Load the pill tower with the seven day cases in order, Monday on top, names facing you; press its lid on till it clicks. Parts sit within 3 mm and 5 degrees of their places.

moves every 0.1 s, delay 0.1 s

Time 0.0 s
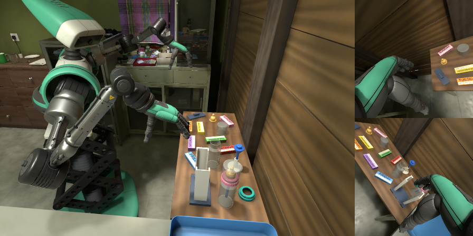C531 R490592375500600500594500533096t515488623i521606624m504606625r487607622l472604602e410600349 L504579509499600500406499466096t515512623i521394624m504394625r487393622l472396602e427560561

hold
B501500497
B502499488
L500500500 B505497475
B508495463
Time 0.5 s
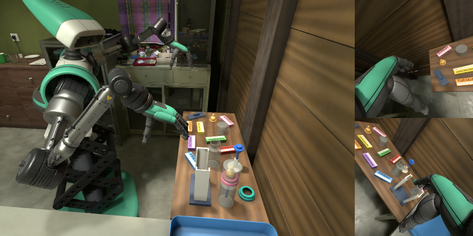C531 R489591372500600500595500531096t515488623i521606624m504606625r487607622l472604602e409600348 L505579507500600500405499468096t515512623i521394624m504394625r487393622l472396602e428560561

B510494452
B512493442
B513492433
R499499500 B515492427
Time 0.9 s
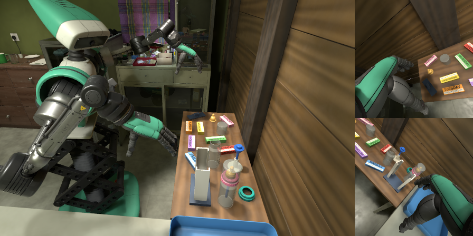C531 R479592355500600500599500517096t515488623i521606624m504606625r487607622l472604602e398600343 L515579486499600500402499483096t515512623i521394624m504394625r487393622l472396602e445560551

B515491422
B516490420
B516490419
B516490420
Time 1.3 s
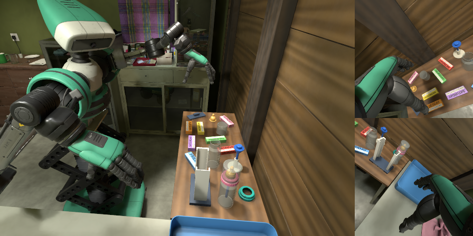C531 R459591332500600500600500495096t515488623i521606624m504606625r487607622l472604602e378600339 L523579451499600500400499505096t515512623i521394624m504394625r487393622l472396602e469560532

B515491424
B514492430
B513493437
B511494446
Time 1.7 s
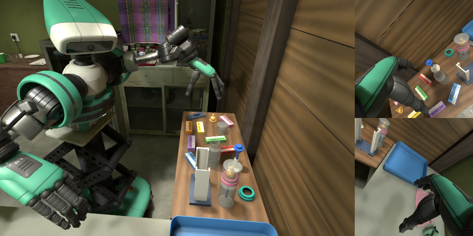C531 R436592315500600501596500474096t515488623i521606624m504606625r487607622l472604602e357600339 L524579418499600500403499526096t515512623i521394624m504394625r487393622l472396602e488560507

B509495457
B506496468
B504497481
hold
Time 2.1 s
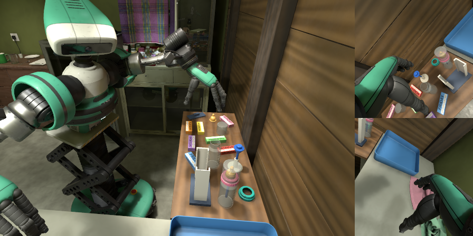C531 R422592307500600501593500463096t515488623i521606624m504606625r487607622l472604602e345600341 L521579399499600500407499537096t515512623i521394624m504394625r487393622l472396602e497560490

hold
hold
hold
hold
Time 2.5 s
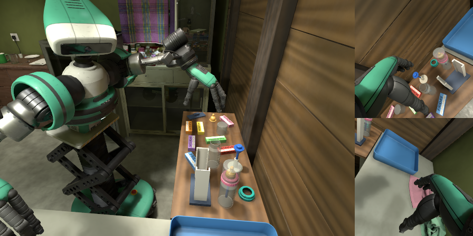C531 R421591307500600500593500462096t515488623i521606624m504606625r487607622l472604602e344600341 L521579399499600500407499538096t515512623i521394624m504394625r487393622l472396602e498560489

hold
hold
Li501500500r500513502l500503502
Li502500500m501500500r500540494l502524507
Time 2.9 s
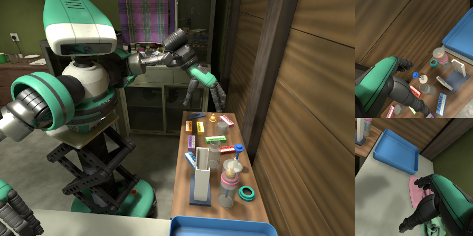C531 R421592307500600500593500462096t515488623i521606624m504606625r487607622l472604602e344600341 L521579399499600500407499538096t515512623i521394624m504394625r488394622l472396602e498560489

Li502500500m502500500r502560468l506556494
Lr503549450l507560465
Lr503522455l504535454
Ll501507468
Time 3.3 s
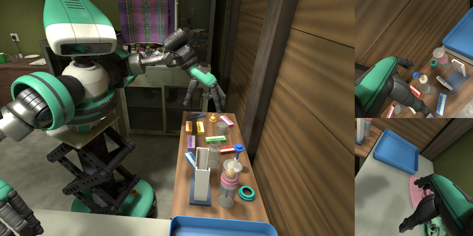C531 R421592307500600500593500462096t515488623i521606624m504606625r487607622l472604602e344600341 L521579399499600500407499537096t515512623i523394624m506394625r490459581l479461583e498560489

Ll500499487
Lr500500497
Ll501500497
Ri501500500r500487501l500497502
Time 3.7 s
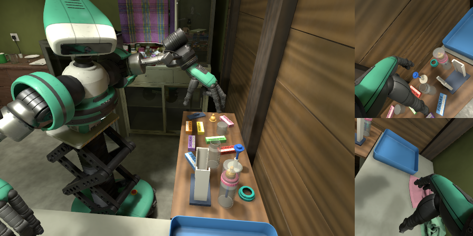C531 R421592307500600500593500462096t515488623i521606624m504606625r487607622l472604602e344600341 L521579399499600500407499538096t515512623i523394624m506394625r490460567l479461561e498560489

Ri502500500m501500500r500460494l502476507
Ri502500500m502500500r502440468l506444494
Rm502500500r503451451l507440465
Rr503478455l504465454
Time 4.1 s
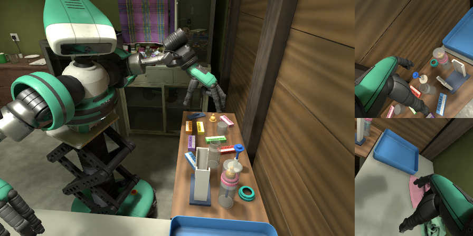C531 R421592307500600500593500462096t515488623i523605624m505606625r488551602l476558604e344600341 L521579399499600500407499538096t515512623i523394624m506394625r490460566l479461560e498560489

Rl501493468
Rl500501487
Rr500500498 Lt500499500i500503501m500501500
Rr500500499l501500497 L502500504t500494501i500510501m500507500
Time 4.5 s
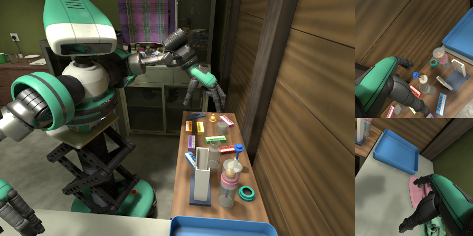C531 R421592307500600500593500462096t515488623i523606624m506606625r490540567l478539562e344600341 L521579399499600500407499538096t515512623i523395624m506394625r490460566l479461560e498560489

L505500510t500488501i500514501m500512500
L511502522500499500500t500486501i501512500m500512500
L515505534500498500500t500489500i501511500m500512500
L519510545500496500500t500490500i500511500m500512500
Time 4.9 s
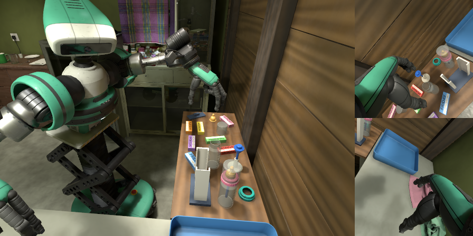C531 R421592307500600501593500462096t515488623i523606624m506606625r490540567l479539560e344600341 L524580405500600500407500537075t515499624i524410626m506407625r490460566l479461560e499561493

L520515553500493500500t500488500i500509500m500512500e500512547
L519520557500491500500t500494500i500504500m500505500e497514549
L517524558500489500500t500496500i500502500m500504500e493514549
L517528556501487500500t500501500m500501500e490514546
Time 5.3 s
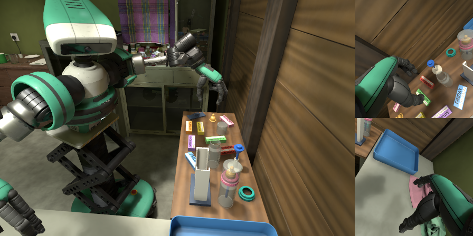C531 R421592307500600501593500462096t515488623i523606624m506606625r490540567l479539560e344600341 L532587427500600500404500527054t515488624i524420626m506419625r490460566l479461560e499566511

L518529554501486500500t500492499i500505499m500505499r500500499l500500499
L519531551500485501500t500498500i500501500m500502500r499500500l499500500
L521532549500484500500i500499500m501500500l500500501
L524533548500484500500r500500501l500500501
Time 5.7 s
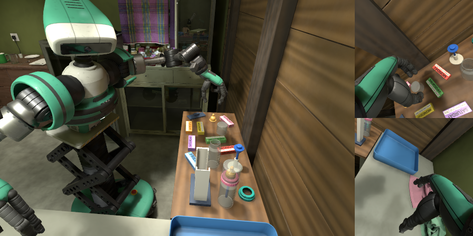C531 R421591307500600500593500462096t515488623i523606624m506606625r490540567l479539560e344600341 L539599449500600499400500507047t515484624i524423625m506422625r490460566l478461559e494572529

L526533546501484500500
L530533544501485500500
L533534542500486500500e491506514
L536536540500487500500
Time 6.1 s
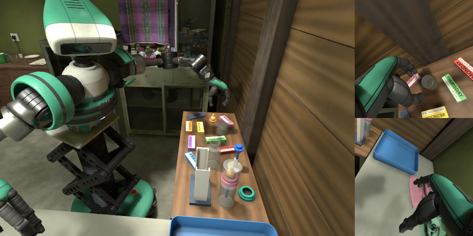C531 R421591307500600500593500462096t515488623i523606624m506606625r490540567l479539560e344600341 L551613468500600500401500485050t515485624i524421625m507421625r490460566l478461560e489578539

L537536537500488499500
L536537533500490499500
L533536528500493499500
L526533521500495500500
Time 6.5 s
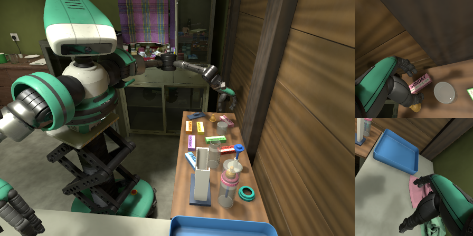C531 R421591307500600500593500462096t515488623i523606624m506606625r490540567l479539560e344600341 L565628483500600500405500469050t515485624i524421625m507421625r490460566l478461560e487581542

L519530514
L511523507500499499500
L505516503
L502508500
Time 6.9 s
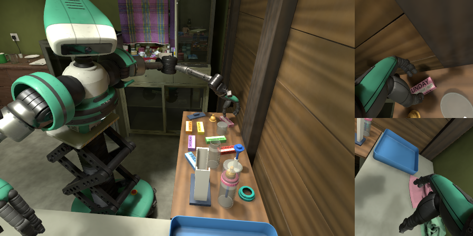C531 R421591307500600500593500462096t515488623i523606624m506606625r490540567l479539560e344600341 L572640488500600500406500466050t515485624i524421625m507421625r490460566l478461560e487585540

L500503500
hold
hold
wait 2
L499504500t500497500i500503500m500503500
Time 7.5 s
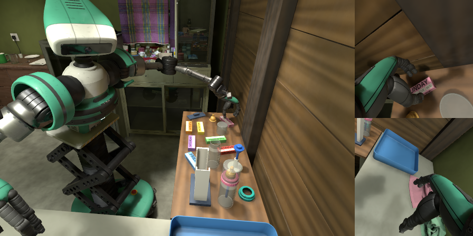C531 R421591307500600500593500462096t515488623i523606624m506606625r490540567l479539560e344600341 L573641488500600500406500466050t515485624i524421625m507421625r490460566l478461560e487586540

L499510501t500493500r500500499l500500499
L499517502500499500500t500498500i500502500m500502500r500499500e500501499
L499522503t500494500i500503500m499503500r500500499
L499521502t501484497i499509499m499508498r500499498l501499498
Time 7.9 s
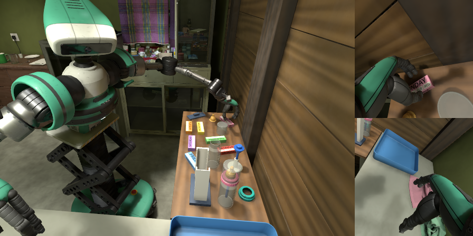C531 R421591307500600500593500462096t515488623i523606624m506606625r490540567l479539560e344600341 L572646489500600500406500465043t515481625i524424625m507423625r490460566l478461559e487586540

L499519501t500496500i500504500m500504500r500500501l501500500
L500512500t500503500i500504500m500504500r500500501
L500510500t500494499m500502500
Lt502479494i499510497m500508497r500500497l500500498
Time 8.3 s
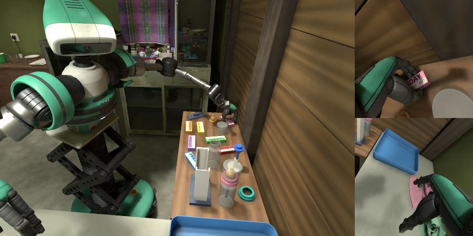C531 R421592307500600500593500462096t515488623i523606624m506606625r490540567l479539560e344600341 L572653489500600500406500465033t515477624i524429625m506429625r490460566l479461559e487588539

Lt503467488i498515496m500513495
Lt503468488i498516495m499514495r500500497l501500497
L500500500i498517495m499515495r500500497l501499497
L500499500r500500497
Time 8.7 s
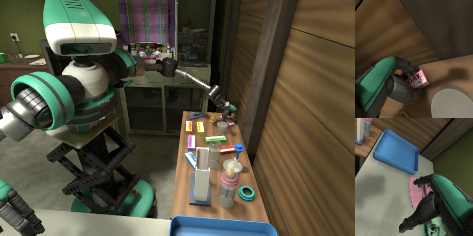C531 R421592307500600500593500462096t515488623i523606624m506606625r490540567l479539560e344600341 L572653489500600500406500465028t515473623i523430625m506430624r490460563l479461556e487589539

L499494500r500500497l500500498
L499485500r500500497l500500498
L499470499
L497457497500502500500r500499498l500499498
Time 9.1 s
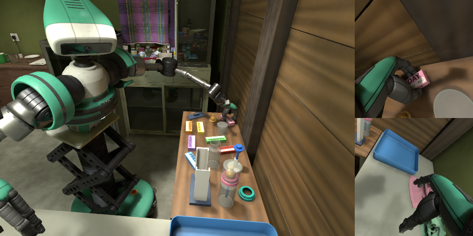C531 R421592307500600500593500462096t515488623i523606624m506606625r490540567l479539560e344600341 L572650489500600500406500465028t515473624i523430625m506430624r491460559l479460553e487588539

L492447490500506500500
L485444482501509501500e499482505
L478447473501512501500r499499499l500499499
L473454465500515500500
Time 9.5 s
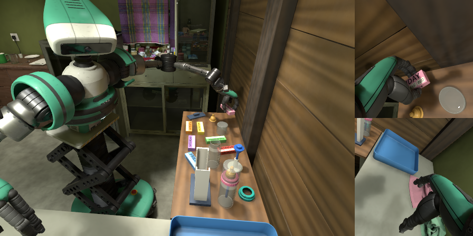C531 R421592307500600500593500462096t515488623i523606624m506606625r490540567l479539560e344600341 L568628484500600500404500474028t515473624i523430625m506430624r491459557l479459552e487582542

L469464458500516500500
L467471453500516501500r500499499
L466478449500516501500
L466482447500515501500e512493481
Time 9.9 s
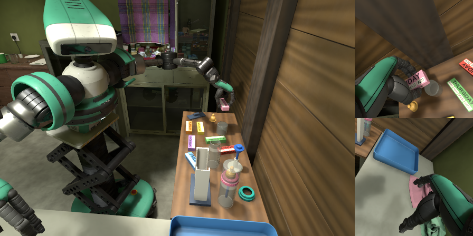C531 R421591307500600500593500462096t515488623i523606624m506606625r490540567l479539560e344600341 L555614466500600500400500496028t515473624i523430625m506430624r490458556l478458551e488579540

L467486445500511500500e515493473
L467487443500508500500e517494466
L469489440e518495457
L471491439e517494451
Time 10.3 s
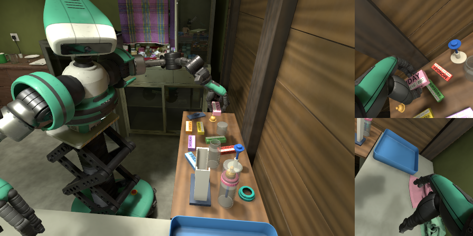C531 R421591307500600500593500462096t515488623i523606624m506606625r490540567l479539560e344600341 L541608443500600501401500511028t515473624i523430625m506430624r490458556l478458551e494576529

L474491438e514493446
L476491437e510493442
L478491436e505493439
L480492435e500492437
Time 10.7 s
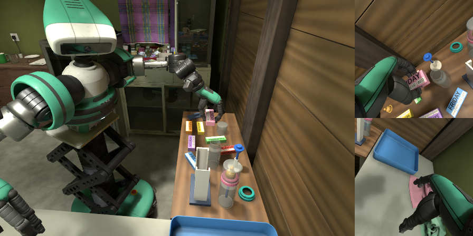C531 R421591307500600500593500462096t515488623i523606624m506606625r490540567l479539560e344600341 L531604417500600501401500511028t515473624i523430625m506430624r490458556l478458551e500573507

L482494435499501500500e494492437
L483496435e488493437
L486497438499500500500e482493440
L488503444e479496445
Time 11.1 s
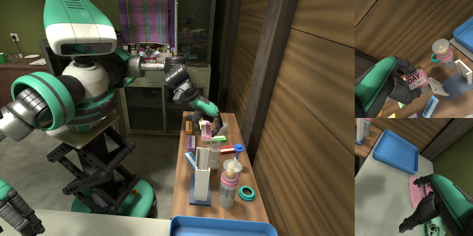C531 R421591307500600500593500462096t515488623i523606624m506606625r490540567l479539560e344600341 L523602390499600501401499511028t515473624i523430625m506430624r490458556l478458551e498570481

L492508454e480496457
L495512466e483495469
L499512481e490497484
L500510492
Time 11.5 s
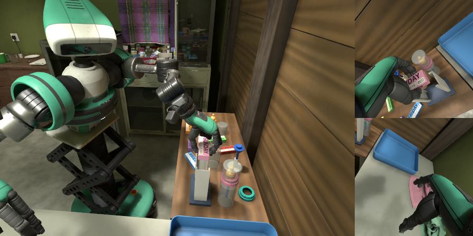C531 R421592307500600500593500462096t515488623i523606624m506606625r490540567l479539560e344600341 L520606372499600501401499511028t515473624i523430625m506430624r490458556l478458551e489568461

hold
L501502500
L501500500
hold
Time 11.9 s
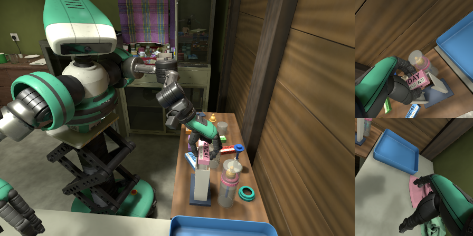C531 R421592307500600500593500462096t515488623i523606624m506606625r490540567l479539560e344600341 L520608371500600500401500511028t515473624i523430625m506430624r490458556l478458551e488568460

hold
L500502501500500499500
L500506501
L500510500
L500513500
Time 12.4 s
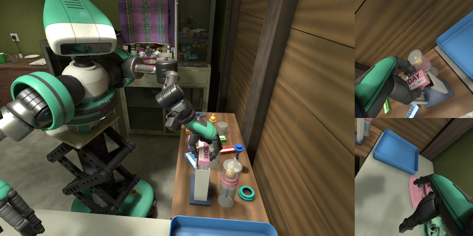C531 R421592307500600500593500462096t515488623i523606624m506606625r490540567l479539560e344600341 L520609371500600500401500511028t515473624i523430625m506430624r490458556l478458551e488569460

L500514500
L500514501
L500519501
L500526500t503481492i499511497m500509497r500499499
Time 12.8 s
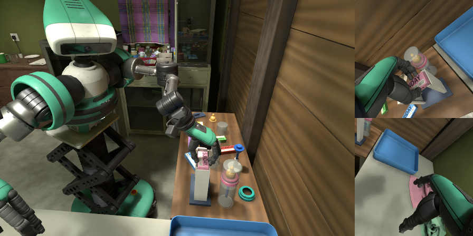C531 R421592307500600500593500462096t515488623i523606624m506606625r490540567l479539560e344600341 L520615371500600500401500511005t516458619i522439623m506438622r490458556l478458551e489572460

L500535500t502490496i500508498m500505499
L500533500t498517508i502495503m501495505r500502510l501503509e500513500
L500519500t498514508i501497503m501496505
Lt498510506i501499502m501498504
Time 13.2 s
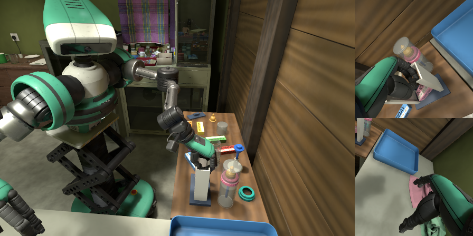C531 R421592307500600500593500462096t515488623i523606624m506606625r490540567l479539560e344600341 L520628371500600500401500511000t517451618i523441623m506444621r490458558l479460553e489578460

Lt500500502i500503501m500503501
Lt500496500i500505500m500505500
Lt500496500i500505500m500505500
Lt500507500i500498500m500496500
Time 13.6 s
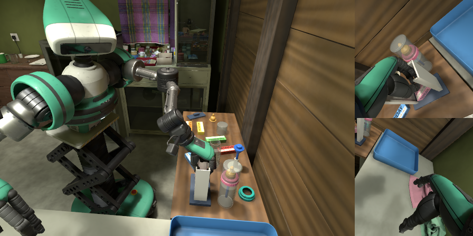C531 R421591307500600500593500462096t515488623i523606624m506606625r490540567l479539560e344600341 L520629371500600500401500511002t515460624i524442626m506444625r490459566l479462560e489578460

Lt500514500i500491500m500489500
Lt500518500i500485500m500484500
Lt500519500i500483500m500483500
Lm500488500
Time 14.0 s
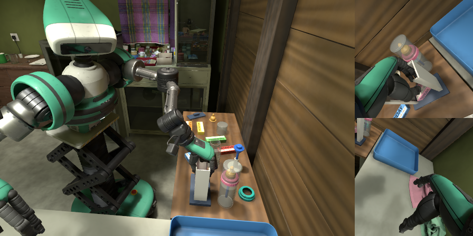C531 R421592307500600500593500462096t515488623i523606624m506606625r490540567l479539560e344600341 L520629371500600500401500511021t515471624i524435626m507435625r490459566l479462560e489578460

Lt500507500
hold
hold
L500502500
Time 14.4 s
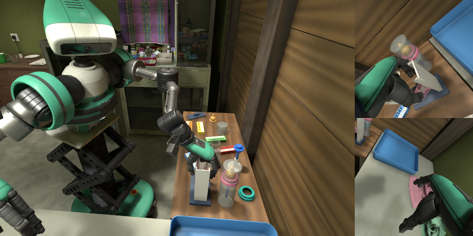C531 R421592307500600500593500462096t515488623i523606624m506606625r490540567l479539560e344600341 L520629371500600500401500511046t515484624i524423626m507423625r490459566l479462560e489578460

L500508500
L500515500
L499521501
L500521501t500499500i500501500m500501500
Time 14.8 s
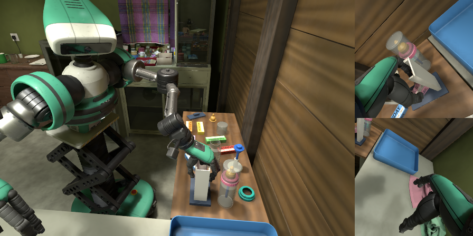C531 R421592307500600500593500462096t515488623i523606624m506606625r490540567l479539560e344600341 L520633371500600500401500511046t515484624i524423626m507423625r490459566l479462560e489580460

L500518500
L500512500
L500506500
hold
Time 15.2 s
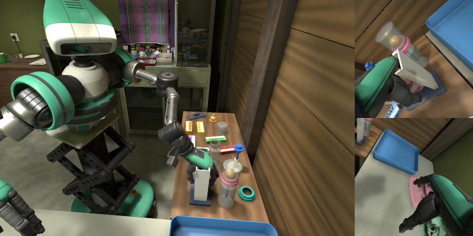C531 R421592307500600500593500462096t515488623i523606624m506606625r490540567l479539560e344600341 L520640371500600500401500511045t515483624i524424626m507424625r490459566l479462560e488583460

hold
Lt500496500i500504500m500504500
Lt500495500i500505500m500505500
Li500505500m500505500
Lt500496500i500506500m500505500
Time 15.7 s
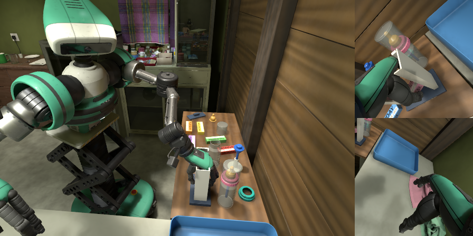C531 R421592307500600500593500462096t515488623i523606624m506606625r490540567l479539560e344600341 L520640371500600500401500511038t515480624i524427626m507427625r490459566l479462560e488584460

Lt500496500i500506500m500505500
Lt500496500i500506500m500505500
Lt500498500i500502500m500501500
L499500500t501494499i499503499m500502499r500500498l500499498
Lr500500497l501500497
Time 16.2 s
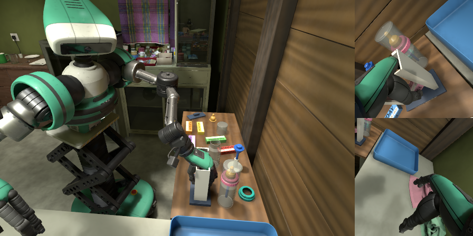C531 R421592307500600500593500462096t515488623i523606624m506606625r490540567l479539560e344600341 L520640371500600500401500511031t515478625i524432626m507432626r490459566l479462560e488584460

Lt501492499i499505499m500504499r500500497l501500497
Lr500500497l500500497
hold
Li500506499r500500497l500499498
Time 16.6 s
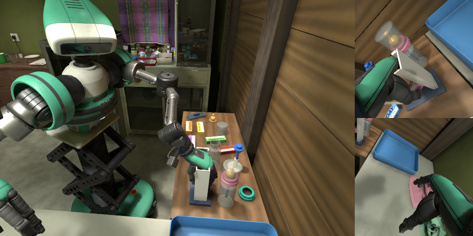C531 R421592307500600500593500462096t515488623i523606624m506606625r490540567l479539560e344600341 L520640371500600500401500511030t515477625i524432626m507432626r490459562l479461556e488584460

hold
L500499501500502499500
L501499502500503499500m499504499r500499499l500499499
hold
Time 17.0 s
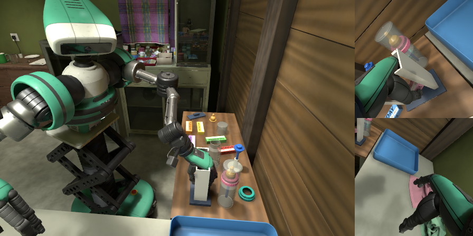C531 R421592307500600500593500462096t515488623i523606624m506606625r490540567l479539560e344600341 L520640372501600500401501513030t516477625i524432626m507432626r490459560l479460554e489584460

L501500502500501500500
L500502501
L500504501
L500506500
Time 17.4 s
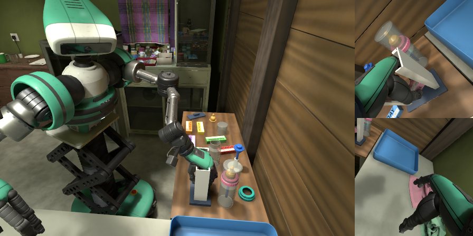C531 R421591307500600500593500462096t515488623i523606624m506606625r490540567l479539560e344600341 L520640372501600500401501514030t515477625i524432626m506432626r490459559l478459554e489584461

L500506501
L500506501t499492498i499505499m500503499
L500506501
L500507500
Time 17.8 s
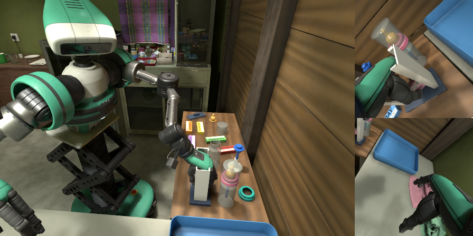C531 R421592307500600500593500462096t515488623i523606624m506606625r490540567l479539560e344600341 L520643372501600500401501514030t515477625i524432626m506432625r490459559l478459554e489585461

L500507500
L500507500e499508502
L500507500e499510502
L501507500
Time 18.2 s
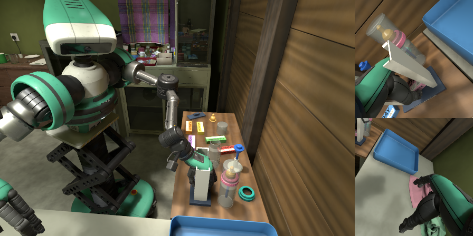C531 R421592307500600500593500462096t515488623i523606624m506606625r490540567l479539560e344600341 L520645372501600500401501514030t515477624i524432626m506432625r490459559l478459554e489587461

L501506500
L500506500499501500500
L500506500
L500506500
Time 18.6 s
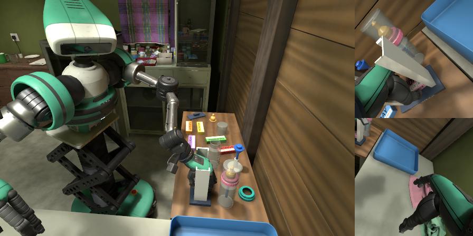C531 R421591307500600500593500462096t515488623i523606624m506606625r490540567l479539560e344600341 L520648372501600500401501515030t514477624i524432626m506433625r490459559l478459554e488589461

L500505500
L500504500
L500503500
hold
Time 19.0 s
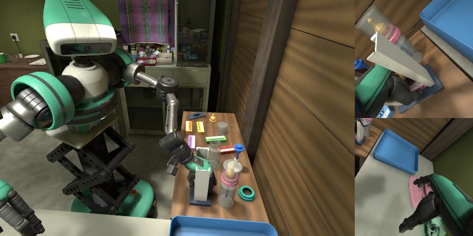C531 R421591307500600500593500462096t515488623i523606624m506606625r490540567l479539560e344600341 L520650372501600500401501515030t514477624i524432626m506433625r490459559l478459554e488590461

hold
L500501500500499500500t501493499m500502500
Lt500497500i500502500m500501500
L500500499500499500500t500501500i500499500m500500499
Li500499500m500499500
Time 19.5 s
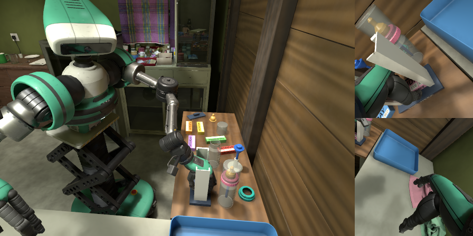C531 R421592307500600500593500462096t515488623i523606624m506606625r490540567l479539560e344600341 L520650372501600500401501514031t514478624i524432626m506432626r490459559l478459554e488590461

Lt500502500i500498500m500498500
Lt500502500i500497500m500498500
Lt501504500i500496500m500496500
Lt501507500i500491499m500494500r500500502l500501502
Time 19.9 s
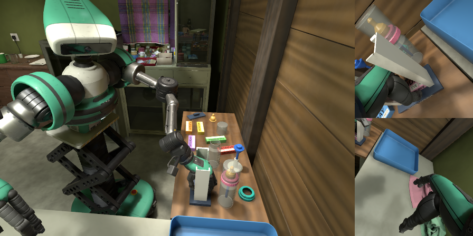C531 R421592307500600500593500462096t515488623i523606624m506606625r490540567l479539560e344600341 L520650372501600500401501514035t514479624i524429626m506430625r490459559l478459554e488590461

Lt501507500i500494499r500500503l500501504
Lt501506500i500498499r500500504
Lt501504500i500501500l501501503
L500494501r500500502l500500502
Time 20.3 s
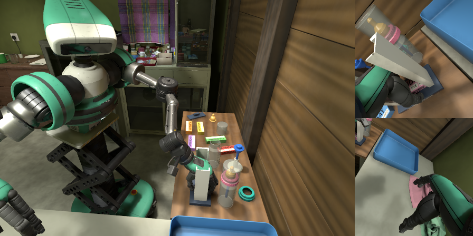C531 R421592307500600500593500462096t515488623i523606624m506606625r490540567l479539560e344600341 L520650372501600500401501514047t515485624i524423625m506424625r490459562l478460557e488590461

L500486501r500500502l500500502
L500473500t500498500
L499463500t500495500r500501501
L500454500r500501501e504477502
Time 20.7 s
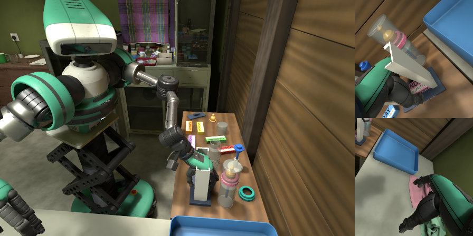C531 R421592307500600500593500462096t515488623i523606624m506606625r490540567l479539560e344600341 L520642372501600500401501513047t515486624i524424625m506424625r490459565l478461560e488588461

L499450501t499500500i500497500m500497500e503475501
L500449502500501500500t500502500e503475502
L499451504500503500500t500502500i500498500e504474505
L499454514500510500500e512475521
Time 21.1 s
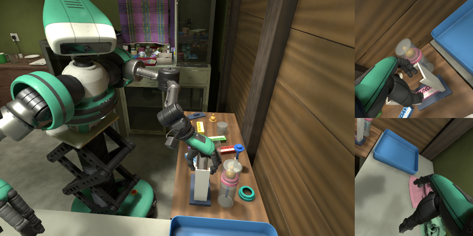C531 R421591307500600500593500462096t515488623i523606624m506606625r490540567l479539560e344600341 L520622372501600500401501514048t515485624i524421625m506422625r490460566l478461560e490579462

L499457525500519501500
L500466535500528501500
L500475539500534500500
L499486540501538500500
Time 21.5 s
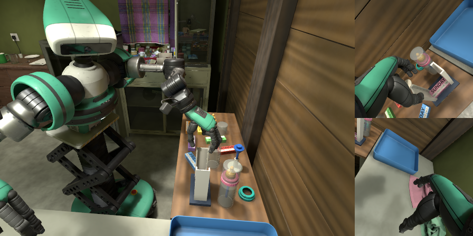C531 R421592307500600501593500462096t515488623i523606624m506606625r490540567l479539560e344600341 L520606383501600499410501543049t515485624i524421625m506421625r490460566l478461560e496571476

L499494538501540500500e508508559
L499502536500541501500e503512553
L499507534500542501500e499516547
L500512532500543500500e497518536
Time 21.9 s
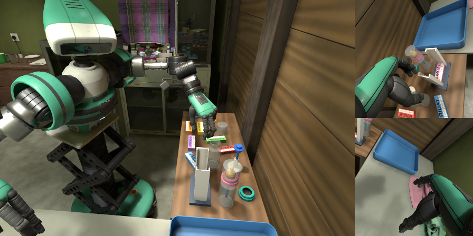C531 R421591307500600501593500462096t515488623i523606624m506606625r490540567l479539560e344600341 L519604398501600499447501585049t515485624i524421625m506421625r490460566l478461560e500574500

L500516529501544500500
L500520527501543501500
L500521525500543501500
L500522524500543501500
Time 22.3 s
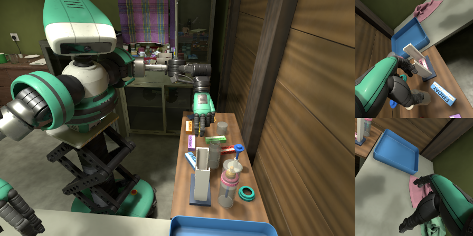C531 R421592307500600500593500462096t515488623i523606624m506606625r490540567l479539560e344600341 L519610410501600500505500600049t515485624i524421625m506421625r490460566l478461560e499581511

L500523524500543500500
L499524523501543500500
L499525523501543500500e502506484
L499526523501543500500e502501484
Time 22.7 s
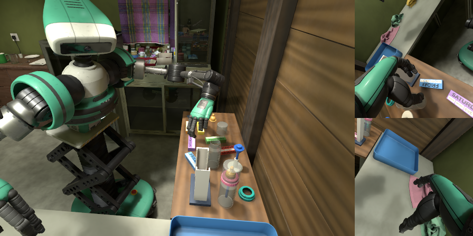C531 R421591307500600500593500462096t515488623i523606624m506606625r490540567l479539560e344600341 L519619420500600499562500579049t515485624i524421625m506421625r490460566l478461560e498588510

L500527525501542500500e502501485
L500527527501540500500e500503487
L499529529501538500500e499506491
L499528532501534500500e499506498
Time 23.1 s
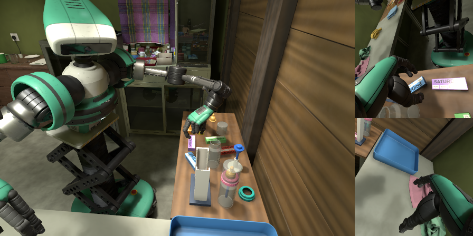C531 R421591307500600500593500462096t515488623i523606624m506606625r490540567l479539560e344600341 L519630430500600499595500532049t515485624i524421625m506421625r490460566l478461560e499589504

L498527533501529500500e499503506
L499520532501521500500e499498514
L499514530501513499500e499496517
L499508523501507499500
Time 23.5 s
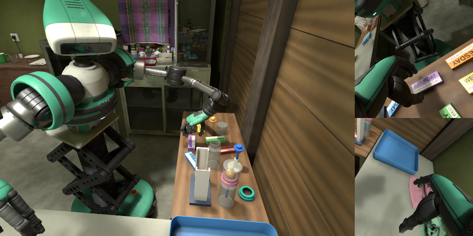C531 R421592307500600500593500462096t515488623i523606624m506606625r490540567l479539560e344600341 L518640443500600499600500495049t515485624i524421625m506421625r490460566l478461560e499590506

L500503516
L500501508
L500500503
hold
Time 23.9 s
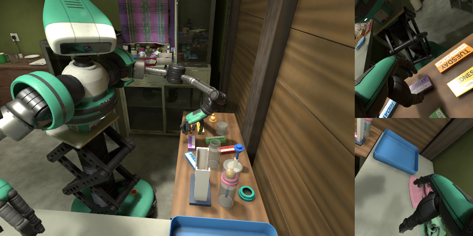C531 R421592307500600500593500462096t515488623i523606624m506606625r490540567l479539560e344600341 L518641449501600500600499491049t515485624i524421625m506421625r490460566l478461560e498589512

hold
L499504499t500498500i500501500m500501500
L499509498t500492499i500504499m500504499r500500499l501500499
L499516497t500498500i500502500m500502500r500500501l501500500
L499520496500499500500t500495500i500503500m500503500r499500500
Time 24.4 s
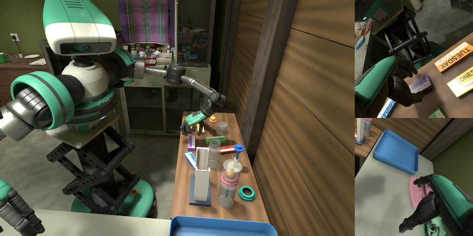C531 R421591307500600500593500462096t515488623i523606624m506606625r490540567l479539560e344600341 L518644449500600500600500491042t515481624i524424625m506424625r490460565l479461559e498590511

L499520497t501485497i499508499m500508498r500500498l500500498
L499517499t500497500i500504500m500504500r500500501l500501500
L500512500t500499501i500504501m500504501r500500501l500500501
L500508501t500495500i500502500m500502500r500500501l500500501
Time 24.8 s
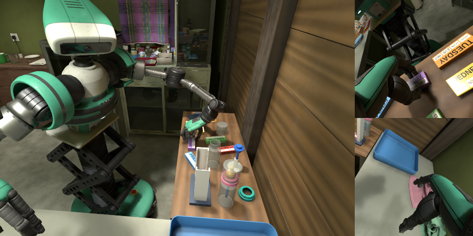C531 R421591307500600500593500462096t515488623i523606624m506606625r490540567l479539560e344600341 L517651448500600500600500492033t515475624i524428625m506428625r490460566l479461559e497593510

L500503500t502479494i499509498m500508497r500500497l500499498
Lt503468488i498514496m499513495l501500497
Lt503469488i498515496m499514495r500500497l501500497
Lt503468487i498518495m499516494r500500497l501499498
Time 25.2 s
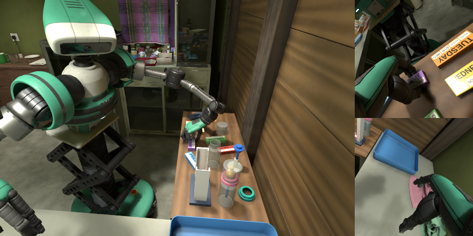C531 R421592307500600500593500462096t515488623i523606624m506606625r490540567l479539560e344600341 L518653448500600500600500492028t515473623i523429625m506429625r490460563l479461557e497594510

L500499500r500500497l500500498
L500494500r500500497l500500498
L500486500r500500497l500500498
L498473497500498500500
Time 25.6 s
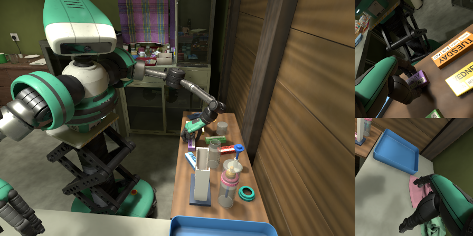C531 R421592307500600500593500462096t515488623i523606624m506606625r490540567l479539560e344600341 L517652448500600500600500492028t515472624i523429625m505429625r490460560l479460555e497594510

L496463492500494500500r500499498l500499498e504485502
L493458483500485500500e504484502
L490458476500476501500e502487503
L490462472500468501500r499499499l500499499e500491506
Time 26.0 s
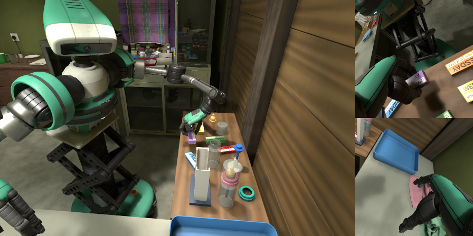C531 R421592307500600500593500462096t515488623i523606624m506606625r490540567l479539560e344600341 L516637443501600500600499507028t515472624i523429625m505429625r490459558l479459552e498589511

L490467472500464500500e499492510
L491472473499461500500e498494515
L493474474499460500500r500499499e498493516
L494477474499459500500e497492516
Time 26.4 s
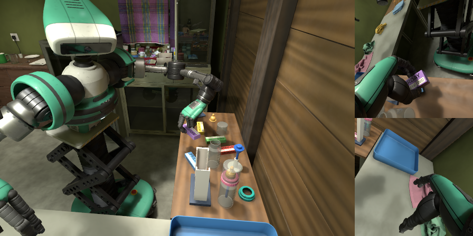C531 R421592307500600500593500462096t515488623i523606624m506606625r490540567l479539560e344600341 L512625433500600501587499549028t515472624i523429625m505429625r490459557l478458552e498585514

L494479474499458500500e497490514
L495480473499458500500e498488511
L496482474499458500500e499487507
L497482473499457500500e500484503
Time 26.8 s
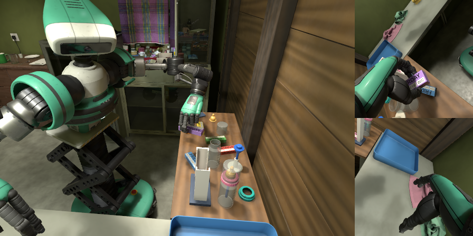C531 R421592307500600500593500462096t515488623i523606624m506606625r490540567l479539560e344600341 L509615421500600501539499592028t515472624i523429625m505429625r490458556l478458551e497581519

L499482472499457500500
L500484472499457500500
L500485471499457499500
L502486469500457499500
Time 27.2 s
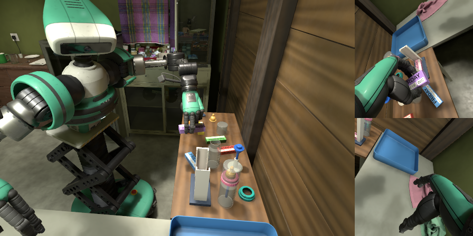C531 R421591307500600500593500462096t515488623i523606624m506606625r490540567l479539560e344600341 L509608409499600500479500598028t515472624i523429625m505429625r490458556l478458551e498574517

L504487468500458499500
L507488467500459499500e501477451
L508490466500459499500e497477445
L510492463500460499500
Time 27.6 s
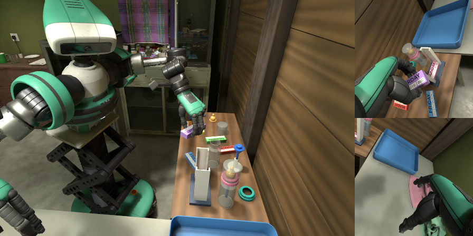C531 R421591307500600500593500462096t515488623i523606624m506606625r490540567l479539560e344600341 L510603398499600500433499574028t515472624i523429625m505429625r490458556l478458551e500566501

L512495461500462499500
L515499460500467499500
L516504462500472499500
L514511469500480500500
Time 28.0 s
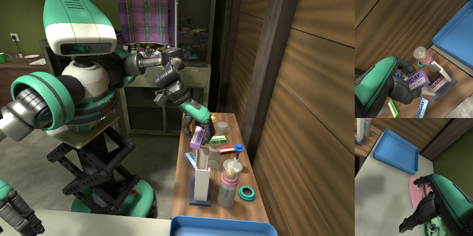C531 R421592307500600500593500462096t515488623i523606624m506606625r490540567l479539560e344600341 L516601380499600500403499526028t515472624i523429625m505429625r490458556l478458551e495560476

L511516478500488499500
L507517488500494499500
L503513495
L501507499
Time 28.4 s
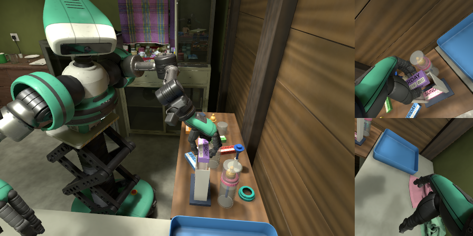C531 R421592307500600500593500462096t515488623i523606624m506606625r490540567l479539560e344600341 L520607372500600500401500510028t515472624i523429625m505429625r490458556l478458551e488563461

L501502500
hold
hold
L499503500
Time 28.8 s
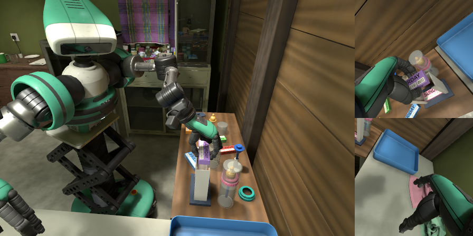C531 R421591307500600500593500462096t515488623i523606624m506606625r490540567l479539560e344600341 L520608372500600500401500510028t515472624i523429625m505429625r490458556l478458551e488564460

L499506500500501500500
L499510500
L500512500e501503502
L500514500e501504501
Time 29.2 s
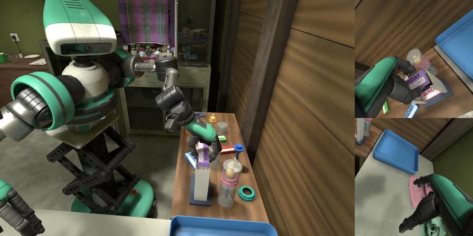C531 R421592307500600500593500462096t515488623i523606624m506606625r490540567l479539560e344600341 L520611371500600500401500511028t515472624i523429625m505429625r490458556l478458551e488565460

L500515500e501505500
L500523501e502511500
L500530500e502518500
L500538500e501526500
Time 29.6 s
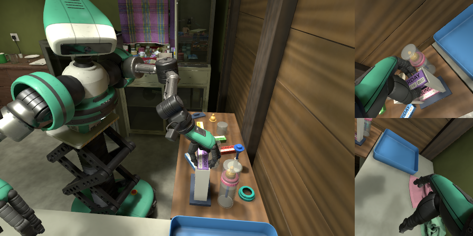C531 R421592307500600500593500462096t515488623i523606624m506606625r490540567l479539560e344600341 L520619371500600500401500511028t515472624i523429625m505429625r490458556l478458551e489568461

L500542500e500528499
L500540500e499529499
L500536500e498526499
L500528500e498519499
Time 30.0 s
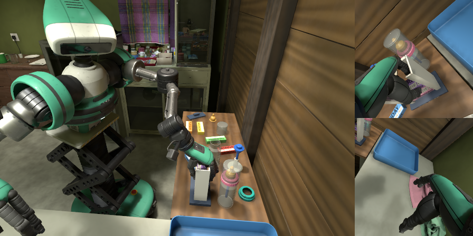C531 R421592307500600500593500462096t515488623i523606624m506606625r490540567l479539560e344600341 L520636371500600500401500511028t515472624i523429625m505429625r490458556l478458551e489579460

L500521501t502475492i499513497m500513496
L500515501t500491498i500504499m500504499
L500509500t500501500i500499500m500499500
L500504500t500501500m500499500
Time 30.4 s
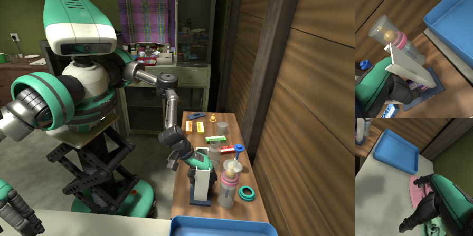C531 R421591307500600500593500462096t515488623i523606624m506606625r490540567l479539560e344600341 L520644372500600500401500511030t515474624i523429625m506429625r490458556l478458551e488585460

Lt500501500i500498500m500498500
Lt500501500i500498500m500498500
Lt500506500i500495500m500495500r500501501l500501501
Lt500508500i500496500r500503503l500502504
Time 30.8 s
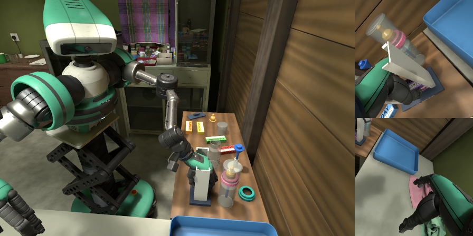C531 R421592307500600500593500462096t515488623i523606624m506606625r490540567l479539560e344600341 L520645371500600500401500511035t515476624i523426625m506426625r490458556l478458551e488586460

Lt500506500i500499500m501498500r500501506l500501503
Lm501501500r500500504l501502503
R503500501500499500500 Lr500501503l501502503
R510502505500497500500 L500500500r500500502
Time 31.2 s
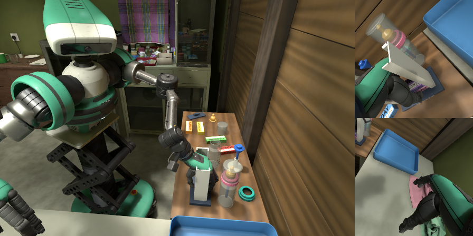C531 R421592307500600500593500462096t515488623i523606624m506606625r490540567l479539560e344600341 L520645371500600500401500511044t515482624i523424625m506424625r490460562l478461556e488586460

R519505509501495499500e509502495 Lr500500502
R528508515501493499500e515504492 Lr500500502l501500501
R535510520501490499500e518503490 Lr500500502
R539511524500488499500e519502489 Ll500499501
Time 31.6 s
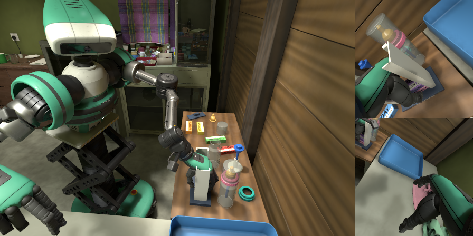C531 R430594312500600501595500470096t515488623i523606624m506606625r490540567l479539560e347600339 L520645371500600500401500511043t515482624i523424625m506424625r490460564l479462558e488586460

R540510528500488499500e520501489 Lr500499501
R539510531500488499500e521498489 Ll500499501
R535509531500488500500e519498490 Lr500500501
R530508529499489500500e517497491 Ll500500501
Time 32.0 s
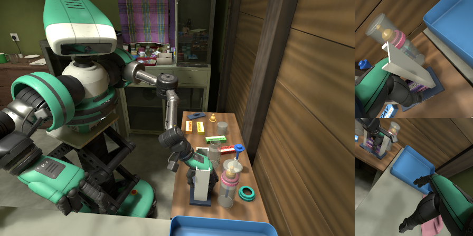C531 R447598323500600502599500487096t515488623i523606624m506606625r490540567l479539560e355600335 L520645371500600500401500511043t515482624i523424625m506424625r490460566l479461559e488586460

R523507526499491500500e515497493
R517506521499493500500e510497495
R511504514500495499500e507500498
R505502507e503502500
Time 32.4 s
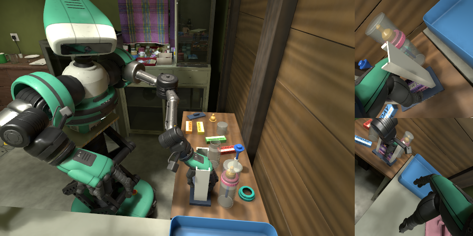C531 R456601333499600500600501500096t515488623i523606624m506606625r490540567l479539560e361598331 L520645371500600500401500511043t515482624i523424625m506424625r490460566l478461560e488586460

hold
R500500500500500500500
R500500500
hold
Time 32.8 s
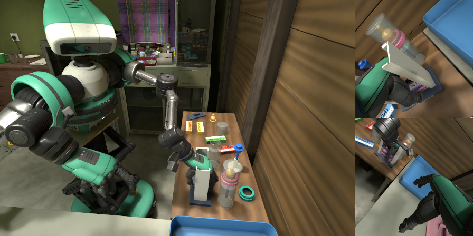C531 R457602334500600500600500501096t515488623i523606624m506606625r490540567l479539560e362598331 L520645371500600500401500511043t515482624i523424625m506424625r490460566l478461560e488586460

hold
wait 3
L500493500
R500499501t500503501i500494501m500497500 L500484500
R503499505t500508501i500489501m500492500 L499470501
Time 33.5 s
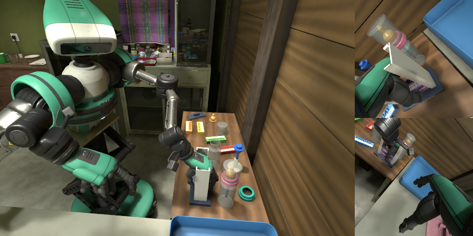C531 R457602334500600500600500501096t515488623i523605624m506606625r490540567l479539560e362599331 L520643371500600500401500511043t515482624i523424625m506424625r490460566l478461560e488585460

R508500512t500512501i500486501m500488500 L499458501
R514501524500499500500t500512500i501488500m500488500 L500450500e502475500
R517503532t500511500i501489500m500488500 L500451500
R512502523t500512500i500489500m500488500e506488494 L500468500
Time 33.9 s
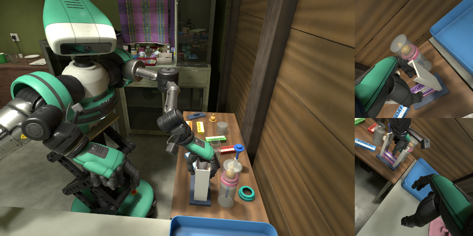C531 R461602341500600500600500502074t515502624i524588626m506592625r490540567l479539560e363594329 L520626371500600499401500511043t515482624i523424625m507424625r490460566l478461560e489578461

Rt500507500i500496500m500488500e509509499 L500488500
Rt500505500i500496500m500495500e510522502
Rt500504500m500496500e511521503
R502502506500499500500t500504500e515523503 L500496503501501500500t500503500i501497500m500497500
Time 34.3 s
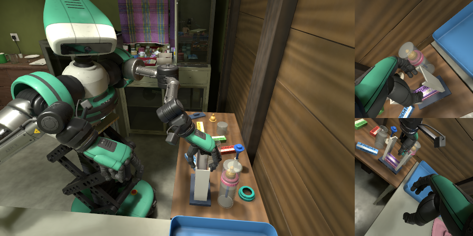C531 R463602345500600500600500502055t515511624i524580626m506581625r490540567l479539560e366594328 L520621371500600500401500511043t515482624i523424625m507424625r490460566l478461560e489574460

R511505527500497500500i500498500m500497500r500500499e518510498 L503478513500503500500
R520509547500495500500t500510499i499494499m500494499r500500497l500500498e525496494 L507462524500506500500i500498500
R523513558500494500500t500501500i500500499m500501500r499500500l499500500e534500495 L512459539500512500500
R524516560500493500500i500502500m500502500r500500501l500500501e544515501 L515466549500517500500
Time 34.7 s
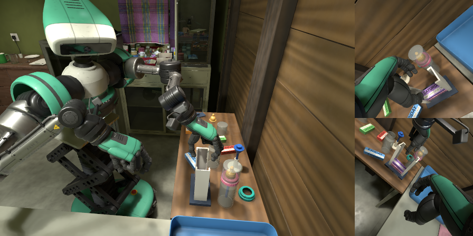C531 R468605357500600500600500507042t515518624i523576625m506576625r490540565l479539559e374598328 L522610378500600500402500518049t515485624i524421625m507421625r490460566l478461560e492571466

R525519559500492500500l500500501e551525508 L517478555500522500500
R526519557501491499500 L517486556500526500500
R528521555501490499500 L517497556501528501500
R531521552500490499500 L517504555501529501500e499512567
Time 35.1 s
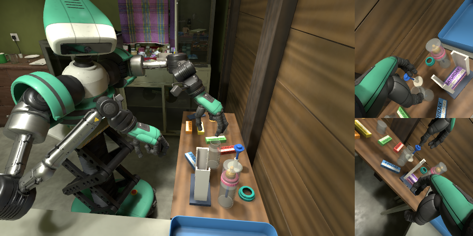C531 R479613381500600500598500519049t515515624i524579625m506579625r490540566l479539560e394606331 L528602400501600500412501548049t515485624i523421625m507421625r490460566l478461560e500569493

R536522549500491500500 L516513553501530501500e493514563
R540523546500492500500 L515519551500530500500e489516556
R544525542501492499500 L515526548500529500500e487518547
R545526537501493499500 L515531546500529500500
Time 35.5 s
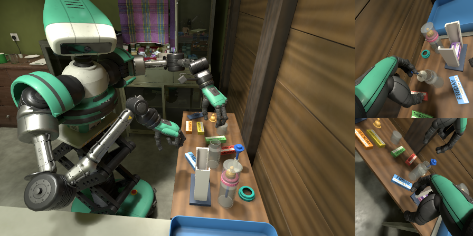C531 R494622402499600500595501531049t515515624i524579625m506579625r490540566l479539560e414613341 L535608421500600500440500580049t515485624i523421625m507421625r490460566l478461560e498575519

R542527531500495499500 L514536544501528500500
R537528525500496499500 L513539542501525500500
R529528517 L512542538500521500500
R520526510501499499500 L510543533500517500500
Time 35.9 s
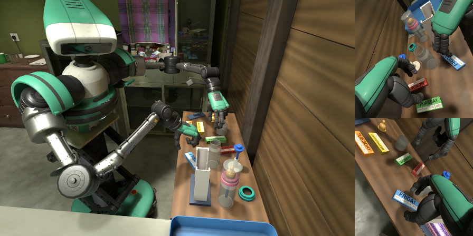C531 R510633415499600499592501539049t515515624i524579625m506579625r490540566l479539560e428617353 L540623439500600500473500596049t515485624i523421625m507421625r490460566l478461560e492583532

R510520504 L507539524500511500500
R504513500 L505533516501506500500
R501506499 L502523509
R500503499 L501514504e499501501
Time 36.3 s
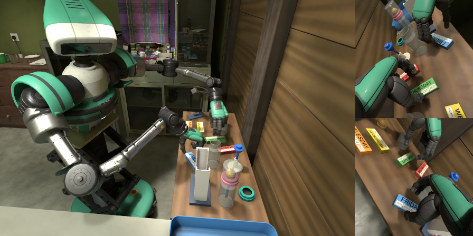C531 R514641417500600500592500539049t515515624i524579625m506579625r490540566l479539560e429619357 L543638449500600500487500599049t515485624i523421625m507421625r490460566l478461560e489589536

L500506501500501500500
hold
hold
hold
R500506501500499500500t500503500i500497500m500497500
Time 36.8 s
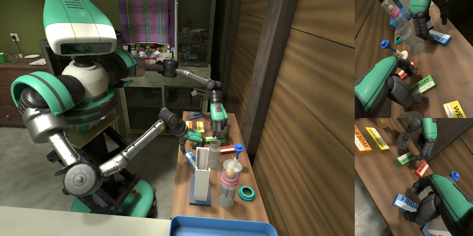C531 R515641417500600500592500539049t515515624i524579625m506579625r490540566l479539560e429619357 L543641449500600500488500599049t515485624i523421625m507421625r490460566l478461560e489589536

R500513502t500507500r500500499 L500500500
R500519502500499500500t500503500i500498500m500498500r499500500
R500521501t500504500i500495500m500495500
R500518500t500504500i500495500
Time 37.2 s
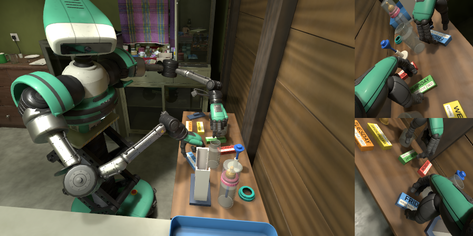C531 R515647417500600500591500540042t515519624i524576625m506576625r490540566l478539560e428621357 L544641449500600500488500599049t515485624i523421625m507421625r490460566l478461560e489589536

R500512500i500495500m500495500
R500504500t500504500i500495500m500495500
Rt500504500i500495500m500495500
Rt500499500i500498500m501500500
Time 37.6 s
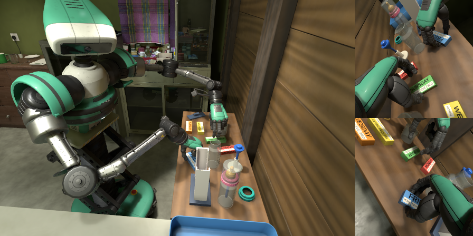C531 R515651417500600500591500540032t515523625i524570626m506570625r490540566l478539560e426623358 L544641449500600500488500599049t515485624i523421625m507421625r490460566l478461560e489589536

Rt501514497i499494499m500495498r500501499l501500499
Rt502527491i498489496m500489495r501500497l501500497
R500493500t504536486i498484494m499484493
R499485499t503533487i498483495r500500497l501500497
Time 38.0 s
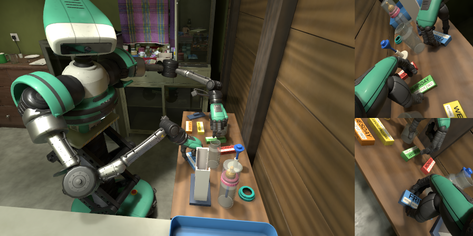C531 R515651417500600500592500540028t515525624i523569625m507569625r490540564l479539558e426623358 L544641449500600500488500599049t515485624i523421625m507421625r490460566l478461560e489589536

R495470497i498482495m499483494r500500497l501500497
R490459494500502500500r500500497
R480450488500506500500t503533487r500500497l500500498
R471448481500510501500
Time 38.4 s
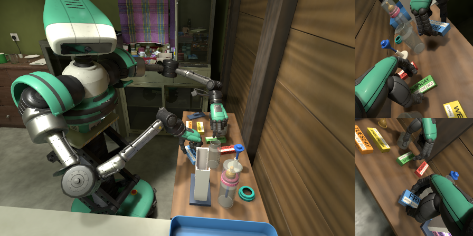C531 R512638415500600500592500539028t515526624i523569625m506569625r491540560l479539554e427620356 L544641449500600500488500599049t515485624i523421625m507421625r490460566l478461560e489589536

R467449475500514501500m499483493r500501497l500501498
R469451472500516501500
R476455470500517501500e496482482
R487461469500516501500r499501499l500501499
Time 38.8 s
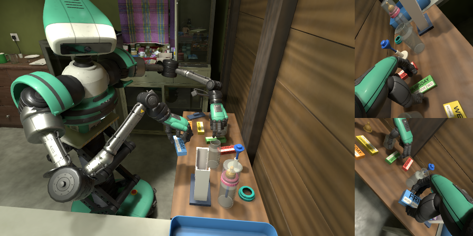C531 R499617405500600501598499519028t515526624i523569625m506569625r491540558l479540552e425615349 L543641449500600500488500599049t515485624i523421625m507421625r490460566l478461560e489589536

R506471468499515501500
R525480469499513501500
R541491472500512500500r500501499l500501499
R547499474500511500500
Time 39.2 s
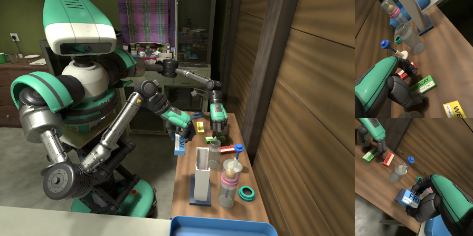C531 R504607392500600500600500499028t515526624i523569625m505569625r490541557l479541552e427608345 L543641449500600500488500599049t515485624i523421625m507421625r490460566l478461560e489589536

R541504477500508500500
R531504479499505499500
R519502483 L499499500
R510501488
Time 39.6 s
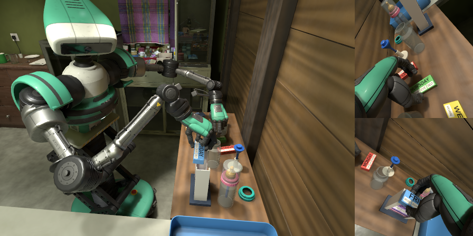C531 R519608383499600500599501489028t515526624i523569625m505569625r490542556l478542551e432604348 L544641449500600500488500599049t515485624i523421625m507421625r490460566l478461560e489589536

R504500494
R501500498
hold
hold
R500500501500498499500
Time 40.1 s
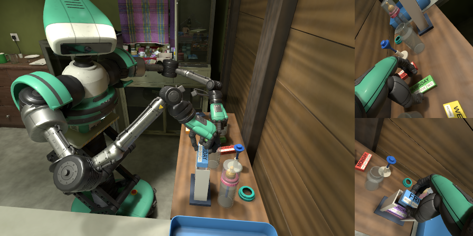C531 R521608381500600500599500489028t515526624i523569625m505569625r490542556l478542551e433603348 L543641449500600500488500599049t515485624i523421625m507421625r490460566l478461560e489589536

R501501503500496498500
R501505502
R500509501
R500511500
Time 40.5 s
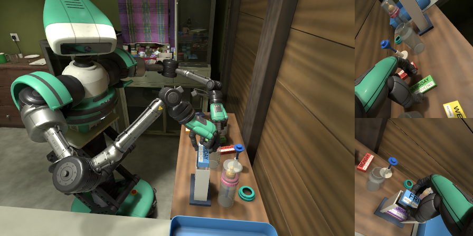C531 R521609381502600500600498492028t515526624i523569625m505569625r490542556l478542551e432604348 L543641449500600500488500599049t515485624i523421625m507421625r490460566l478461560e489589536

R500513500
R499519500
R499526501t502532487r500501500 L500500500t500497500i500503500m500502500
R500532501 L499504500t500495500i500502500m500501500
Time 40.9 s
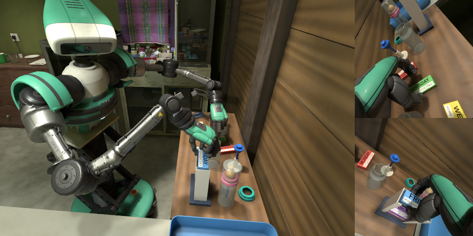C531 R522615381502600500600498492028t515526624i523569625m505569625r490542556l478542551e430607348 L543641449500600500488500599049t515485624i523421625m507421625r490460566l478461560e489589536

R500535500 L499509500500499500500t501488499i500505499m500505499r500500498l501499498
R499534500 L498516501t500499500i500501500m500501500r500500499l501500500
R499530500 L498520501500498499500t501493499i500505499m500504499r500500499l500500499
R500524500 L499520501t500501501i500501501m500501501r500500501l500500501
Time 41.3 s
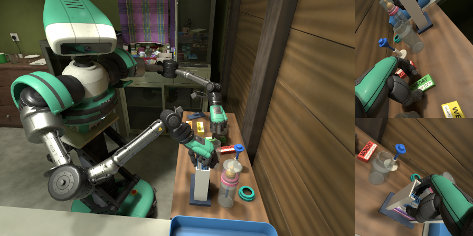C531 R521629382502600500600498492028t515526624i523569625m505569625r490543556l478542551e425613348 L543645449500600500487500599037t515477624i523425625m506425624r490460565l479461559e488590536

R500518500t502525492i499486496m500487495 L499517500t500498501i500504501m500504501
R500512500t500509498i500495499m500495499 L500511500t499498501i500503501m500503501
R499508500t500499500i500501500m500501500 L500507500t500496500i500506500m500505500
R500504500t500499500 L500503500t500500499i500502500m500505500
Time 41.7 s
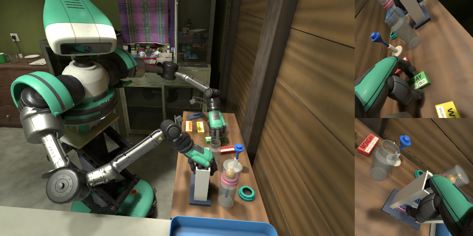C531 R521637382502600500600498492029t515525624i523569625m506569625r490543556l478542551e423616349 L543652449500600500486500599033t515476625i523429626m506428625r490460566l479461559e488593536

Rt500499500i500502500m500502500 Lt501492498i500505499m500504499
Rt500499500i500502500m500502500 Lt502478494i499511497m499508497r500500497l500500498
Rt500494500i500506500m500506500r500499501l500499501 Lt503466488i498517495m499514494
Rt500493500i500506500r500499504 Lt504465486i498518494m499515494r500500497l501500497
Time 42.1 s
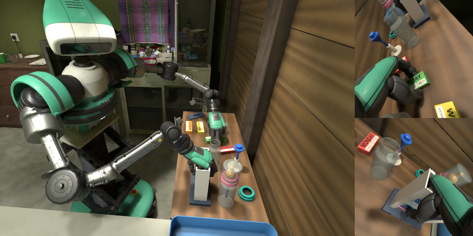C531 R521638381502600500600498492034t515523624i523572625m506571625r490543556l478542551e422617349 L543653449501600500486500599029t515475624i524431626m506431625r490460565l479461559e488593536

Rt500496500i500503500m500503500l501498505 Lt504465486r500500497
R500499501r500499507l500499504 L500499500m500515494r500500497l501499498
R500494501m501500500l500499503e502495497 L500494500r500500497l500500498
R500486500r500499505l500500502 L500487500r500500497l500500498
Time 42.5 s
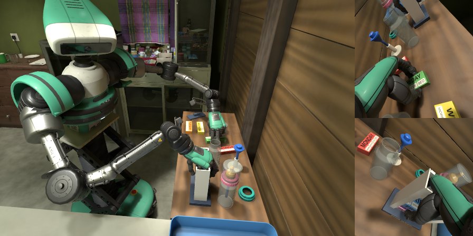C531 R521638382502600500600498492044t515517624i523576625m506576625r490541561l478540555e423617349 L543653449500600500486500599028t515474624i524431625m506431625r490460561l479460556e488593536

R500473500r500500502 L499476497
R499462500l501500502 L497467492500499500500i497518494r500499498l500499498
R499454500i501500500 L495458484500494500500e505484497
R496452498500499500500t500497500i501502500m500503500l500500502 L493453476500490500500e507482494
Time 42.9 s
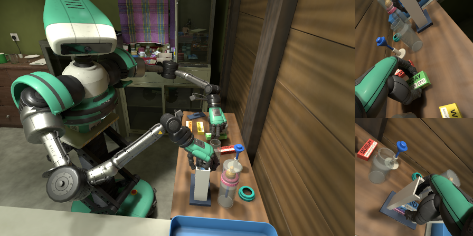C531 R522628382502600500600498492044t515517624i523576625m507576625r490540566l478539557e425613348 L542644448501600500485500599028t515474624i524431625m507431625r491460559l479460553e488591537

R487454490 L491450471500485500500r499499498l500499498e508482491
R474461481500498501500i500502500 L490452469500480501500e509484488
R462471471500496501500 L490453467500476500500e511483483
R453484465500494501500 L489457466500474500500m499516494r500498499e512482478
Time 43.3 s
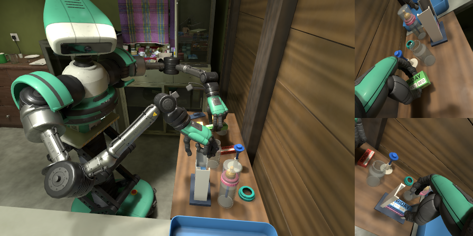C531 R516610378502600500600498494049t514515624i524578625m507579625r490541566l478539559e426606344 L539624437500600500466500594028t515474624i523431625m507431625r490459556l478459551e491583533

R449497461500494501500 L488460464499473500500
R448507461500493501500 L488464462499472500500
R448516463500493502500 L487471459500471500500
R450520463500494502500 L487477455500471500500
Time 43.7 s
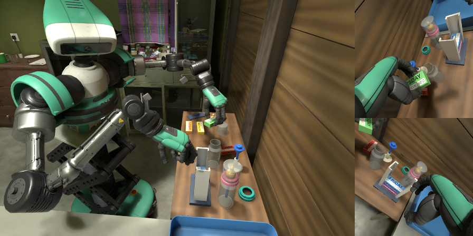C531 R496607363502600500600498502049t514515624i524579625m507579625r490541566l478539559e407606333 L535608423500600500433500574028t515474624i523431625m507431625r490457556l478459551e497576522

R454520465500495501500 L486486452500472500500
R458517469500496501500 L485495449500473500500e502485436
R465511475500497501500e448480498 L484504448500474500500e496489433
R473507481500498501500 L484510447499476500500e490494433
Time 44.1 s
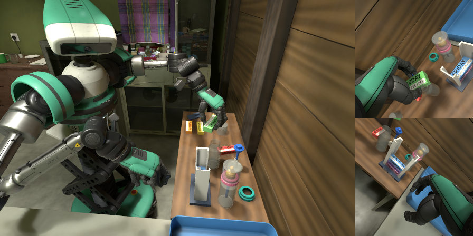C531 R477615348501600500600499510049t514515624i524579625m507579625r490541566l478539559e378600328 L529602403500600501409499542028t515474624i523431625m507431625r490457556l478459551e500570498

R481504487 L485513449499481500500
R488501491 L486512453500486500500
R494500496 L488510461500491500500
L490507469500495499500e482496465
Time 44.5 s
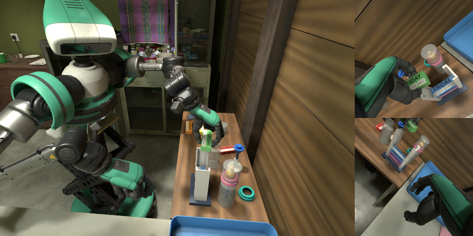C531 R469617342500600500599500511049t514515624i524579625m507579625r490541566l478539559e367599330 L523606382499600501401499515028t515474624i523431625m507431625r490457556l478459551e494568471

L493503478499498499500e487493478
L496500486e491492486
Le497497494
L500499498
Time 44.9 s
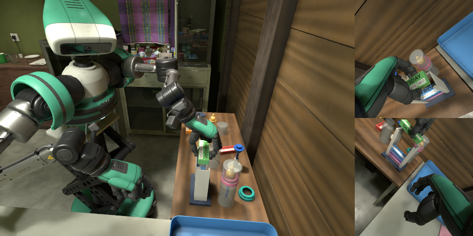C531 R468617342500600500599500511049t514515624i524579625m507579625r490541566l478539559e367599330 L520608372500600500401500510028t515474624i523431625m507431625r490457556l478459551e488567460

L500500500500500500500
hold
hold
L499502501500499499500
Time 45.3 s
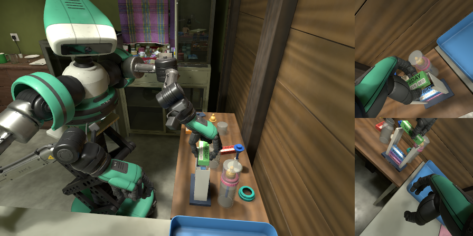C531 R468617342500600500599500511049t514515624i524579625m507579625r490541566l478539559e367599330 L520608371500600500401500510028t515474624i523431625m507431625r490457556l478459551e488566460

L500506501500498499500
L500509500
L500511500500499500500
L500513500
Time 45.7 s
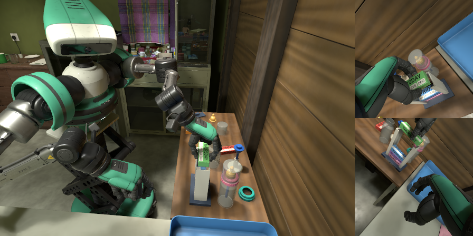C531 R468617342500600500599500511049t514515624i524579625m507579625r490541566l478539559e367599330 L520610371501600500400501509028t515474624i523431625m507431625r490457556l478459551e488567459

L500515500
L500521500
L500528500e501511501
L500532500e500512500
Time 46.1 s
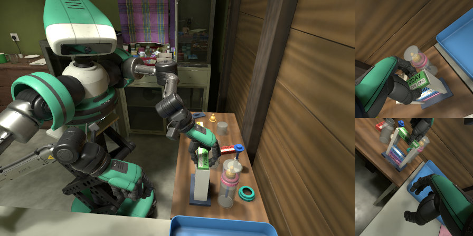C531 R468617342500600500599500511049t514515624i524579625m507579625r490541566l478539559e367599330 L520617371501600500400501508028t515474624i523431625m507431625r490457556l478459551e488571459

L500532501e500513500
L500528501
L500522500t503474491i499514496m499512495
L500514500t501491498i500505499m500504499
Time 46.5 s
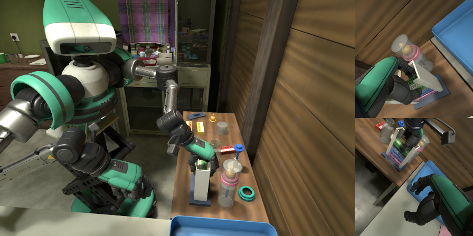C531 R468617342500600500599500511049t514515624i524579625m507579625r490541566l478539559e367599330 L520630372501600500400501508028t515474624i523431625m507431625r490457556l478459551e488576459

L500509500t500501500i500499500m500499500
Lt500501500i499499500m500499500
Lt500501500i499498500m500498500
Lt500501500i500498500m500498500
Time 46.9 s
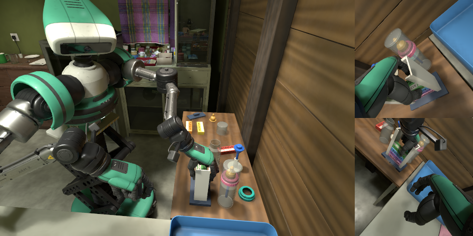C531 R468617342500600500599500511049t514515624i524579625m507579625r490541566l478539559e367599330 L520634371501600500400501508032t515476624i523429626m507429625r490457556l478459551e488578459

Lt500506500i500495500m500495500r500501501l500501501
Lt500507500i500495500m500495500r500501502l501503503
Lt500505500i500497500m500497500r500502506l500502505
Lr500501504
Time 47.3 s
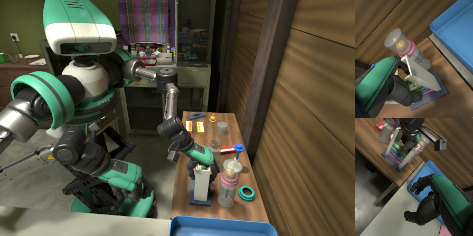C531 R468617342500600500599500511049t514515624i524579625m507579625r490541566l478539559e367599330 L520634371501600500400501508043t515482624i523424626m507424625r490458557l479461553e488578459

L500494500l500500502
L500485500r500502503l500499503
L500472500t500499500r500502503
L500461502r500501503
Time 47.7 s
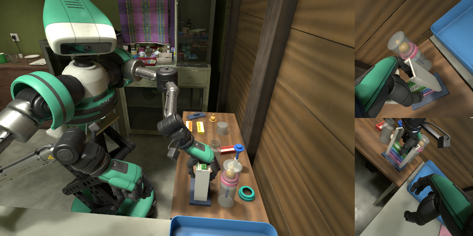C531 R468617342500600500599500511049t514515624i524579625m507579625r490541566l478539559e367599330 L520631371501600500400501508044t515483624i523424626m507424625r490460562l478461557e488577459

L500455508500502500500r500500502l501500501
L501456517500506500500i500501500r500499502l501501502
L503461530500513500500m500501500l501500501
L505467542500521499500r500499501l500500501
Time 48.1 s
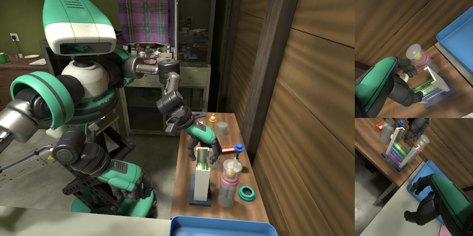C531 R468617342500600500599500511049t514515624i524579625m507579625r490541566l478539559e367599330 L521613376501600500401501514043t515482624i523424626m507424625r490460565l479461559e491570464

L505475548500527499500
L505484549500531500500e516501572
L505492547500534500500e509506570
L505497545500537499500e502510568
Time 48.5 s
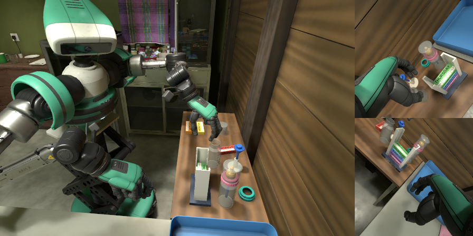C531 R468617342500600500599500511049t514515624i524579625m507579625r490541566l478539559e367599330 L523604395502600499414503551043t515482624i523425626m507424625r490460566l478460560e499568490

L504501543500538499500e496513562
L504505541499539500500e492515555
L504510539499539501500
L505514537499540500500
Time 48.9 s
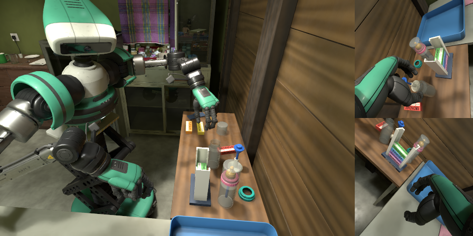C531 R468617342500600500599500511049t514515624i524579625m507579625r490541566l478539559e367599330 L524604412503600497452504588043t515482624i523425626m507424625r490460566l478460560e498573515

L505516536499540500500
L505518535499540501500
L505520533499540501500
L504522532499541501500
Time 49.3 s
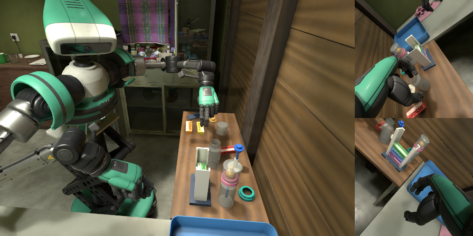C531 R468617342500600500599500511049t514515624i524579625m507579625r490541566l478539559e367599330 L526610425501600495499505600043t515482624i523425626m507424625r490460566l478460560e495580527

L504523532499541501500
L504524532499540501500e504509488
L504525532499539502500e505506484
L504525532500539502500e506505481
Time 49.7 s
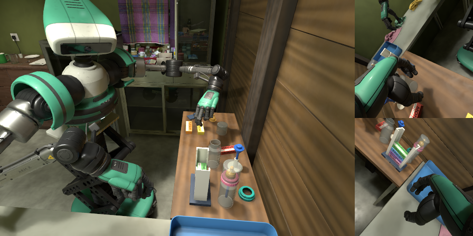C531 R468617342500600500599500511049t514515624i524579625m507579625r490541566l478539559e367599330 L527620440496600493559508580043t515482624i523425626m507424625r490460566l478460560e495585525

L504526533500539501500
L504527535501537501500
L504527539501535501500
L504527541501533502500e502496493
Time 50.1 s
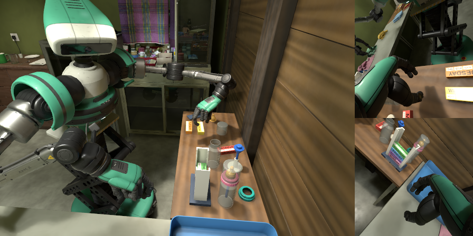C531 R468617342500600500599500511049t514515624i524579625m507579625r490541566l478539559e367599330 L529629452492600495589509545043t515482624i523425626m507424625r490460566l478460560e497588518

L504524543501528501500e502487501
L505520543501522501500e500485506
L504514538501515501500e498491509
L504509532501508500500e498496510
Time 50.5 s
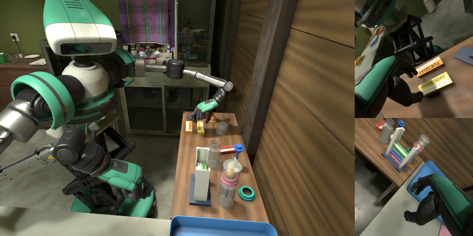C531 R468617342500600500599500511049t514515624i524579625m507579625r490541566l478539559e367599330 L531639472489599499599511504043t515482624i523425626m507424625r490460566l478460560e497585519

L502504523501504500500e497498510
L501502517501502500500e498498507
L501501508
L501500503
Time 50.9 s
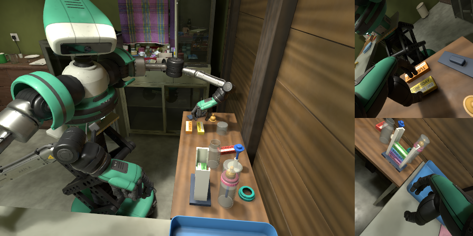C531 R468617342500600500599500511049t514515624i524579625m507579625r490541566l478539559e367599330 L532641481489599500599511498043t515482624i523425626m507424625r490460566l478460560e496583523

hold
hold
L499505500
L498512500500499500500
L498518500
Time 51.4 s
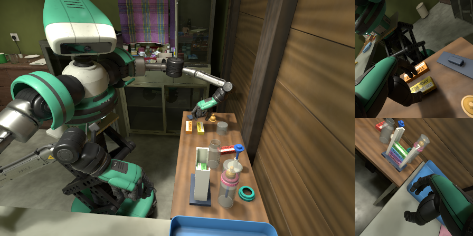C531 R468617342500600500599500511049t514515624i524579625m507579625r490541566l478539559e367599330 L532642481489599500599511498043t515482624i523425626m507424625r490460566l478460560e496583523

L499520500
L500518500
L500514500t500498500i500503500m500503500
L499510500t500495500i500506500m500505500
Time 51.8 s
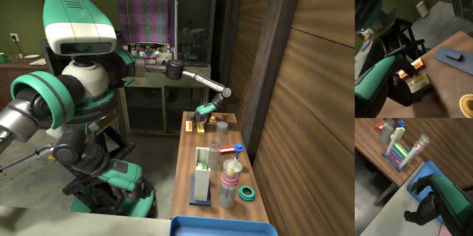C531 R468617342500600500599500511049t514515624i524579625m507579625r490541566l478539559e367599330 L531649481489599500599511499043t515482624i523425626m507424625r490460566l478460560e496587522

L499506500m500505500
Lt500496500i500506500m500505500
Lt500496500i500506500m500505500
Lt500501500i500501500m500502500
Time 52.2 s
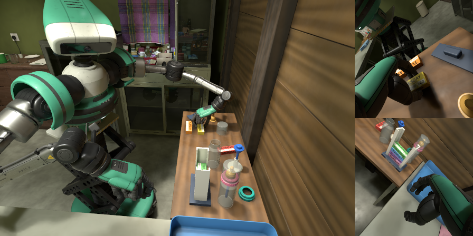C531 R468617342500600500599500511049t514515624i524579625m507579625r490541566l478539559e367599330 L531652481489599500599511499033t515478624i523431626m507430625r490460566l478460560e496588521

Lt501487497i500506498m499505498r500500499l501500499
L500499500t502474492i499512496m499510496r500500497l501500497
L500494500t504464487i498517494m499515494
L500485500500499500500t504466488r500500497l500500497
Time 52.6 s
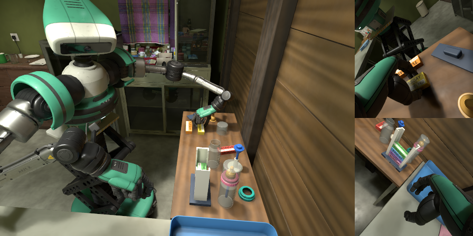C531 R468617342500600500599500511049t514515624i524579625m507579625r490541566l478539559e367599330 L531652481489599500599511499029t515476624i524433625m506432625r490460564l479460558e496588521

L500472497500498500500t504466487i498518494m499516493r500500497e500487505
L499460493500496500500r500500497l500500498e500483506
L498454483500489500500r500500497l501499498e501484504
L497455472500481500500e501487502
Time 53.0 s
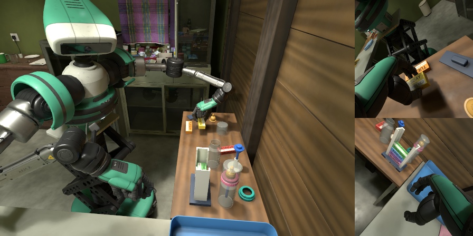C531 R468617342500600500599500511049t514515624i524579625m507579625r490541566l478539559e367599330 L531639479489599500599511503028t515476624i524433625m506432625r490460560l479460555e496583523

L495462463500474500500t504466487r500499497l500499498e500490502
L495469460500469500500e499492504
L495475459499466500500m500516494l500500498e497494509
L495480460499464500500e496496512
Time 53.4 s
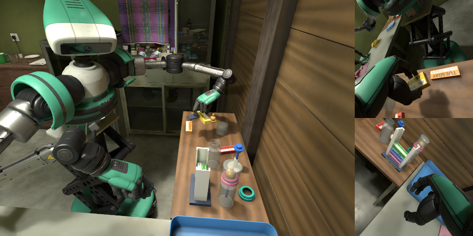C531 R468617342500600500599500511049t514515624i524579625m507579625r490541566l478539559e367599330 L529624463490599497591510540028t515476624i524433625m506432625r491459558l479459553e496579524

L495484460499462500500i497518494r499499499l500499498e494497516
L496485461498461500500e493496517
L496488462498461500500e492496517
L496488463499460500500r500498499e492493516
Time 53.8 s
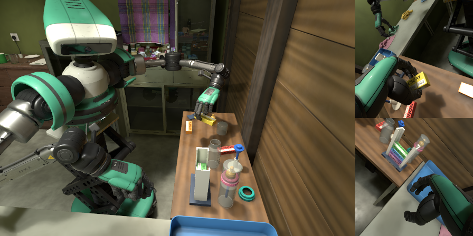C531 R468617342500600500599500511049t514515624i524579625m507579625r490541566l478539559e367599330 L528618447494599492558510581028t515476624i524433625m507432625r490458556l478458551e494577530

L495489463499460500500e494491512
L495490462499460499500e496489507
L496490462499460499500e499484500
L495490462499460499500
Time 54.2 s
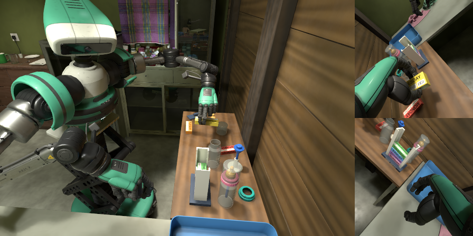C531 R468617342500600500599500511049t514515624i524579625m507579625r490541566l478539559e367599330 L526614433498600490512510599028t515476624i524433625m507432625r490457556l478458550e492573534

L495490462499460499500
L495490462499461499500
L496490461499462499500
L496490459499462499500
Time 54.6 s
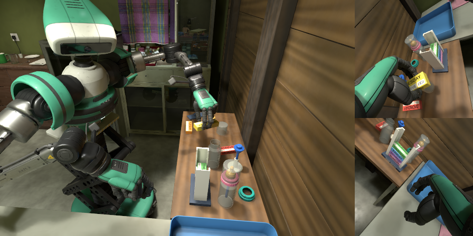C531 R468617342500600500599500511049t514515624i524579625m507579625r490541566l478539559e367599330 L524610416504600491452510587028t515476624i524433625m507432625r490457556l478458550e494565527

L496489457500462498500e509477441
L495489455500462498500
L495489453500464499500
L495492451500467499500
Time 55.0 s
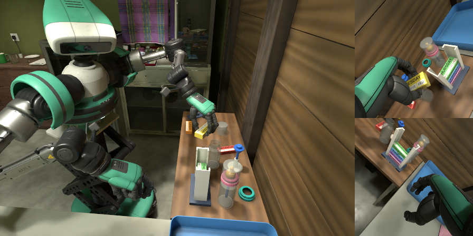C531 R468616342500600500599500511049t514515624i524579625m507579625r490541566l478539559e367599330 L523606401508599494418510556028t515476624i524433625m507432625r490457556l478458550e497556504

L495493450500472499500e484493423
L495496451500477499500e477497426
L495502458500484499500e479508442
L496507467500491499500e484517457
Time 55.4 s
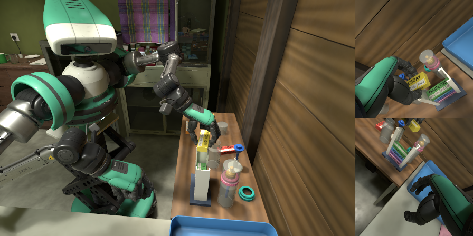C531 R468617342500600500599500511049t514515624i524579625m507579625r490541566l478539559e367599330 L521603379510599498402510516028t515476624i524433625m507432625r490457556l478458550e492554473

L498513481500496499500e492520474
L500511491e497514488
L500506498e501509497
Le501503499
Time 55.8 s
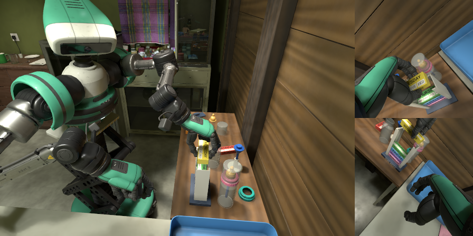C531 R468617342500600500599500511049t514515624i524579625m507579625r490541566l478539559e367599330 L520607371511599499401511510028t515476624i524433625m507432625r490457556l478458550e487560461

hold
hold
L502503500500498502500
L503506500500496503500e499510494
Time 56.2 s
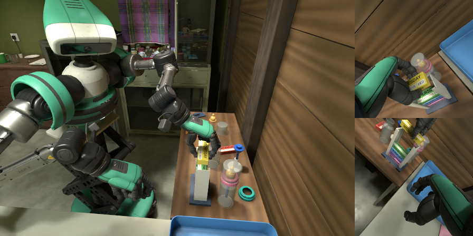C531 R468617342500600500599500511049t514515624i524579625m507579625r490541566l478539559e367599330 L520608371511599499401511510028t515476624i524433625m507432625r490457556l478458550e488561461

L502510499e500514495
L501512499500499501500e501513498
L500512500e501509499
L500512501
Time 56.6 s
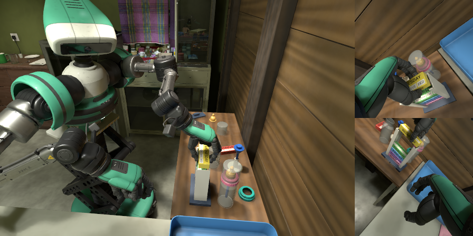C531 R468617342500600500599500511049t514515624i524579625m507579625r490541566l478539559e367599330 L521612371508600499401508506028t515476624i524433625m507432625r490457556l478458550e488565459

L500517501
L500523500t505465487e502516499
L501525500e502521499
L500524500
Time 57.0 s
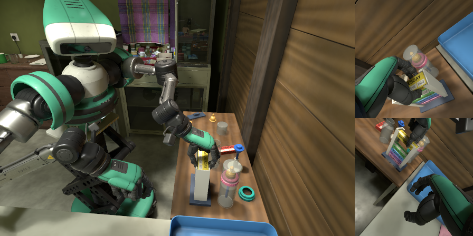C531 R468617342500600500599500511049t514515624i524579625m507579625r490541566l478539559e367599330 L521620371508600499401508507028t515476624i524433625m507432625r490457556l478458550e488570459

L500520500
L501517500t504473491i498514496m499512495
L500512500t501491498i499505499m500504499
L500507500t500501500i500499500m500499500
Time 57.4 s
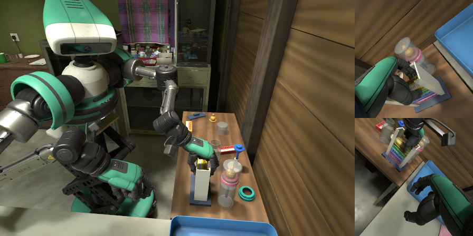C531 R468617342500600500599500511049t514515624i524579625m507579625r490541566l478539559e367599330 L521628371508600499401508507028t516476624i524433625m507432625r490457556l478458550e488576459

L500503500t500501500i500499500m500499500
Lt500501500i500498500m500498500
Lt500501500i500498500m500498500
Lt500505500i500495500m500495500r500501501l500501501
Lt500506500i500494500m500494500r500501502l501503503
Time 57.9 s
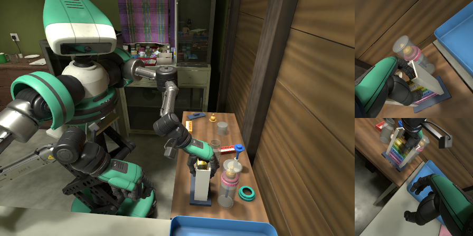C531 R468617342500600500599500511049t514515624i524579625m507579625r490541566l478539559e367599330 L521629371508600499401508507034t515479624i524430626m507430625r490457556l478458550e488577459

Lt500503500r500502506l500501504
Lm499498500r500501504l500501503
L500493500t500499500r500503504l500501505
L500485501r500502504l501501504
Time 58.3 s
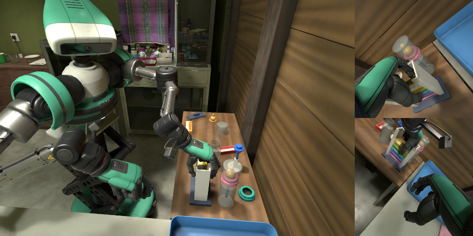C531 R468617342500600500599500511049t514515624i524579625m507579625r490541566l478539559e367599330 L521629371508600499401508507044t515483624i524425626m507424625r490459561l478460554e488577459

L499472502l501500504
L499462506
L499456519r500499501e509476517
L498457536t500502500i500497500m500497500r500499501
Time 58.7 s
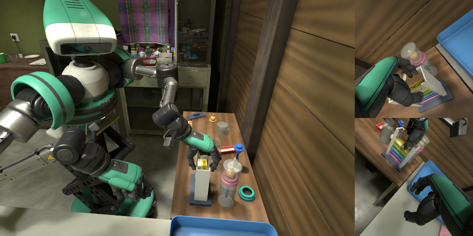C531 R468617342500600500599500511049t514515624i524579625m507579625r490541566l478539559e367599330 L521619372508600499401508507043t515483624i524424626m506424625r490461565l479461559e489572460

L498464552500500501500r500499501
L497475561t500502500
L497489566501499502500
L497500567501499502500e512502563
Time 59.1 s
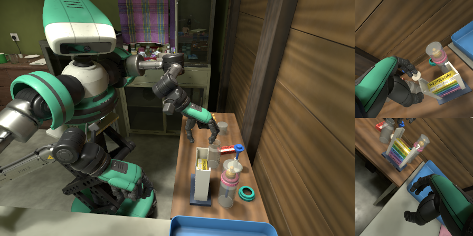C531 R468617342500600500599500511049t514515624i524579625m507579625r490541566l478539559e367599330 L520604390508600499401508507048t515484624i524422626m506421625r490460566l479461559e496565478

L497513565501499503500e507506563
L497523563501500503500e501510561
L498531560501500503500
L498537558
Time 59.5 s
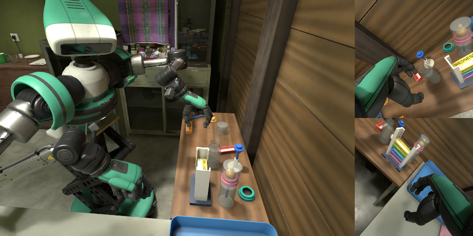C531 R468617342500600500599500511049t514515624i524579625m507579625r490541566l478539559e367599330 L519608417505600499400505506048t515485624i524422626m506421625r490460566l479461559e500568504

L497542556501499503500
L497541554
L497541554501500502500e476513554
L497538554501500502500e472508551
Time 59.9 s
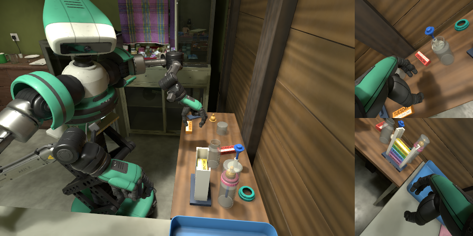C531 R468617342500600500599500511049t514515624i524579625m507579625r490541566l478539559e367599330 L517624440502600499400502505048t515485624i524422626m506421625r490460566l479461559e494576528

L497533553
L498527549
L498518542
L498510533
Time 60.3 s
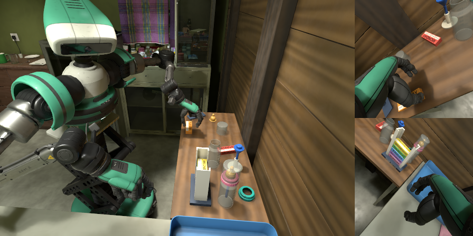C531 R468617342500600500599500511049t514515624i524579625m507579625r490541566l478539559e367599330 L516637459501600500400501505048t515485624i524422626m506421625r490460566l479461559e481579548

L498504524
L499502516
L500501508
hold
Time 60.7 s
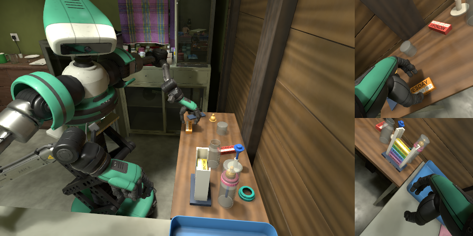C531 R468617342500600500599500511049t514515624i524579625m507579625r490541566l478539559e367599330 L515641473501600500400501505048t515485624i524422626m506421625r490460566l479461559e472579557

hold
hold
L498506500500499501500t500498500i500501500m500501500
L496514500t500491499i500504499m500504499r500500499l500500499
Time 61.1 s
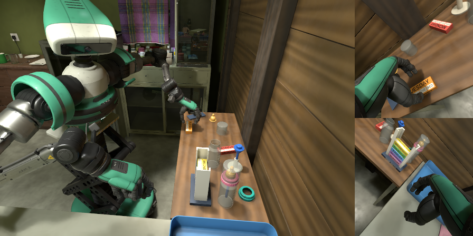C531 R468617342500600500599500511049t514515624i524579625m507579625r490541566l478539559e367599330 L515641473500600500400500505048t515485624i524422626m506421625r490460566l479461559e471579558

L496522500t500495500i500505500m500505500r500500501l500501500
L498524499t500496500i500505500m500504500r500500501l500500501
L499519499t500498500i500504500m500504500l500500501
L500512500t500497500i500505500m500505500
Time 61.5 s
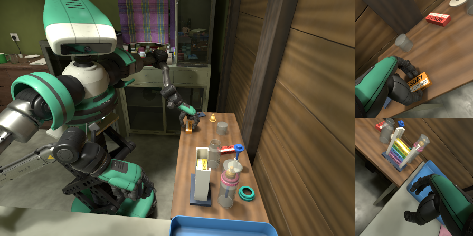C531 R468617342500600500599500511049t514515624i524579625m507579625r490541566l478539559e367599330 L514650473499600500400499505037t515479624i524427625m506426625r490460566l479461560e472581557

L500505500t500497500i500505500
Lt500497500i500504500m500504500
Lt500495499m500502499r500500499l500500499
Lt501481495i499508498m500508497r500500497l500500498
L500499500t503469490i498514496m500513495l501500497
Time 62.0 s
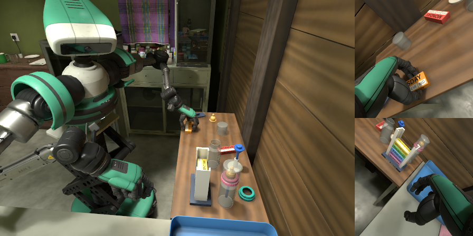C531 R468617342500600500599500511049t514515624i524579625m507579625r490541566l478539559e367599330 L514652473500600500400500505031t515477624i524431625m506430625r490460566l478461560e473582556

L500494501t504467488i498516495m499515494r500500497
L500487500t504467488i498518495m499517494r500500497l501499497
L500479496i498519494r500500497
L501474490r500500497l500500498
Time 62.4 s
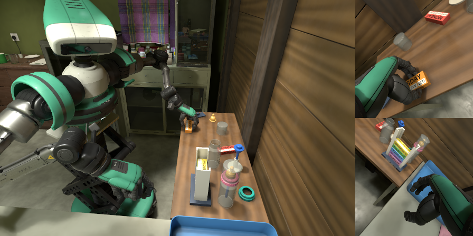C531 R468617342500600500599500511049t514515624i524579625m507579625r490541566l478539559e367599330 L514650473500600500400500505028t515474624i524432625m506431625r490460562l479461556e472581557

L501468477t504466487r500500497l500500498e519492483
L502464465
L503460454i497517495r500499497l500499498
L503459449
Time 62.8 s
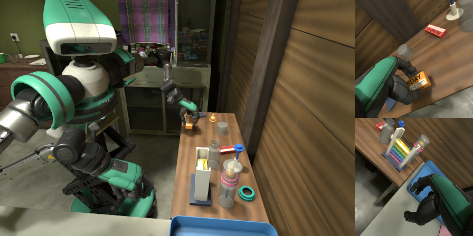C531 R468616342500600500599500511049t514515624i524579625m507579625r490541566l478539559e367599330 L515637465500600500400500505028t515475624i524432625m506432625r491460559l479460554e479578551

L503459446500501500500
L503461445i498518494r499499499l500499499
L503464444500502500500e524482444
L503465443
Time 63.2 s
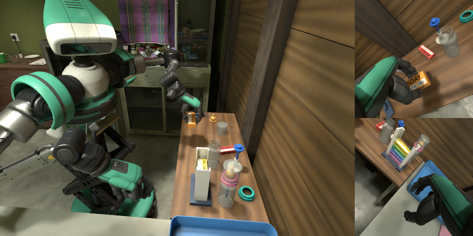C531 R468617342500600500599500511049t514515624i524579625m507579625r490541566l478539559e367599330 L516621443500600500400500505028t515475624i523432625m506432625r490459557l478459552e493574530

L503468441r500498499
L503472440499501499500
L503476438499502499500
L504479437e497485438
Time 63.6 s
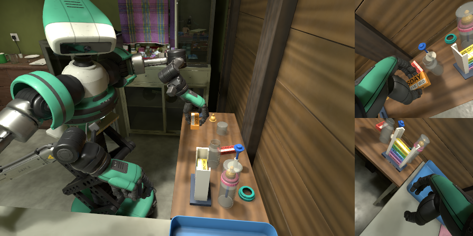C531 R468617342500600500599500511049t514515624i524579625m507579625r490541566l478539559e367599330 L518608419500600501400499507028t515475624i523432625m506432625r490457556l478458551e500568506

L504484435500501500500
L504489435
L503496439499501499500
L503503445
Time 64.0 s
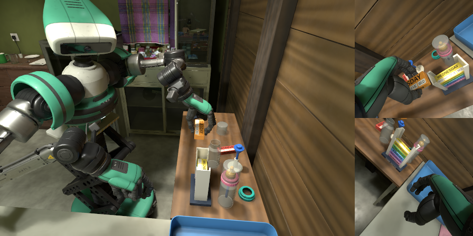C531 R468617342500600500599500511049t514515624i524579625m507579625r490541566l478539559e367599330 L519601392499600501400499508028t515475624i523432625m506432625r490457556l478458551e496563479

L503511457499501499500
L503516470
L503516484
L503512493
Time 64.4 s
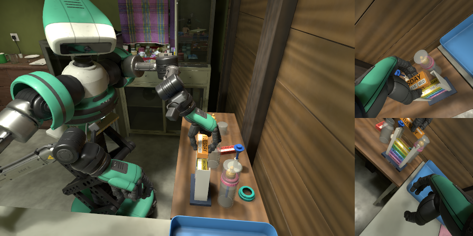C531 R468617342500600500599500511049t514515624i524579625m507579625r490541566l478539559e367599330 L520604373499600501400499509028t515475624i523432625m506432625r490457556l478459551e488565461

L502507499
hold
hold
hold
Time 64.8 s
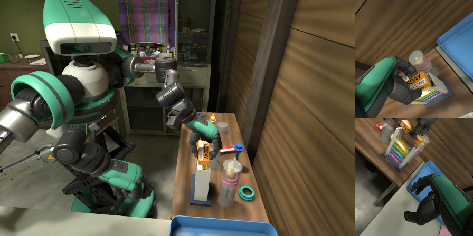C531 R468617342500600500599500511049t514515624i524579625m507579625r490541566l478539559e367599330 L521608371500600500400500510028t515475624i523432625m506432625r490457556l478459551e488567459

L500502500499499499500e501499500
L500506500499498499500e500498499
L500509500499498500500e500501499
L500510500e501504500
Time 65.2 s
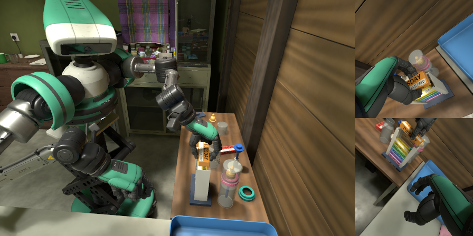C531 R468617342500600500599500511049t514515624i524579625m507579625r490541566l478539559e367599330 L521610371501600499400501508028t515475624i523432625m506432625r490457556l478459551e488567459

L500512501
L500513501
L500516500
L500521500
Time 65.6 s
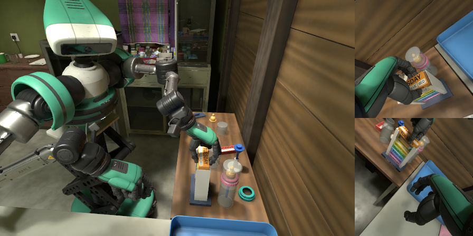C531 R468617342500600500599500511049t514515624i524579625m507579625r490541566l478539559e367599330 L521614371500600499400501507028t515475624i523432625m506432625r490457556l478459551e489569460

L500521500
L500517500t502474491i499513496m500512496
L500512500t501491498i500505499m500504499
L500507501t500501500i500499500m500499500
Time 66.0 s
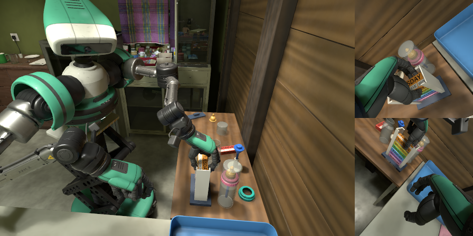C531 R468617342500600500599500511049t514515624i524579625m507579625r490541566l478539559e367599330 L521623371500600499400500507028t515475624i524432625m506431625r490457556l478459551e489573460

L500503501t500501500i499499500
Lt500501500i499498500m500498500
L500501500t500502500i500498500m500498500
Lt500506500i500494500m500494500r500501501l500501501
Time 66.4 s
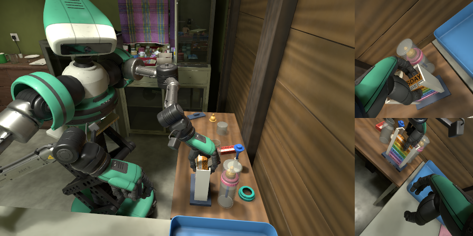C531 R468617342500600500599500511049t514515624i524579625m507579625r490541566l478539559e367599330 L521624371500600499400501507033t515477624i523429626m506429625r490457556l478459551e489574460

Lt500506500r500501502l500501504
Lt500504500m500497500r500502506l500501503
L500498500t500501500r500501504l501502503
L500493500r500501506l501502503
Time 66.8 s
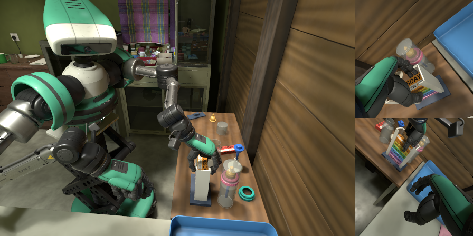C531 R468617342500600500599500511049t514515624i524579625m507579625r490541566l478539559e367599330 L521624371500600499400500507044t515483624i523424626m506424625r490459560l478460555e489574460

L500485501r500501505l501501503
L499473506500501500500r500501503
L500464514500503500500r500500502l500500502e508482515
L501463531500508500500e517480536
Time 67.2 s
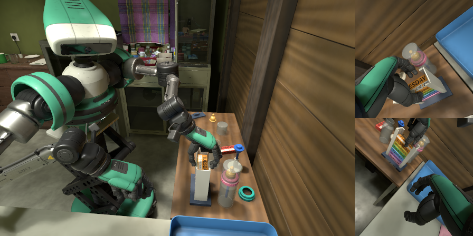C531 R468617342500600500599500511049t514515624i524579625m507579625r490541566l478539559e367599330 L521617373500600499400501508044t515483624i523424626m506424625r490460565l479461558e489572461

L503468547500513500500t500502500i501497500m500497500e523485556
L506477557501520500500e523493570
L510486559501524500500e517500575
L515492557501527501500e510506574
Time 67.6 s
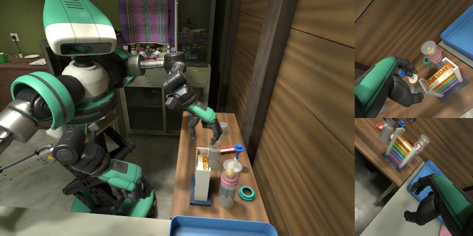C531 R468617342500600500599500511049t514515624i524579625m507579625r490541566l478539559e367599330 L522606389501600499403501525048t515484624i524422626m506422625r490460566l478462559e497566481

L520496554501529501500e502509571
L525503550501531501500e496513564
L530506546500531500500
L533516542500531500500
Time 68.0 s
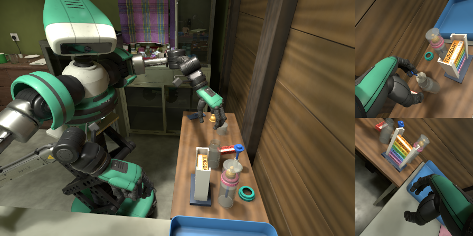C531 R468616342500600500599500511049t514515624i524579625m507579625r490541566l478539559e367599330 L531604413500600500425500566049t515485624i524421626m506421625r490460566l478462559e499569510

L535523537501530500500
L533534531501529500500
L529543525500527500500
L522549518500523499500
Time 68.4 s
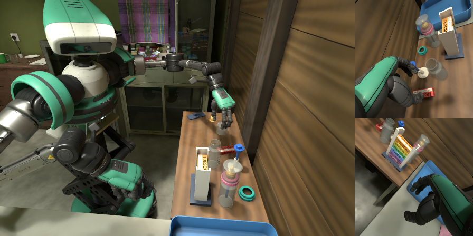C531 R468617342500600500599500511049t514515624i524579625m507579625r490541566l478539559e367599330 L545615428499600500458500591049t515485624i524421626m506421625r490460566l478462559e496577523

L515550512500519499500
L508544506500512499500e501516494
L505535503500507499500
L502525501
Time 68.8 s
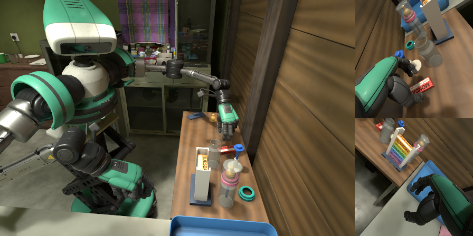C531 R468617342500600500599500511049t514515624i524579625m507579625r490541566l478539559e367599330 L550635432500600500480500598049t515485624i524421626m506421625r490460566l478462559e496586522

L500519501500502500500
L500510500
hold
hold
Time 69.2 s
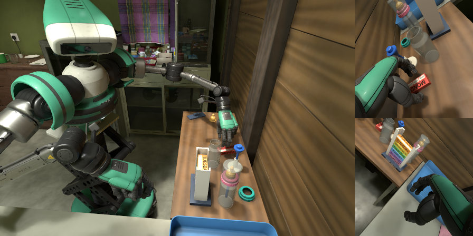C531 R468617342500600500599500511049t514515624i524579625m507579625r490541566l478539559e367599330 L551641432500600500482500598049t515485624i524421626m506421625r490460566l478462559e496589521

hold
hold
hold
L500499501
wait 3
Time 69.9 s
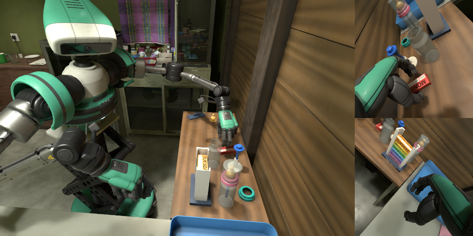C531 R468617342500600500599500511049t514515624i524579625m507579625r490541566l478539559e367599330 L551641433500600500482500598049t515485624i524421626m506421625r490460566l478462559e496589521

L503503499t500497500i500501500m500501500
L507508497500499500500t501491499i499504499m500504499r500500499l500499499
L513514494t500497500i500501500m500501500r500501500l500499500
L516518493t500492499i499505500m500504500r500500499l501499499
L512519495t499500500i500501500m500501500r500500501l501500501
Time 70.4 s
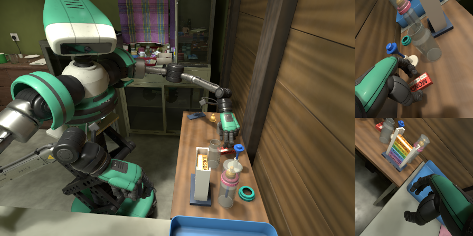C531 R468617342500600500599500511049t514515624i524579625m507579625r490541566l478539559e367599330 L554644431500600500481500598041t516479624i524424625m506423625r490460566l478461559e496590518

L504519498t500497500i500505500m500505500
L500514500i500505500m500504500
L500508501t500498500m500504500
L500503500t500497500i500505500m500505500
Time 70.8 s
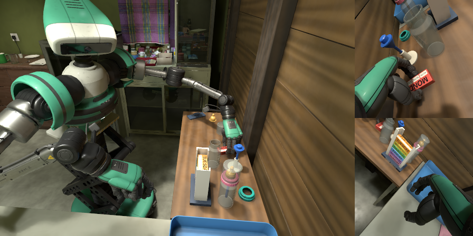C531 R468617342500600500599500511049t514515624i524579625m507579625r490541566l478539559e367599330 L557652430500600500481500598034t515476624i523428625m506428625r490460567l479461559e497594513

Lt500502500i500499500
Lt500494499i500503499m500502499r500500499
Lt502479495i499509498m500507497r500500497l500500498
Lt503467489i498516496m499513495
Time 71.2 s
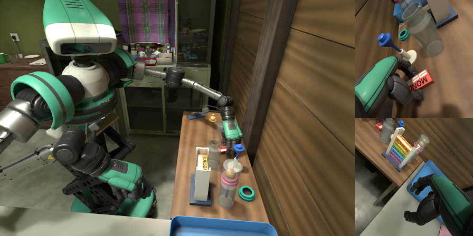C531 R468617342500600500599500511049t514515624i524579625m507579625r490541566l478539559e367599330 L557652430500600500481500598032t515477624i523430625m506431625r490460566l479461559e497594513

Lt503467487i498517495m499515494r500500497l501500497
L500497500t503467487i498519494m499517494r500500497
L500491500r500500497l501500498
L499482502r500500497l500500498
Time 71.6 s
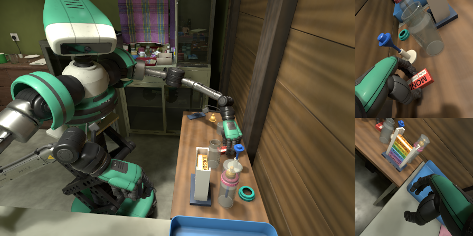C531 R468617342500600500599500511049t514515624i524579625m507579625r490541566l478539559e367599330 L557652430500600500481500598028t515474624i523431625m506431625r490460563l479461556e497594513

L497473505500501500500r500500497l500500498e501486510
L490471514500505500500
L480474525500512500500r500499497l500499498
L471482533501520500500
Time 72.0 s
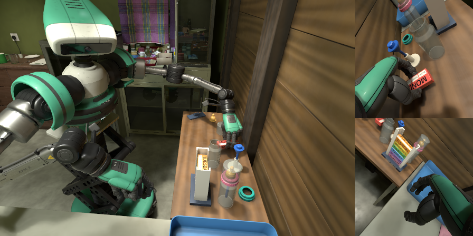C531 R468617342500600500599500511049t514515624i524579625m507579625r490541566l478539559e367599330 L555643432500600500484500599028t515474624i523431625m506431625r491460559l479461554e497590518

L466489534501526500500
L463494529500530501500r499499499l500499499
L460497522500533501500
L459500510501535501500e498499504
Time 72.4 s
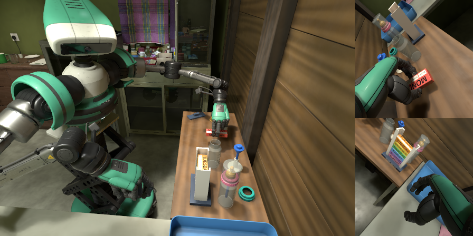C531 R468617342500600500599500511049t514515624i524579625m507579625r490541566l478539559e367599330 L542638445501600500517500598028t515474624i523431625m506431625r490459557l479459552e492589530

L459501495501535501500r500499499l500499499e504500491
L462502480501534501500e509503477
L466504469500533501500e513505466
L472507464500530501500
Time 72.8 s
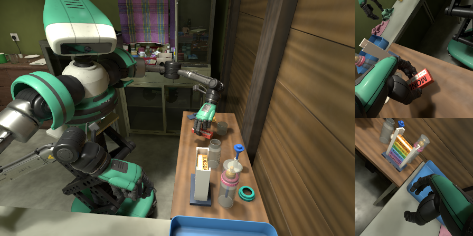C531 R468616342500600500599500511049t514515624i524579625m507579625r490541566l478539559e367599330 L528637446501600500557499582028t515474624i523431625m506431625r490458556l478458551e493589527

L476510463501525501500
L481514467501518500500
L486520473500511500500
L492523483500506500500
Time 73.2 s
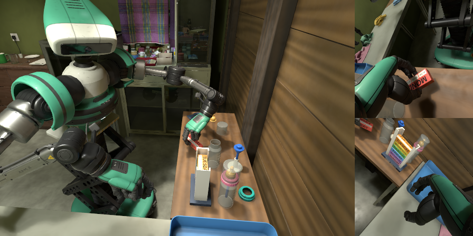C531 R468617342500600500599500511049t514515624i524579625m507579625r490541566l478539559e367599330 L516642430500600501585500552028t515474624i523431625m506431625r490458556l478458551e498592511

L497523492
L499519498t502483495i499510498m500509497
L500513500499500500500t501500500i500501500m500501500
L500506500t500501500i500499500m500499500
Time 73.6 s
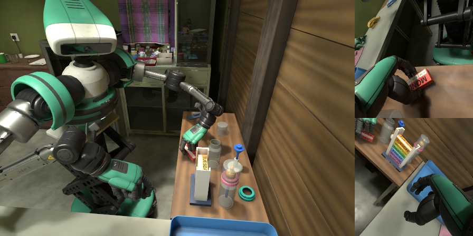C531 R468617342500600500599500511049t514515624i524579625m507579625r490541566l478539559e367599330 L513651426500600501588500547028t515474624i523431625m506431625r490458556l478458551e497596505

Lt500501500i500498500m500498500
Lt500501500i500498500m500497500
Lt500501500i500497500m500497500
Lt500509500i500492500m500492500r500500503l501502502
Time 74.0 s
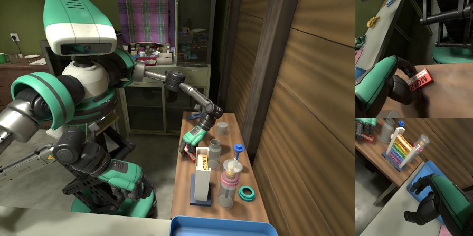C531 R468617342500600500599500511049t514515624i524579625m507579625r490541566l478539559e367599330 L513653425500600500588500547034t515477624i524428625m506428625r490458556l478458551e497597505

Lr500501504l500501503
Li500496500m500496500r500502507l501502506
Lt500502500l500501504
L500497500r500501504
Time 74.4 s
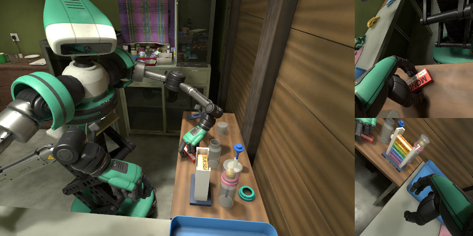C531 R468617342500600500599500511049t514515624i524579625m507579625r490541566l478539559e367599330 L513653425500600500588500547049t515485624i524421625m506421625r490460562l479460556e497597505

L500491500r500500502l500500502e502493501
L500485500500498500500r500500502
L500481500500492500500l500500502
L499482500500483500500r500500501
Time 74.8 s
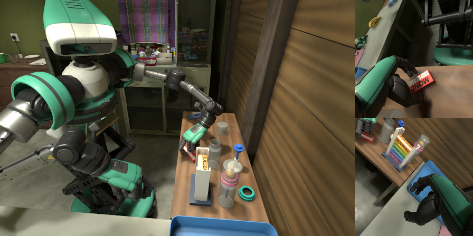C531 R468617342500600500599500511049t514515624i524579625m507579625r490541566l478539559e367599330 L514649425500600500587500549049t515486624i524421625m506421625r490460565l478460558e497595506

L500486501500472500500
L500491501500462500500
L500493501500455500500e491493539
L499493500499451500500e490489538
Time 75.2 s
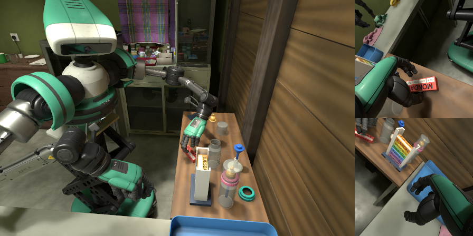C531 R468617342500600500599500511049t514515624i524579625m507579625r490541566l478539559e367599330 L514643426500600501558499581049t515485624i524421625m506421625r490460566l478460559e496594516

L500493500499450500500
L499495500499451500500
L499495499499452500500e493499516
L499494499499451500500e496505507
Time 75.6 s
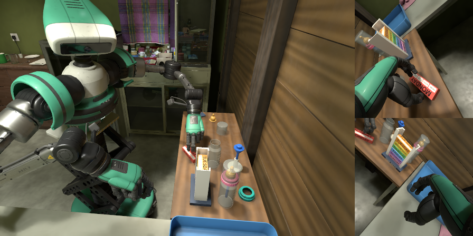C531 R468617342500600500599500511049t514515624i524579625m507579625r490541566l478539559e367599330 L513641426500600501492499600049t515485624i524421625m506421625r490460566l478460559e492589530

L500495499500450500500e500508497
L501495499500449500500e504508487
L502494498500448500500e509507476
L502496498500448500500
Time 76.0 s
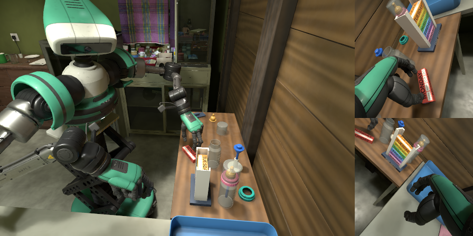C531 R468616342500600500599500511049t514515624i524579625m507579625r490541566l478539559e367599330 L513639425500600500429500571049t515485624i524421625m506421625r490460566l478460559e492592530

L502499497500448500500e512508457
L502502497501449500500
L501504497501451500500e507508451
L500506497501456500500e504508454
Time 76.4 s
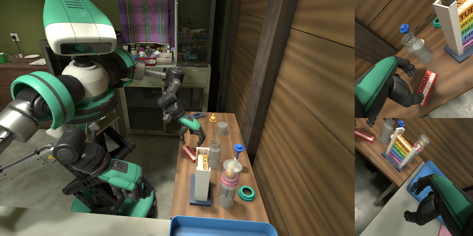C531 R468617342500600500599500511049t514515624i524579625m507579625r490541566l478539559e367599330 L514639424500600499400500507049t515485624i524421625m506421625r490460566l478460559e496595514

L501505497501463500500e504499461
L501505497502471501500e503492469
L502503497501481500500e502490478
L501502497501489500500
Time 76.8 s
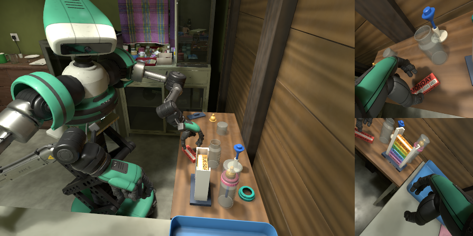C531 R468617342500600500599500511049t514515624i524579625m507579625r490541566l478539559e367599330 L515641423500600500409500459049t515485624i524421625m506421625r490460566l478460559e498596499

hold
hold
L500501500500500500500t500499500i500501500e501497500
L500507500t500497500m500501500e502494500
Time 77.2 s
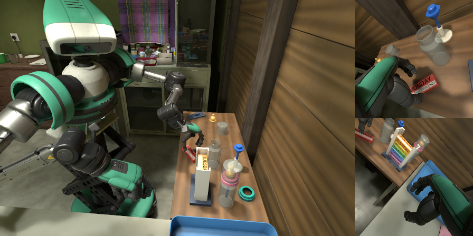C531 R468617342500600500599500511049t514515624i524579625m507579625r490541566l478539559e367599330 L515641422500600500412500453049t515485624i524421625m506421625r490460566l478460559e498594495

L499514500t500490499i500505499m500505499r500500499l501500499e502493500
L499521500t500496500i500505500m500505500r500500501l501501501e501495499
L499524500t500496500i500505500m500504500e501496498
L500520500t500498500i500504500m500504500r500500501l500500501e500499498
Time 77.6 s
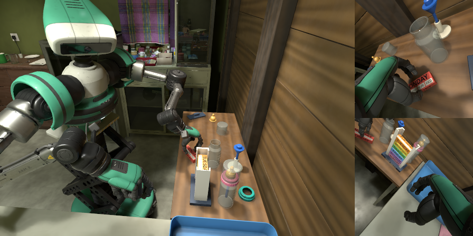C531 R468617342500600500599500511049t514515624i524579625m507579625r490541566l478539559e367599330 L515647422500600500412500453039t515479624i524426625m506425625r490460566l479461559e498592495

L500512500t500497500i500505500m500504500
L500505500t500497500i500504500m500504500
Lt500497500i500504500m500504500
Lt500502500i500499500m500504500
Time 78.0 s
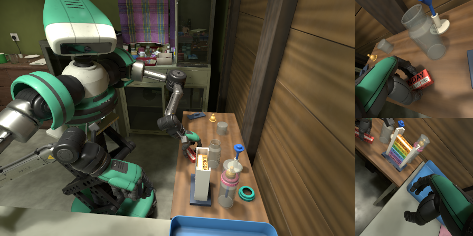C531 R468617342500600500599500511049t514515624i524579625m507579625r490541566l478539559e367599330 L515653422500600500412500453032t515477624i524431625m506430625r490460567l479461560e498592494

Lt501489498i499506499m500504499r500499498l500500499
L500499500t502475493i499512497m500510496r500500497l500500497
L500494500t503465487i498517495m499514494r500500497l501500497
L500486500r500500497
L499472499t503466487i498518494m499516493r500500497l501499498e505475500
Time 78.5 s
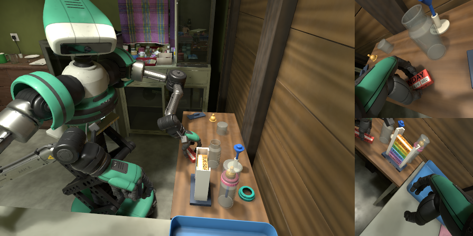C531 R468617342500600500599500511049t514515624i524579625m507579625r490541566l478539559e367599330 L515652422500600500412500453028t515475624i524432625m506432625r490460564l479461557e498592494

L497459498500502500500r500500497l500500498e506456497
L494447492500506500500r500500497l500500498e504441495
L490441486500510500500m500516494r500500497l500500498e499435493
L486442478500514501500e494442488
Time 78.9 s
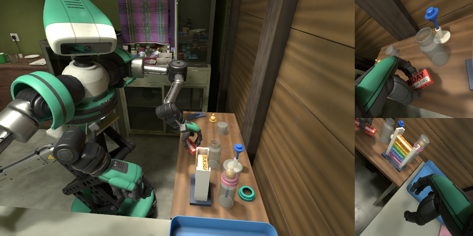C531 R468617342500600500599500511049t514515624i524579625m507579625r490541566l478539559e367599330 L514637421500600500410500456028t515475624i524432625m506432625r490460560l479460555e500577493

L485446472501516501500m499516494r500499498l500499498e493461487
L487452465500518500500e492474482
L491460459500519500500
L503470452500518500500r499499498l500499499
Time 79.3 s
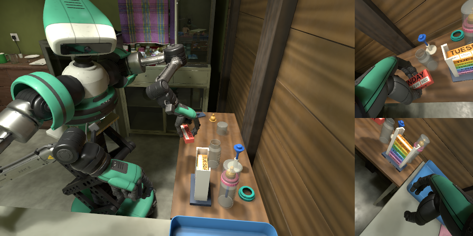C531 R468617342500600500599500511049t514515624i524579625m507579625r490541566l478539559e367599330 L509617411500600500404500474028t515475624i524432625m506432625r491459558l479460553e497559488

L514483449500517500500
L523495451500514500500
L527502455499511500500t504466487r500498499
L524506462499507500500
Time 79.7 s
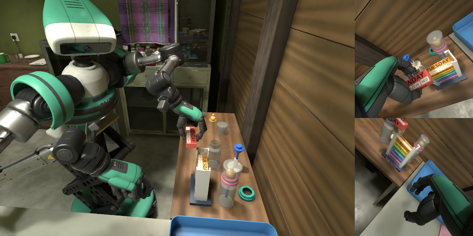C531 R468617342500600500599500511049t514515624i524579625m507579625r490541566l478539559e367599330 L513606389500600501400500501028t515475624i524432625m506432625r490458556l478458551e494557475

L517505469499504499500
L510504478499502499500
L505502486
L502502494
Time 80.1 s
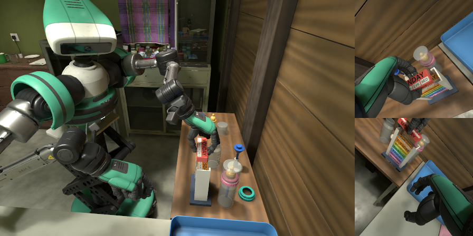C531 R468617342500600500599500511049t514515624i524579625m507579625r490541566l478539559e367599330 L520608376499600501400499509028t515475624i524432625m506432625r490457556l478458551e489560464

L501501498
hold
hold
L501503500499499500500
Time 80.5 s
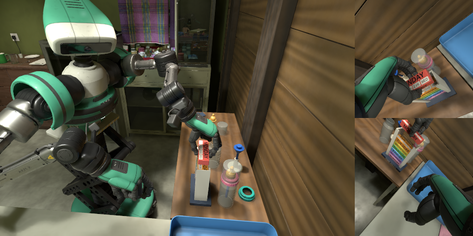C531 R468617342500600500599500511049t514515624i524579625m507579625r490541566l478539559e367599330 L521608374500600500400500509028t515475624i524432625m506432625r490457556l478458551e488561462

L501506500499498500500e502509499
L501509500e502512498
L501511500e502512499
L500511500
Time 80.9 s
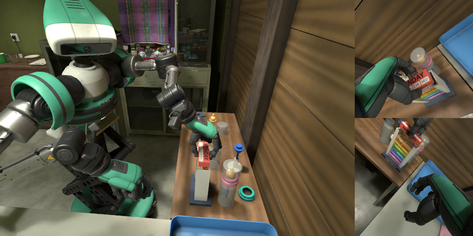C531 R468617342500600500599500511049t514515624i524579625m507579625r490541566l478539559e367599330 L521610374500600499400500507028t515475624i524432625m506432625r490457556l478458551e489564462

L499513501
L500514501
L501515500t503474491i498514496m500512495
L500512500t501491498i499505499m500504499
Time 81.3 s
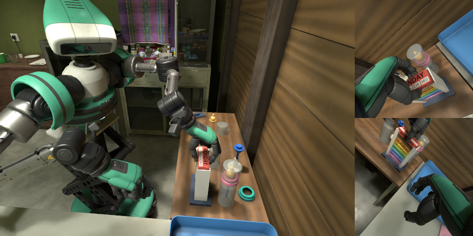C531 R468617342500600500599500511049t514515624i524579625m507579625r490541566l478539559e367599330 L521616374500600499400500507028t515475624i524432625m506432625r490457556l478458551e490567462

L500508500t500501500i500499500m500499500
Lt500501500i500499500
L500501500t500501500i500498500m500498500
Lt500501500i500498500m500498500
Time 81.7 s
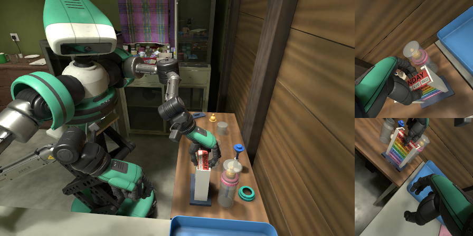C531 R468617342500600500599500511049t514515624i524579625m507579625r490541566l478539559e367599330 L521619374500600499400500507032t515477624i524431625m506430625r490457556l478458551e490569462

Lt500505500i500494500m500494500r500501501l500501501
Lt500506500r500501502l500502504
Lt500504500r500502506l500501503
L499498501t500501500m500499500r500501504l501502503
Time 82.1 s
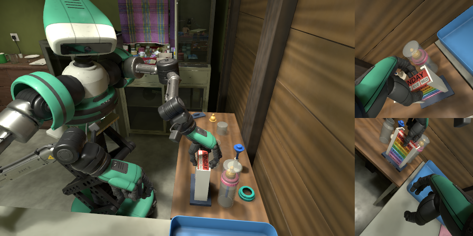C531 R468617342500600500599500511049t514515624i524579625m507579625r490541566l478539559e367599330 L521620374500600499400500507041t515481624i524425625m506425625r490458557l478460553e490569462

L499493501r500501507l501501504
L500486501
L500477505r500501503l500499503
L501471512r500500501l500500502
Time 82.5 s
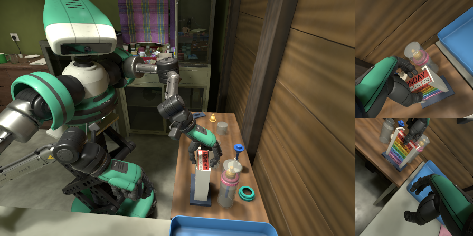C531 R468617342500600500599500511049t514515624i524579625m507579625r490541566l478539559e367599330 L521617374500600499400500507044t515483624i524424625m506424625r490460565l479461558e490568462

L502473529500503500500r500500501e513484530
L503480547501505500500t500497500i500503500m500503500e519486549
L504491560501508500500i500502500m500501500e521494565
L504499565500511501500t501485498i499507499m500506499r500500498l501499498e517501573
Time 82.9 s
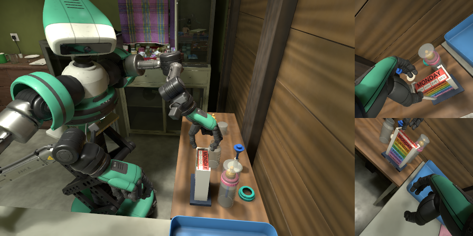C531 R468617342500600500599500511049t514515624i524579625m507579625r490541566l478539559e367599330 L522607385500600500401500510042t515482624i524425625m506425625r490460566l478461560e494562474

L504505566500514501500t500497500i500503500m500503500r499500500l501500500
L504509565501516501500t501490498i499506499m500506499r500500499l500500499
L504514564501517500500t499505501i500499501m500500501r500500501l500500501
L504516562501518500500e486512576
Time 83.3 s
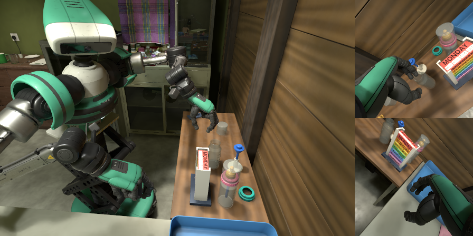C531 R468617342500600500599500511049t514515624i524579625m507579625r490541566l478539559e367599330 L523607408500600499403500526030t515474624i523430625m506429625r490460565l479461559e499564505

L503519560501519500500
L503520559501520501500t500502500
L503522558500520501500
L504523558500520500500
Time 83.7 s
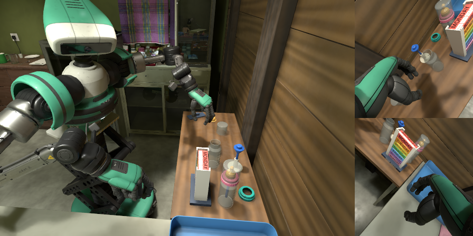C531 R468617342500600500599500511049t514515624i524579625m507579625r490541566l478539559e367599330 L525615436500600500415500553034t515478624i523429626m506429626r490460566l479461560e491570534

L504524558501520500500
L504524558501520500500
L504524559500519500500
L504523560500517500500
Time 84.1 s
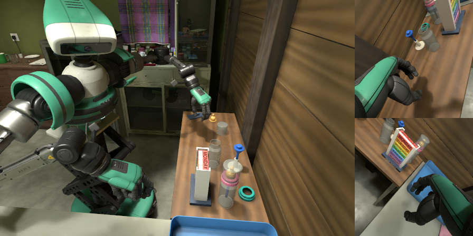C531 R468617342500600500599500511049t514515624i524579625m507579625r490541566l478539559e367599330 L526625460500600500434500575034t515478624i523429626m506429626r490460566l479461560e474575555

L504522561501516500500
L504520561501514500500
L504516559500511500500
L504512555500509500500e477501511
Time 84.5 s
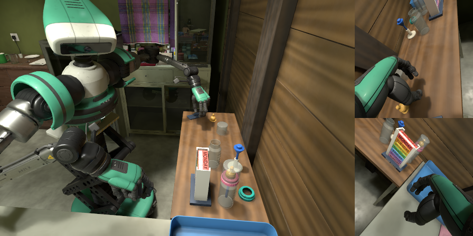C531 R468617342500600500599500511049t514515624i524579625m507579625r490541566l478539559e367599330 L528634485500600500452500588034t515478624i523429626m506429626r490460566l479461560e458576565

L503508545501506500500e483502507
L502505534501503500500e488501505
L502501524e492500504
L501501517500501500500
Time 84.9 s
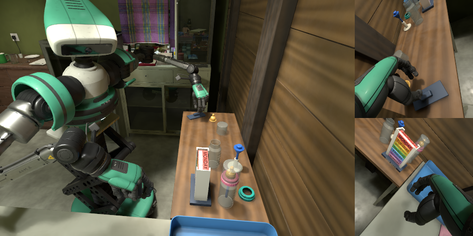C531 R468617342500600500599500511049t514515624i524579625m507579625r490541566l478539559e367599330 L529638504500600500459500591034t515478624i523429626m506429626r490460566l479461560e450576569

L500501510
hold
hold
hold
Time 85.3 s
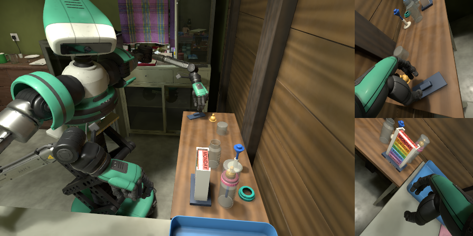C531 R468617342500600500599500511049t514515624i524579625m507579625r490541566l478539559e367599330 L529638509500600500460500592034t515478624i523429626m506429626r490460566l479461560e449576569

hold
hold
L499504500t500499500i500502499m500501499
L499509500t501492499i500506499m500505499r500500499l500500499
L498517500t500498500i500503500m500502500r500500501l501500500
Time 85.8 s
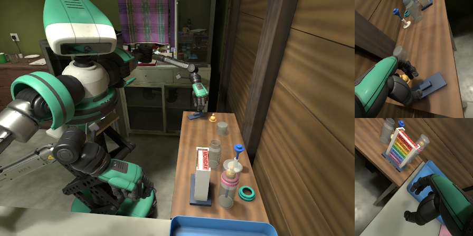C531 R468617342500600500599500511049t514515624i524579625m507579625r490541566l478539559e367599330 L529640509500600500460500592032t515477624i523430625m506430625r490460566l479461560e449576569

L498522500t500497500i500501500m500501500r500500499l501500500
L499522500t501487497i500506498m500506498r500500498l500500499
L499518500t500497500i500505500m500505500r500500501l499500500
L500512500t499499501i500503501r500500501l500500501
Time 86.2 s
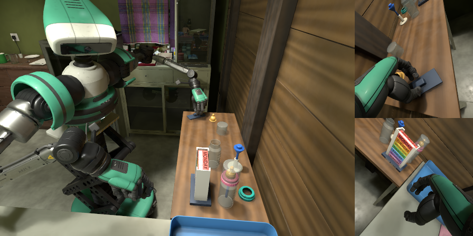C531 R468617342500600500599500511049t514515624i524579625m507579625r490541566l478539559e367599330 L529648509500600500460500592016t516467623i523436624m506435624r490460565l479461559e450576569

L500508500t499507502i500496501m500502501
L500504500m500504501
Lm500504500
Lm500505500
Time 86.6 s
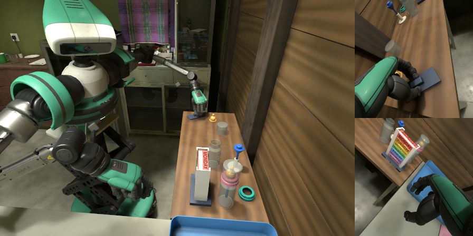C531 R468617342500600500599500511049t514515624i524579625m507579625r490541566l478539559e367599330 L529650509501600500460500592019t515470624i523434625m506439626r490460566l479461560e451577569

Lt500494499i500503500m500503499l500500499
L499502501t502481494i499510497m499509495r500500497l500500498
L499497501t503469487i498515495m499514492l501500497
L500488500t504470487i498514495m499516492r500500497
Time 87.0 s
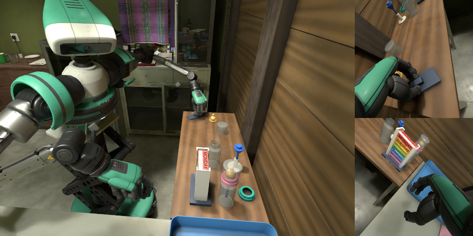C531 R468617342500600500599500511049t514515624i524579625m507579625r490541566l478539559e367599330 L529650509500600500460500592014t515467623i523438625m506440625r490460565l479461559e451577569

L500471497500499500500t503471487m499517492r500500497l501499497
L499458491r500500497
L498452476500496500500t502472487r500500497l500500498
L497453461500494500500t501472487r500500497l500500498
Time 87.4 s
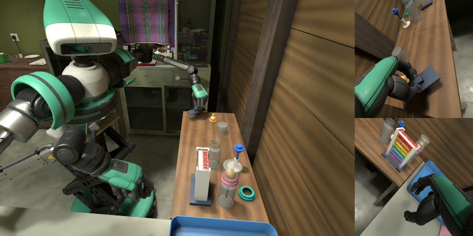C531 R468617342500600500599500511049t514515624i524579625m507579625r490541566l478539559e367599330 L529638506500600500459500591010t517465623i523439624m507441625r490460561l479460555e449576569

L497460449500491501500
L497467443500488501500i499513495r500499497l500499498
L497474440500486500500
L496478439500484500500
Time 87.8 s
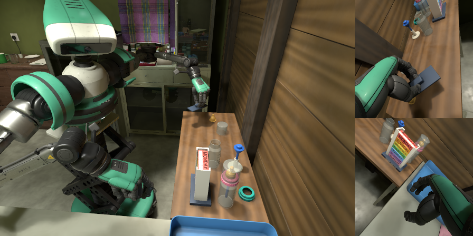C531 R468617342500600500599500511049t514515624i524579625m507579625r490541566l478539559e367599330 L527622485500600501447499584010t517465623i523439624m507441625r490459558l479459553e456575567

L496481438499483500500r499499499l500499499
L496482438499482500500e545493469
L496484439499481500500
L496484439500480500500r500498499l500500499
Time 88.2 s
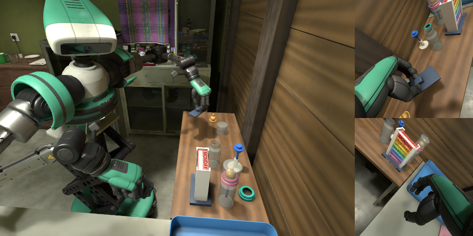C531 R468617342500600500599500511049t514515624i524579625m507579625r490541566l478539559e367599330 L526614460500600501428499569010t517465623i524439624m507441625r490459556l478458551e473574557

L495486438500480500500
L496485438499480500500e540487438
L496485438499481499500e533484433
L496486438499482499500e526484428
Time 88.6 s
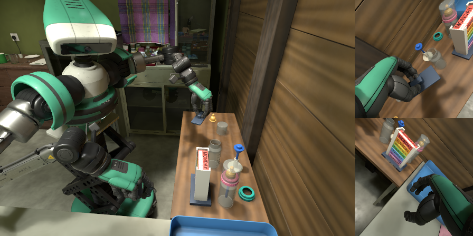C531 R468617342500600500599500511049t514515624i524579625m507579625r490541566l478539559e367599330 L525608434499600500411499547010t517465623i524439624m507441625r490457556l478458551e491570534

L495487437500483500500e518485426
L495487436500484500500e510487424
L495487435499485500500e501487424
L494491436500487500500e493490424
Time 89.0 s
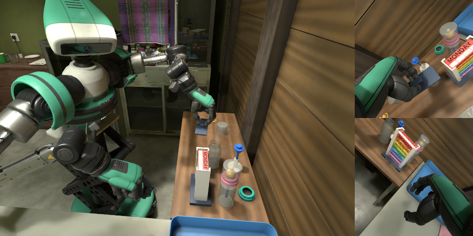C531 R468617342500600500599500511049t514515624i524579625m507579625r490541566l478539559e367599330 L523603408500600501403499524010t517465623i524439624m507441625r490457556l478458551e499563504

L495492438500490499500
L495498443500493499500
L497504454499496499500t500472487m498517491
L498509465499498500500
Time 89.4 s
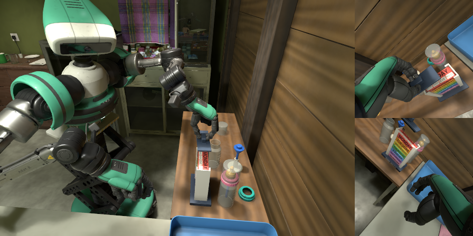C531 R468617342500600500599500511049t514515624i524579625m507579625r490541566l478539559e367599330 L521601384500600501401499510010t517465623i524439624m508441625r490457556l478458551e494560474

L499511480
L500510491
L501506498
hold
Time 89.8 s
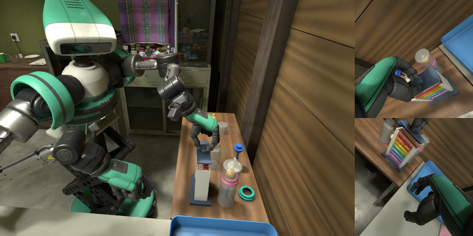C531 R468617342500600500599500511049t514515624i524579625m507579625r490541566l478539559e367599330 L521605376499600501400499509010t517466623i524440624m510441625r490457556l478458551e490563464

hold
hold
L500503501500501499500i498511496
L500506501501502498500
L500510501501502499500
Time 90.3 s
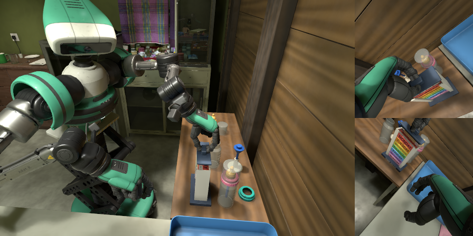C531 R468617342500600500599500511049t514515624i524579625m507579625r490541566l478539559e367599330 L521606376500600500400500510010t517466623i524440624m510441625r490457556l478458551e490563464

L499511500
L500512500
L500510500e500500499
L500509501
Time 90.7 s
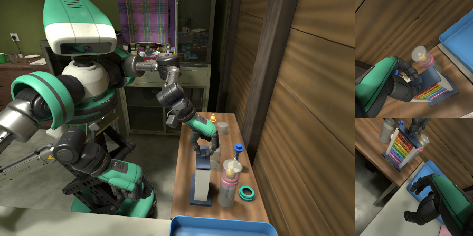C531 R468617342500600500599500511049t514515624i524579625m507579625r490541566l478539559e367599330 L521610376501600501401501511010t517465623i524440624m510441625r490457556l478458551e491565464

L500511501
L500513500
L500517499t503471486m496516492
L500519499
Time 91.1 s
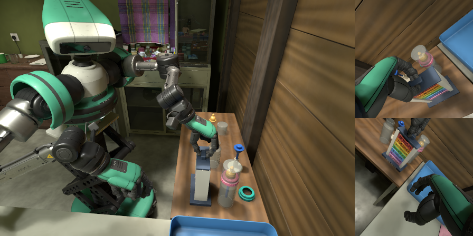C531 R468616342500600500599500511049t514515624i524579625m507579625r490541566l478539559e367599330 L521611376502600500401502511010t516465623i524440624m510441625r490457556l478458551e491565465

L500519499
hold
hold
L500515499t501485495i499506498m498508497
L500510499t500499500i500500501m500501500
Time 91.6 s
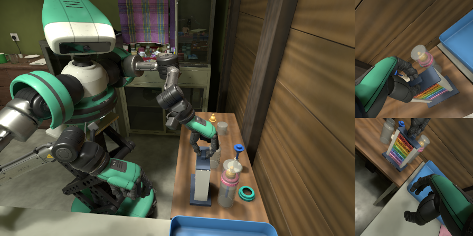C531 R467616342500600500599500511049t514515624i524579625m507579625r490541566l478539559e367599330 L521612377502600500401502511010t516465622i524440624m509440624r490457556l478458551e491565465

L500506499t500501500i500499500m500499500
L500501499t500502500i500498500m501499500
L500495499t500502500i500497500m501498500
L499488500t500503500i500497500m501497500
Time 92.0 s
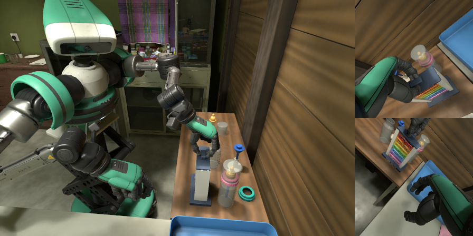C531 R468617342500600500599500511049t514515624i524579625m507579625r490541566l478539559e367599330 L521611376501600501401501511013t516467623i524439624m510439624r490457556l478458551e491565465

L498479504t500509501i500492501m499491501r500502504l500501503
L495476511t500509501
L489480526m498494500r500502507l501502506
L483486539t499503501m497498500l501500503e514490538
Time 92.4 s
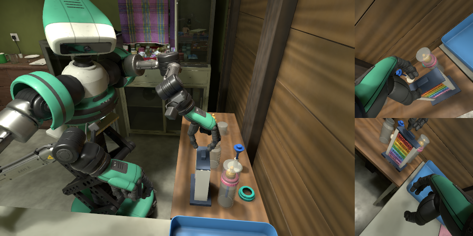C531 R468616342500600500599500511049t514515624i524579625m507579625r490541566l478539559e367599330 L519603379501600501401501511031t516476624i524430625m509430625r490459559l478459553e491562466

L481492547500500501500r500500504l500500503e515493546
L481495547499500501500i500499500r500500502l500500502e512496545
L483498540r500500502e508498537
L486499532
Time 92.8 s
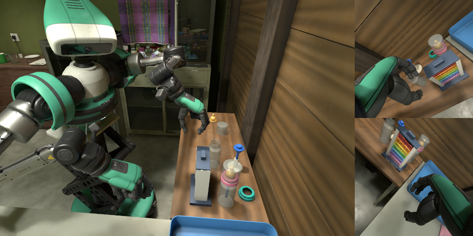C531 R468616342500600500599500511049t514515624i524579625m507579625r490541566l478539559e367599330 L512600397501600499401501511034t515478625i524429625m506429625r490459564l478460558e497560483

L490502522r500500501l501500501
L495500513
L498500506
Ll500501501
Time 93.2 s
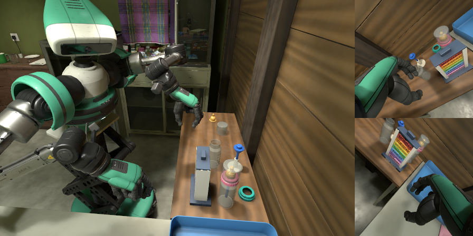C531 R468617342500600500599500511049t514515624i524579625m507579625r490541566l478539559e367599330 L509600405501600500401501511034t515478625i524429625m506429625r490459566l479460559e498559493

hold
hold
hold
hold
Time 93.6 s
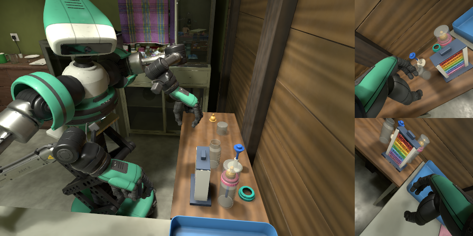C531 R468617342500600500599500511049t514515624i524579625m507579625r490541566l478539559e367599330 L508600406500600500401500511034t515478625i524429625m506429625r490459566l478461560e498559493

hold
hold
hold
hold
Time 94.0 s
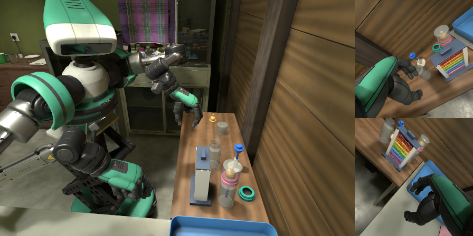C531 R468617342500600500599500511049t514515624i524579625m507579625r490541566l478539559e367599330 L508600406500600500401500511034t515478625i524429625m506429625r490459566l478461560e498559493

done
